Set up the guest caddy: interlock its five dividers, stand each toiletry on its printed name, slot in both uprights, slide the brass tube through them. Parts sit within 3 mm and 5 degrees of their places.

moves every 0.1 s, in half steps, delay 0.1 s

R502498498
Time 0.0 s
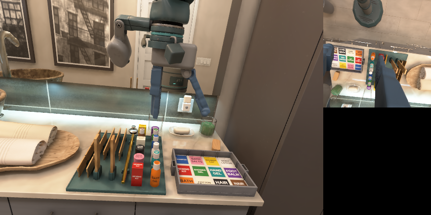C521 R502540340500600500401500510090e544420274

B504503500
B515511500
B528520500
B537526500
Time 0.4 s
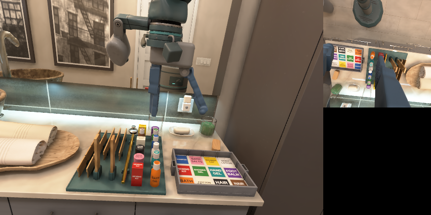C521 R500539343500600501401500510090e542420277

B537527500
B531522500
B518513500
hold
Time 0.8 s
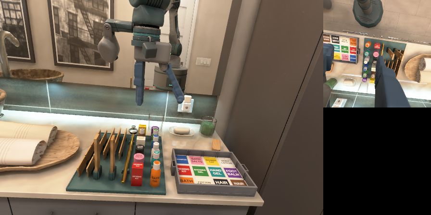C521 R490540360500600499401500510090e534420292

hold
hold
hold
hold
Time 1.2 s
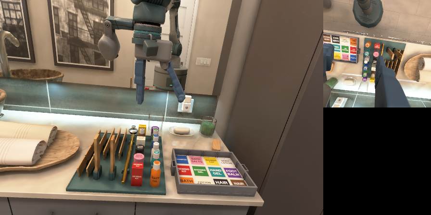C521 R491540359500600500401500510090e533420293

hold
hold
hold
hold
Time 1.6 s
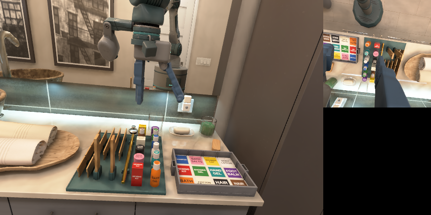C521 R491540359500600500401500510090e533420294

hold
E503501
E521507
E551516
E582525
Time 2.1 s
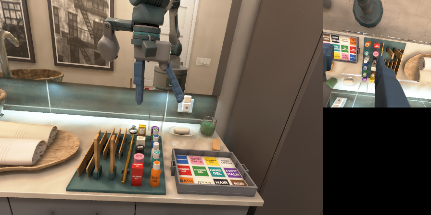C521 R491540360500600500401500510090e533420294

E599530
E594528
E568520
hold
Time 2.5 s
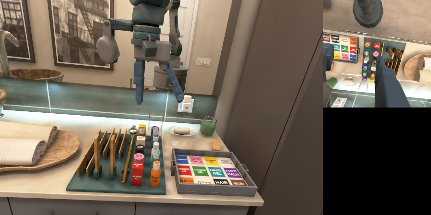C521 R491540360500600500401500510090e533420294

hold
hold
hold
hold
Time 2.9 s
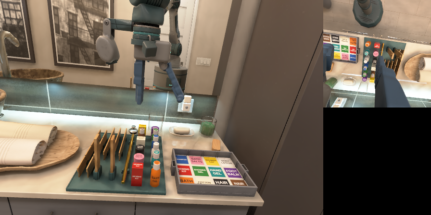C521 R491540360500600500401500510090e533420294

hold
R500500500500494500460
R494506503500486500460
R488512505500474500460
R484518509500466500460
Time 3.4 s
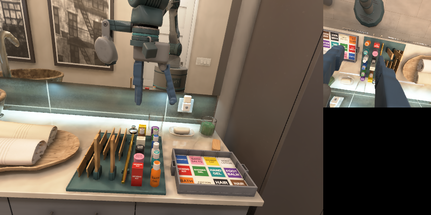C521 R490541360500600500400500505074e532421295

R482520510500462500464
R483520511500462500500
R482518512502460502500
R483518511502460502500
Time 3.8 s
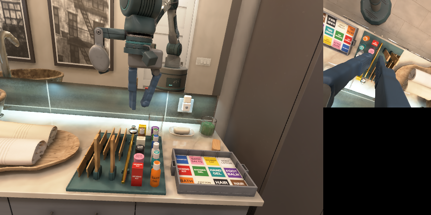C521 R486546363500600500403500476014e528423299

R483520510500460500500
R483520511500462500500
R482520511500462500500
R483520511502462501500
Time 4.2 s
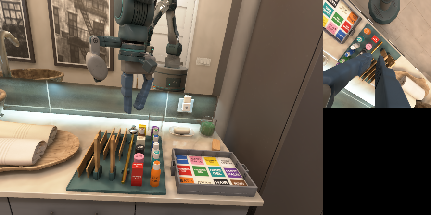C521 R482550366500600500412500452014e524426303

R482520510502460501500
R482520511500460500500
R482520511500462500500
R483520511501462501500
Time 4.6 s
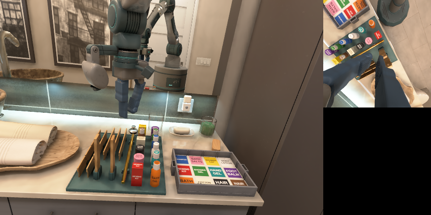C521 R477555369501600500432500426014e521430308

R482518510501462502500
R483518510500460500500
R481520512500460500500
R483522511500462500500
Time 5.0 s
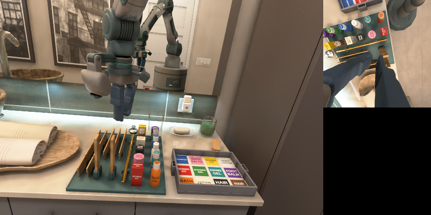C521 R474559371500600500453500412014e517434311

R483520512501462502500
R483518511501462502500
R482518511501460502500
R482520510500460500500
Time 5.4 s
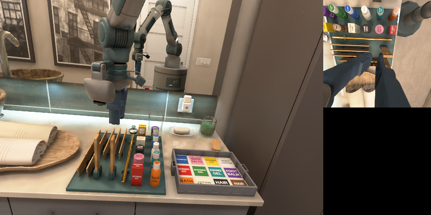C521 R469565374500600500483500401014e513438315

R481520511500462500500
R483520511500462500500
R482520512502462502500
R483520511502460502500
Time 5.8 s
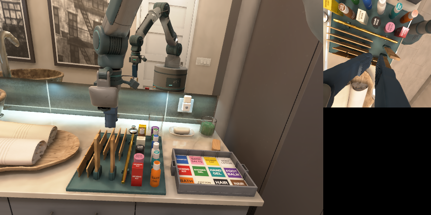C521 R465570377500600499512499401014e509443319

R482518511500460500500
R483520510500462500500
R482520511502462501500
R483520510502462501500
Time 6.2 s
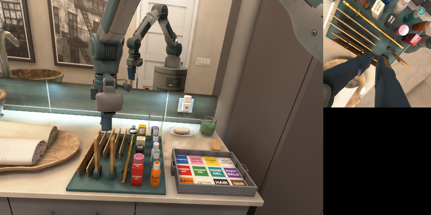C521 R461574380500600499537499407014e506448322

R483518512500462500500
R481520512500460500500
R482520512502460501500
R481520511502462501500
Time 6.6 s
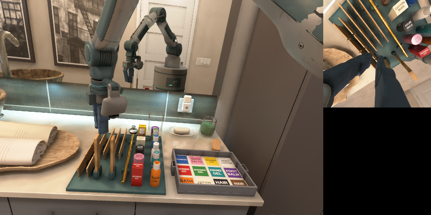C521 R457579383501600500562499421014e503453325

R483518509500462500500
R483518511500460500500
R483520511501460502500
R481520511501462502500
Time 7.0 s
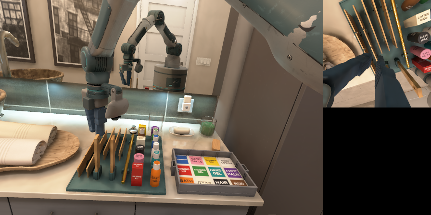C521 R452584386501600500584499445014e500459328

R481520511501462502500
R481518512500462500500
R483520512500462500500
R482520510501460502500
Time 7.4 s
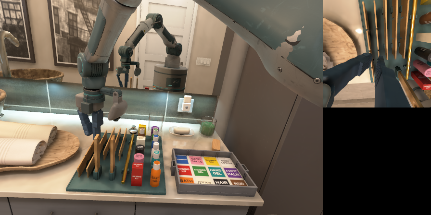C521 R448589389500600500596499471014e497465330

R484520510501460502500
R484518511500464502500
R487512507502472500500
R492508504502482500500
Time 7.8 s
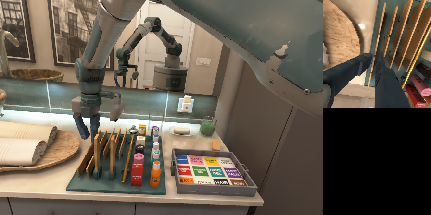C521 R444594392500600499600500498014e494471332

R496500500500490500500
hold
R502496498
hold
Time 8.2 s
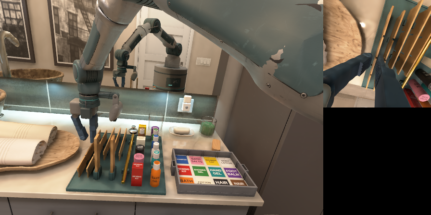C521 R443594392500600500600500505014e493473333

hold
hold
R502496496
R504494496
R504494496
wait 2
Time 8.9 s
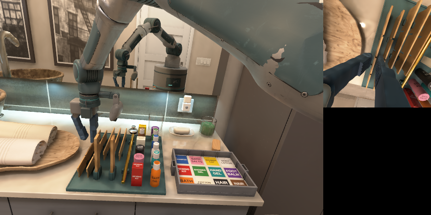C521 R443594392500600500600500505014e493473333

R502504496
R504514494
R504528494
R502536496
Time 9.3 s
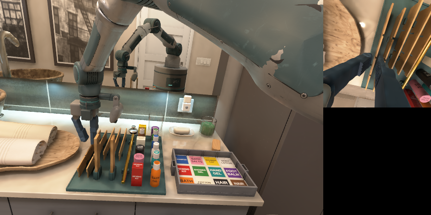C521 R444596391500600500600500505014e493474333

R500536498
R500534498
R500524498502500502500
R502516498
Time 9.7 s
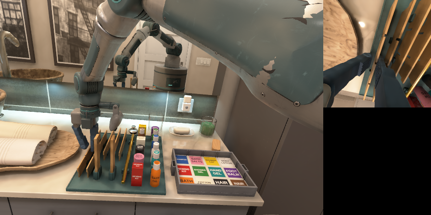C521 R444604392500600499600500505014e492479334

R502506498
hold
hold
R502496496500500500486
hold
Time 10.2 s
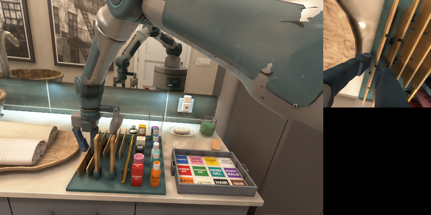C521 R443606392500600500600500505014e491481335

hold
hold
R502496498
hold
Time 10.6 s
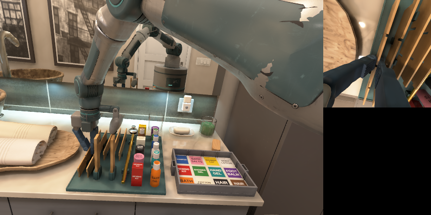C521 R443606391500600500600500505003e491480335

hold
R502478498
R502454498
R502422498
R504400496
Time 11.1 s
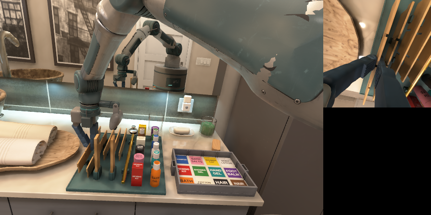C521 R443600392500600500600500505003e492478334

R508386496500504500500
R518384497500508500500
R538390497498514498500
R556400497498520498500
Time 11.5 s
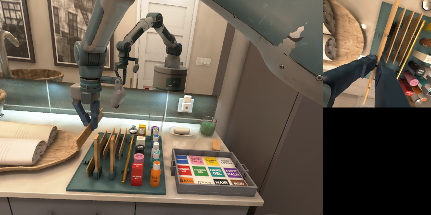C521 R445580391499600501600501502003e497463329

R576424495498530500500
R590448493500536500500
R598472493500538498500
R599488494498540498500
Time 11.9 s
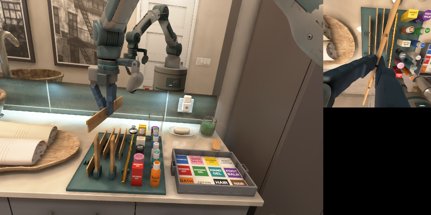C521 R462564391499600500598501478003e508449325

R599500493498540499500
R599502494499540498500
R599502492499538498500
R598502494500538500500
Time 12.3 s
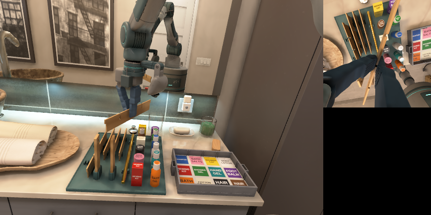C521 R482564390499600500587500451003e518442323

R599504494500540500500
R599502494499540498500
R597502495500538497500
R596502493500538497500
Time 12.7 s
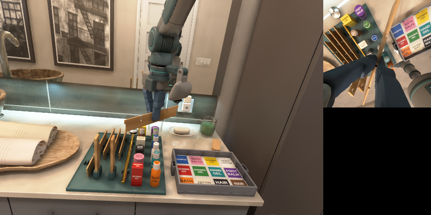C521 R503565389499600499570500428003e528437323

R597502494500540497500
R599502494498540499500
R598504493500538500500
R598506493500538500500
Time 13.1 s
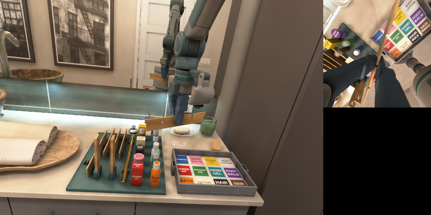C521 R521566389499600499549499413003e538435323

R598514494499540497500
R597528495499540497500
R588550494501536498500
R575572495500530498500
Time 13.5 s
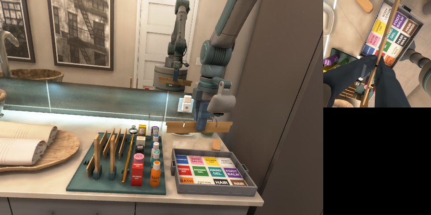C521 R543571388499600499519499402003e548435325

R554592495500522498500
R534598498500514498500
R516580497
R506552496
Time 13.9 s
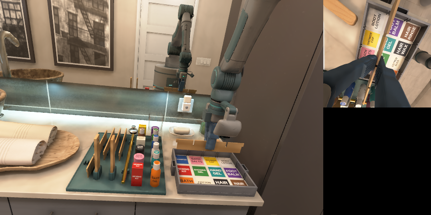C521 R554590388499600498505498400003e553444335

R500524496
hold
hold
hold
hold
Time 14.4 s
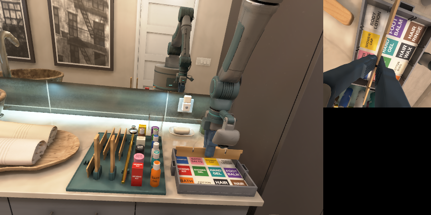C521 R554596387500600499505499400003e554449339

hold
R498498498
hold
hold
R500498498
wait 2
R504504498
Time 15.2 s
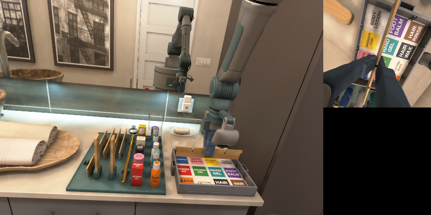C521 R554596388500600499505499400003e554449339

R506510498502500500500
R504510498
R502506498
R500504498
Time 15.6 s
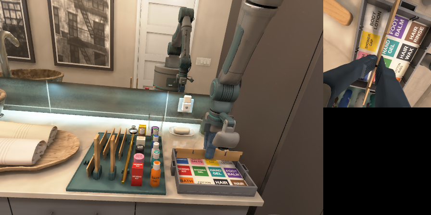C521 R555598388500600499505499400003e554450340

R500504498
hold
hold
hold
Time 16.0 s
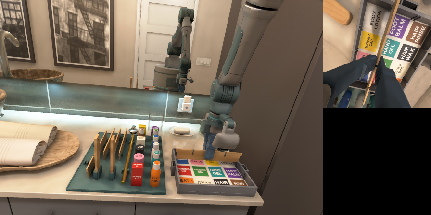C521 R555599388499600500505500400003e554451341

hold
R502500498
R502500500500502500500
hold
R500500498500500498500
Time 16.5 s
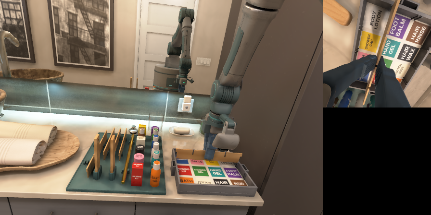C521 R555599388499600499504499400003e555451341

hold
hold
hold
R500506498
R500514498
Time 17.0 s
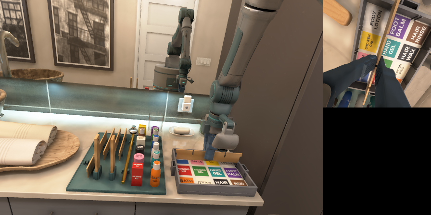C521 R555599388499600499505499400003e554451341

R500522498
R500524498
R500520496
R500512496
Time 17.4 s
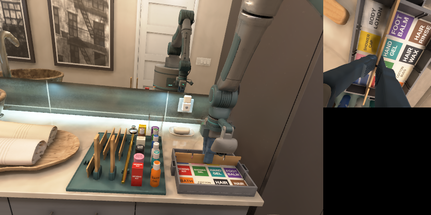C521 R555604388499600499505499400003e554454344

hold
hold
R500500498500500500510
R500500498500500500508
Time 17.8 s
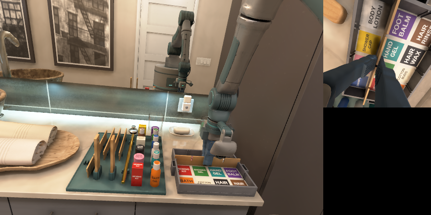C521 R555605388500600500505500400003e554455345

hold
hold
hold
hold
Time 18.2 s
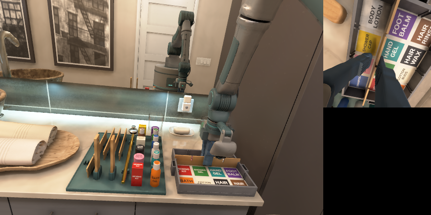C521 R555606388500600499505499400014e554456345

R500496496
R500492494
R500478496
R502462498
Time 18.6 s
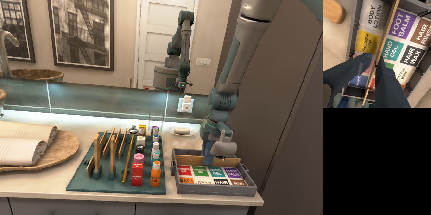C521 R555606387500600499505499400014e554455344

R502456498
R500456496
R492442498500498500500
R482426499500492500500
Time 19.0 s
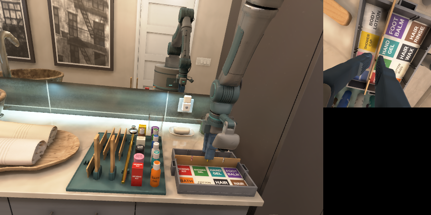C521 R555598387500600500505500400014e554450340

R458428500500482500500
R434444501500470500500
R415470503500464500500
R410492503500462500500
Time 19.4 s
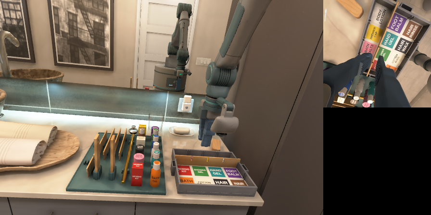C521 R546584387500600500517500401014e549441332

R411504503500462502500
R413504502499462502500
R414504500499462502500
R413504500502460501500
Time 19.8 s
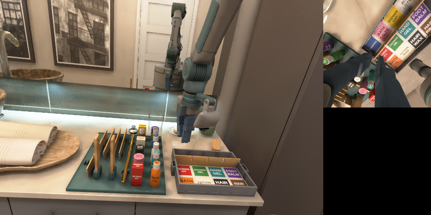C521 R527584389500600500544500410014e539443332

R411506502502460501500
R411506503501462503500
R413504503500462503500
R414504503501462501500
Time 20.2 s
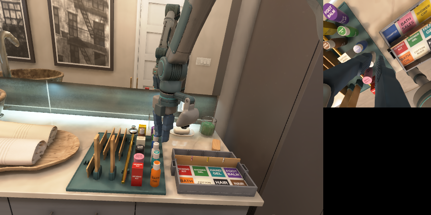C521 R511585389500600500565500424014e528446333

R414504502501462501500
R413504502501462502500
R414504503500460503500
R412504502501460502500
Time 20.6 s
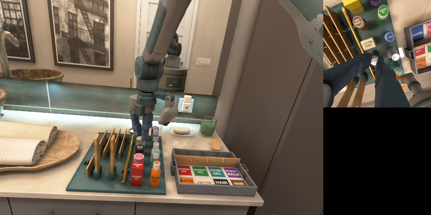C521 R490587390500600500585500448014e518451333

R413506502501462502500
R413504500500462500500
R414504502501462502500
R414506502501462502500
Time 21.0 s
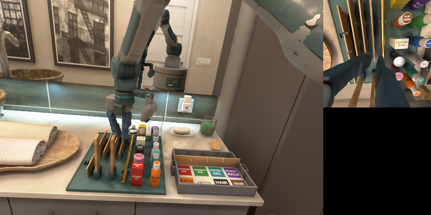C521 R471588391500600500597500474014e508457332

R419516501500464502500
R426526503500468502500
R454534500502480502500
R480536498502490502500
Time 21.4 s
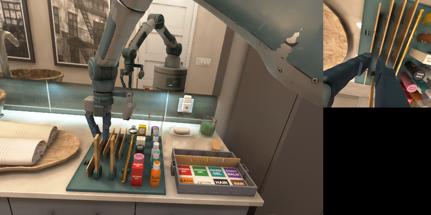C521 R453592392500600500600500501014e498467333

R498522498
hold
hold
hold
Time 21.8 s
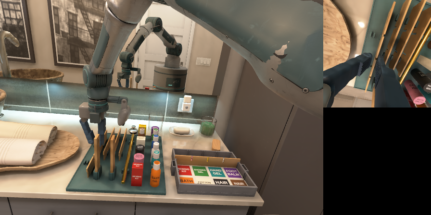C521 R450597392500600500600500505014e496471334

hold
hold
hold
R504496496
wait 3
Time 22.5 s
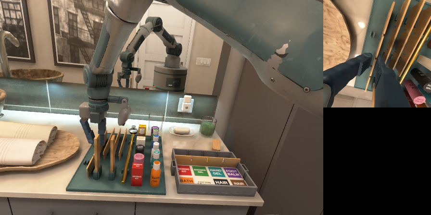C521 R451597392499600500600501505014e496471334

R502508498
R502520498500502498500
R502532498
R502534500500500500500
R502530498
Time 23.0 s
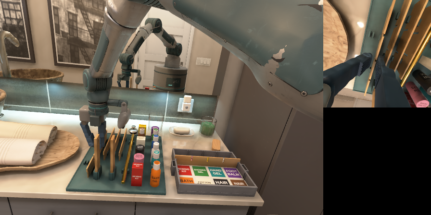C521 R451600392500600500600500504014e495474335

R500518498
R500508496
hold
hold
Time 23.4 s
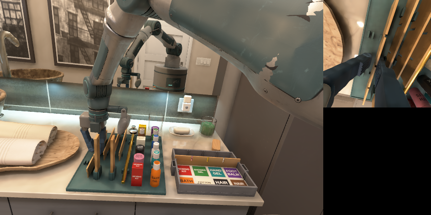C521 R451606392500600500600500504014e494477336

R502496498500500500486
hold
hold
hold
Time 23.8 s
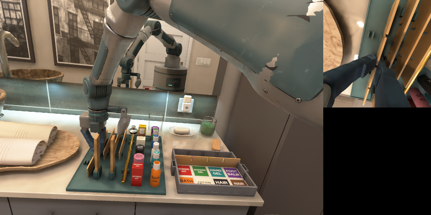C521 R451607392500600500600500504003e494477336

hold
hold
R502478498
R502456498
R502422498
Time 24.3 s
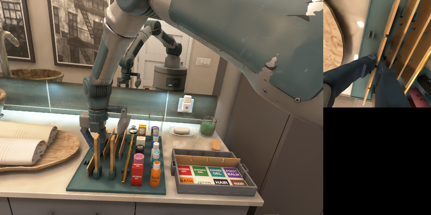C521 R450606392500600500600500504003e495477336

R502402496
R502386498
R504386496
R510386496498504500500
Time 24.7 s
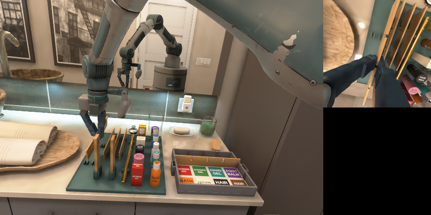C521 R451587392500600501600500504003e498465331

R522388495498510500500
R544400489500518500500
R566418485500526500500
R581450482500534500500
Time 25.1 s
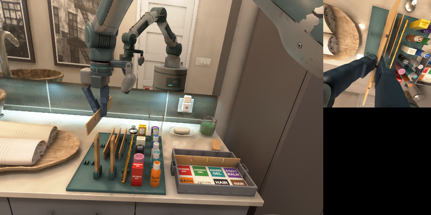C521 R453567392500600500600500499003e505451325

R589480481498538498500
R592506480498538498500
R592518481500538498500
R594524478499540498500
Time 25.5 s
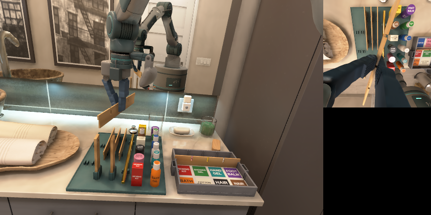C521 R473559388499600500596501472003e516441321

R592526478499540498500
R592526479500538500500
R592526480500538500500
R592524480499538498500
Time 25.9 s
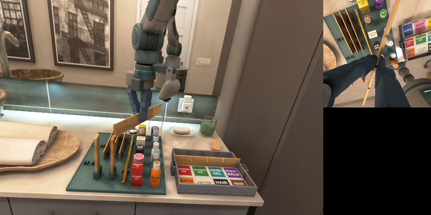C521 R492565384499600500584500445003e524437320

R593524480499538498500
R592526480500538500500
R593526480501538499500
R593526480500538497500
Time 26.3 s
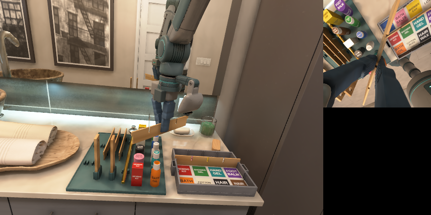C521 R511571381499600499565500424003e532435321

R591526481500540497500
R591526480498540499500
R591526478500538500500
R592526480501538498500
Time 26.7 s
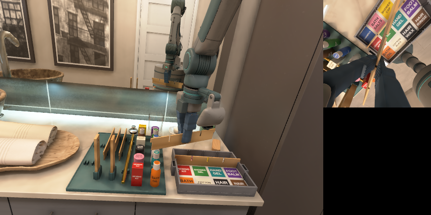C521 R528577377499600499544500410003e541435323

R590528480501538498500
R587536481499536498500
R577546484498532498500
R550548489500522498500
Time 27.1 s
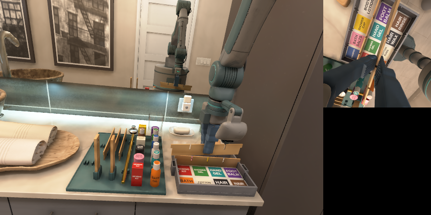C521 R549584373499600499514499401003e551436327

R521540494
R504522496
R500506498500500500500
hold
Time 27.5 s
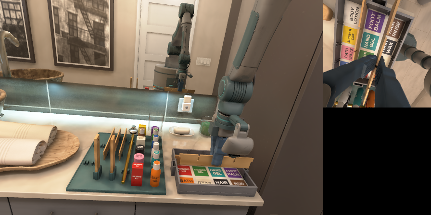C521 R556593372500600499505499400003e555441332

hold
hold
hold
R498498498
hold
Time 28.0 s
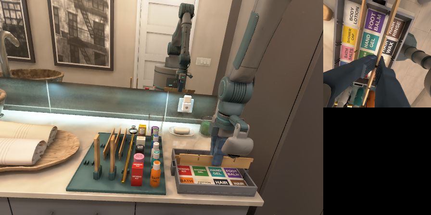C521 R556593372499600499504499400003e555442333

R498498498
hold
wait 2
R500508498
R500520500
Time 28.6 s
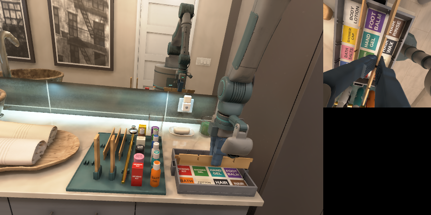C521 R555593372499600499504499400003e555442333

R500524500
R500520498
R500512496
R500506498
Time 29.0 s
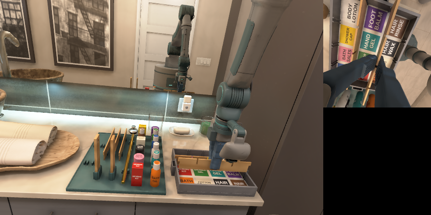C521 R555598372499600499504499400003e555445336

R500502498
hold
hold
hold
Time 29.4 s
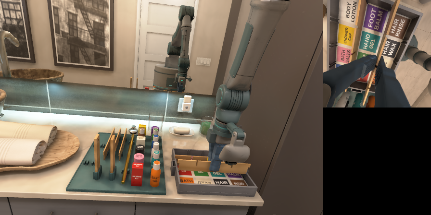C521 R555599372499600499504499400003e555446337

R500506498
R500516498
R500524498
R500526498502500500500
R500520498
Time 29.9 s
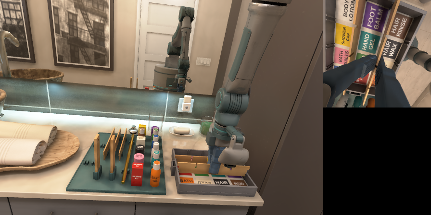C521 R555602372499600499505499400003e555448339

R500510498
R500502498
hold
hold
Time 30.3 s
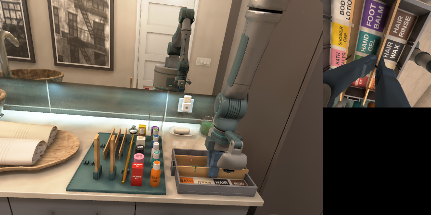C521 R555606372499600500504500400003e555451341

R500500498500500500510
R500500498500500500508
hold
hold
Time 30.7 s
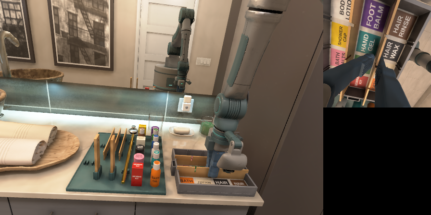C521 R555606372500600500505500400016e555451341

hold
hold
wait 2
R500496496
R500492494
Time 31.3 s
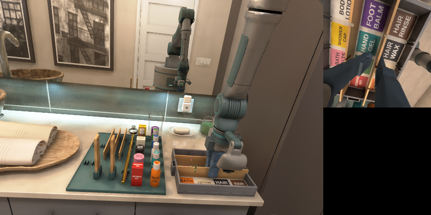C521 R555606372500600500504500400014e555451341

R500478494
R500462496
R500456498
R500454498
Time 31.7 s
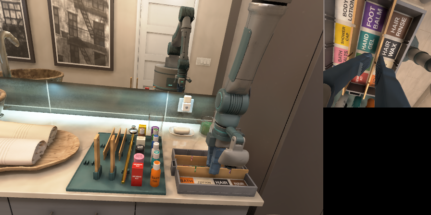C521 R555601372500600500504500400014e555448338

R494440502500504500500
R486426505500508500500
R463428515500518500500
R442442523498530500500
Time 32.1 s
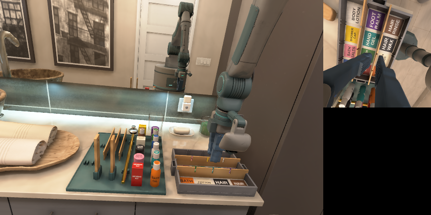C521 R553588373500600500500500400014e554439330

R429466530498538500500
R424488531500540500500
R426500528500538500500
R426502528500538502500
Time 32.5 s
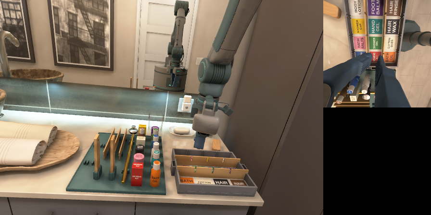C521 R538582379500600500473500404014e546437327

R425502530501540502500
R426500529501540502500
R427500529501538502500
R427500530503538501500
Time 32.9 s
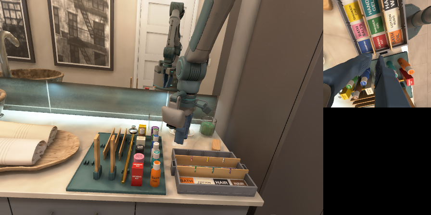C521 R524583385500600499450499413014e537441330

R426500530502540499500
R427500529501540502500
R426502529501538501500
R429500529501538501500
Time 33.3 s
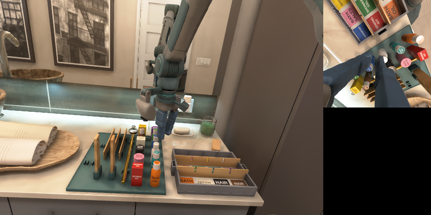C521 R506583392500600500425500434014e529446333

R427500528502538501500
R428500529502538501500
R426500530501538503500
R426500529501540503500
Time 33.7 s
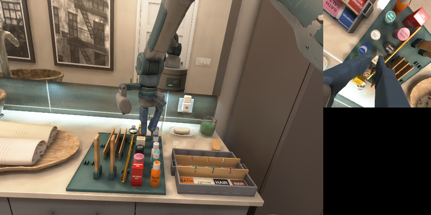C521 R491584399501600500410500457014e520452335

R426502529502540501500
R429506529502538501500
R435530526502534501500
R447554521500528502500
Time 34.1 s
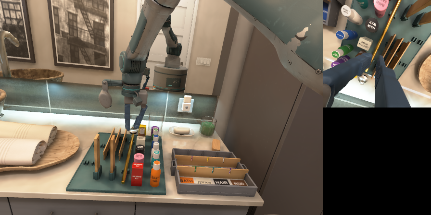C521 R475586405500600500401500484014e512461338

R470560512500518502500
R490546505
R500522498
hold
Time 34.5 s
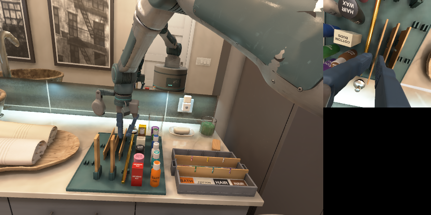C521 R469597408500600499400500496014e507473342

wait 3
R502498498
hold
R504498496
hold
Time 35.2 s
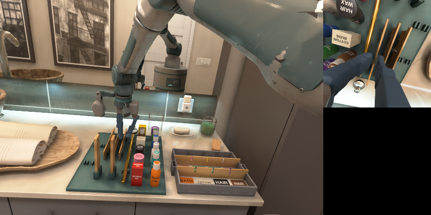C521 R469597408500600500400500495014e507474342

hold
hold
R502506498
R502518498
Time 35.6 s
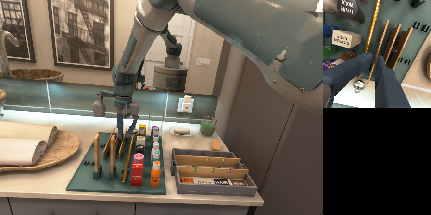C521 R469598408500600500400500495014e507473342

R502530498
R502534500
R504530498
R504518498
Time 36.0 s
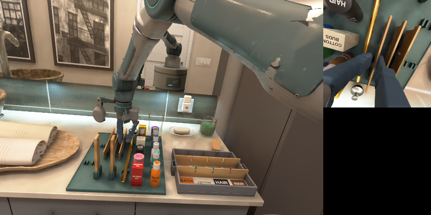C521 R469604408500600500400500495014e506478344

R504506496
R502500496
hold
R500498498500500500486
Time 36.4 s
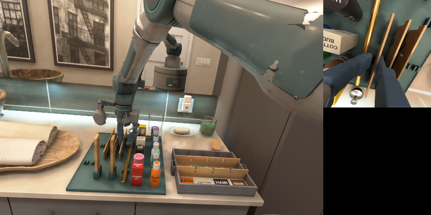C521 R470606408500600500400500495014e506479345

R502498498
hold
hold
hold
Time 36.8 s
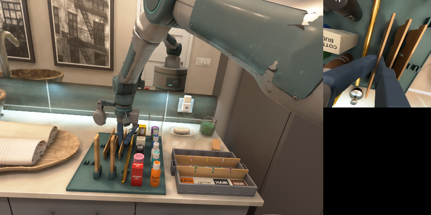C521 R470607408500600500400500495003e506480345

hold
hold
hold
R502494496
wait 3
R500484498
R502470498
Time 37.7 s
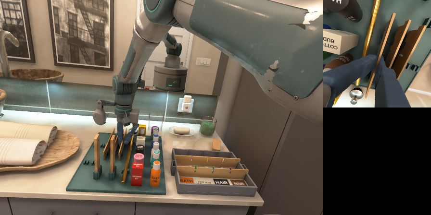C521 R470606408500600500400500495003e506479345

R502458498
R506448496
R516426495
R531408489
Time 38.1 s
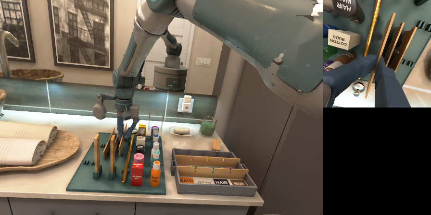C521 R470599408500600500400500495003e507474343

R553408482
R575426478
R593452474
R604474471
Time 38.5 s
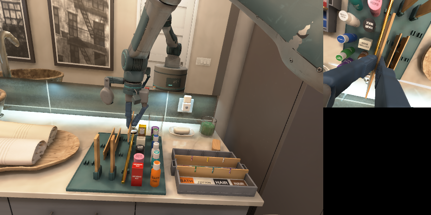C521 R480582405499600500400499495003e515458337

R608492469
R608502469
R608506469
R608506469
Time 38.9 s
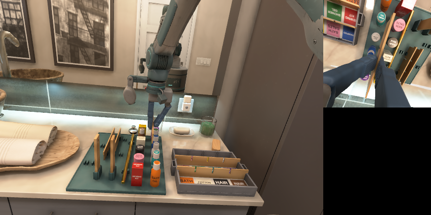C521 R502579399499600500400499495003e526449334

R608506469500500500500
R608508467
R608506469
R606506469
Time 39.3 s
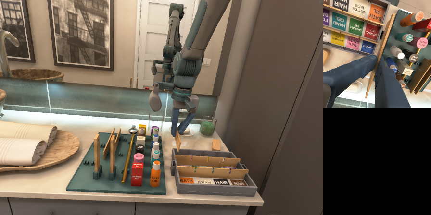C521 R524581393498600500400499495003e538444333

R606506469
R606506469
R608506469500500500500
R606508469
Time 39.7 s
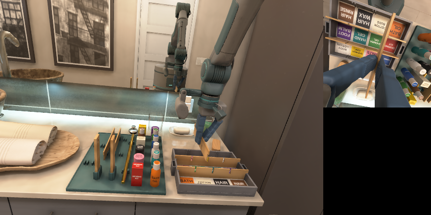C521 R546583387498600500400498495003e550441332

R600520471
R587530474
R557538483
R524536491
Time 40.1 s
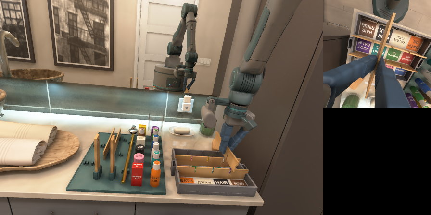C521 R567588382498600500400498495003e562442332

R504522498
R498506498
hold
hold
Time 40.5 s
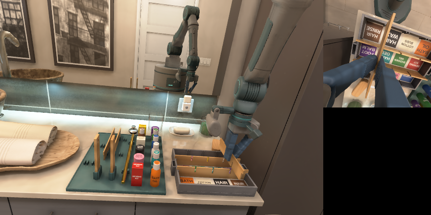C521 R571593381499600500400499495003e564445335

hold
hold
R498498500
R498498500
R498498500
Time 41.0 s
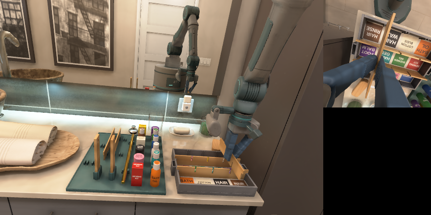C521 R570593381499600500400499495003e564445335

hold
R498498498
hold
R500500498
R502504498
R502508498
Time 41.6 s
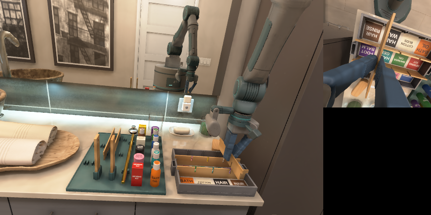C521 R570593381499600500400499495003e564445335

R500508498
R498504498
R498502498
R500502496
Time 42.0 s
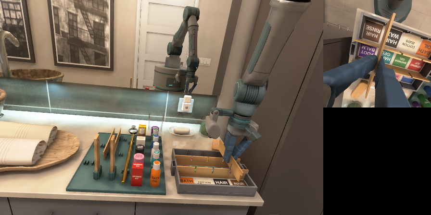C521 R570595381499600500400499495003e564446336

hold
hold
hold
hold
R498504498
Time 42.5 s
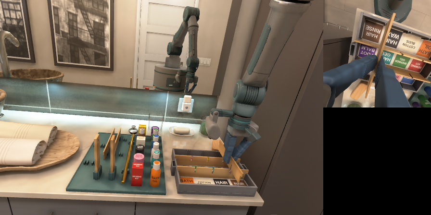C521 R570596381499600500400499495003e565447337

R498512498
R498512500
R500508500
R500506498
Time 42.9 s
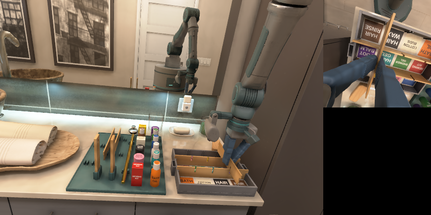C521 R570598381499600500400499495003e565448338

R500504496
hold
hold
hold
R498502498
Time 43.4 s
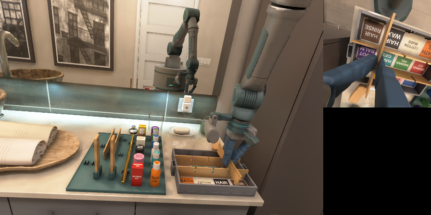C521 R570599381499600500400499495003e565449339

R498506498
R498508498
R498506498
hold
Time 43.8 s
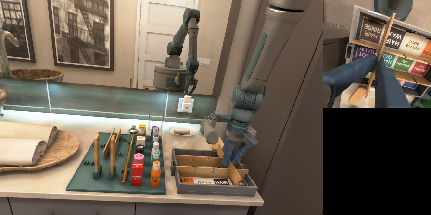C521 R570601381499600500400499495003e565450340

hold
R500502498
hold
hold
R502502496
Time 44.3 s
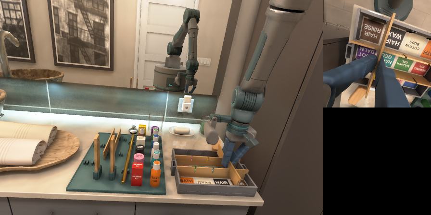C521 R570601381499600500400499495003e565450340

hold
hold
hold
hold
R498504498
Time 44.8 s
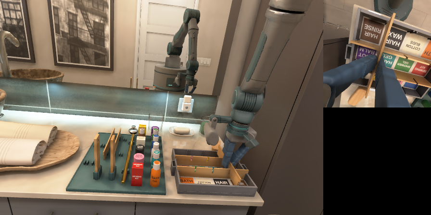C521 R570601381499600500400499495003e565450340

R498510498
R498516498
R498516500
R498512500
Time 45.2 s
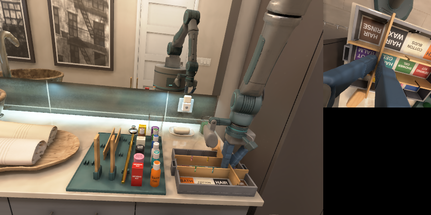C521 R570604381499600500400499495003e565452341

R500508498
hold
hold
hold
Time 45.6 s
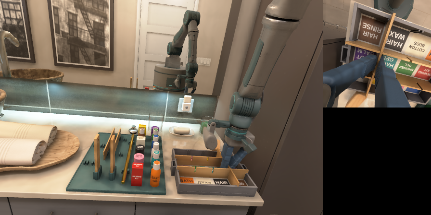C521 R570606381499600500400499495003e565454343

R498498498500500500510
R498498498500500500508
hold
hold
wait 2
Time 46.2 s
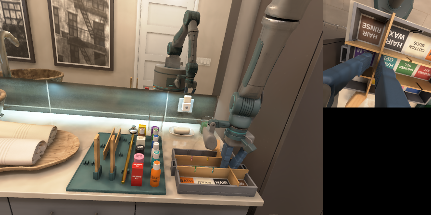C521 R570606381499600500400499495014e565454343

R498496498
R496492498
R498480498
R498466498
R500458498
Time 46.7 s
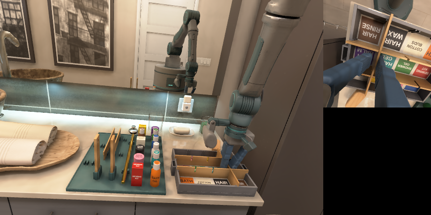C521 R570604381499600500400499495014e565453342

R498454498
R494444500
R484432503
R457428510
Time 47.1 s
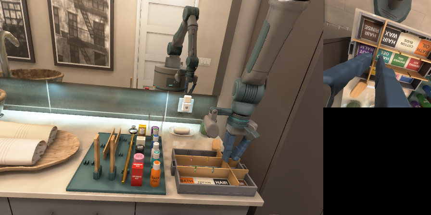C521 R569595381499600500400499495014e564446336

R429436515
R407460522
R397484525
R395498525500500500500
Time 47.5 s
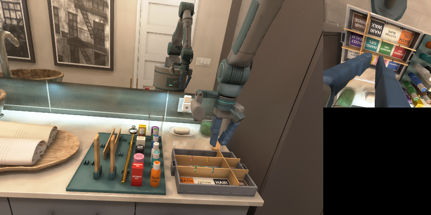C521 R553582385499600500400499495014e555439330

R395502525
R395502523
R395502523
R395502523
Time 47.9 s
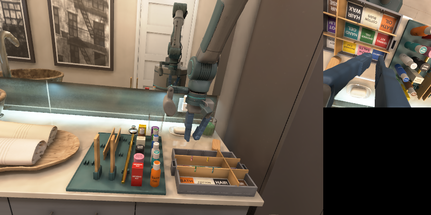C521 R531583391500600500400500495014e543442332

R395500525
R395500525
R397500525
R397502523
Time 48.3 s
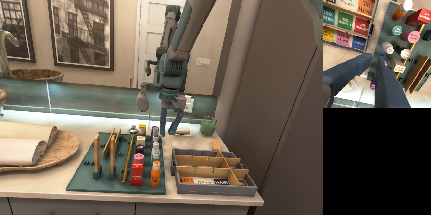C521 R511583396500600500400500495014e530447335

R397502523502500500500
R395500525
R395500525
R397502525
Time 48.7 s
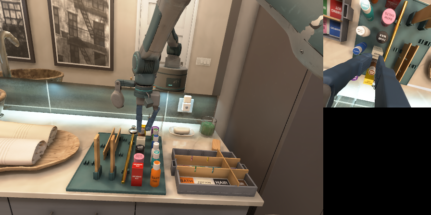C521 R486584402501600500400501495014e518455336

R401510524
R413532520
R431556515
R460558508
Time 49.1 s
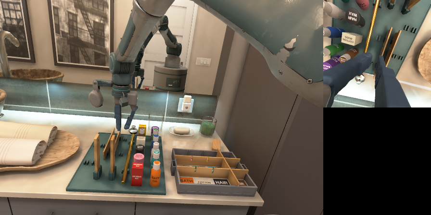C521 R466589407501600500400501495014e507467339

R486544501
R500520498
hold
R502498498
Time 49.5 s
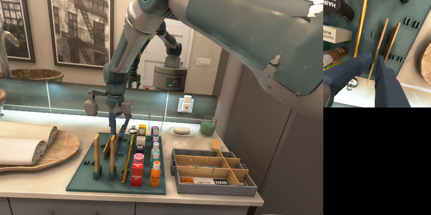C521 R462597408500600500400500495014e503476342

hold
hold
hold
R504496496
hold
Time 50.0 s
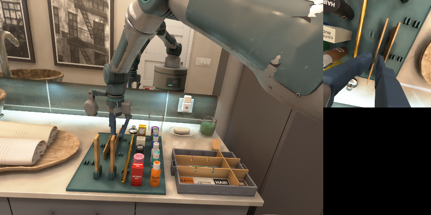C521 R462597408500600500400500495014e503476342

R504496498
hold
hold
R502496496
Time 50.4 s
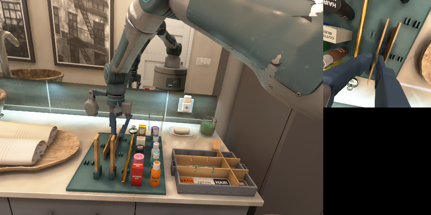C521 R462597408500600500400500495014e503476342

R502502496
R502512496
R502526496
R502534498
R502532498
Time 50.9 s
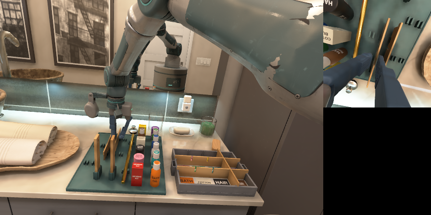C521 R462600408500600500400500495014e503478342

R504524498
R504512498500500500500
R504504496
hold
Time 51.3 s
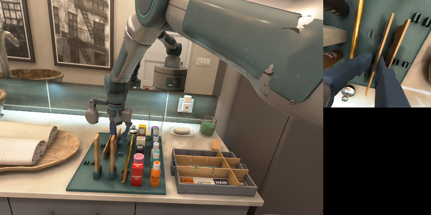C521 R463606408500600500400500495014e502482344

R502498496500500500486
R500496498
hold
hold
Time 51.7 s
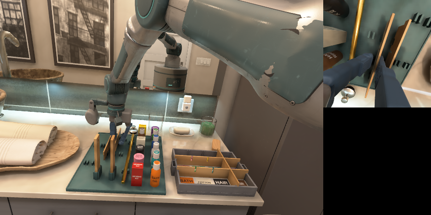C521 R463606408500600500400500495004e502482344

hold
hold
R502484498
R502470498
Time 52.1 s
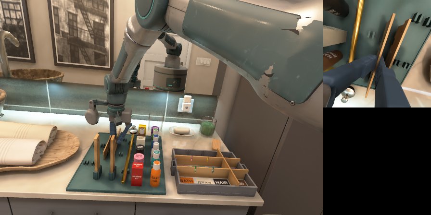C521 R463606408500600500400500495003e502482344

R504454496
R506444494
R518422493
R535406488
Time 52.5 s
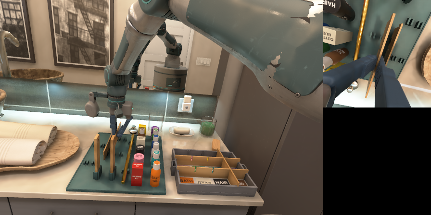C521 R463599408500600500400500495003e503476342

R559408481
R579428474
R597456471
R606478467
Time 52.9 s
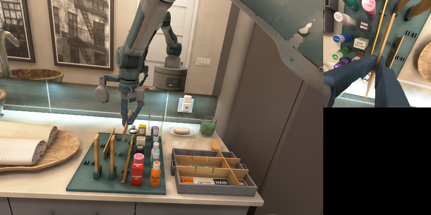C521 R474581404499600501400500495003e512460336

R610496465
R610504465500500500500
R610508465
R610506465
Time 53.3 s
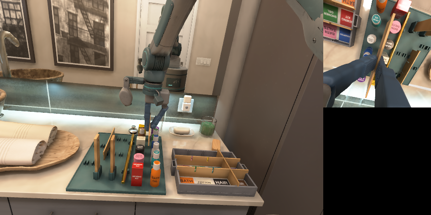C521 R499580397499600500400499495003e523449333

R610506465
R610506465
R610508465
R610508465
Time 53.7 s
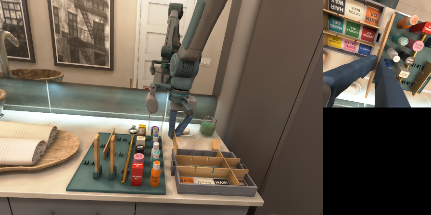C521 R519582391499600500400499495003e535443332

R610508465500500500500
R608508465
R602518467
R592528470
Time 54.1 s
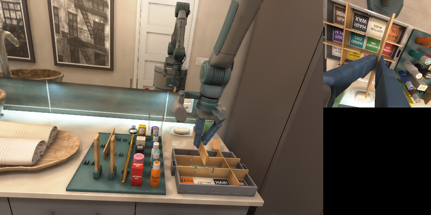C521 R544585383498600501400498495003e547440331

R559538481
R526538491
R506524496
R500506498500500500500
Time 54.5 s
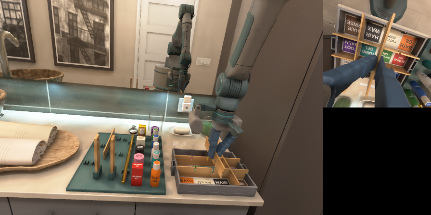C521 R555593380499600500400499495003e555443334

hold
hold
hold
hold
R498498498
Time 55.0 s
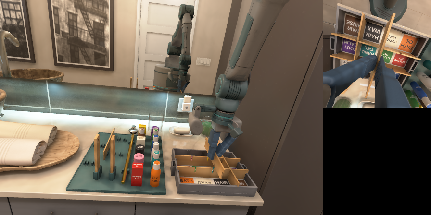C521 R555593380498600500400498495003e555444335

R498498498
hold
hold
R498504500
R498508500
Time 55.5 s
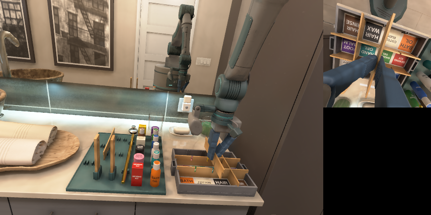C521 R555593380498600500400498495003e555444335

R498508500
R500504498
R500502498
R500502498
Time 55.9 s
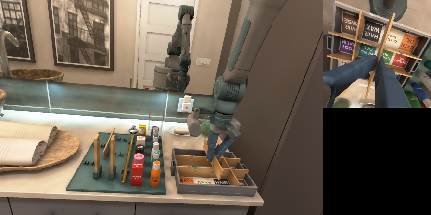C521 R554595380498600500400498495003e555445336

hold
R500500498
hold
hold
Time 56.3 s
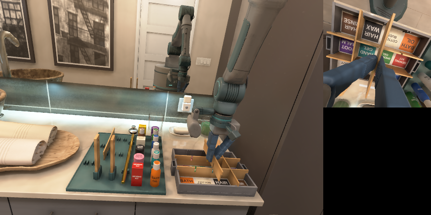C521 R554595381498600500400498495003e555446337

R500504498
R502512498
R502512498
R500508498
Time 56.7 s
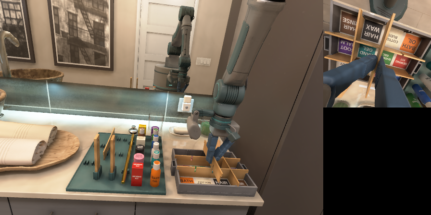C521 R555597380498600500400498495003e555447338

R500506496
R500504496
hold
hold
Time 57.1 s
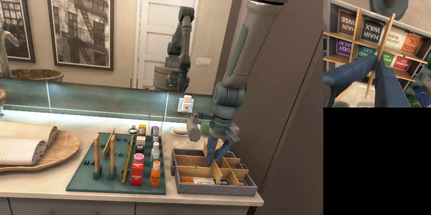C521 R555599380498600500400498495003e555448339

hold
R500498498
hold
R500502498
R500506498
R500508498
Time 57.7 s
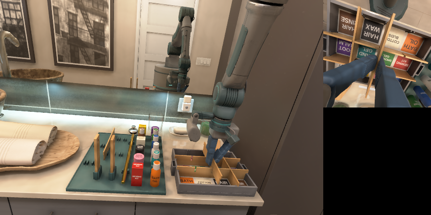C521 R555599380498600500400498495003e555448339

R500504498
R500500498
R500498498
hold
hold
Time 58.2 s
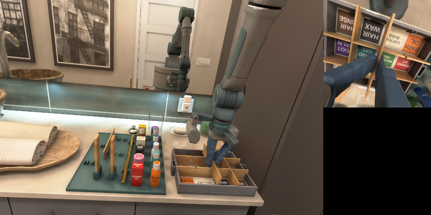C521 R555601380498600500400498495003e555450340

R500504498
R500512498
R500516498
R500516498
R500514498
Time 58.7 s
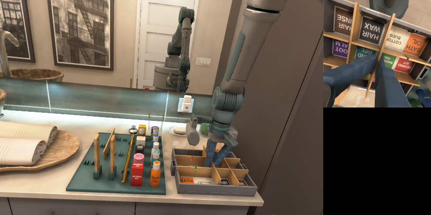C521 R555603380498600500400498495003e555451342

R500508498
R500502498
hold
hold
hold
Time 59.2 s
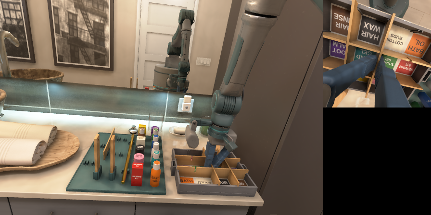C521 R555605380498600500400498495003e555453343

R500498498500500500510
R500498498500500500508
hold
hold
hold
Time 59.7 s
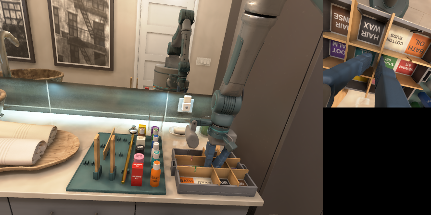C521 R555606380498600500400498495014e555453343

hold
R498496498
R496492498
R498478498
R500464498
R500458498
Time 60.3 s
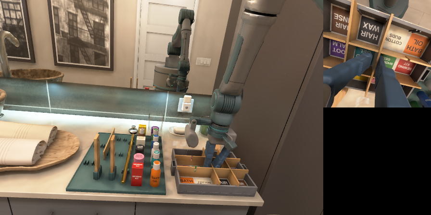C521 R554604380498600500400498495014e554452342

R498458496
R490446500
R476436505
R445444514
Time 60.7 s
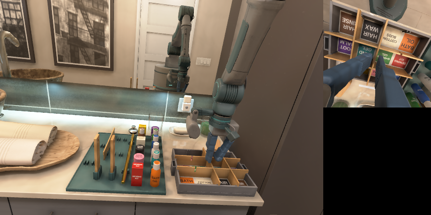C521 R554596380498600500400498495014e554445336

R417462522
R399480527
R395492527
R395498525500500500500
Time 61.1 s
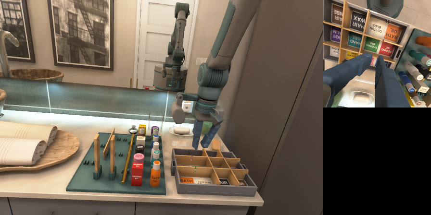C521 R541586384499600500400499495014e545442332

R397496527
R397496527
R397496527
R395496527
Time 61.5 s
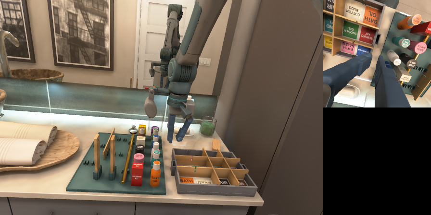C521 R518586390500600499400500495014e532446334

R395496527502500502500
R397496525
R397496527502500500500
R397496527
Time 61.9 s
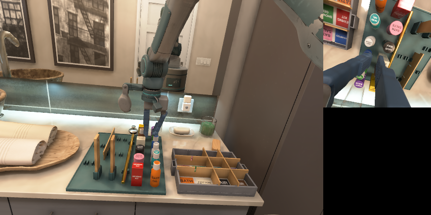C521 R496585396500600500400500495014e520453335

R397498527
R397498527
R399504526
R411528522
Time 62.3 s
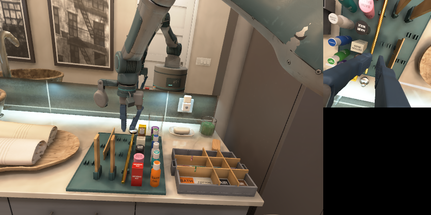C521 R471585403500600500400500495014e509463337

R431552517
R462556510
R486542503
R500522498
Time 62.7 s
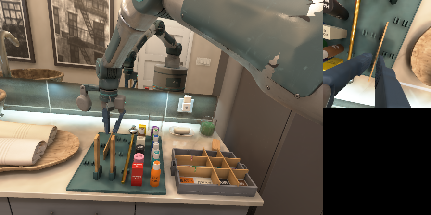C521 R455594407501600500400501495014e500478340

hold
R502498498
hold
R502498498
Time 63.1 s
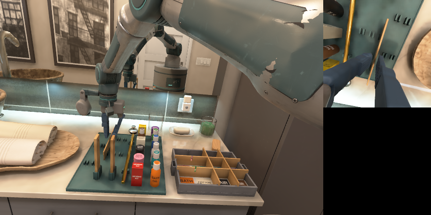C521 R455597407500600500400500495014e500480341

R504506498
R504518496
R504530498
R502534498
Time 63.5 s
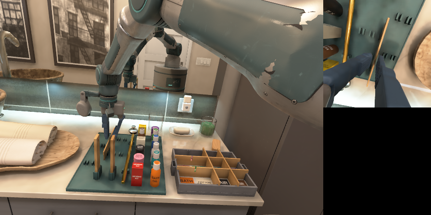C521 R455599408500600500400500495014e500481341

R502530498
R502518498
R504508496
hold
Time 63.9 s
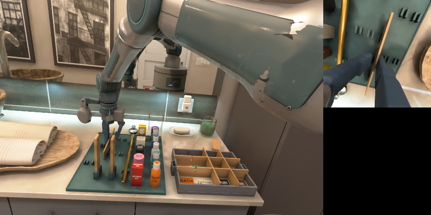C521 R455606408500600500400500495014e499485343

hold
R502496498500500500486
hold
hold
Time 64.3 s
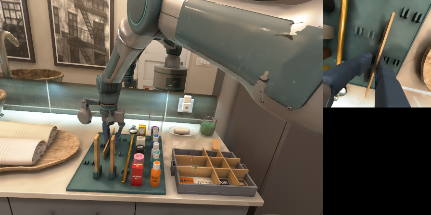C521 R455607407500600500400500495012e499486343

hold
hold
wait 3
R502494496
hold
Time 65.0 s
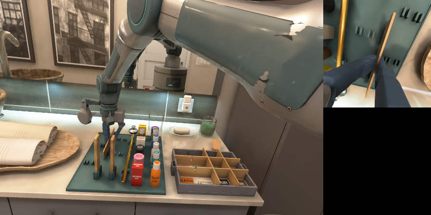C521 R456607407500600500400500495003e499486343

hold
hold
R502484498
R502470498
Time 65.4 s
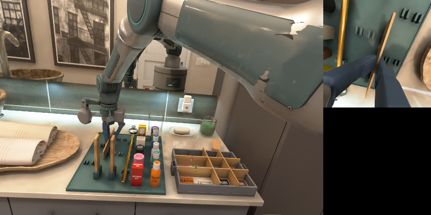C521 R456606407500600500400500495003e499485343

R504458496
R506452494
R516432493
R533414489
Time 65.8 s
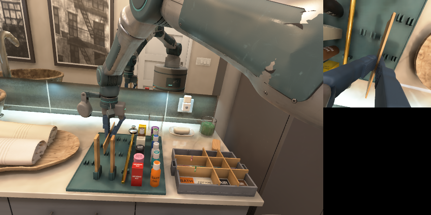C521 R456599407500600500400500495003e500480341

R557416481
R577434471
R592458466
R598478464
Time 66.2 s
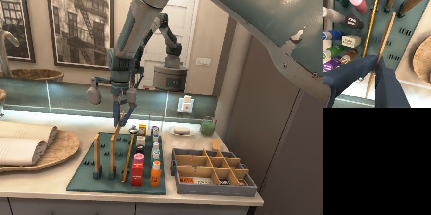C521 R469583403499600501400499495003e507463337

R604490465
R604494465
R604496463
R604496463500500500500
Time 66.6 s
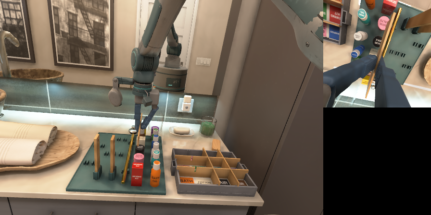C521 R487581397499600500400499495003e518451333

R604496463
R604496463
R602496465
R602496465
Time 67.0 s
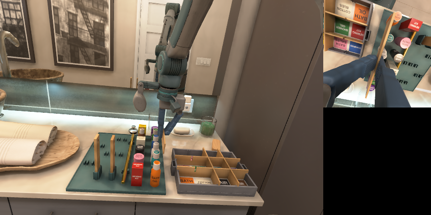C521 R511581389498600501400499495003e530443330

R602498465
R600506465
R588530468
R569552475500500500500
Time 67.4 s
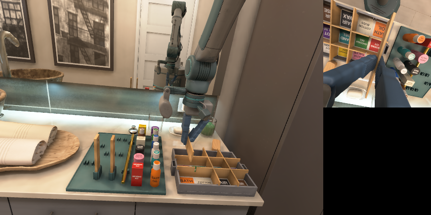C521 R532582382499600501400499495003e541439328

R539556486
R516542493
R502520496
R500504496
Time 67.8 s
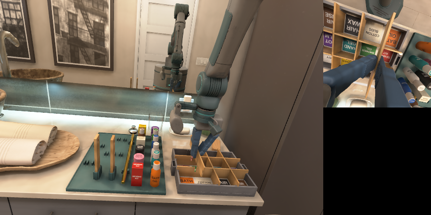C521 R539592380498600500400498495003e545443334

hold
hold
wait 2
R500498500
R500500500
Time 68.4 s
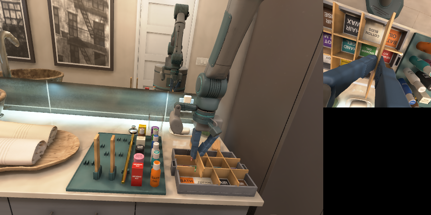C521 R539593380499600501400499495003e545444335

hold
hold
hold
R500500498
R500506498
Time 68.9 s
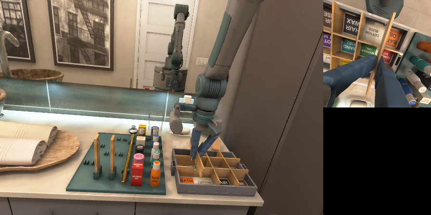C521 R539593380499600501400499495003e545444335

R500508498
R500506498
R500502498
R500502498
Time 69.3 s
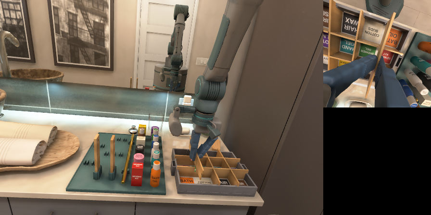C521 R539595380499600500400499495003e545445336

hold
hold
hold
R500504496
R500512496
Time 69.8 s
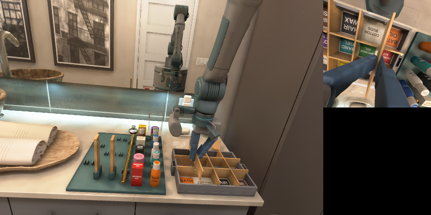C521 R539596380499600501400499495003e545446336

R502512498
R502508498
R502504498
R500504498
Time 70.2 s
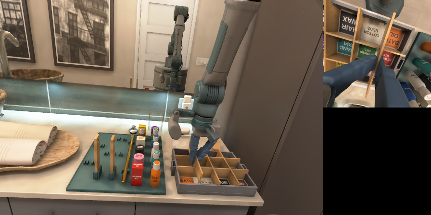C521 R539598380499600500400499495003e545448338

hold
hold
hold
R500502496
R500506498
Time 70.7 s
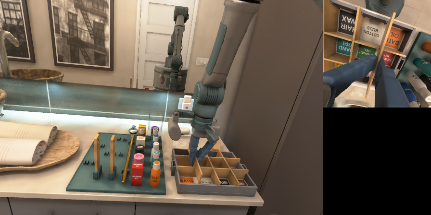C521 R539599380499600501400499495003e544448338

R500508498
R500506498
hold
hold
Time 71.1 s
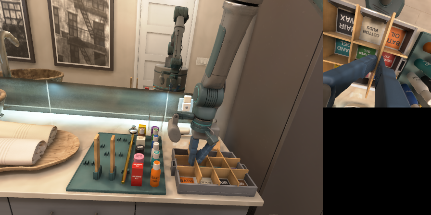C521 R539601380499600500400499495003e544450340

hold
R500504498
R502510498
R502516498
R502516498
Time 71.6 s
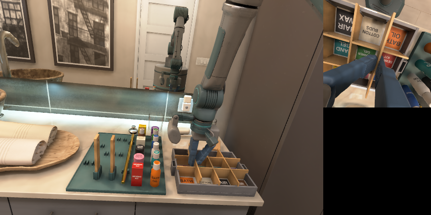C521 R539602380499600500400499495003e544451340

R500514498
R500508498
hold
hold
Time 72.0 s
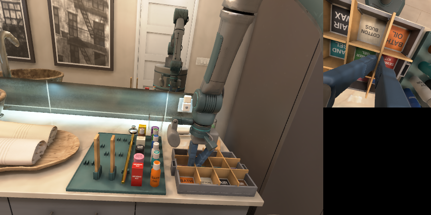C521 R539606380499600500400499495003e544453342

R502498498500500500510
R502498498500500500508
hold
hold
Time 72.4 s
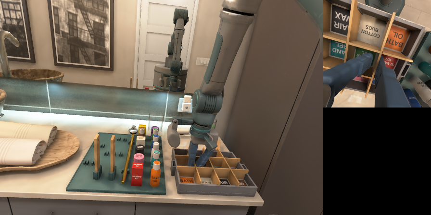C521 R539606380499600500400499495016e544453342

hold
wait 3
R498498498
R498494498
R498478498
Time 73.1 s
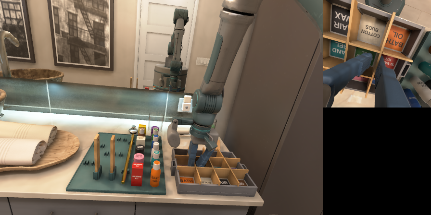C521 R539606380499600500400499495014e544453342

R500462496
R500456498
R500456496500502500500
R498444496500504500500
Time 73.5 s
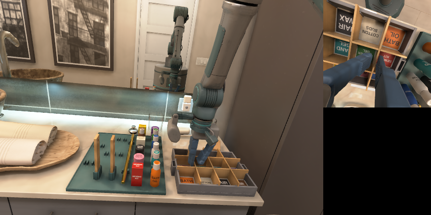C521 R539600380499600500400499495014e544449339

R494434494500510500500
R486442492500522500500
R478460488498532500517
R473478485498536500500
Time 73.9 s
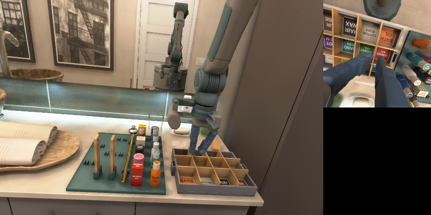C521 R537588379499600501400499504014e544441331

R472488485498538500500
R473492484500538500500
R471490484500538500500
R472490484500538500500
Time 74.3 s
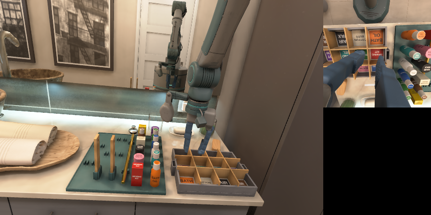C521 R532585377499600500404499527031e541438328

R474490483500538500500
R474492484500538500500
R472492484500538500500
R473492485500538500500
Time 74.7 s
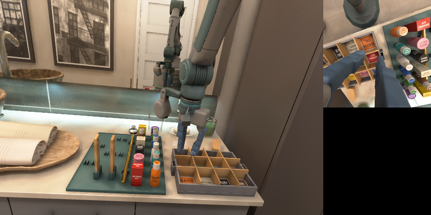C521 R525583373500600500417499556031e537437325

R473490485500538500500
R472490484499538501500
R474490484500538503500
R474492484500538500500
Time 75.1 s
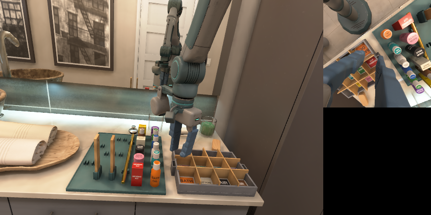C521 R519582370500600500436500577031e534436323

R474492484500538500500
R473492483500538500500
R473490483500540500500
R474490484500538500500
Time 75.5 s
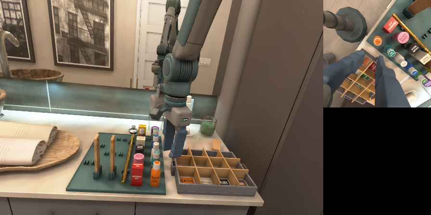C521 R513581368500600500460500592031e531435321

R474492484500538500500
R477502485500534500500
R480514486500530502500
R487528490500518502500
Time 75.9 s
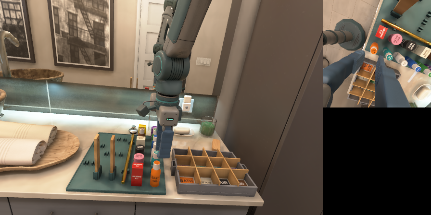C521 R507580365500600500487500599031e527434319

R495534494500508500500
R500524498
hold
hold
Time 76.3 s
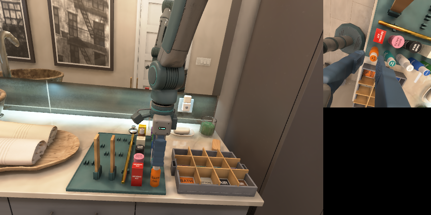C521 R505587364500600500495500600031e524438322

hold
hold
hold
R502504498
R502512498
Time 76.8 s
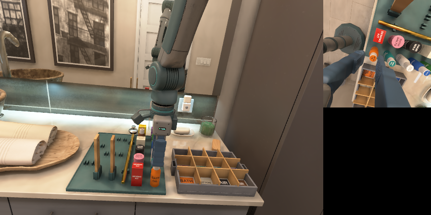C521 R505586364500600500495500600031e525438322

R502522498
R502526498
R502522496
R502514496
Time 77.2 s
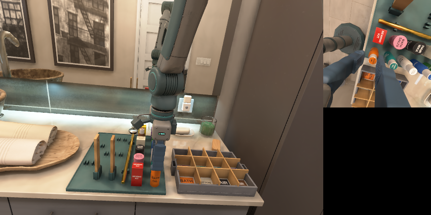C521 R505591364500600500495500600031e523441325

hold
hold
hold
R502498498500502500484
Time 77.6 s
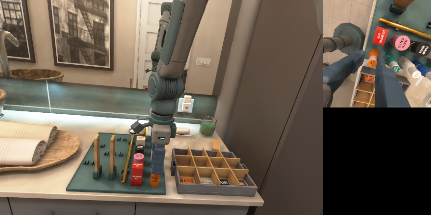C521 R505593364500600500495500600031e523442326

hold
hold
hold
hold
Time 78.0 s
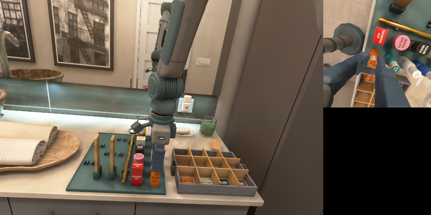C521 R505593364500600500496500600020e523442327

hold
R502496498500500500495
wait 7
R502488496
R504474496
R508452498
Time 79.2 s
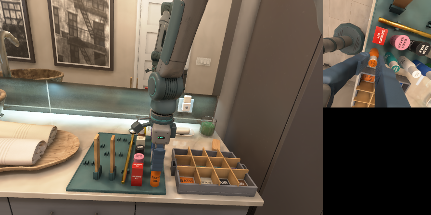C521 R505593364500600500496500600020e523442326

R518436499
R548432502
R578444505502500500500
R598472508
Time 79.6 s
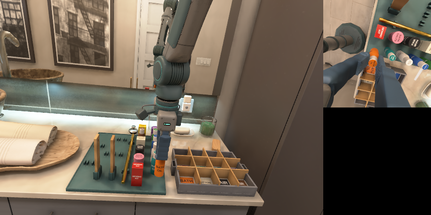C521 R510581364500600500496500600020e529434319

R602498506
R582510505
R556508502
R528502499502500498500
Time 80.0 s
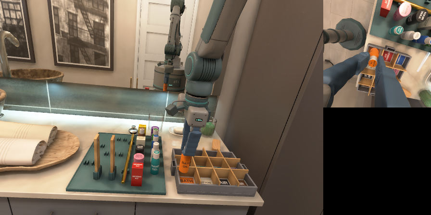C521 R529579366499600501496499600020e540431319

hold
R500498498
hold
hold
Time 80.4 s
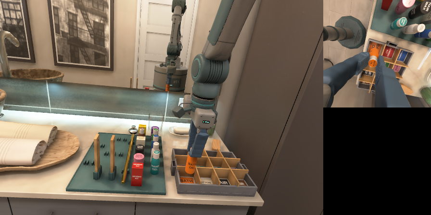C521 R532579366500600502496498600020e542431319

hold
R502506498
R500516498
R500532500
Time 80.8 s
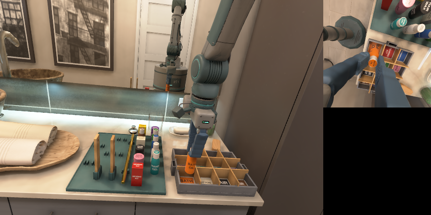C521 R532580366500600502496498600020e542432320

R500542500
R502542498
R502534498
R500522498
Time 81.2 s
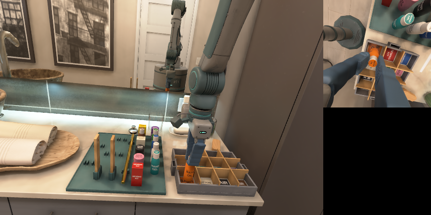C521 R532588366500600501496499600020e540437326

R500512498
R500504498
hold
hold
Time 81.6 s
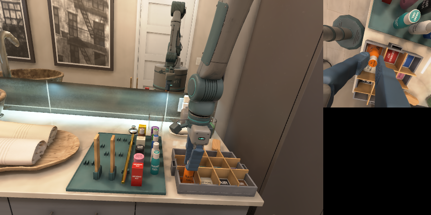C521 R532592366500600501496499600020e540439329

R502498496
R502498496500500500510
hold
hold
hold
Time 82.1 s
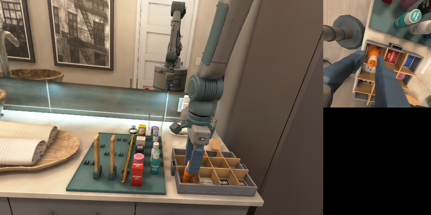C521 R532592366500600501496499600030e540439329

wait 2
R502496500
R502492502
R500480502
R500468498
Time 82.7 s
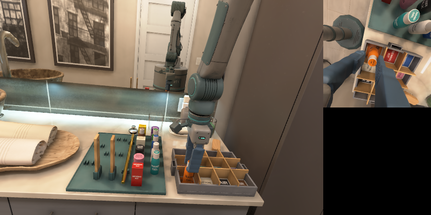C521 R532592367500600501496499600030e540439329

R500462498
R498462498
R484456505
R466452513
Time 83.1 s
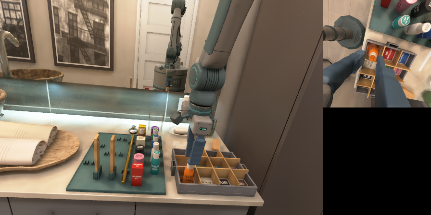C521 R532584367500600502496498600030e540435324

R437474524
R417508531
R409530535498500500500
R415532531
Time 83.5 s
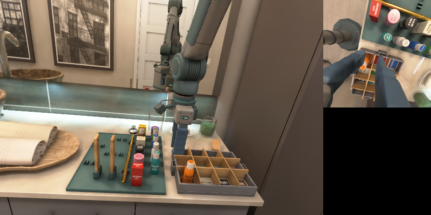C521 R517581373500600501496499600030e535435322

R435524522
R460514513500498502500
R482504505
hold
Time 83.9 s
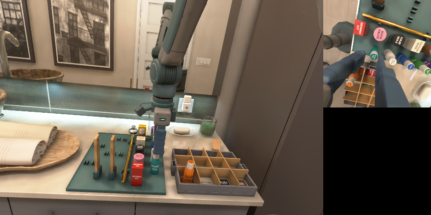C521 R505586377501600500495500600030e526442327

hold
R502498498
hold
R502504498
R502512498
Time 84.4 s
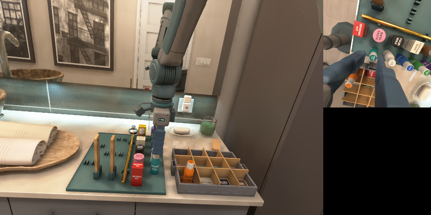C521 R505586377500600500495500600030e525442328

R502522498
R502526498
R502522496
R500514496
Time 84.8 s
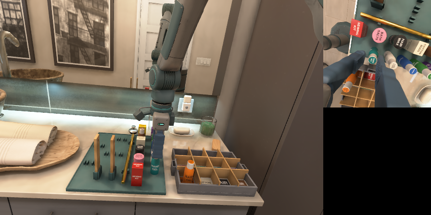C521 R505590377500600500495500600030e524445330

hold
R502500496
hold
R502498498500500500485
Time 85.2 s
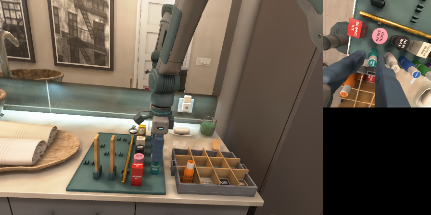C521 R505593377500600500495500600030e524447331

hold
hold
hold
hold
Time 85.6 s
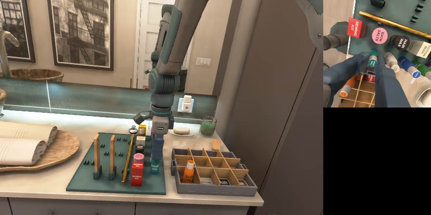C521 R505593377500600500495500600020e524447332

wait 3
R502486498
R504474498
R510454498
R522438499
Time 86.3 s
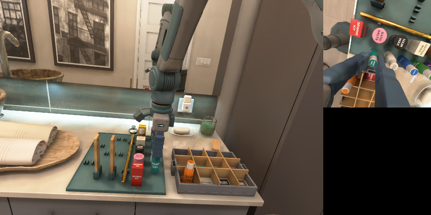C521 R505590377500600500495500600020e524445330

R552436502
R584446506
R604464509
R610476509
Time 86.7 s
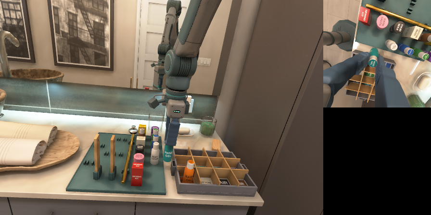C521 R517578379499600500495500600020e533437325

R610482509502500500500
R610484509
R612484507
R610484509
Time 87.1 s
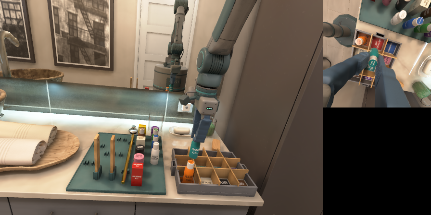C521 R537575381499600501495499600020e545434323

R604494509
R594508508
R562526505
R528532501
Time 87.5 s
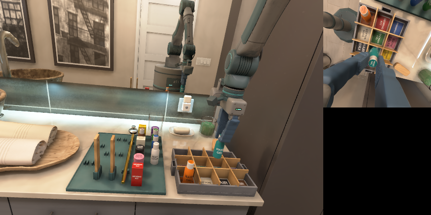C521 R561575383499600501495499600020e557434324

R504522498
R498506498502500498500
hold
hold
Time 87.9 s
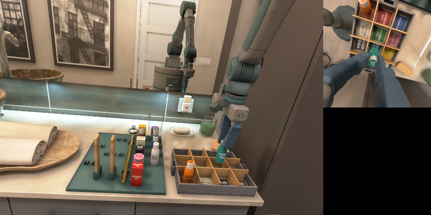C521 R563579383500600501495499600020e559437327

hold
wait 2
R498500500
hold
hold
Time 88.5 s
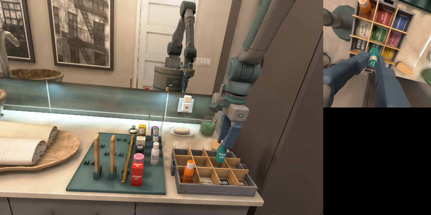C521 R563579383500600502495498600020e558437327

hold
R500504496
R502514498
R502532498
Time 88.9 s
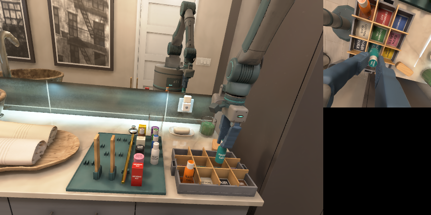C521 R563580383500600502495498600020e558437328

R502542498
R500542498
R500534498
R500522498
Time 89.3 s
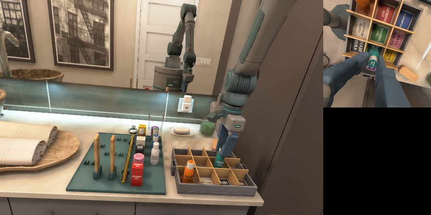C521 R563589383500600501495499600020e559442333

R500512498
hold
hold
hold
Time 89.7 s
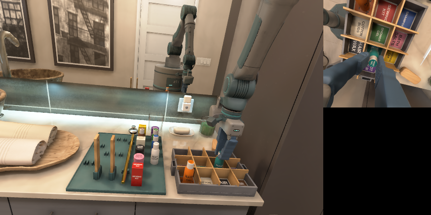C521 R563592383500600502495498600020e559444335

R500498498500500500510
hold
hold
hold
hold
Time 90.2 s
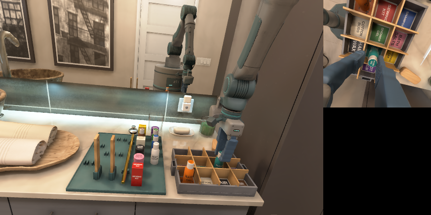C521 R563592383500600501495499600030e559444335

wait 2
R500494500
R500480502
R500466500
R498458498
R494456498
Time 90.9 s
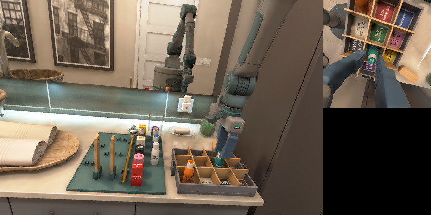C521 R563589384500600501495499600030e559442333

R470450501
R442448505
R414470508
R397498511
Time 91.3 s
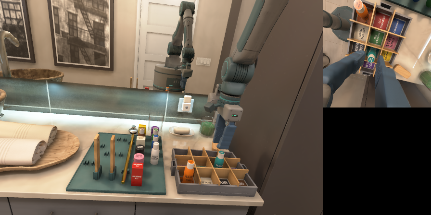C521 R557579385500600502495498600030e555437327

R389516513
R389520513
R389520509
R389518509500500502500
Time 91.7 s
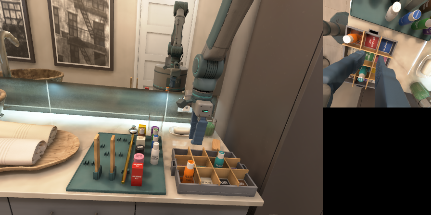C521 R534581388500600501496499600030e543440330

R391518511
R397518512
R420514509500500502500
R446508504
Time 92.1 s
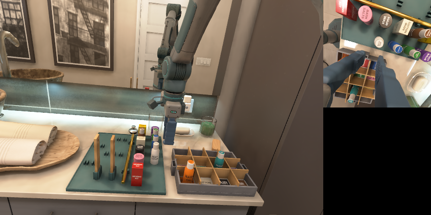C521 R511585390500600501496499600030e530446333

R476502501
R494498500
hold
hold
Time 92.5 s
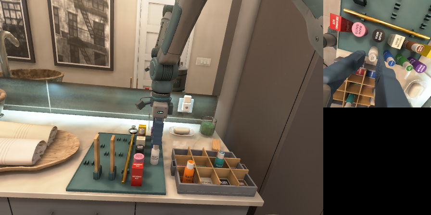C521 R504586391500600500496500600030e526448334

hold
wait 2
R504496496
hold
hold
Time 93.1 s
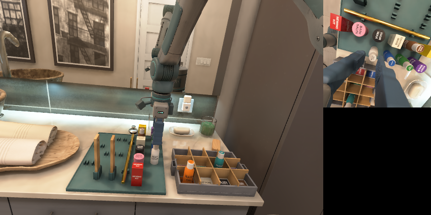C521 R504586391500600501496499600030e526448333

hold
R500504498
R500512498
R502522498
R502526496
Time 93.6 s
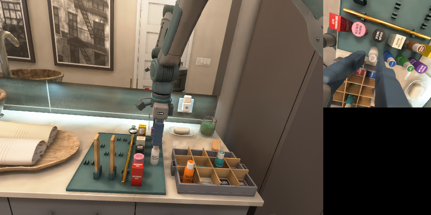C521 R504587391500600501496499600030e526449334

R502522496
R502514496500500500500
R502506496
R502500496
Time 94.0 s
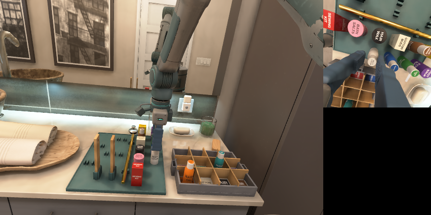C521 R504593391500600500496500600030e525452336

hold
R502496496500500500485
hold
R502498498
hold
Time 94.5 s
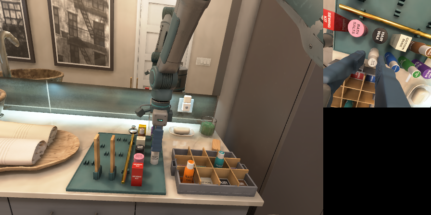C521 R504593391500600500496500600030e525452336

hold
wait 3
R502488498
R502478498
R506458498
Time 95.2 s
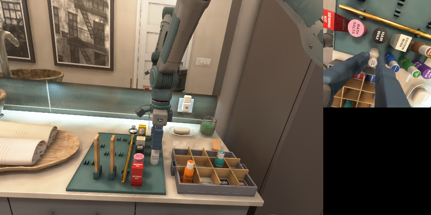C521 R504592391500600500496500600020e525451336

R516442499
R542432502
R570434505
R592448508
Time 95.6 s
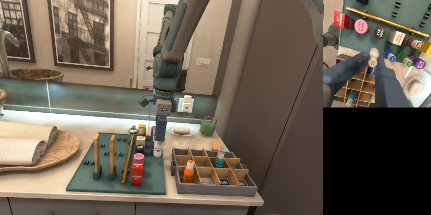C521 R508582391500600501495499600020e529445332

R602464510
R604472510
R604472510
R604472508
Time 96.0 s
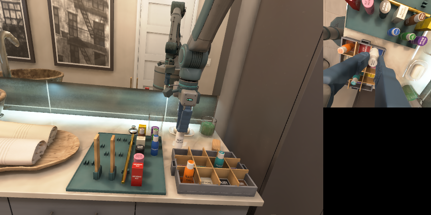C521 R528574394499600500496500600020e541439329

R604472508
R604472510
R604472511
R604472511
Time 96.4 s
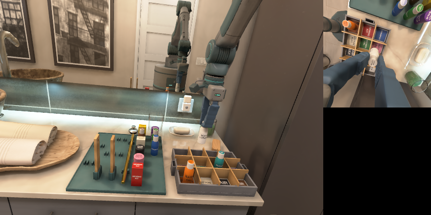C521 R550568396499600500495500600020e552437327

R602472510502500498500
R594484510
R582500508
R552520504
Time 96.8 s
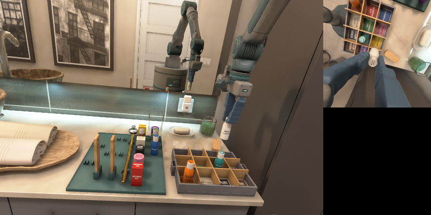C521 R571563398499600501495499600020e562436326

R522530501
R502520500
R498504498
hold
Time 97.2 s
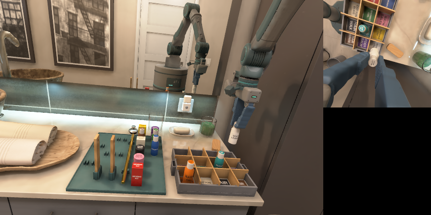C521 R578568400500600501495499600020e565439329

hold
hold
hold
R498498498
R496498498
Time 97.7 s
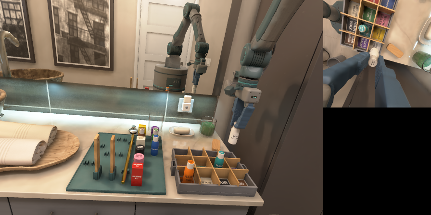C521 R578568399500600501496499600020e565439329

hold
R498498498
hold
hold
R500506498
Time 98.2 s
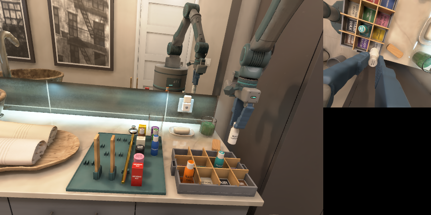C521 R578569399500600501496499600020e565439329

R500520498
R500540498
R500556498
R500566498
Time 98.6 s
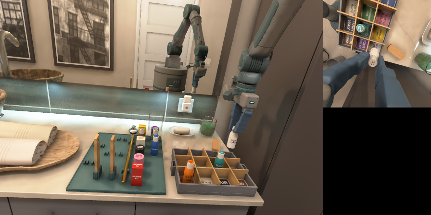C521 R578573399500600501496499600020e566442332

R498568498
R498558496
R498544496
R500528498
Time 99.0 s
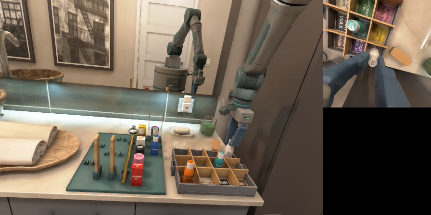C521 R578589399500600501496499600020e567449339

R500516498
hold
hold
hold
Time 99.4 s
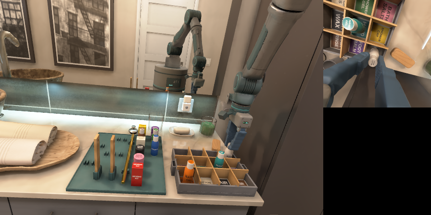C521 R578592399500600501496499600019e567452341

R500498498500500500510
hold
hold
hold
hold
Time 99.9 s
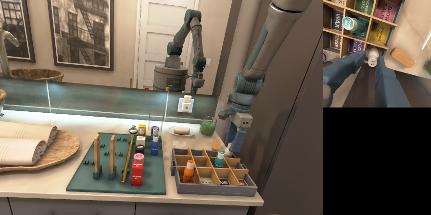C521 R578592400500600501496499600030e567452341

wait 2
R498496500
R498494502
R498480500
R500468498
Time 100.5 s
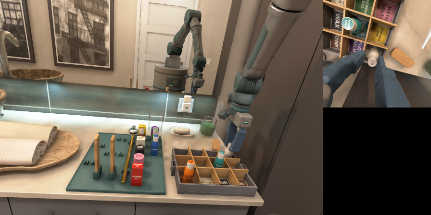C521 R578591400500600501496499600030e567452341

R498460498
R494458498
R476448501
R452440500
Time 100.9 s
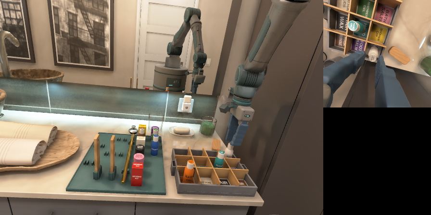C521 R577584400500600501496499600030e566447337

R422454503
R400480504
R390498505
R390504505
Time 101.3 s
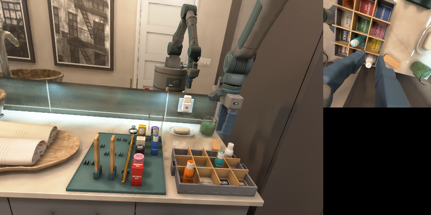C521 R563576401500600501496499600030e558443333

R392504503
R392502503
R392502503
R392504503
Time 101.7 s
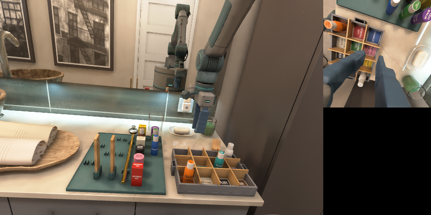C521 R539577402501600501496499600030e546444335

R392504505500500502500
R394504505
R400516504
R412526504
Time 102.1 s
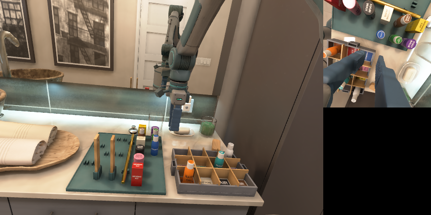C521 R516578404501600500496500600030e534448336

R446536502
R478534499
R498520498
hold
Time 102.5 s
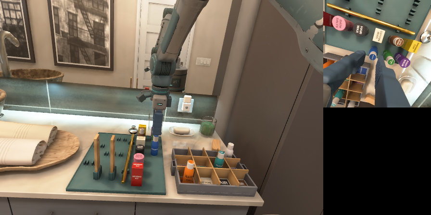C521 R503584405501600500496500600030e526454339

R502498496
hold
hold
hold
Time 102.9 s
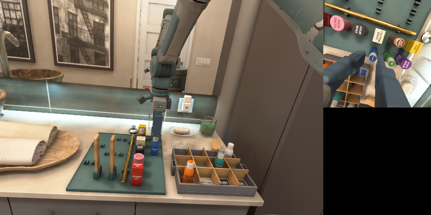C521 R503586404500600501496499600030e526455339

R504496498
R506496498
hold
hold
hold
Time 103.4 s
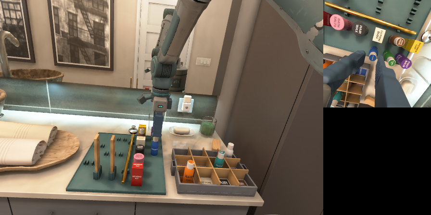C521 R504586405500600501496499600030e526455339

R500504498
R500512496498500500500
R500522496
R502526498
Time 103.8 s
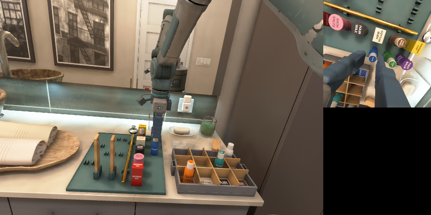C521 R503588404500600500496500600030e526456340

R502522496
R502514496
hold
R502500496
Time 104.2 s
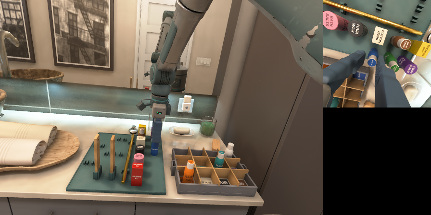C521 R503593404500600500496500600030e525459342

hold
R502498498500500500485
hold
hold
R502496496
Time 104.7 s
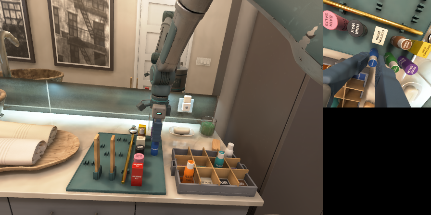C521 R503593404500600500496500600020e525459342

hold
hold
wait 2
R502488498
R502474498
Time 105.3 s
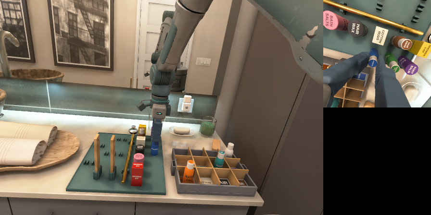C521 R503593404500600500496500600020e525459342

R508448496
R520430493
R551430484502500500500
R581446477
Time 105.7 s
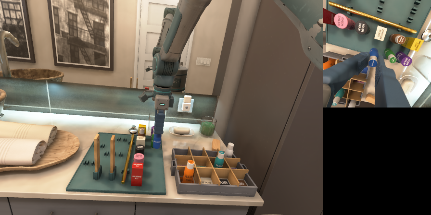C521 R506582404500600500496500600020e527453338

R601474474502500500500
R603498474
R583508478
R557506484
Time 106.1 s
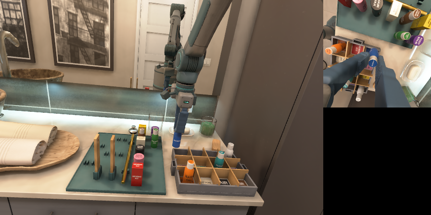C521 R526578399499600502496498600020e538444334

R528502489
hold
hold
hold
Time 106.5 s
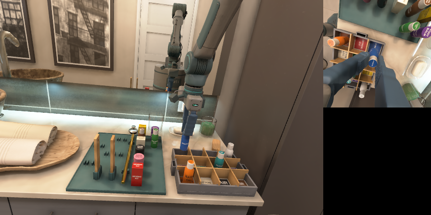C521 R531579397500600501495499600020e542443333

R500506498
R500516498502502500500
R500532498
R500542498
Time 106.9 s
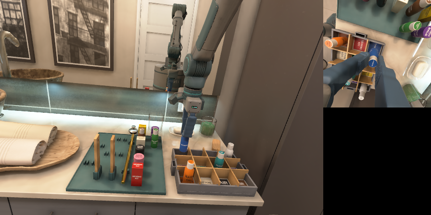C521 R531581397500600502496498600020e541444334

R500542498
R500534498
R502522498
R502512498
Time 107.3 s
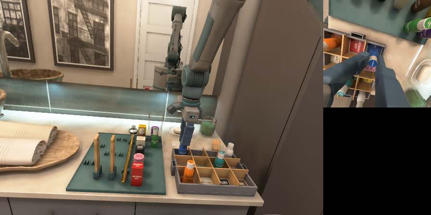C521 R531591397500600502496498600020e540449339

R502502498
hold
hold
R502498498500500500510
hold
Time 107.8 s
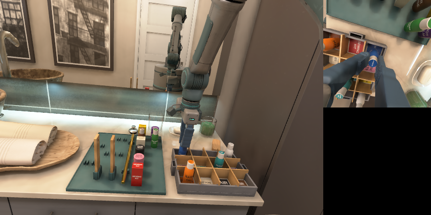C521 R531592397500600502496498600020e540450340

hold
hold
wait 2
R500496498
R500492500
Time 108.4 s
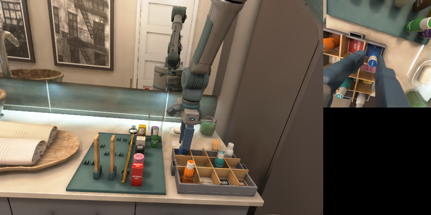C521 R531592398500600502496498600030e540451340

R500480500
R502466500
R502458498
R498458500
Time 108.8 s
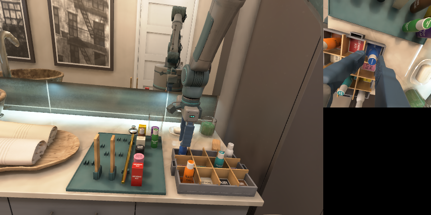C521 R531588398500600502496498600030e540448338

R477454515
R455454530
R432480548498498500500
R420512557
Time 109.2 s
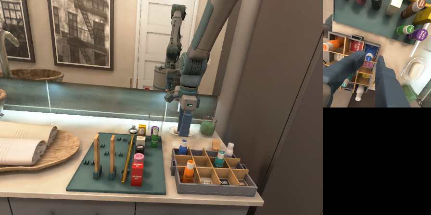C521 R526579401500600502496498600030e539445335

R414532561
R417530559500500502500
R436522543
R459514528
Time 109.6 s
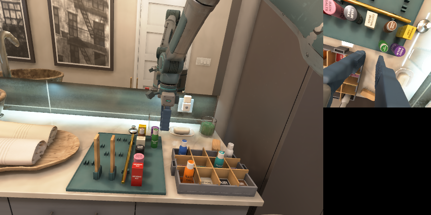C521 R509584414500600500496500600030e529458343

R482506511
R494500502
hold
R502496498
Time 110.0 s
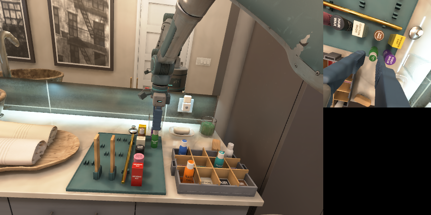C521 R503586418500600500496500600030e526463345

R502498498500500500500
R502504498
R502512498
R504522496
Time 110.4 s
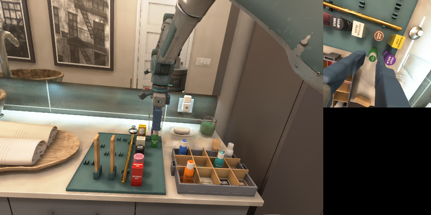C521 R503587418500600500496500600030e526463345

R504526496
R502522496
R500512496
R502504496500500500500
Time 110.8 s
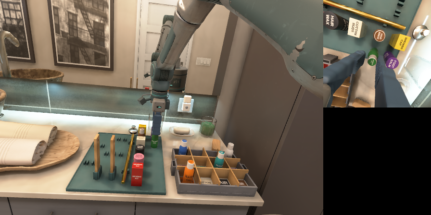C521 R503592418500600500496500600030e526466347

R502500496
hold
R502498498500500500485
hold
hold
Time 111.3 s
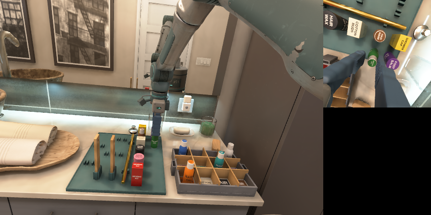C521 R503593418500600500496500600030e525467347

hold
hold
hold
R502488496
R502476496
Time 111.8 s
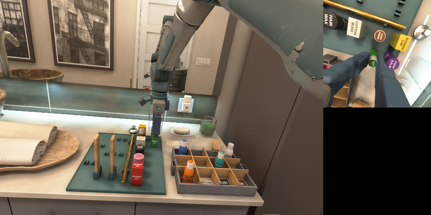C521 R503593418500600500496500600020e525467347

R502456496
R506440492
R519420485
R533412473
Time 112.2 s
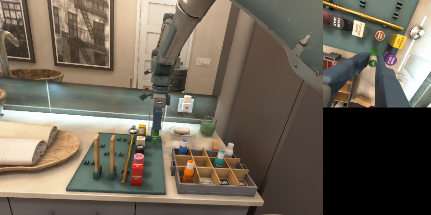C521 R503586417500600500496500600020e526462345

R550418460500500500500
R564434449500500500500
R575454441
R579468435500500500500
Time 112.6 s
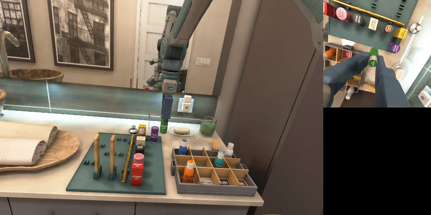C521 R513570410500600501496499600020e533447335

R581478433
R583480431500500498500
R583482431
R581484433500500498500
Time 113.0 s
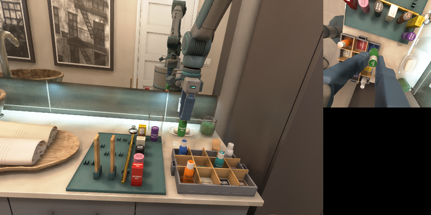C521 R529565397500600502496498600020e542436325

R577496439
R566512447
R544526466
R519530483
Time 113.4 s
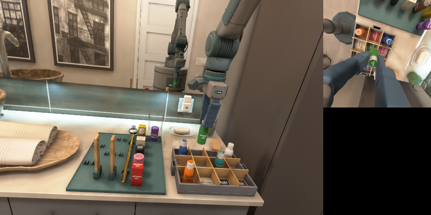C521 R543564385500600503496497600020e549430318

R504520494
hold
R500496496502500500500
R500496496
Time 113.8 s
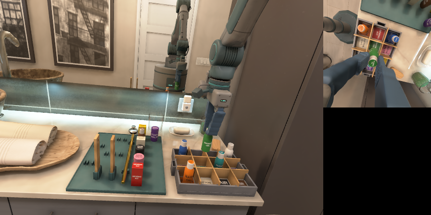C521 R547569383500600502496498600020e550431320

hold
hold
hold
hold
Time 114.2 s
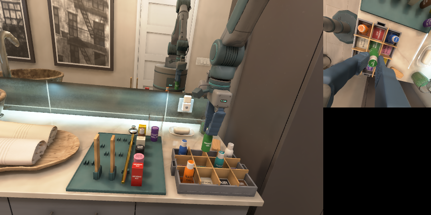C521 R547569382500600503496497600020e550431319

R498498498
hold
hold
hold
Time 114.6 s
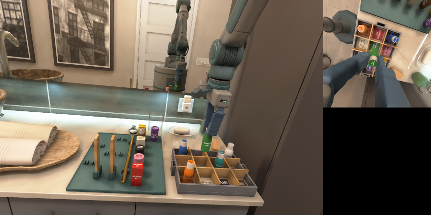C521 R547569383500600503496497600020e550431319

R502506498
R502518498
R502538500
R502552500
R502566498
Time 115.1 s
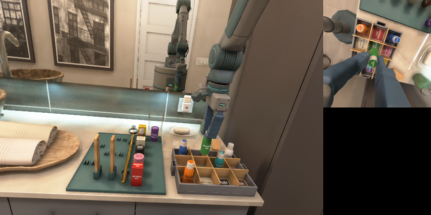C521 R547573383500600503496497600020e550433323

R500570496
R500560496
R500544498
R500528498
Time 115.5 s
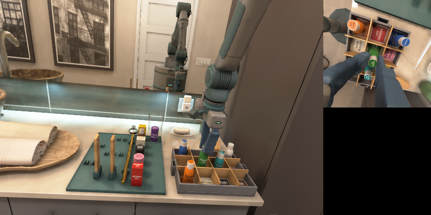C521 R547588383500600502496498600020e550441332

R500516496
hold
R502500498
hold
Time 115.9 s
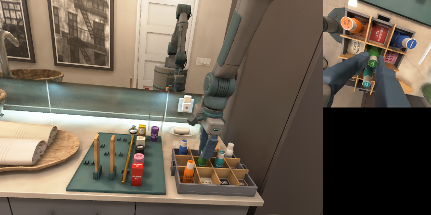C521 R547592383500600503496497600020e549444335

hold
R500498498500500500510
hold
hold
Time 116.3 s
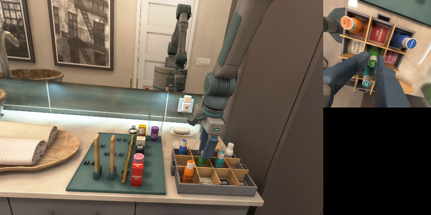C521 R547592383500600502496498600020e549444335

hold
hold
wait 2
R500494500
R500480502
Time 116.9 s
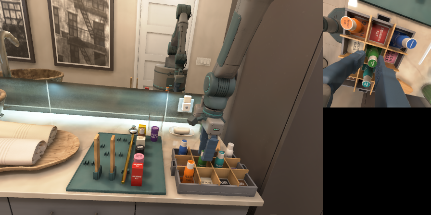C521 R547592383500600502496498600030e549444335

R500466500
R500460498
R498460502
R485452517
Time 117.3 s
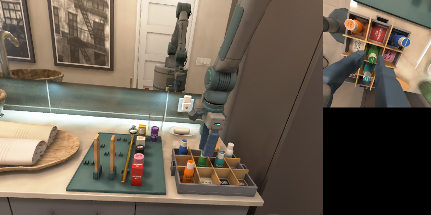C521 R547588383500600503496497600030e550441332

R468446537
R448468556
R433498571498500500514
R429518579
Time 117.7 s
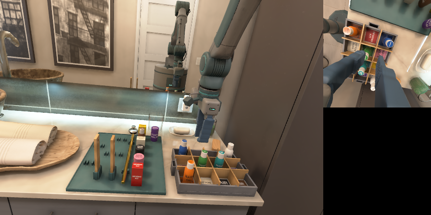C521 R541578390500600503496497600030e546439329

R429520579
R429520577
R429520577502500502500
R429522577
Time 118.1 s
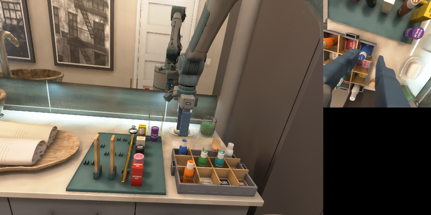C521 R528582405501600501496499600044e538450339

R429522579
R431520577500500502500
R433518573
R450514556
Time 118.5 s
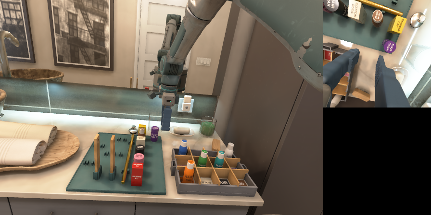C521 R510587424500600500496500600044e530467348

R466510537
R485502517
hold
hold
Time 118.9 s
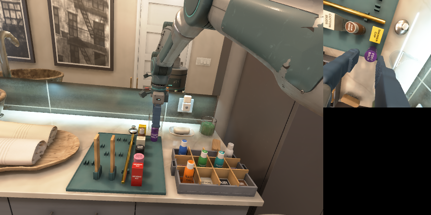C521 R502590433500600500496500600044e526478353

hold
hold
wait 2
R504496496
hold
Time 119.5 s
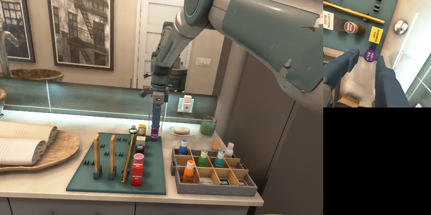C521 R502590433500600500496500600044e526478353

hold
R502496498
hold
R502502496
R502512496
R502524496
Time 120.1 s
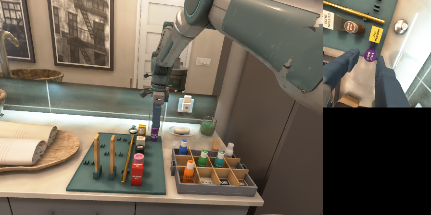C521 R502590433500600500496499600044e526478353

R502534496
R502534496
R502524496500500500500
R502512496
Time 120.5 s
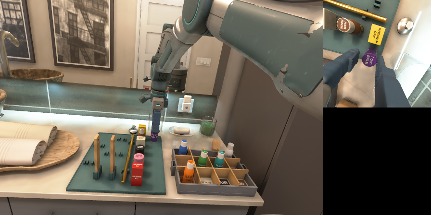C521 R502597433500600500496500600044e526482354

hold
hold
R502496496500500500485
hold
hold
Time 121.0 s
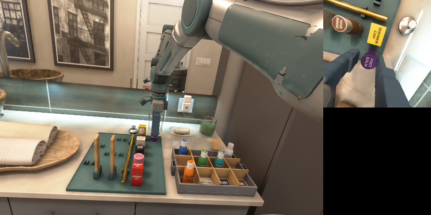C521 R502599433500600500496500600044e526483355

hold
hold
hold
R500496496500500500494
hold
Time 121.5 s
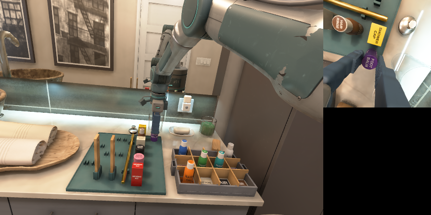C521 R502599433500600500496500600034e526483355

hold
R502496498
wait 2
R502488498
R504476496
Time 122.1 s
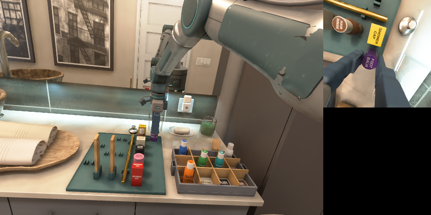C521 R502599433500600500496500600034e525483354

R508454492
R519438487
R541430474
R566438459
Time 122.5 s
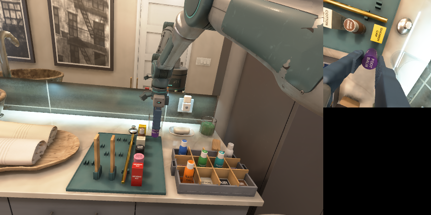C521 R504591432500600500496500600034e527477352

R584454447
R590466442500500500500
R593474440
R593474440
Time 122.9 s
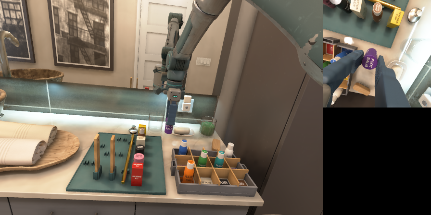C521 R519581422499600501496499600034e536460346

R593474442498500500500
R593474442
R593476442500500500500
R593476440
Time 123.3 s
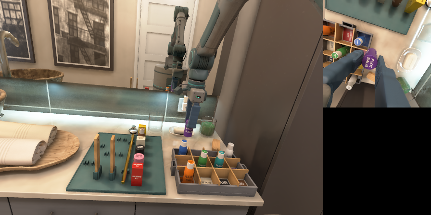C521 R538576410499600501496499600034e546448338

R593474440
R593474442
R593474442498500500500
R591478442
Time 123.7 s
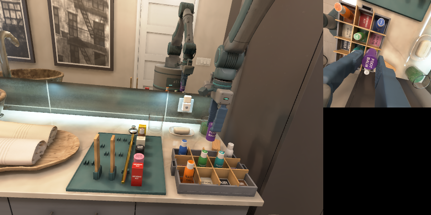C521 R558571398499600502496498600034e556439330

R584488446500502500500
R574502453
R547520468
R521530485
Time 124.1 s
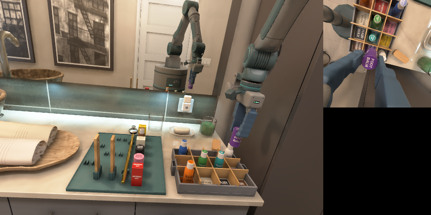C521 R576569387498600502496498600034e565434323

R504522496
hold
hold
hold
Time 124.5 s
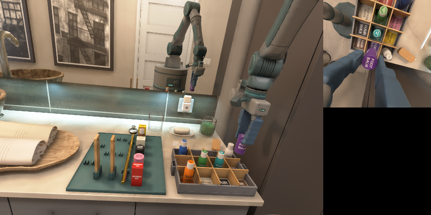C521 R579574386498600501496498600034e567436325

hold
hold
R498498498
R496498498
hold
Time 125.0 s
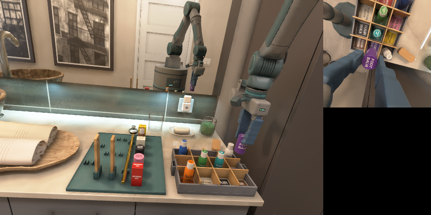C521 R579574386498600502496498600034e567436325

hold
hold
R500508498
R500520498
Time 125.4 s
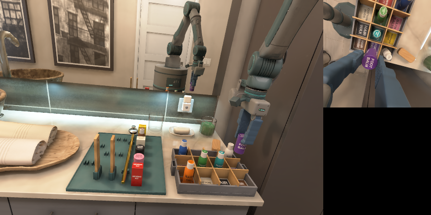C521 R578574386498600502496498600034e567436325

R500538498
R500554498
R500568498
R500570498
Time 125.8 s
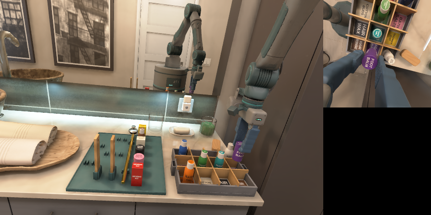C521 R578582386498600501496499600034e568440330

R498560498502498500500
R498544498
R498526496
R500514496
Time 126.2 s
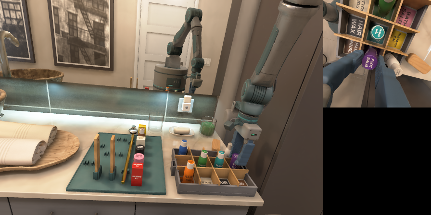C521 R578596386498600502495498600034e569448337

R500506498
hold
hold
R498498498
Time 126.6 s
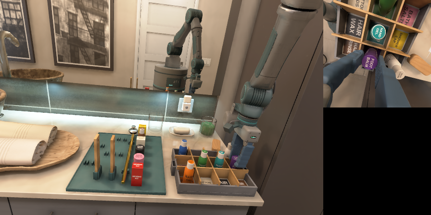C521 R579597386498600502496498600034e570450338

R498498498500500500510
R500498498500500500508
hold
hold
R498496498
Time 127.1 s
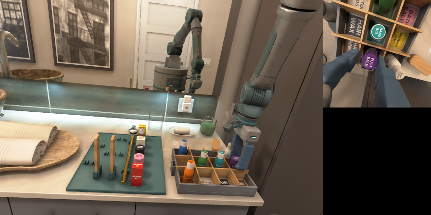C521 R579598386498600502496498600043e570450339

hold
hold
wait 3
R500496500
R500492502
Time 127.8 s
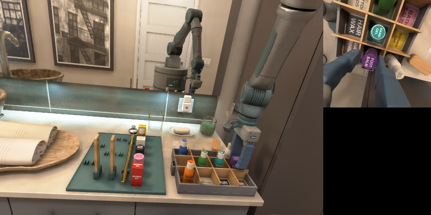C521 R578597386498600502496498600042e570450338

R500480500
R498464498
R498458496
R496454498
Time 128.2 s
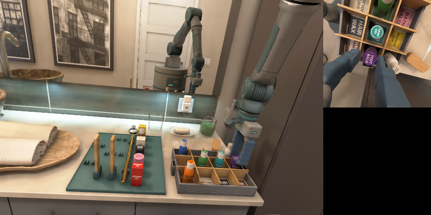C521 R578592386498600502496498600042e569447336

R482440497500494500500
R460424494500488500500
R429438488500478500500
R403468486500468500503
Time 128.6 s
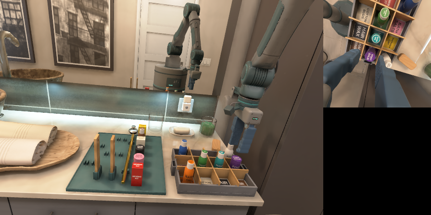C521 R575581386498600502491498600042e566439329

R389498488500464500500
R384512487500464500500
R386516484500462500500
R388516483500462500500
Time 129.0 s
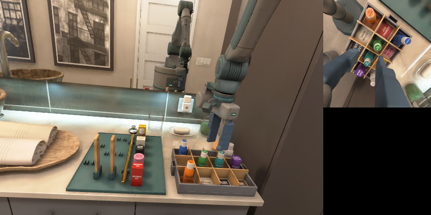C521 R553579384499600502468498595045e553436327

R388518483500462500500
R387518484500462500500
R388518485499464502500
R388516486499464502500
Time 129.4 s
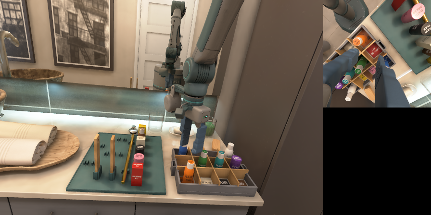C521 R526583380500600501440499580045e540438328

R388516487499462502500
R387516484500462500500
R389516485500464500500
R395516486500466503500
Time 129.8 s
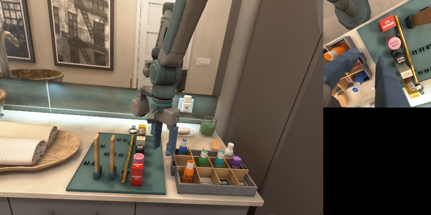C521 R505587378500600501423500564045e525443328

R419512490500472503500
R445508492499480503500
R474502494
hold
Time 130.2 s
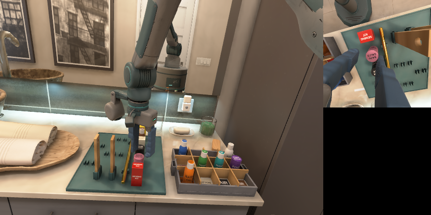C521 R487590376500600500412500547045e515447328

hold
hold
hold
hold
R504498498
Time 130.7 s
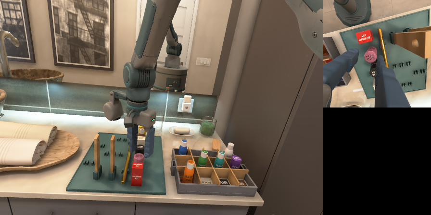C521 R486590376500600500411500546045e514447328

R505496497
hold
hold
hold
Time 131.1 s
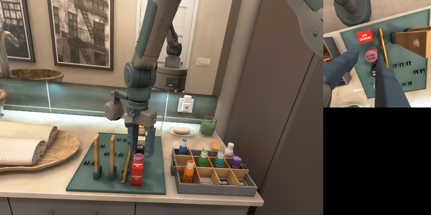C521 R486590376499600500411499546045e515447327

R502508499
R500518500
R500530500
R502536499
R504532498
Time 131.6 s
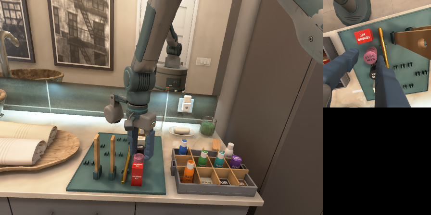C521 R486593376500600500411500546045e513450329

R503520496
R503508496502500499500
R503500496
R503498496500500500500
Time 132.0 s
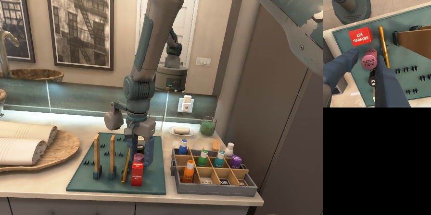C521 R486599376500600500411500546045e512453332

R502496499500500500484
hold
hold
hold
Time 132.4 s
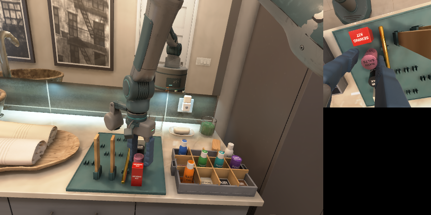C521 R486599376500600500411500546045e512453332

hold
hold
R501498497500500500495
hold
hold
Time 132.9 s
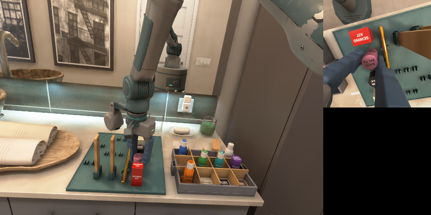C521 R486599376500600500411500546033e512453332

R503488496
R503478496
R506458499
R515442503
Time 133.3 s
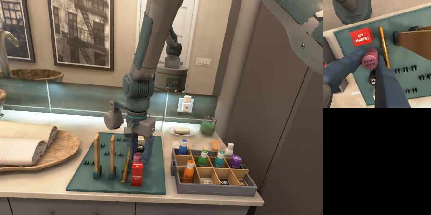C521 R486597376500600500411500546033e512452331

R538432512
R560432521
R580444528498500501500
R591458532
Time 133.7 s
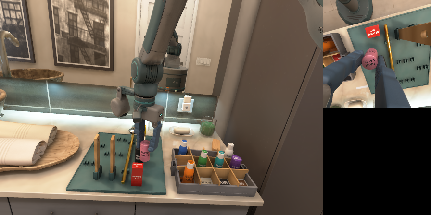C521 R491586378500600501411500546033e520444327

R594466535
R596466534
R594466534
R593466533
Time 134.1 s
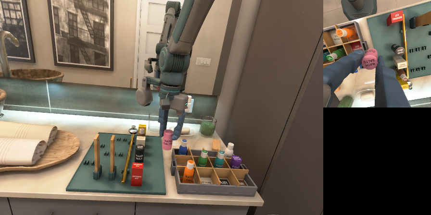C521 R513577386499600500411499546033e532439327

R594466534
R593468533
R588482531500500500500
R576498526
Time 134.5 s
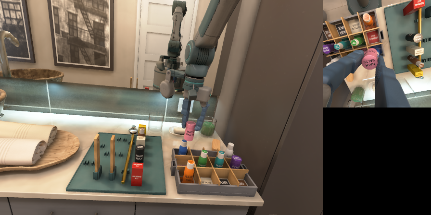C521 R532570393499600500411499546033e543437327

R549516515
R521526505
R504520498499500498500
hold
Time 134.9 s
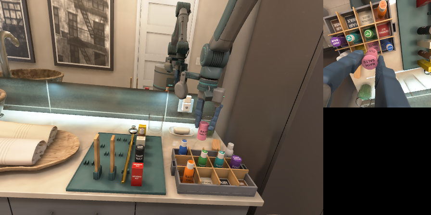C521 R543573398499600499411499546033e548440331

hold
hold
R499506498
R499520498502500499500
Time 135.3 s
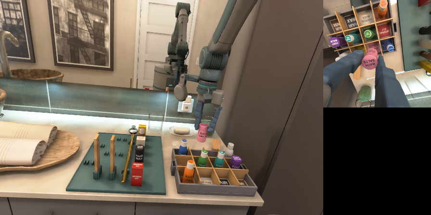C521 R543574397499600499411500546033e548441332

R499536498
R498550496
R500562496
R501570497
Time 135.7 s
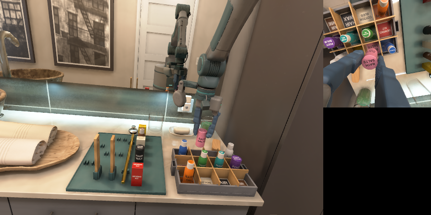C521 R543580398500600499411500546033e548445335

R501562497
R501548497
R501528497
R501514497
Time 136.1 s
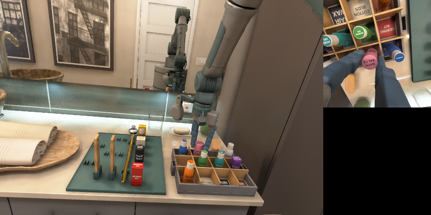C521 R543595398500600499411500546033e547453342

R501504497
hold
hold
hold
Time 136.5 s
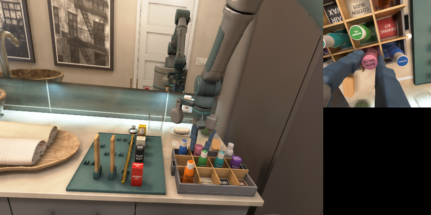C521 R543597397500600500411500546033e547454343

R501498497500500500510
R501498497500500500508
hold
hold
hold
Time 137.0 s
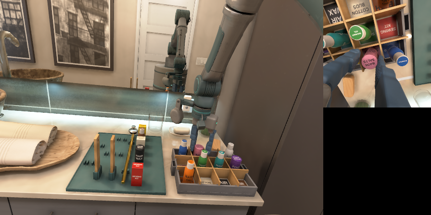C521 R543598397500600499411500546041e547454343

hold
R499496498
R498492501
R498480501
R499468498
R500462496
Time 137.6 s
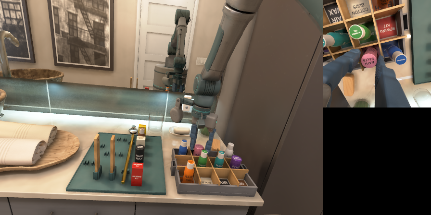C521 R542596398500600499411500546041e547453343

R500460496
R491448491500506500500
R478438484500514500500
R462454471500524500500
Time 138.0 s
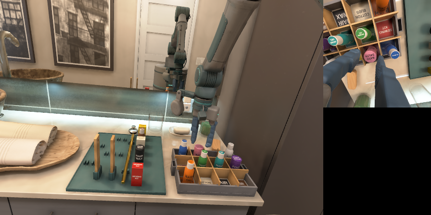C521 R542587397500600500412500547041e547448338

R448482463500532500493
R439502458500534500500
R436508458500536500500
R438508455500538500500
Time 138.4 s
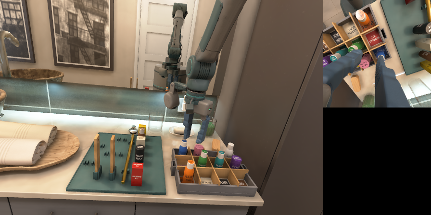C521 R531582391500600500424500564034e541442332

R440510455500538500500
R439510457501536501500
R437510457500536503500
R438508456499536502500
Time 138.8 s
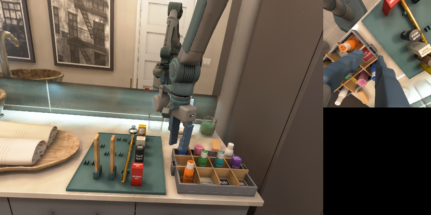C521 R520584383501600500441500581034e533441329

R440510456499536502500
R439510456500536500500
R439510455502538501500
R439508456501536503500
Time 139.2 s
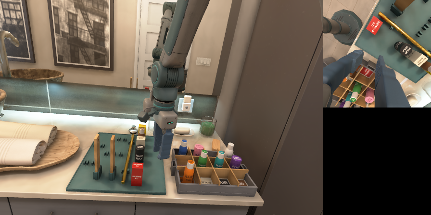C521 R506587374500600500465500594034e525442327

R445508459499534502500
R457506467500526502500
R473504478500518500500
R489500489
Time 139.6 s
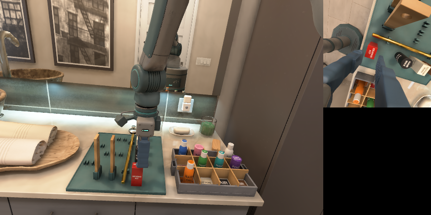C521 R492590365500600501491499600034e517442323

hold
R502498498500500502500
hold
hold
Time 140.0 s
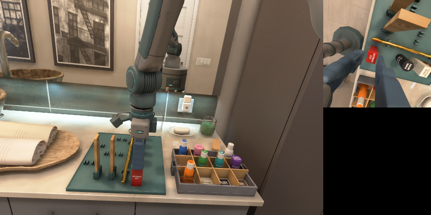C521 R491590364500600501495499600034e516443323

R500504496
R500514496498502500500
R500524498
R502530498500500500500
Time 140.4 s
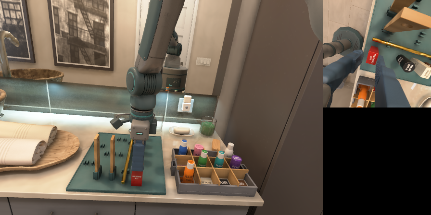C521 R491591364500600501495499600034e515444324

R502526496
R502516496
R502506496
hold
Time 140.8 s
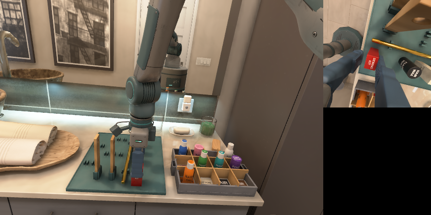C521 R491597364500600500496500600034e513447327

hold
R500496498500500500485
hold
hold
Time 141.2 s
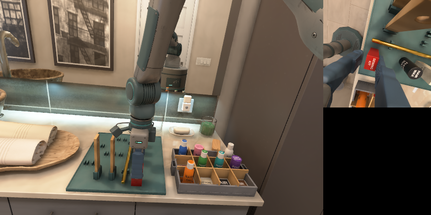C521 R491598364500600500496500600034e513448327

R502498498
hold
hold
R502488498
R504474498
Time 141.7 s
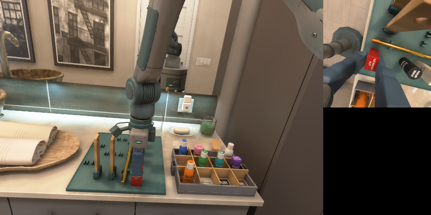C521 R490598364500600500496500600024e513448327

R510450500
R522432505
R545424518
R571428529500500500500
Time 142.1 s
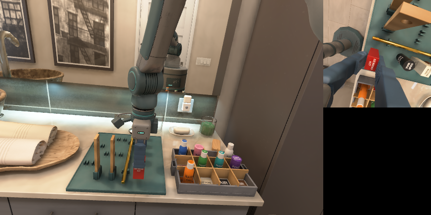C521 R492589364500600500496500600024e517441323

R588438538
R596448542
R596454544502500498500
R596456542
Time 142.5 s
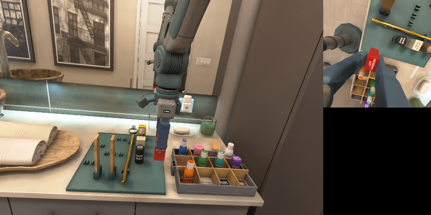C521 R509576372499600500496500600024e530434319

R592464540502498498500
R583480536
R557508523
R527526511
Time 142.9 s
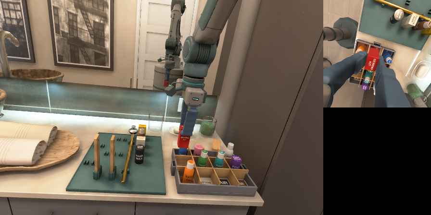C521 R528569381499600501495499600024e541431319

R508522502
hold
hold
hold
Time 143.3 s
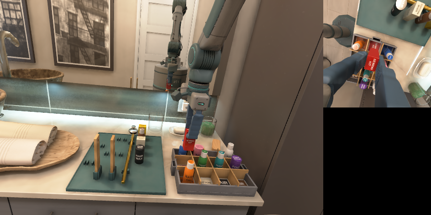C521 R532573383500600501495499600024e542434322

R500508498
R500520498
R502540498
R502556498
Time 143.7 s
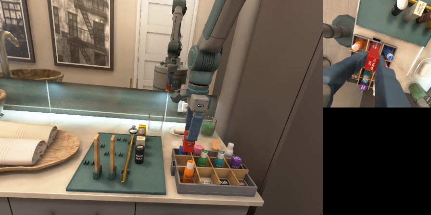C521 R531574382500600501495499600024e542435324

R502568498
R500568498502500502500
R500558496
R502544496
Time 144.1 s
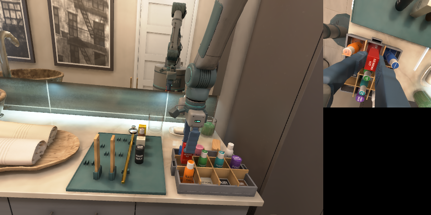C521 R531589383499600501495499600024e541443332

R502528498
R502514498
R500504498
hold
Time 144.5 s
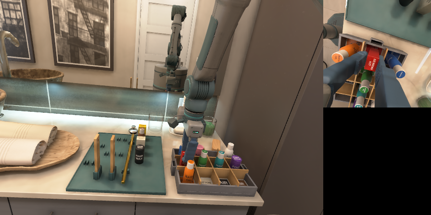C521 R532596383499600502495498600024e540447337

R500498498
hold
R502498496500500500510
R502498496500500500508
hold
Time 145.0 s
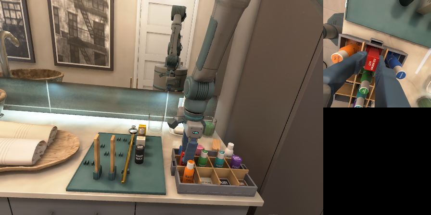C521 R531596382499600502495498600024e540447337

hold
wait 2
R502496500
R502492502
R500480502
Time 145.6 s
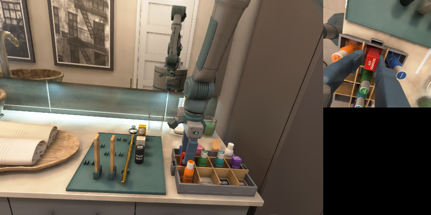C521 R532596382499600502495498600033e540447337

R500466500
R502460496
R500460496
R490450499500494500500
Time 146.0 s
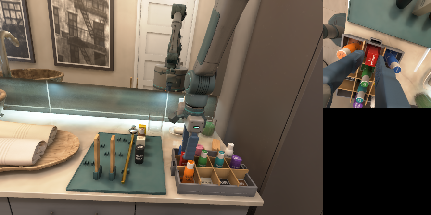C521 R531591383499600502495498600033e540444334

R476442503500488500500
R455458507500478500500
R437486508498468500511
R426508512498464498500
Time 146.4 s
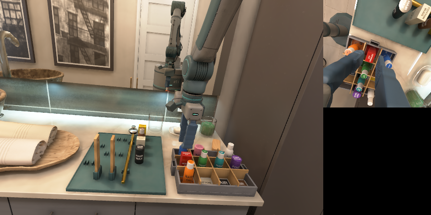C521 R526581384499600502486498599033e539439328

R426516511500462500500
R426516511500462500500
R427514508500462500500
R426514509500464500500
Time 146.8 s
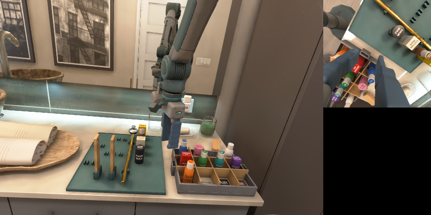C521 R513584386500600501463499593044e529444331

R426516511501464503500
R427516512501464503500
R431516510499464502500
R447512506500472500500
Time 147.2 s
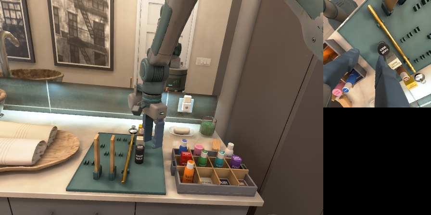C521 R496587389500600501440500580044e520450333

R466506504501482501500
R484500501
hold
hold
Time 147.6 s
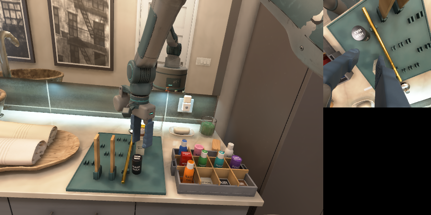C521 R486590391500600501426500568044e515453334

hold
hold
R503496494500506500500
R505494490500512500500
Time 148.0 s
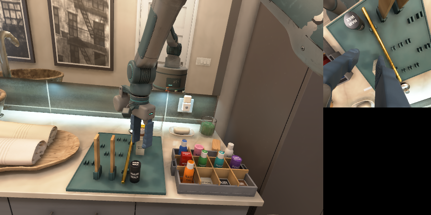C521 R486590391500600501426499568044e515453334

R506490483500522500500
R506488477500532500500
R506486476500538500500
R507488475500538500500
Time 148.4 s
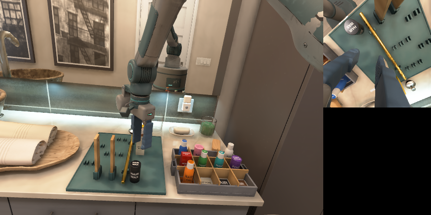C521 R487589389500600501435499576044e516451332

R507488476500536500500
R505488475500536500500
R505488476500538500500
R507488477500538500500
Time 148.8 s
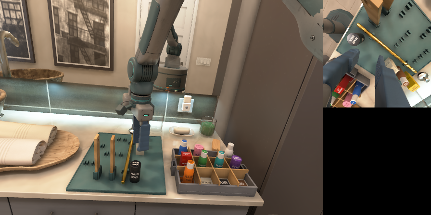C521 R488587384500600501458499591044e516448329

R508488477499538502500
R507490475499536502500
R506502477500534500500
R506514481500528500500
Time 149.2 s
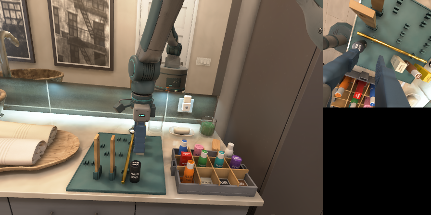C521 R489585379499600501488499599044e517445327

R505528486500518500500
R502532494500508500500
R502520496
R502506498
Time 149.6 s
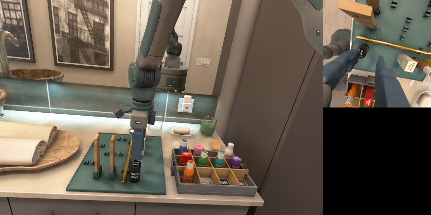C521 R489590376499600501503499600044e516447328

hold
hold
R502496484
R501496468
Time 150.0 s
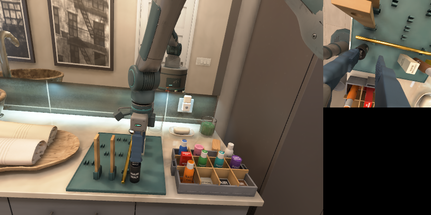C521 R489592376499600501502499600044e516448329

R501496460
R501498462
R501498476
hold
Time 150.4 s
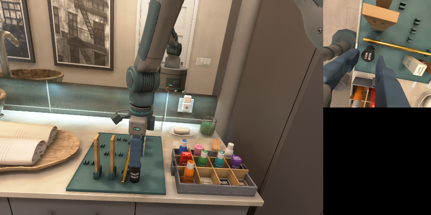C521 R489591369499600501502499600044e515445326

hold
hold
R500498498500496500500
R500498498500492500500
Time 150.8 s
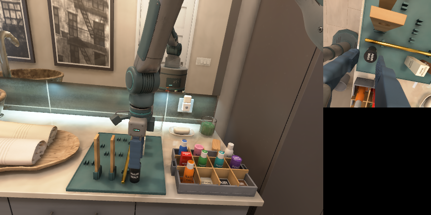C521 R489591369499600501502499600044e515445325

R500498498500490500500
R500496498500490500500
hold
R502498498500496500500
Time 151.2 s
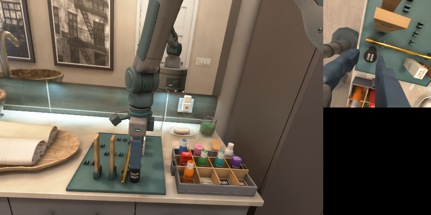C521 R489592369500600500496500600044e515445326

R502498498
R502498498500500500500
hold
R502506496
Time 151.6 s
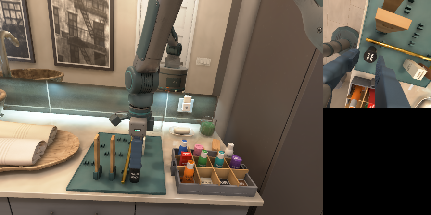C521 R489592369500600500494500600044e515445326

R502514496
R502524496
R500530498500500500500
R502526496
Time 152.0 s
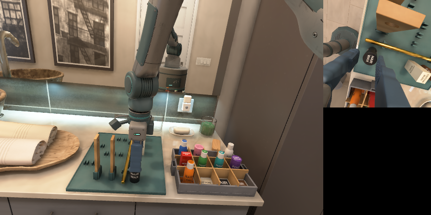C521 R489595368500600500494500600044e514447327

R502516496
hold
hold
R502498498500500500485
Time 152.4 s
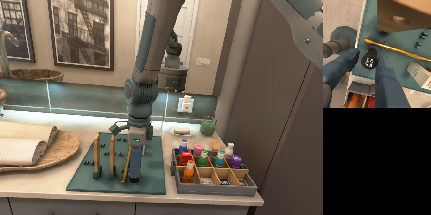C521 R489599368500600500494500600044e512450329

hold
hold
hold
hold
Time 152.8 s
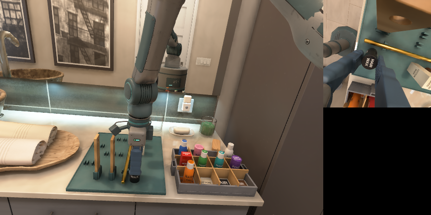C521 R489599368500600500494500600034e512451329

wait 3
R500488498
R502474498
R506452496
R512432497
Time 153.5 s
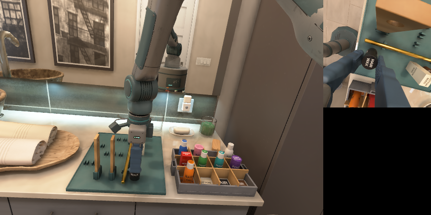C521 R489596368500600500494500600034e513449328

R530416498
R550412499
R574424500
R592442499500500498500
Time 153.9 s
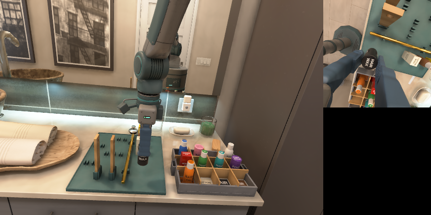C521 R494581368500600500494500600034e521438320

R604462500
R608474500
R610482500500502498500
R612484498
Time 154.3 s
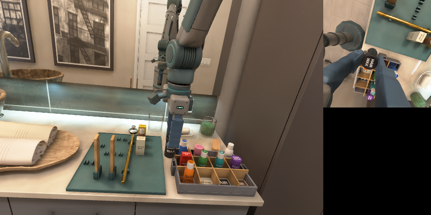C521 R518572369500600500494500600034e534431316

R612486498500500496500
R612484499502500496500
R612484499
R612486499
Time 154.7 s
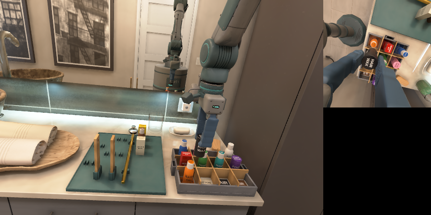C521 R541569369501600501495499600034e546427313

R606498499
R594512498500502496500
R562526499
R528532499
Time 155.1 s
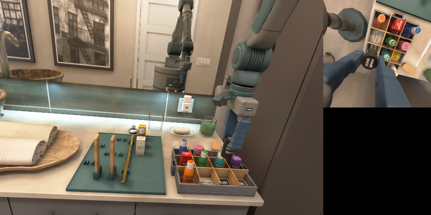C521 R560569369501600502496499600034e556427313

R506522500
R500508498
hold
hold
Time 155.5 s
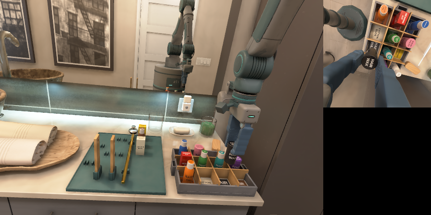C521 R563574369502600502496499600034e558429317

R500508498
R500520498
R502538498
R502554498
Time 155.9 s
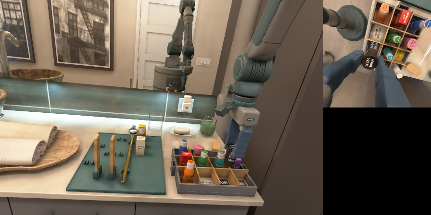C521 R564577369502600501496499600034e558430319

R500566498
R500570498500498500500
R500560498
R500544498
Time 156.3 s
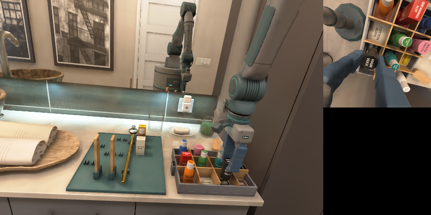C521 R564590370502600501496499600034e559438329

R500526496
R500516496
hold
hold
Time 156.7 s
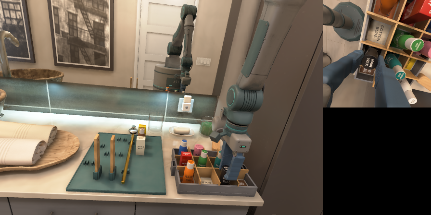C521 R564597369502600501495499600034e559443334

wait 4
R498498498
hold
hold
hold
R500498498500500500510
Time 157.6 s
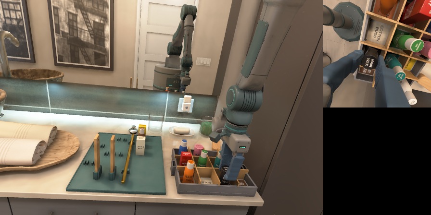C521 R564597369502600501495499600034e559444335

R500498498500500500508
hold
hold
hold
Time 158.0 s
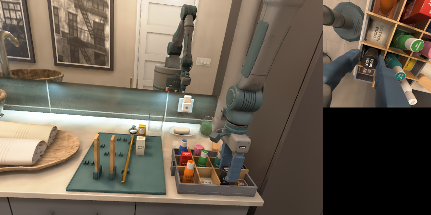C521 R564598369502600501495499600042e559444335

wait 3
R498496500
R498494502
R500482502
R500468500
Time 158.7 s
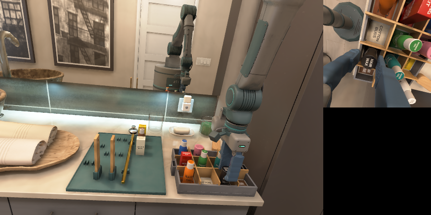C521 R563597370502600501495499600042e559444334

R500462498
R498460498
R492446502
R480432507
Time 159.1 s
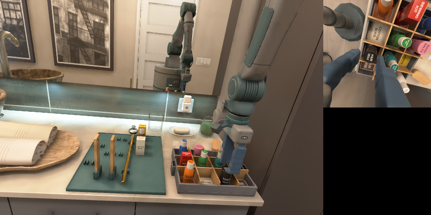C521 R563589370502600501495499600042e559439330

R453434520
R428452531500500502493
R410480540
R406500544
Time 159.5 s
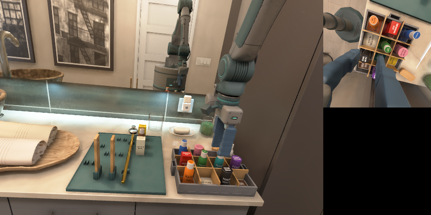C521 R552577375502600501495499600042e553433322

R406510544
R406512542500500502500
R406514540
R406514542
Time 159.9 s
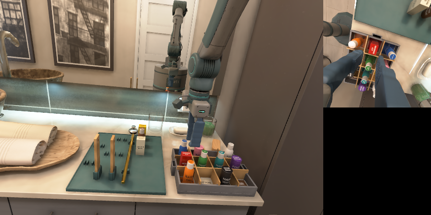C521 R532580385502600501495500600035e542437327

R406512542
R406512542
R406512542500500504500
R406514542
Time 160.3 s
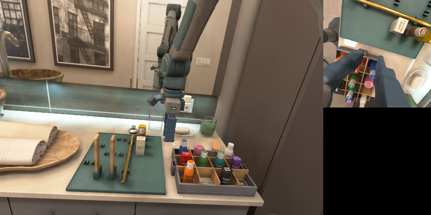C521 R514582393502600501495500600035e531445333

R408512542
R414512538
R435508529
R457504518
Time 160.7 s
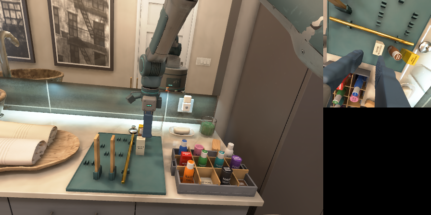C521 R494586402501600500495500600035e521455338

R482500507
R496498502
hold
hold
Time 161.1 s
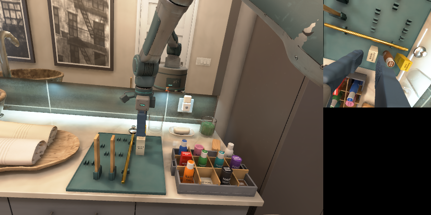C521 R488587404500600500495500600035e518458339

hold
hold
R504496496
hold
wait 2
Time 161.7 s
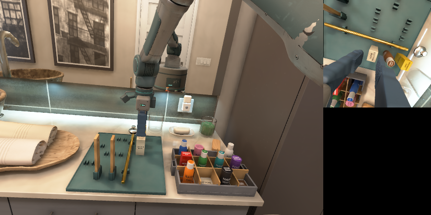C521 R489587404500600500495500600035e518458339

R502508498
R502522498
R504538498
R502544496
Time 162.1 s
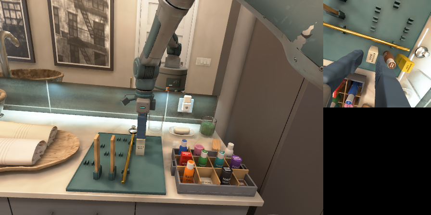C521 R489589404500600500495500600035e518460340

R502536496
R502524494
hold
R502502496
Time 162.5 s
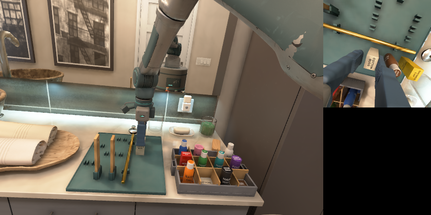C521 R489597404500600500495500600035e517464342

hold
R502498498500500500485
hold
hold
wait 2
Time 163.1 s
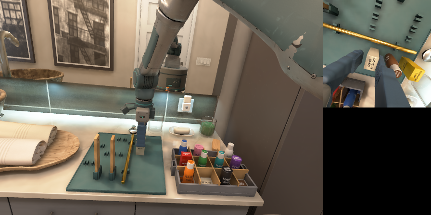C521 R489598404500600500495500600035e517465342

hold
hold
hold
R500486496500500500495
R502474496
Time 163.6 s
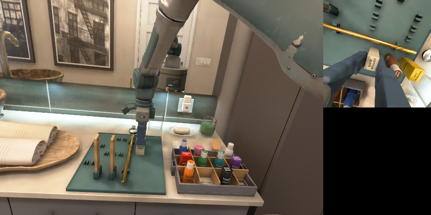C521 R489598404500600500495500600025e517465342

R508452492
R521434487
R545428472
R570436455
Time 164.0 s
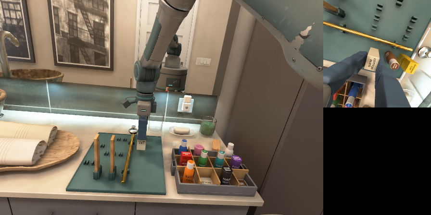C521 R490589403500600501495499600025e519458339

R587450446
R593462442500500500500
R595468440
R595468441
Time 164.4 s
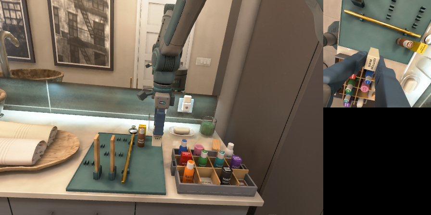C521 R507579393499600501495499600025e529444331

R595468441
R597468441
R597468441500500498500
R595470441
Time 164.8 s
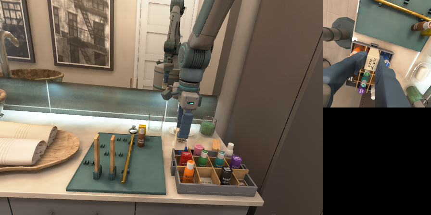C521 R524573383499600501495499600025e540433321

R589480442
R581494450
R554516467
R525530483
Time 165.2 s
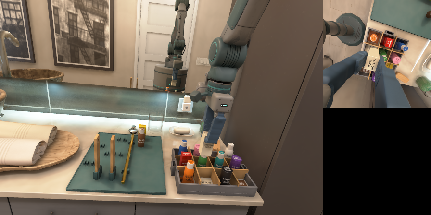C521 R543568371499600502495498600025e549427313

R506524496
hold
R500498496502500500500
hold
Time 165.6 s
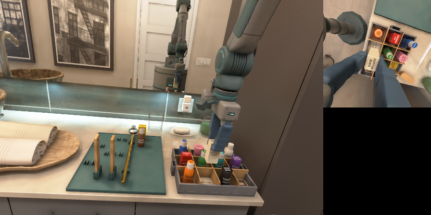C521 R548573368500600501495499600025e551428315

hold
hold
hold
R500498498
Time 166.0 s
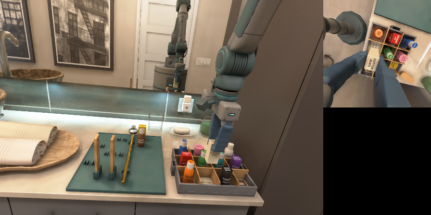C521 R548573368500600502495498600025e551428315

R500498498
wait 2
R500508498
R500520498
R500540500
R500556500
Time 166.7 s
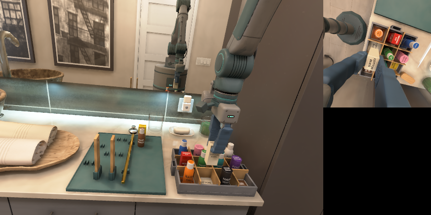C521 R548575368500600502495498600025e551429317

R500568498
R500568498
R500558496
R500544496
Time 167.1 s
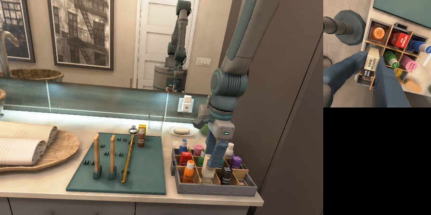C521 R548589368500600501495499600025e550437328

R500528498
R500514498
R500504498
R500500498
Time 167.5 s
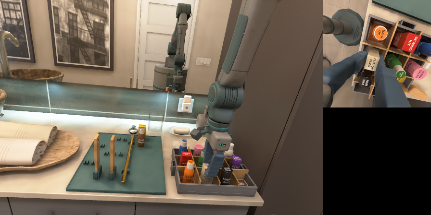C521 R548596368500600502495498600025e550442333

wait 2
R500498498
R500498498500500500510
R500498498500500500508
hold
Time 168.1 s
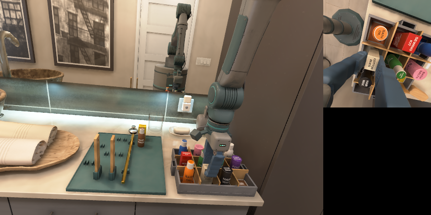C521 R548597368500600502495498600025e549443333

hold
hold
hold
R502496500
R502492502
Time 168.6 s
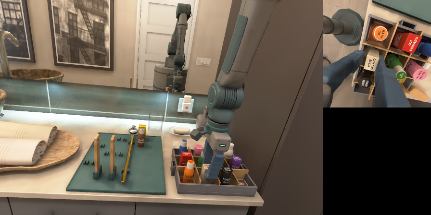C521 R548597368500600502495498600033e549443334

R500478500
R500464498
R500458498
R498458502
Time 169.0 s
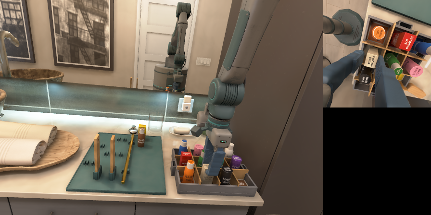C521 R548593368500600502495498600033e550440331

R483446513
R465434526
R440448545
R423476560
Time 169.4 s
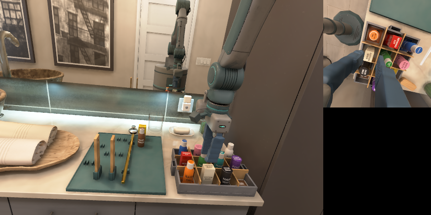C521 R544582371500600502495498600033e548434323

R413496570
R412498574
R413498570500500502500
R413498568
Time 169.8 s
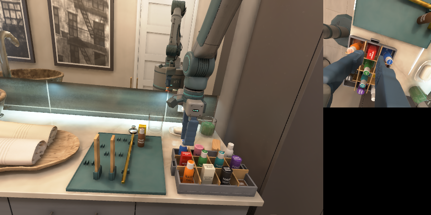C521 R527579386501600501495499600033e539438328

R413498568
R413498570
R415498570500500502500
R415500570
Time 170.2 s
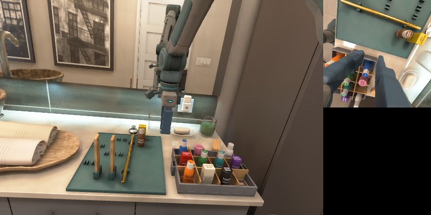C521 R508579401500600501495499600033e529448335

R419510566
R427520559
R452532538
R481534517
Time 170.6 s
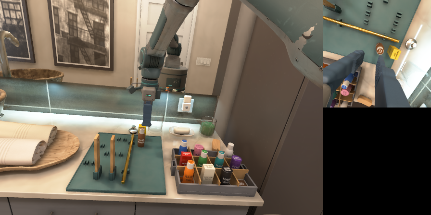C521 R493580413500600500495500600033e520462342

R498522502
R502506498
hold
hold
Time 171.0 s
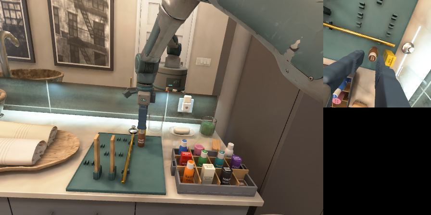C521 R488586417500600500495500600033e518467344

hold
hold
R504496496
R504494496
hold
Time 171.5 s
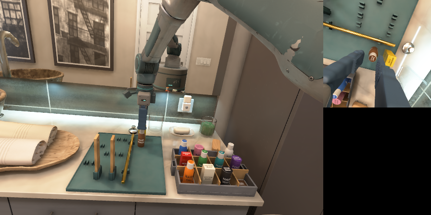C521 R488586417500600500495500600033e519466344

hold
hold
R502504498
R502512496
R502522496
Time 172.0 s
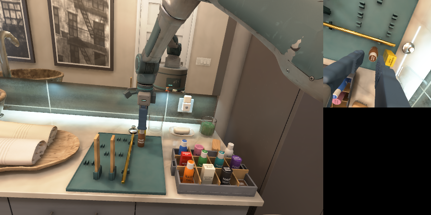C521 R488587417500600500495500600033e519467344

R502526496
R502522496
R502512496500500500500
R502504496
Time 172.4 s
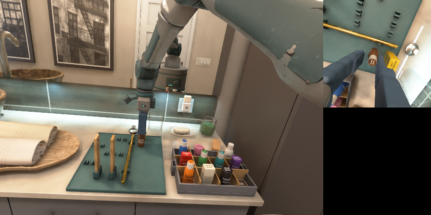C521 R488592417500600500495500600033e518469346

hold
hold
R502498498500500500482
hold
hold
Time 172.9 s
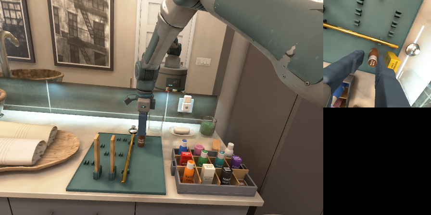C521 R488593417500600500495500600031e518470346

hold
hold
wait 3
R502486496
R502472496
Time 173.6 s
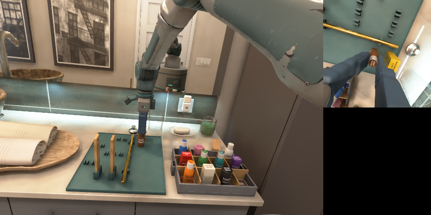C521 R488593417500600500495500600020e518470346

R504448496
R512428493
R531412481
R551410470
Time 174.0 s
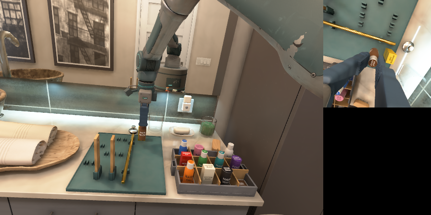C521 R490582416500600500495500600020e519464343

R572426459
R588448452
R599470447
R603480445
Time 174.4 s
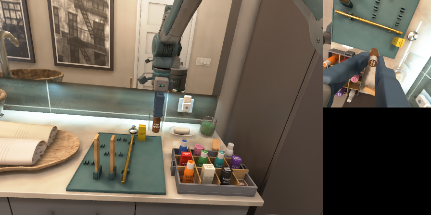C521 R505568408499600501495499600020e528448335

R603488443
R603488443500500498500
R603488443
R603488445
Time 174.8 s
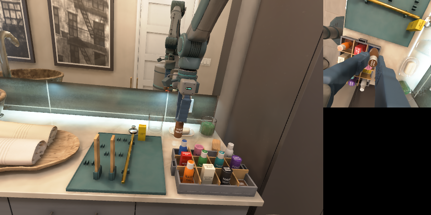C521 R524566398499600501495499600020e539438327

R601488445
R601488445500500500500
R601488443
R603488443
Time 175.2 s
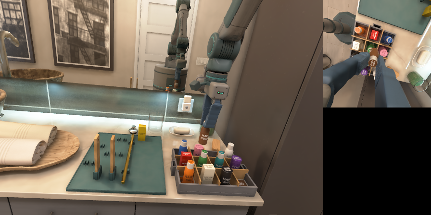C521 R548564385499600502495498600020e550431319

R603488445
R601490447
R595500447
R584512452
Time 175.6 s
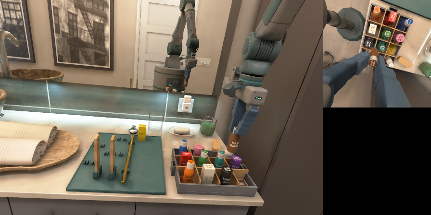C521 R569562374499600502495498600020e559426312

R556526469
R527532485500500498500
R506524496
hold
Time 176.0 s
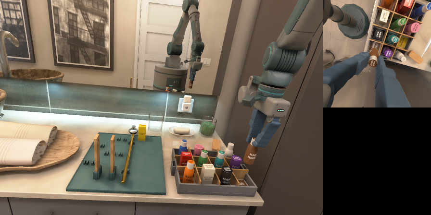C521 R579568368499600501495499600020e566427312

hold
hold
hold
hold
R498498500
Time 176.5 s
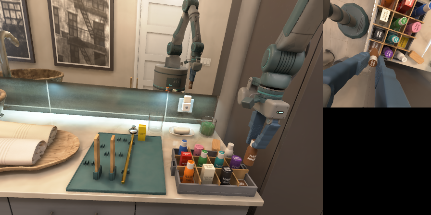C521 R579569368500600502495498600020e566427312

R496498500
hold
hold
hold
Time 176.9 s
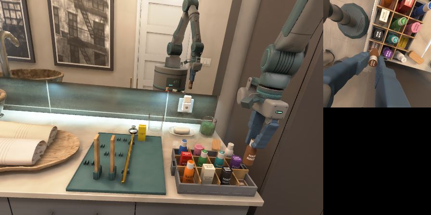C521 R579569369500600502495498600020e566427313

R500508496
R500520496
R500538496
R500552498
R500566498
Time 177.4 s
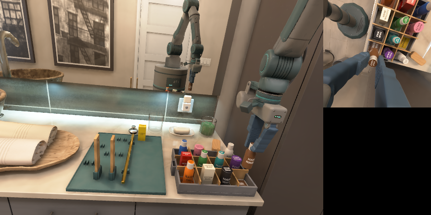C521 R579572369500600502495498600020e567429316

R500570498502500498500
R500560498
R498544498
R498526498
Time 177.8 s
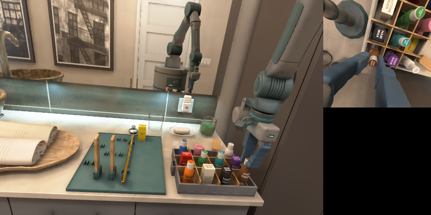C521 R579588369500600502495498600020e569437326

R498514498
R500506498
R500500498
hold
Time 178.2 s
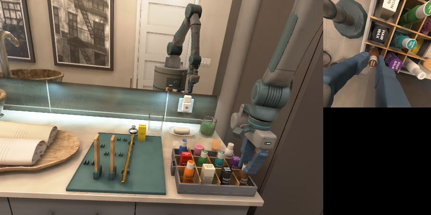C521 R579592369500600502495498600020e570440329

hold
R498498498500500500510
hold
hold
hold
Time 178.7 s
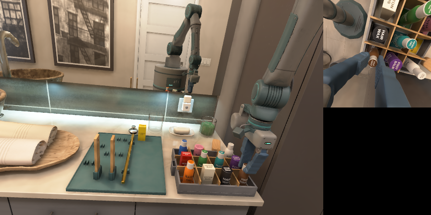C521 R579592369500600502495498600020e570440329

hold
hold
hold
R500498498
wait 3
R498496500
R498494500
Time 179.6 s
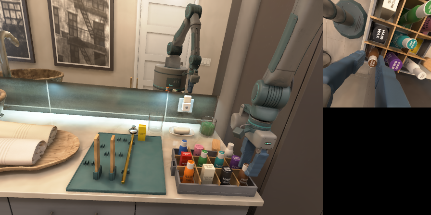C521 R579592369500600502495498600030e570440329

R500480500
R500468500
R498460498
R494458500
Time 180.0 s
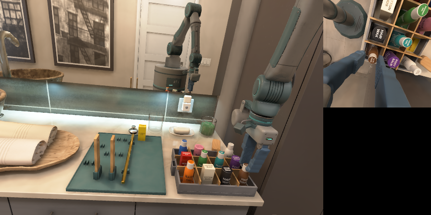C521 R579588369500600502495498600030e569438327

R477448513
R459440528
R434456543
R415484554498500500505
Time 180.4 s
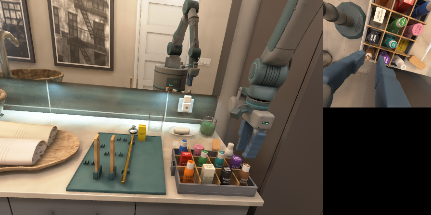C521 R573577373500600502495498600030e565433321

R407502562
R407506562
R409504558
R409504558
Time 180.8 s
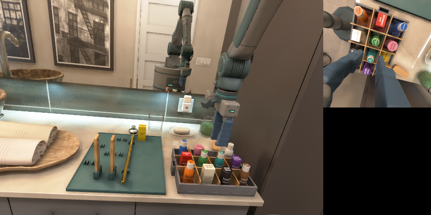C521 R554577386501600501495499600035e555436326

R409504560
R409506562
R409506562
R409506560
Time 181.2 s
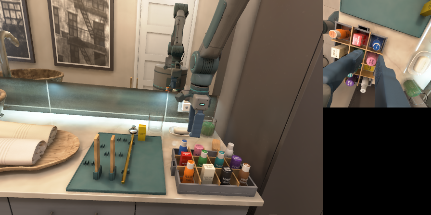C521 R535579399501600501495499600035e544443333

R409504560
R409504560
R411504560
R411506560
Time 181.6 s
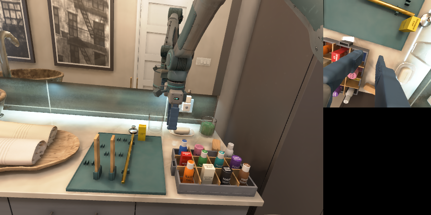C521 R515580412501600501495499600035e534452340

R411504562500500502500
R411506560
R415516556
R426528549
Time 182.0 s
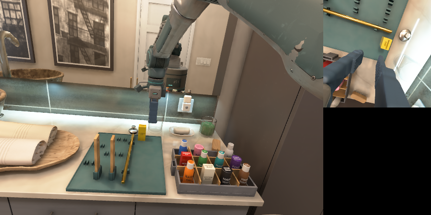C521 R496582425501600500495500600035e524467347

R454536532
R481536513
R498520502
R502504498
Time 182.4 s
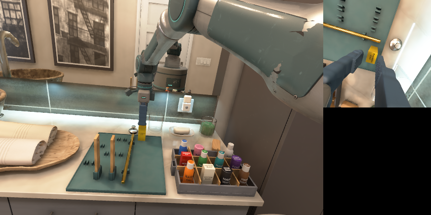C521 R487590431501600500495500600035e518481351

hold
hold
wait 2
R504496496
R506496494
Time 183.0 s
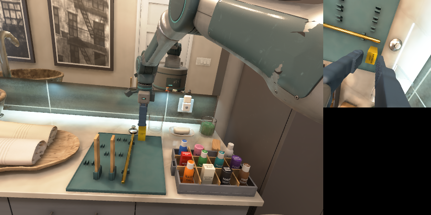C521 R487590431500600500495500600035e518482351

hold
hold
hold
R500504498
R502514496
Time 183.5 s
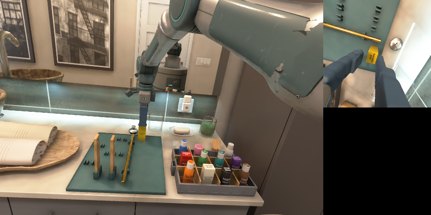C521 R488590431500600500495500600035e518481351

R502526496
R502530496
R502524496
R502514496
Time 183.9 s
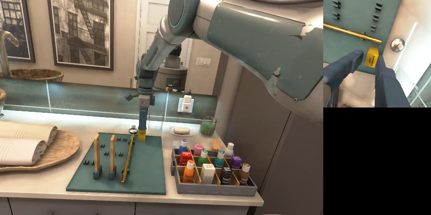C521 R488594431500600500495500600035e518484352

R502506496
hold
hold
R502496496500498500485
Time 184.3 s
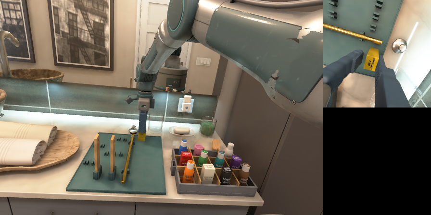C521 R488597431500600500495500600035e518486353

hold
R502496496500500500500
hold
hold
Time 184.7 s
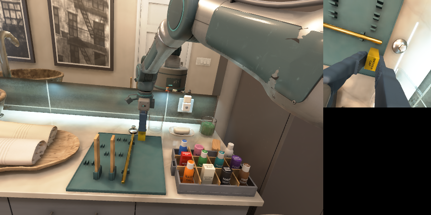C521 R488597431500600500495500600025e518485353

R502498498500500500495
hold
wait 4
R502488498
R502474496
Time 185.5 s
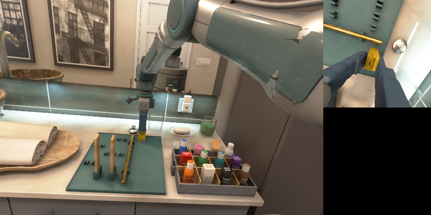C521 R488597431500600500495500600025e518486353

R508450494
R521434487
R549430476
R576438466
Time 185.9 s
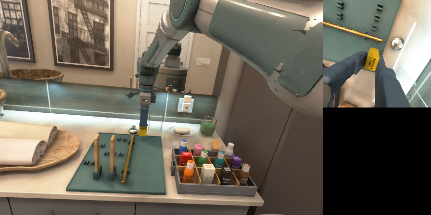C521 R489589430500600501495500600025e519479351

R594452459
R600464455500500500500
R603472453
R602472455
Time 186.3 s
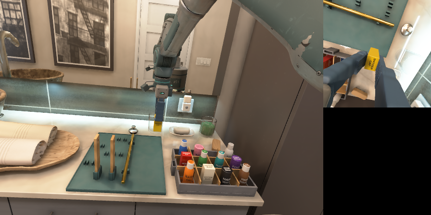C521 R504580424500600501495499600025e529461345

R602472455
R602472455
R603472453
R603472453500500500500
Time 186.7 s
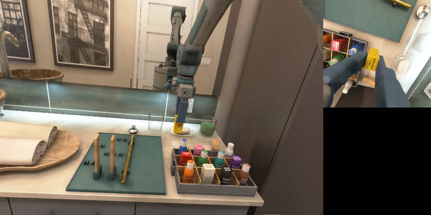C521 R528574414500600501495499600025e541449339

R602472455
R602474455
R598484457
R586498462
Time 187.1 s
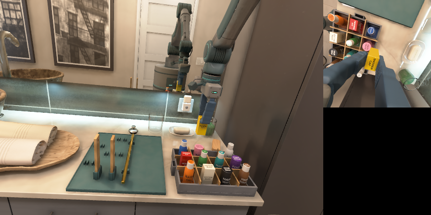C521 R550569405499600502495498600025e552441332

R555518475
R525530487
R506522496
hold
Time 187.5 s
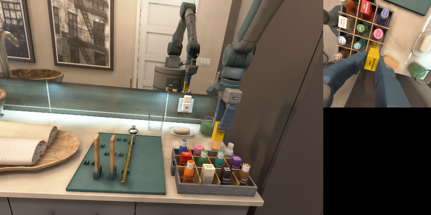C521 R563572399499600501495499600025e558440331

hold
hold
hold
hold
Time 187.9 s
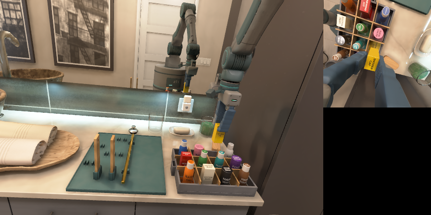C521 R563573399500600501495499600025e558440331

R498500498
R496498498
hold
hold
R500498498
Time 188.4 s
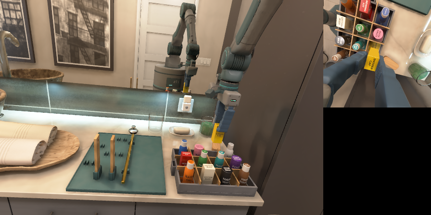C521 R562573399500600501495499600025e558440331

hold
R500504498
R500512498
R500528498
R500548498
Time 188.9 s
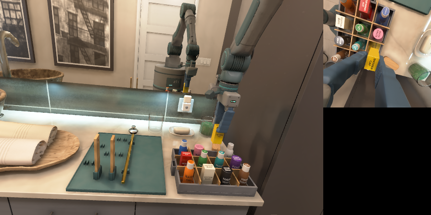C521 R562574400500600501495499600025e558441332

R500564498
R500570498
R500564496
R500552496
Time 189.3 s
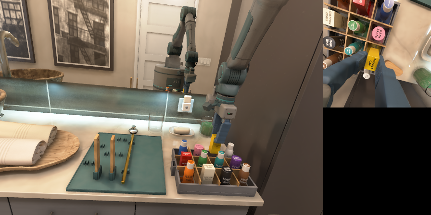C521 R562587400500600501495499600025e558448339

R500536496
R500520498
R500508498
R500502498
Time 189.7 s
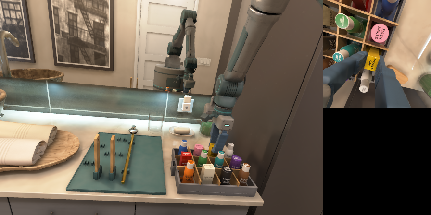C521 R562596400500600501495499600025e559453343

hold
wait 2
R500498498500500500510
R500498498500500500508
hold
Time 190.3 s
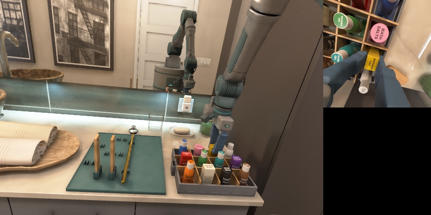C521 R562596400500600501495499600025e559454343

hold
hold
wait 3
R500496498
R500492500
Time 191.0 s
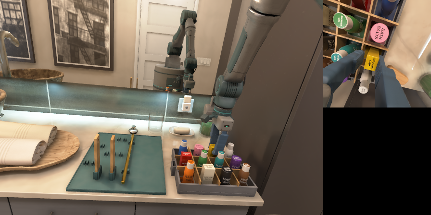C521 R562596400500600501495499600033e559454343

R500478500
R500464500
R500458498
R496458498
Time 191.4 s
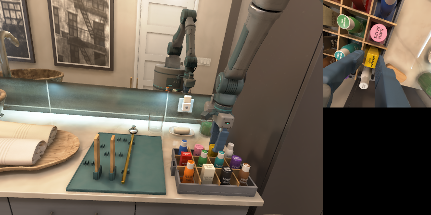C521 R562593400500600501495499600033e558451341

R482444493
R465430486
R435436475
R410456467500500500507
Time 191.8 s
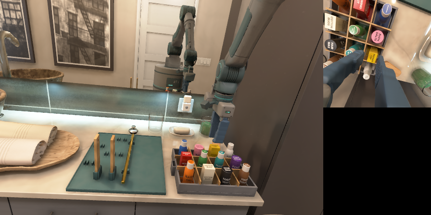C521 R559581399500600502495498600033e556444335

R398472465
R396480465
R396482463
R396480463
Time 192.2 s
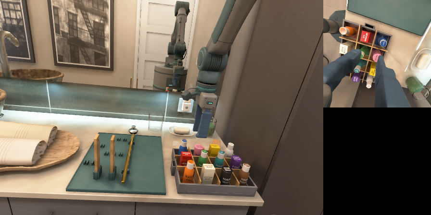C521 R538574392500600502495498600040e545438328

R396480463
R396480465498500502500
R398480463
R398480463
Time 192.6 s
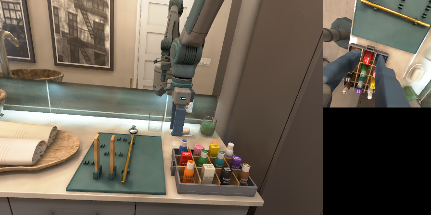C521 R516571385500600501495499600040e534435323

R398480463
R398480465
R398480465
R398482465
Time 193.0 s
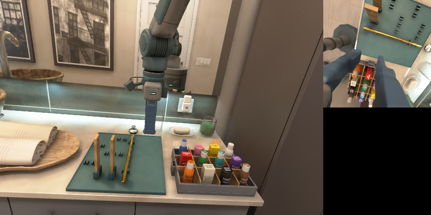C521 R494567377500600501495499600040e524434317

R402492465
R413506468
R445522479
R476532491
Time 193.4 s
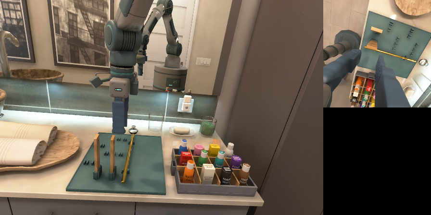C521 R475565371500600501495499600040e515436314

R498522496500502502500
hold
R502496498
R502498498
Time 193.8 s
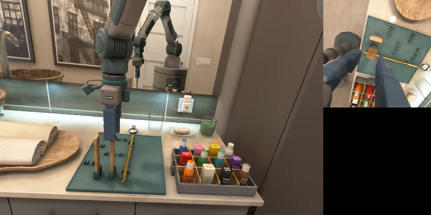C521 R470571370500600501496499600040e512439315

hold
R502498498
hold
R504496496
hold
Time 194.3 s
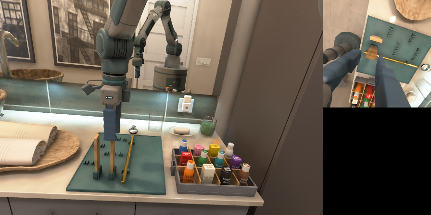C521 R470571370500600501496499600040e512439315

hold
hold
R500506500
R500518500500502500500
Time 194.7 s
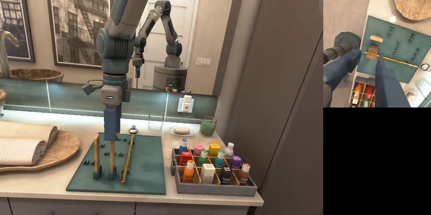C521 R470571369500600501496499600040e512439315

R500532498
R502542496
R502546496
R502548498500500500500
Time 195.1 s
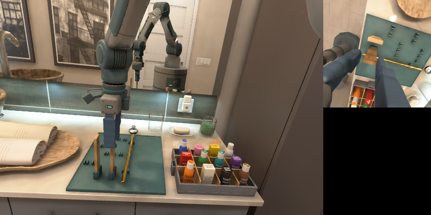C521 R470579370500600500497500600040e509442318

R502546498
R502546498
R502544498
R502540498
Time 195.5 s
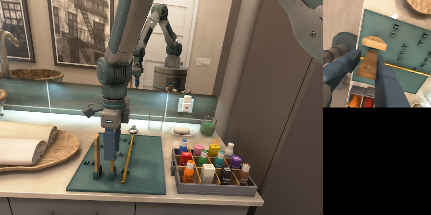C521 R470589370500600500497500600040e506448323

R502532496
R502520494
R502508496
hold
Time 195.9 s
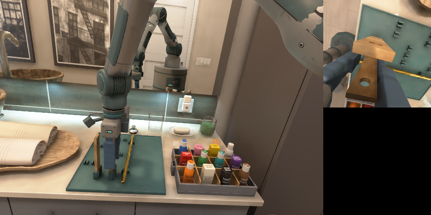C521 R470596369500600500497500600040e504453325

hold
R502496498500500500478
hold
hold
hold
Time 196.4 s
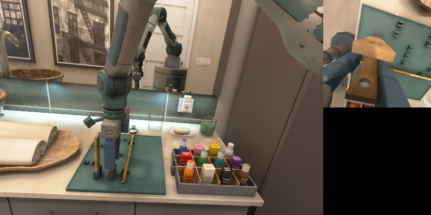C521 R470596370500600500497500600030e504453326

hold
hold
R502480498
R502464498
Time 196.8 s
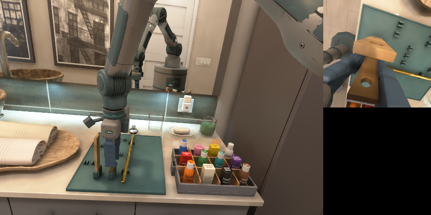C521 R470595369500600500497500600028e504453326

R502454498
R502452498
R506444500
R516438503
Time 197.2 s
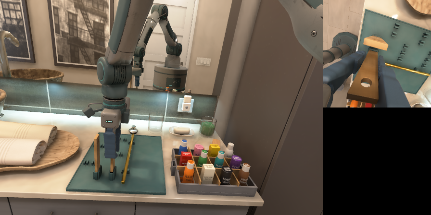C521 R470586369500600500497500600028e506448322

R544434507
R572436514
R591450519
R599466523
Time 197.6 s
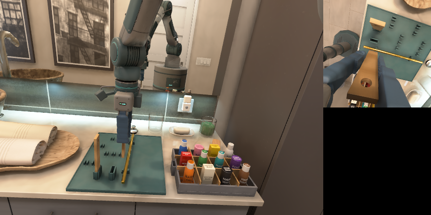C521 R480573372499600501497499600028e515439318

R603476523
R603476523
R603474521
R603474521502498498500
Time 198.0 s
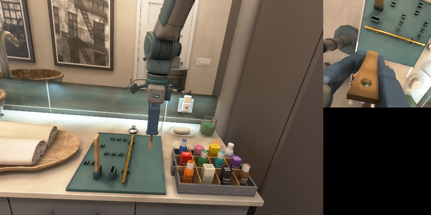C521 R502568378499600500497500600028e527434318

R597488521
R583502519
R554520512
R526530505
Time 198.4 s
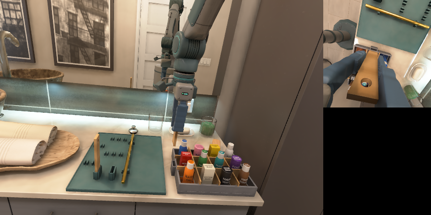C521 R520567382499600501496499600028e537432319

R506522498
R502506496500500500500
hold
R502496498
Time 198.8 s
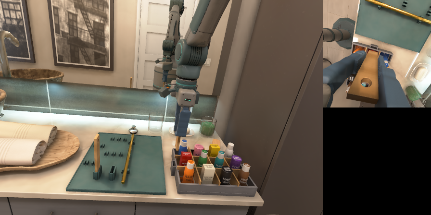C521 R522571382500600501496499600028e538434322

R502500500
R500508498
R500518498
R500536498
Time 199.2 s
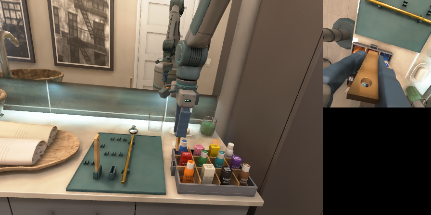C521 R522572383500600501496499600028e538434322

R500552498500500500500
R500554496
R502546498
R502532496
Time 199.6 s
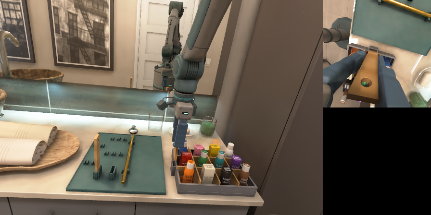C521 R522583383500600500496500600028e536440328

R502520496
R502510498
R502504498
hold
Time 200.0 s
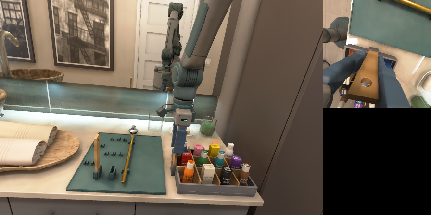C521 R522587383500600500496500600028e535443331

hold
R502502496
hold
R502502494
R502502492498500500500
hold
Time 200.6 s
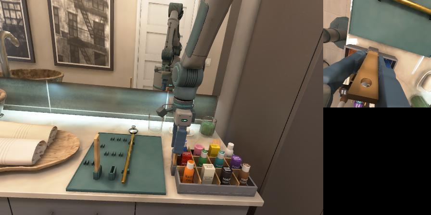C521 R522587383500600501496499600028e535443331

hold
hold
hold
hold
R500502494
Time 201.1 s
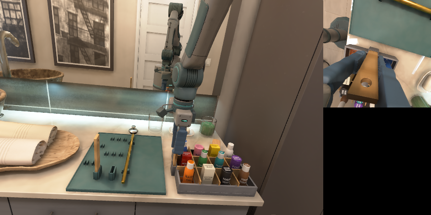C521 R522588382500600501496499600028e535443331

R500498492
hold
hold
hold
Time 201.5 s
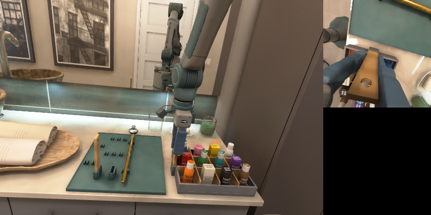C521 R522588382500600501496499600028e535443331

R502510494
R502522496
R502532500
R502534502
R502526502
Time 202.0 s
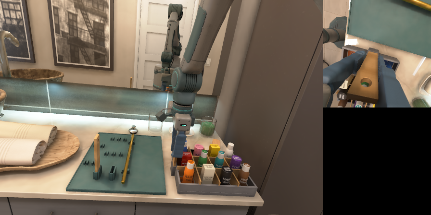C521 R522592382500600500496500600028e534446334

R502516500
hold
hold
R502500498500500500510
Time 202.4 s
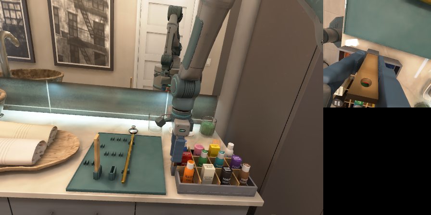C521 R522596383500600500496500600028e534449337

hold
hold
hold
hold
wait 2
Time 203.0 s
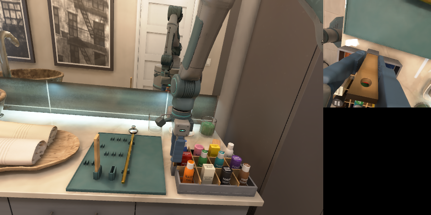C521 R522596383500600499496501600033e534449337

hold
hold
hold
R502496500
R502492502
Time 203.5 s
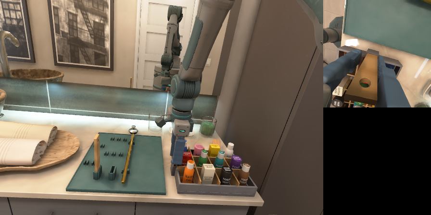C521 R522597383500600499496501600038e534449337

R502480502
R502462498
R502434496
R502410496
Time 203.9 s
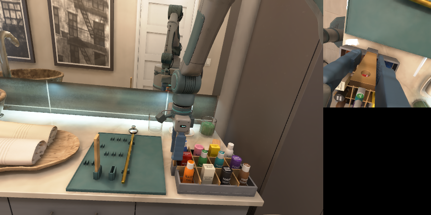C521 R522591383500600499496501600038e534447335

R500406498
R500418498
R500440498
R498454498
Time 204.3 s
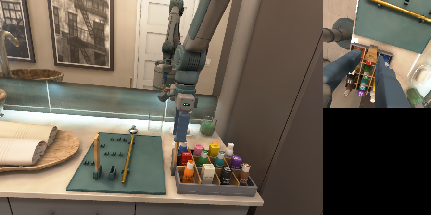C521 R522573383500600500496500600039e537436325

R478452493
R452444488
R425462481
R407490476
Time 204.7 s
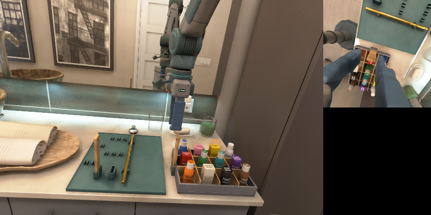C521 R515563382500600500496500600039e536432318

R399510476500500500500
R399514476
R401512474
R401512474
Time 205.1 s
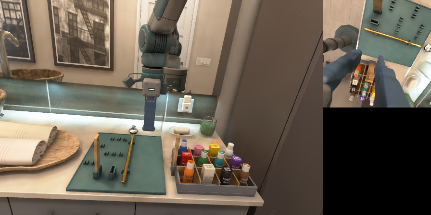C521 R493565377501600500496500600038e526433317

R401512476
R401512476
R401512476
R407510476
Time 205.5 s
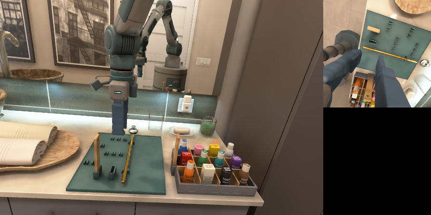C521 R475568373501600500496500600038e514438316

R429508481
R454504488
R480500493
hold
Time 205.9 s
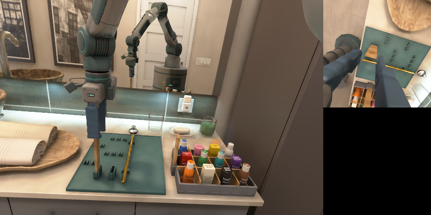C521 R458570369501600500496500600038e506442315

R502496498502500502500
hold
hold
R500508498
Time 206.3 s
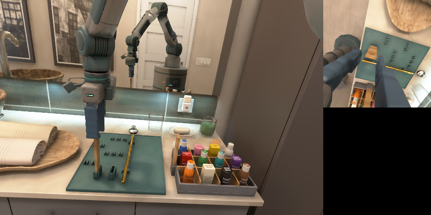C521 R458570369500600500496500600038e506442315

R500520496
R502534496
R502542496
R502546498
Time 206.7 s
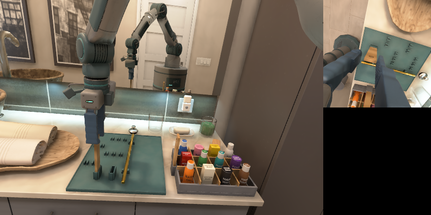C521 R458576369500600500496500600038e504444317

R502546498
R502546498
R502546496
R502544498
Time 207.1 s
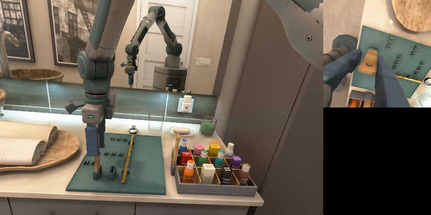C521 R458586369500600500496500600038e501450320

R502540498
R502530498
R502520494
R502508496
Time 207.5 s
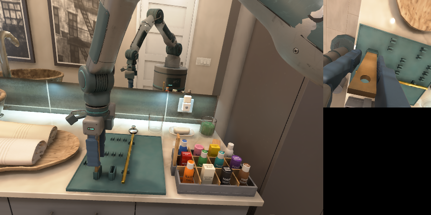C521 R458594369500600500496500600038e498455323

R502500496
hold
R502496498500500500479
hold
R502498498
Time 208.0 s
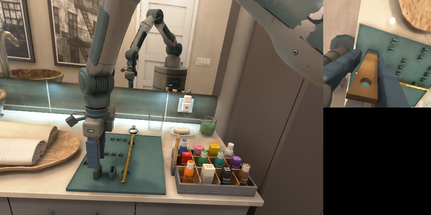C521 R458595369500600500496500600038e498456324

hold
hold
hold
R502480498
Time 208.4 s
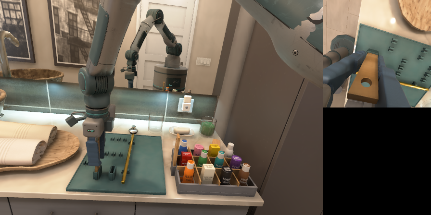C521 R458595369500600500496500600028e498456324

R502458498
R502426498
R506404498
R516392501
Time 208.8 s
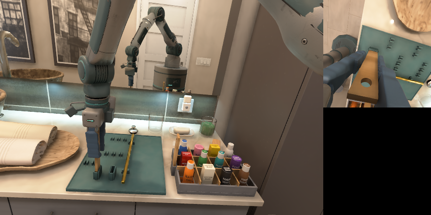C521 R458585369500600500496500600028e500451321

R528392501
R548400504
R566414507
R586434507
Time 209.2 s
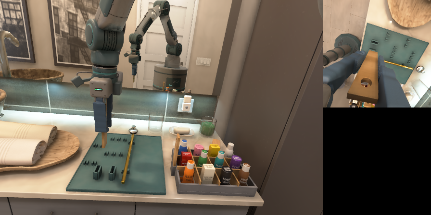C521 R463566370500600501496499600028e510439314

R598452510
R606470510
R608484512
R610492512
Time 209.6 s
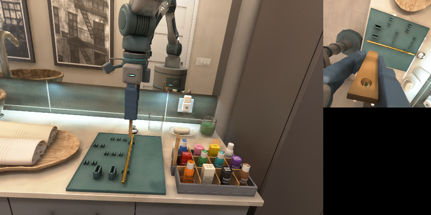C521 R485555372499600500496500600028e523430310

R612496511
R612496510
R612496510
R612496512
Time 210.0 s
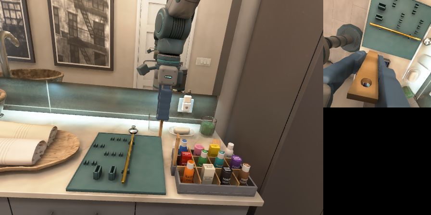C521 R508555375499600500496500600028e534427309

R610496512
R610496512
R612496512
R612498512
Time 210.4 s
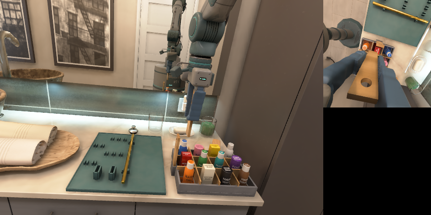C521 R528554378499600500496500600028e543425309

R612498512
R612498512
R610496512
R610496512
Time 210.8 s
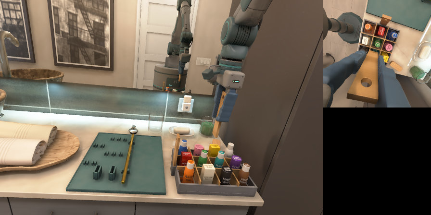C521 R555554381499600500496500600028e553425310

R610498512
R608510514500498500500
R602526514
R582554510500500498500
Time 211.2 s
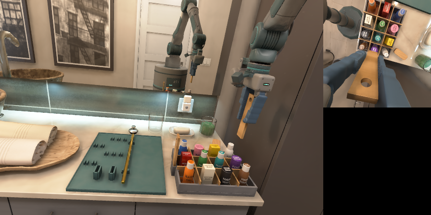C521 R577556384498600500495500600028e563427313

R558574507
R530570503
R510550500
R500524496
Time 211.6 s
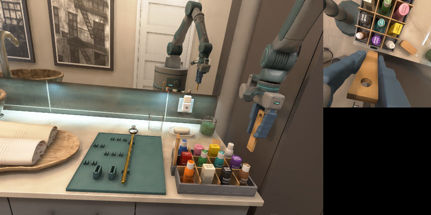C521 R588569386499600500495500600028e570434322

hold
hold
hold
hold
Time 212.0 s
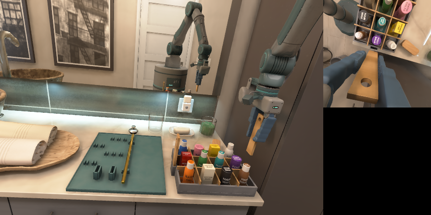C521 R588571385500600500495500600028e571436324

hold
R496498500
hold
hold
hold
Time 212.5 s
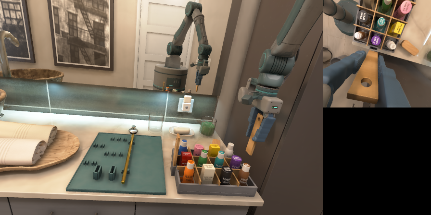C521 R588571386500600500495500600028e571436324

R498506496
R500518496498498498500
R500536496
R500550500
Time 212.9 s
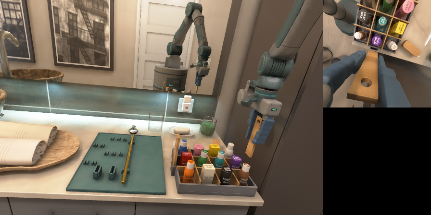C521 R588574386500600499495501600028e571437325

R498554498
R498546498
R498530496
R500518496
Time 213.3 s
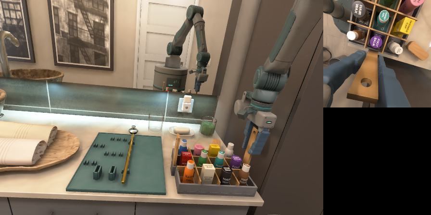C521 R588585386500600499495501600028e572443331

R500508498
R498506498
hold
hold
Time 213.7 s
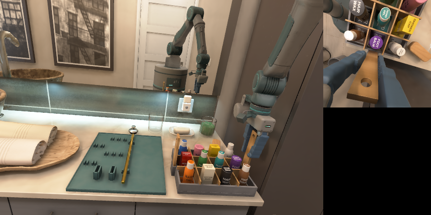C521 R588588386501600499495501600028e573445333

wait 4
R498496498
hold
hold
hold
R498508498
R498522498
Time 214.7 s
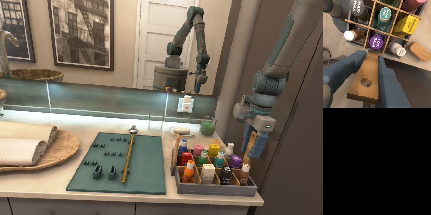C521 R588588386501600499495501600028e573445333

R498532498
R500534498502500500500
R500526496
R498516496
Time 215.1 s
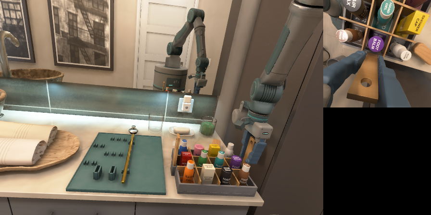C521 R588595386501600500495500600028e574448336

R498506498
hold
hold
hold
R498498498500500498510
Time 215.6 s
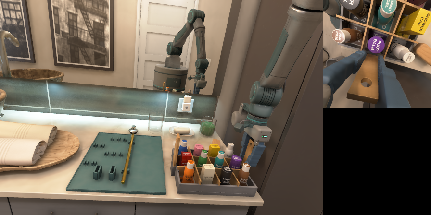C521 R588596385501600500495500600028e574450337

hold
hold
hold
hold
hold
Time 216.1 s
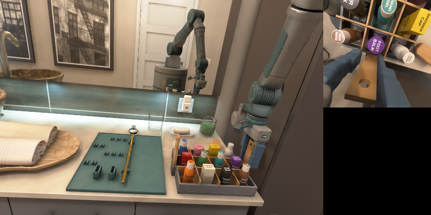C521 R588596385501600500494500600039e574450338

R500496500
R500492502
R500478500
R498460498
R498430498
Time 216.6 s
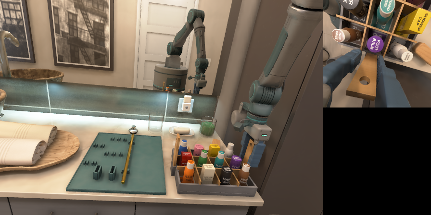C521 R588595386501600500494500600039e574449337

R498406498
R498406498
R498420498
R498438500
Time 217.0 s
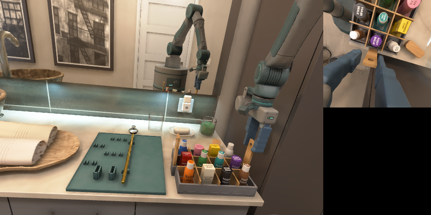C521 R588578386502600500494500600039e571439327

R494446502500498502500
R476436501500490502500
R456426499500482500500
R430444500498474500500
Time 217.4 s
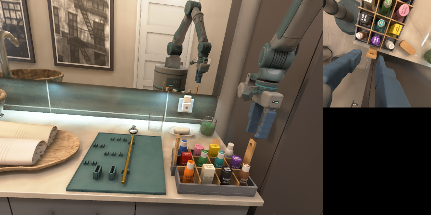C521 R586565386501600500492500600039e569433320

R411476503498466500483
R404500506498462500500
R404508505500462502500
R406510504499462502500
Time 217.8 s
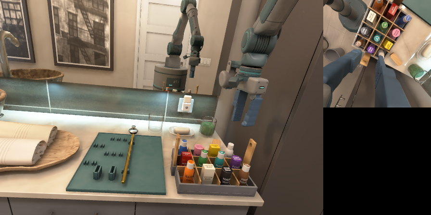C521 R569558387502600500469501595033e560429317

R407510502501462503500
R405510503501462503500
R406510504501462503500
R406510504499462502500
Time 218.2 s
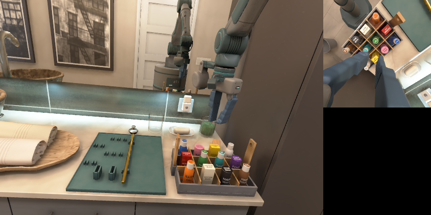C521 R549561388501600500444501583022e551430319

R405510505500462503500
R405510504500462503500
R407510504501462501500
R407510505501462502500
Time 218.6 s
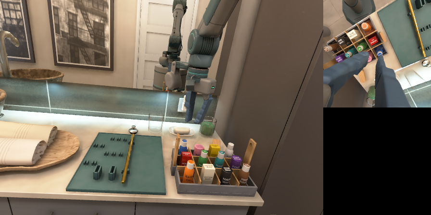C521 R529564390501600500423501564022e542433322

R408510503500462503500
R408508503499462503500
R409510503501462502500
R408514504501462502500
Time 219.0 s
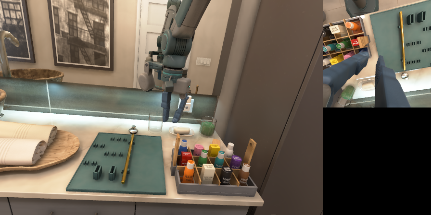C521 R509566391501600500409501540021e532437324

R408522504501462502500
R412540504501464502500
R417558505500466502500
R432576504500472502500
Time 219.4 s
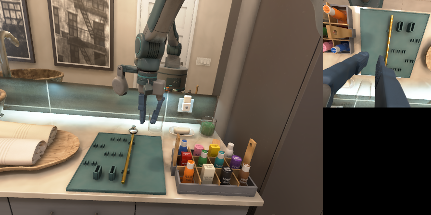C521 R489572392501600500401501514021e521444327

R450590502500478502500
R470598499502486502500
R482598498502492502500
R494576498
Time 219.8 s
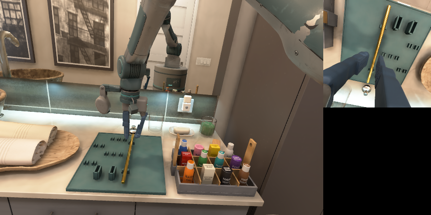C521 R477590393501600500400501497021e511458335

R500552498
R504522498
hold
R502496498
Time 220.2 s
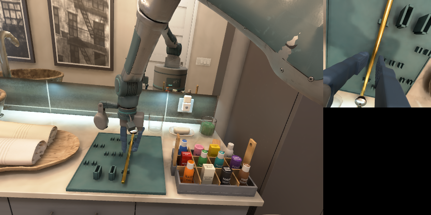C521 R476603393500600500400500495022e508466339

hold
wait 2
R504496498
R506496498
hold
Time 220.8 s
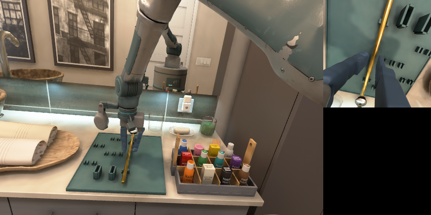C521 R476603393500600500400500496022e508466339

hold
hold
R502504498
R504512498
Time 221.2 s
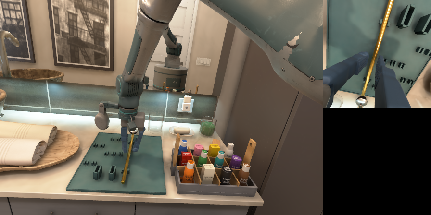C521 R477603393500600500400500496022e508466339

R504522500
R502526500
R502522498
R502514496
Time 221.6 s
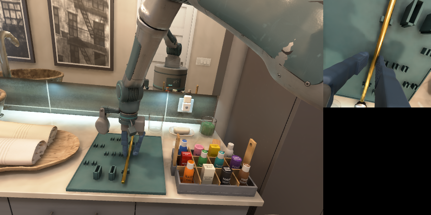C521 R477608394500600500400500496022e508469340

R504506496
hold
hold
R502496498500500500478
hold
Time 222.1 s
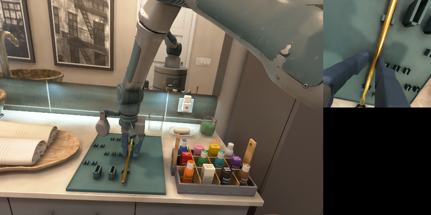C521 R477610393500600500400500496022e507470341

hold
hold
hold
hold
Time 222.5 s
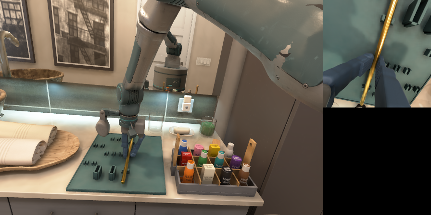C521 R477610394500600500400500496010e507470341

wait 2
R500486498
R502472498
R502454498
R506438496500502500500
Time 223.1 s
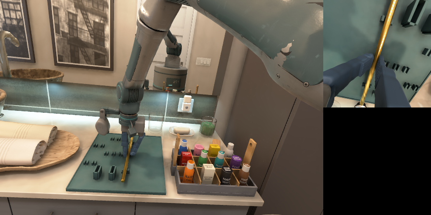C521 R477607394500600500400500495010e508469340

R516414495500508500500
R528400491500516500500
R546406489500526500500
R560426485498534500500
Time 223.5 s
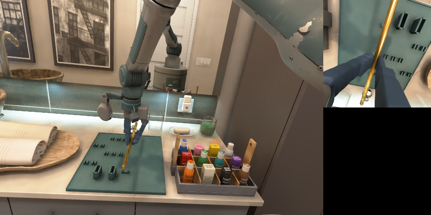C521 R480591393500600501400500501010e512457335

R567448483498538500500
R566464483500540498500
R568474484500540498500
R568474482500540500500
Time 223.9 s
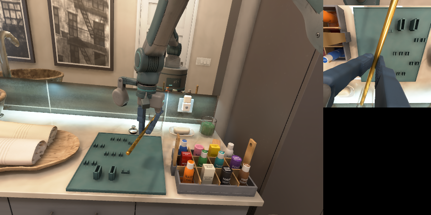C521 R493580390500600500404499528010e521446330

R568474483500538500500
R567472483500538500500
R567474484499540498500
R566474484499540498500
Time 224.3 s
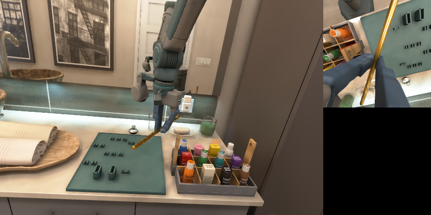C521 R505576387499600501414499551010e530439326

R567474482500538500500
R568474483502538499500
R568474483501538499500
R567474484500538500500
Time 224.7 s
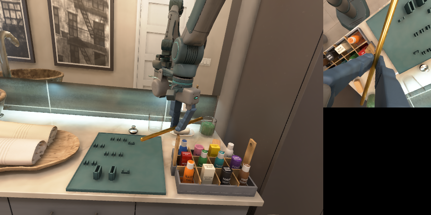C521 R521570384499600501435499576010e537434322

R568474483500540500500
R567474484498540499500
R567476481498538499500
R565482483501538498500
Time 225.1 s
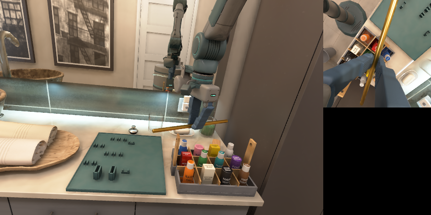C521 R535565381499600501459499591010e545429317

R559506485501534498500
R548532486500528500500
R528548492500516500500
R513542496500506498500
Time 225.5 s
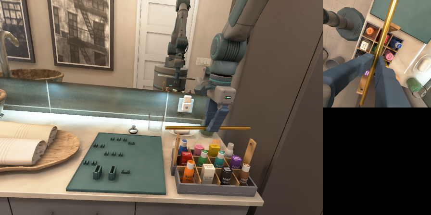C521 R546565378499600501481499598010e550429316

R503524496500502498500
hold
hold
hold
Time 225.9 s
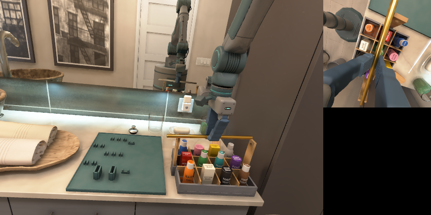C521 R548573378500600501486499599010e551431320

R500504498
R498512500
R500522500
R502528498
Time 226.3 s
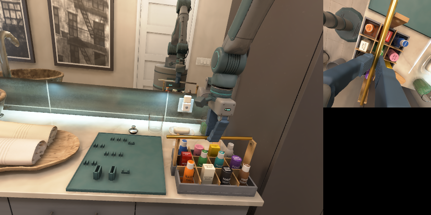C521 R548574378500600501486499599010e551432321

R505526497
R505518497
R502506498
R500500498
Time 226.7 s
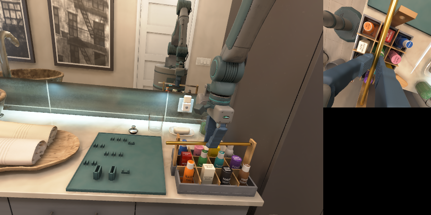C521 R549580378500600501486499599010e551435325

R500498498
hold
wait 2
R506498499
R510498499
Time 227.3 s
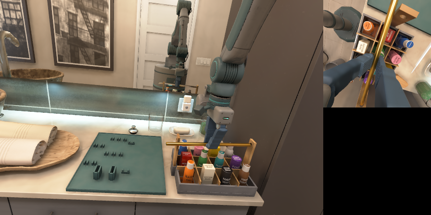C521 R549580378500600501486499599010e551435326

R514498500
R518496498
R528496500
R538496503
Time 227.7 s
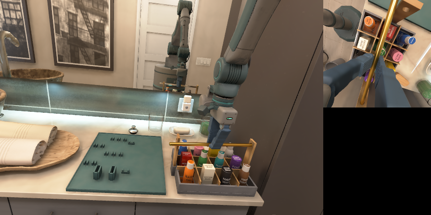C521 R552580378500600501486499599010e552436326

R544498504
R544498506
R531496506500502498500
R515496506500506498500
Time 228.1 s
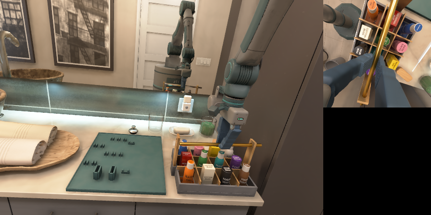C521 R561581380500600501486499599010e557436326

R503496504500508500500
R499498506502508500500
R499498506502508500500
R499496506500508500500
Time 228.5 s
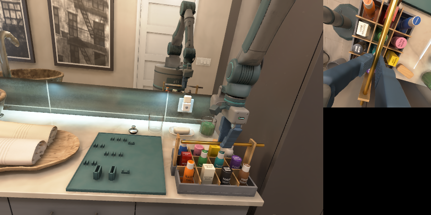C521 R562581381500600502492498600010e558437327

hold
hold
hold
hold
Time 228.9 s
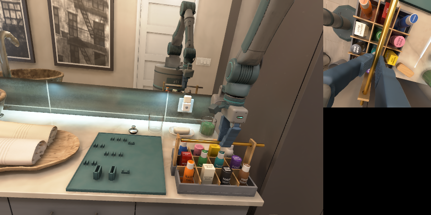C521 R562580382500600501495499600010e558437327

hold
R498498498
hold
R498498496
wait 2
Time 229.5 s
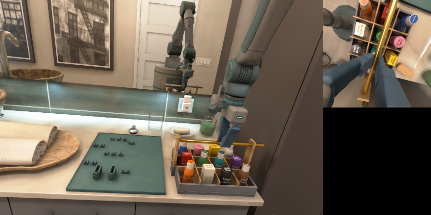C521 R562580382500600501495499600010e558437327

R494498498
R488498497
R482498497
R480496497
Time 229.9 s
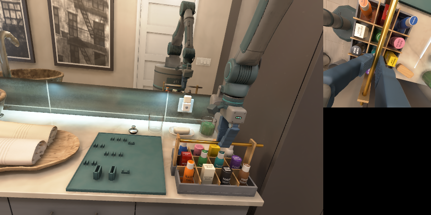C521 R561581382500600501495499600010e557437327

R476496497
R476498497
R484498497
hold
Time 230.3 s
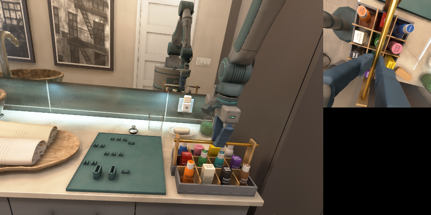C521 R556581382500600501495499600010e555437327

hold
hold
R500498498500500500511
hold
hold
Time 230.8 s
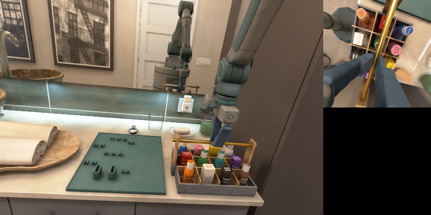C521 R555581382500600501495499600010e554437327

hold
hold
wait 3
R500496498
R500494500
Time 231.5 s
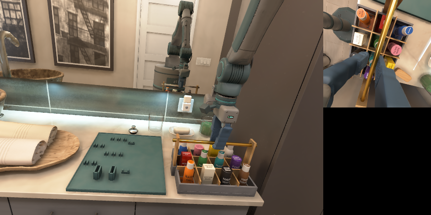C521 R555581382500600501495499600021e554437327

R500484502
R500470500
R500444498
R500422496
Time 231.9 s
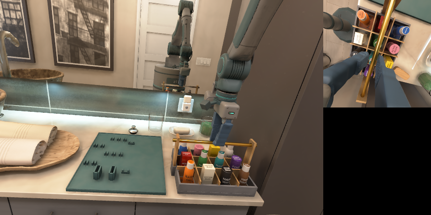C521 R555576382500600501495499600021e554435326

R502410498
R502412498
R500434498
R500458498
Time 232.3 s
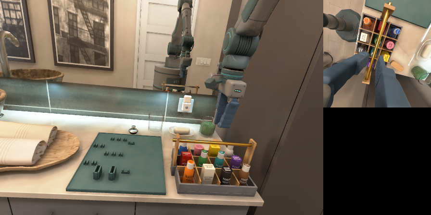C521 R555559382500600502495498600021e554428314

R500482500
hold
R500498498
hold
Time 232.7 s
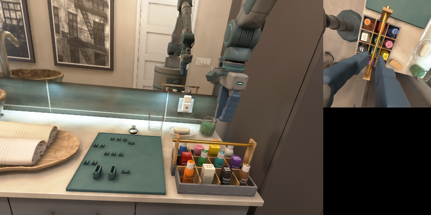C521 R555555382500600501495499600021e554426311

hold
hold
hold
hold
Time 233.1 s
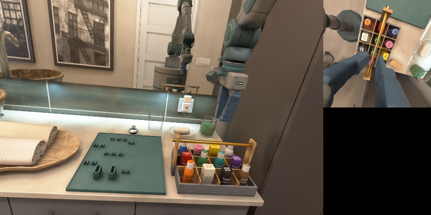C521 R555555382500600501495499600022e554426311

hold
hold
hold
hold
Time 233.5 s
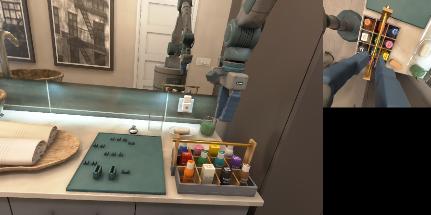C521 R555555382500600501495499600022e554426311

done
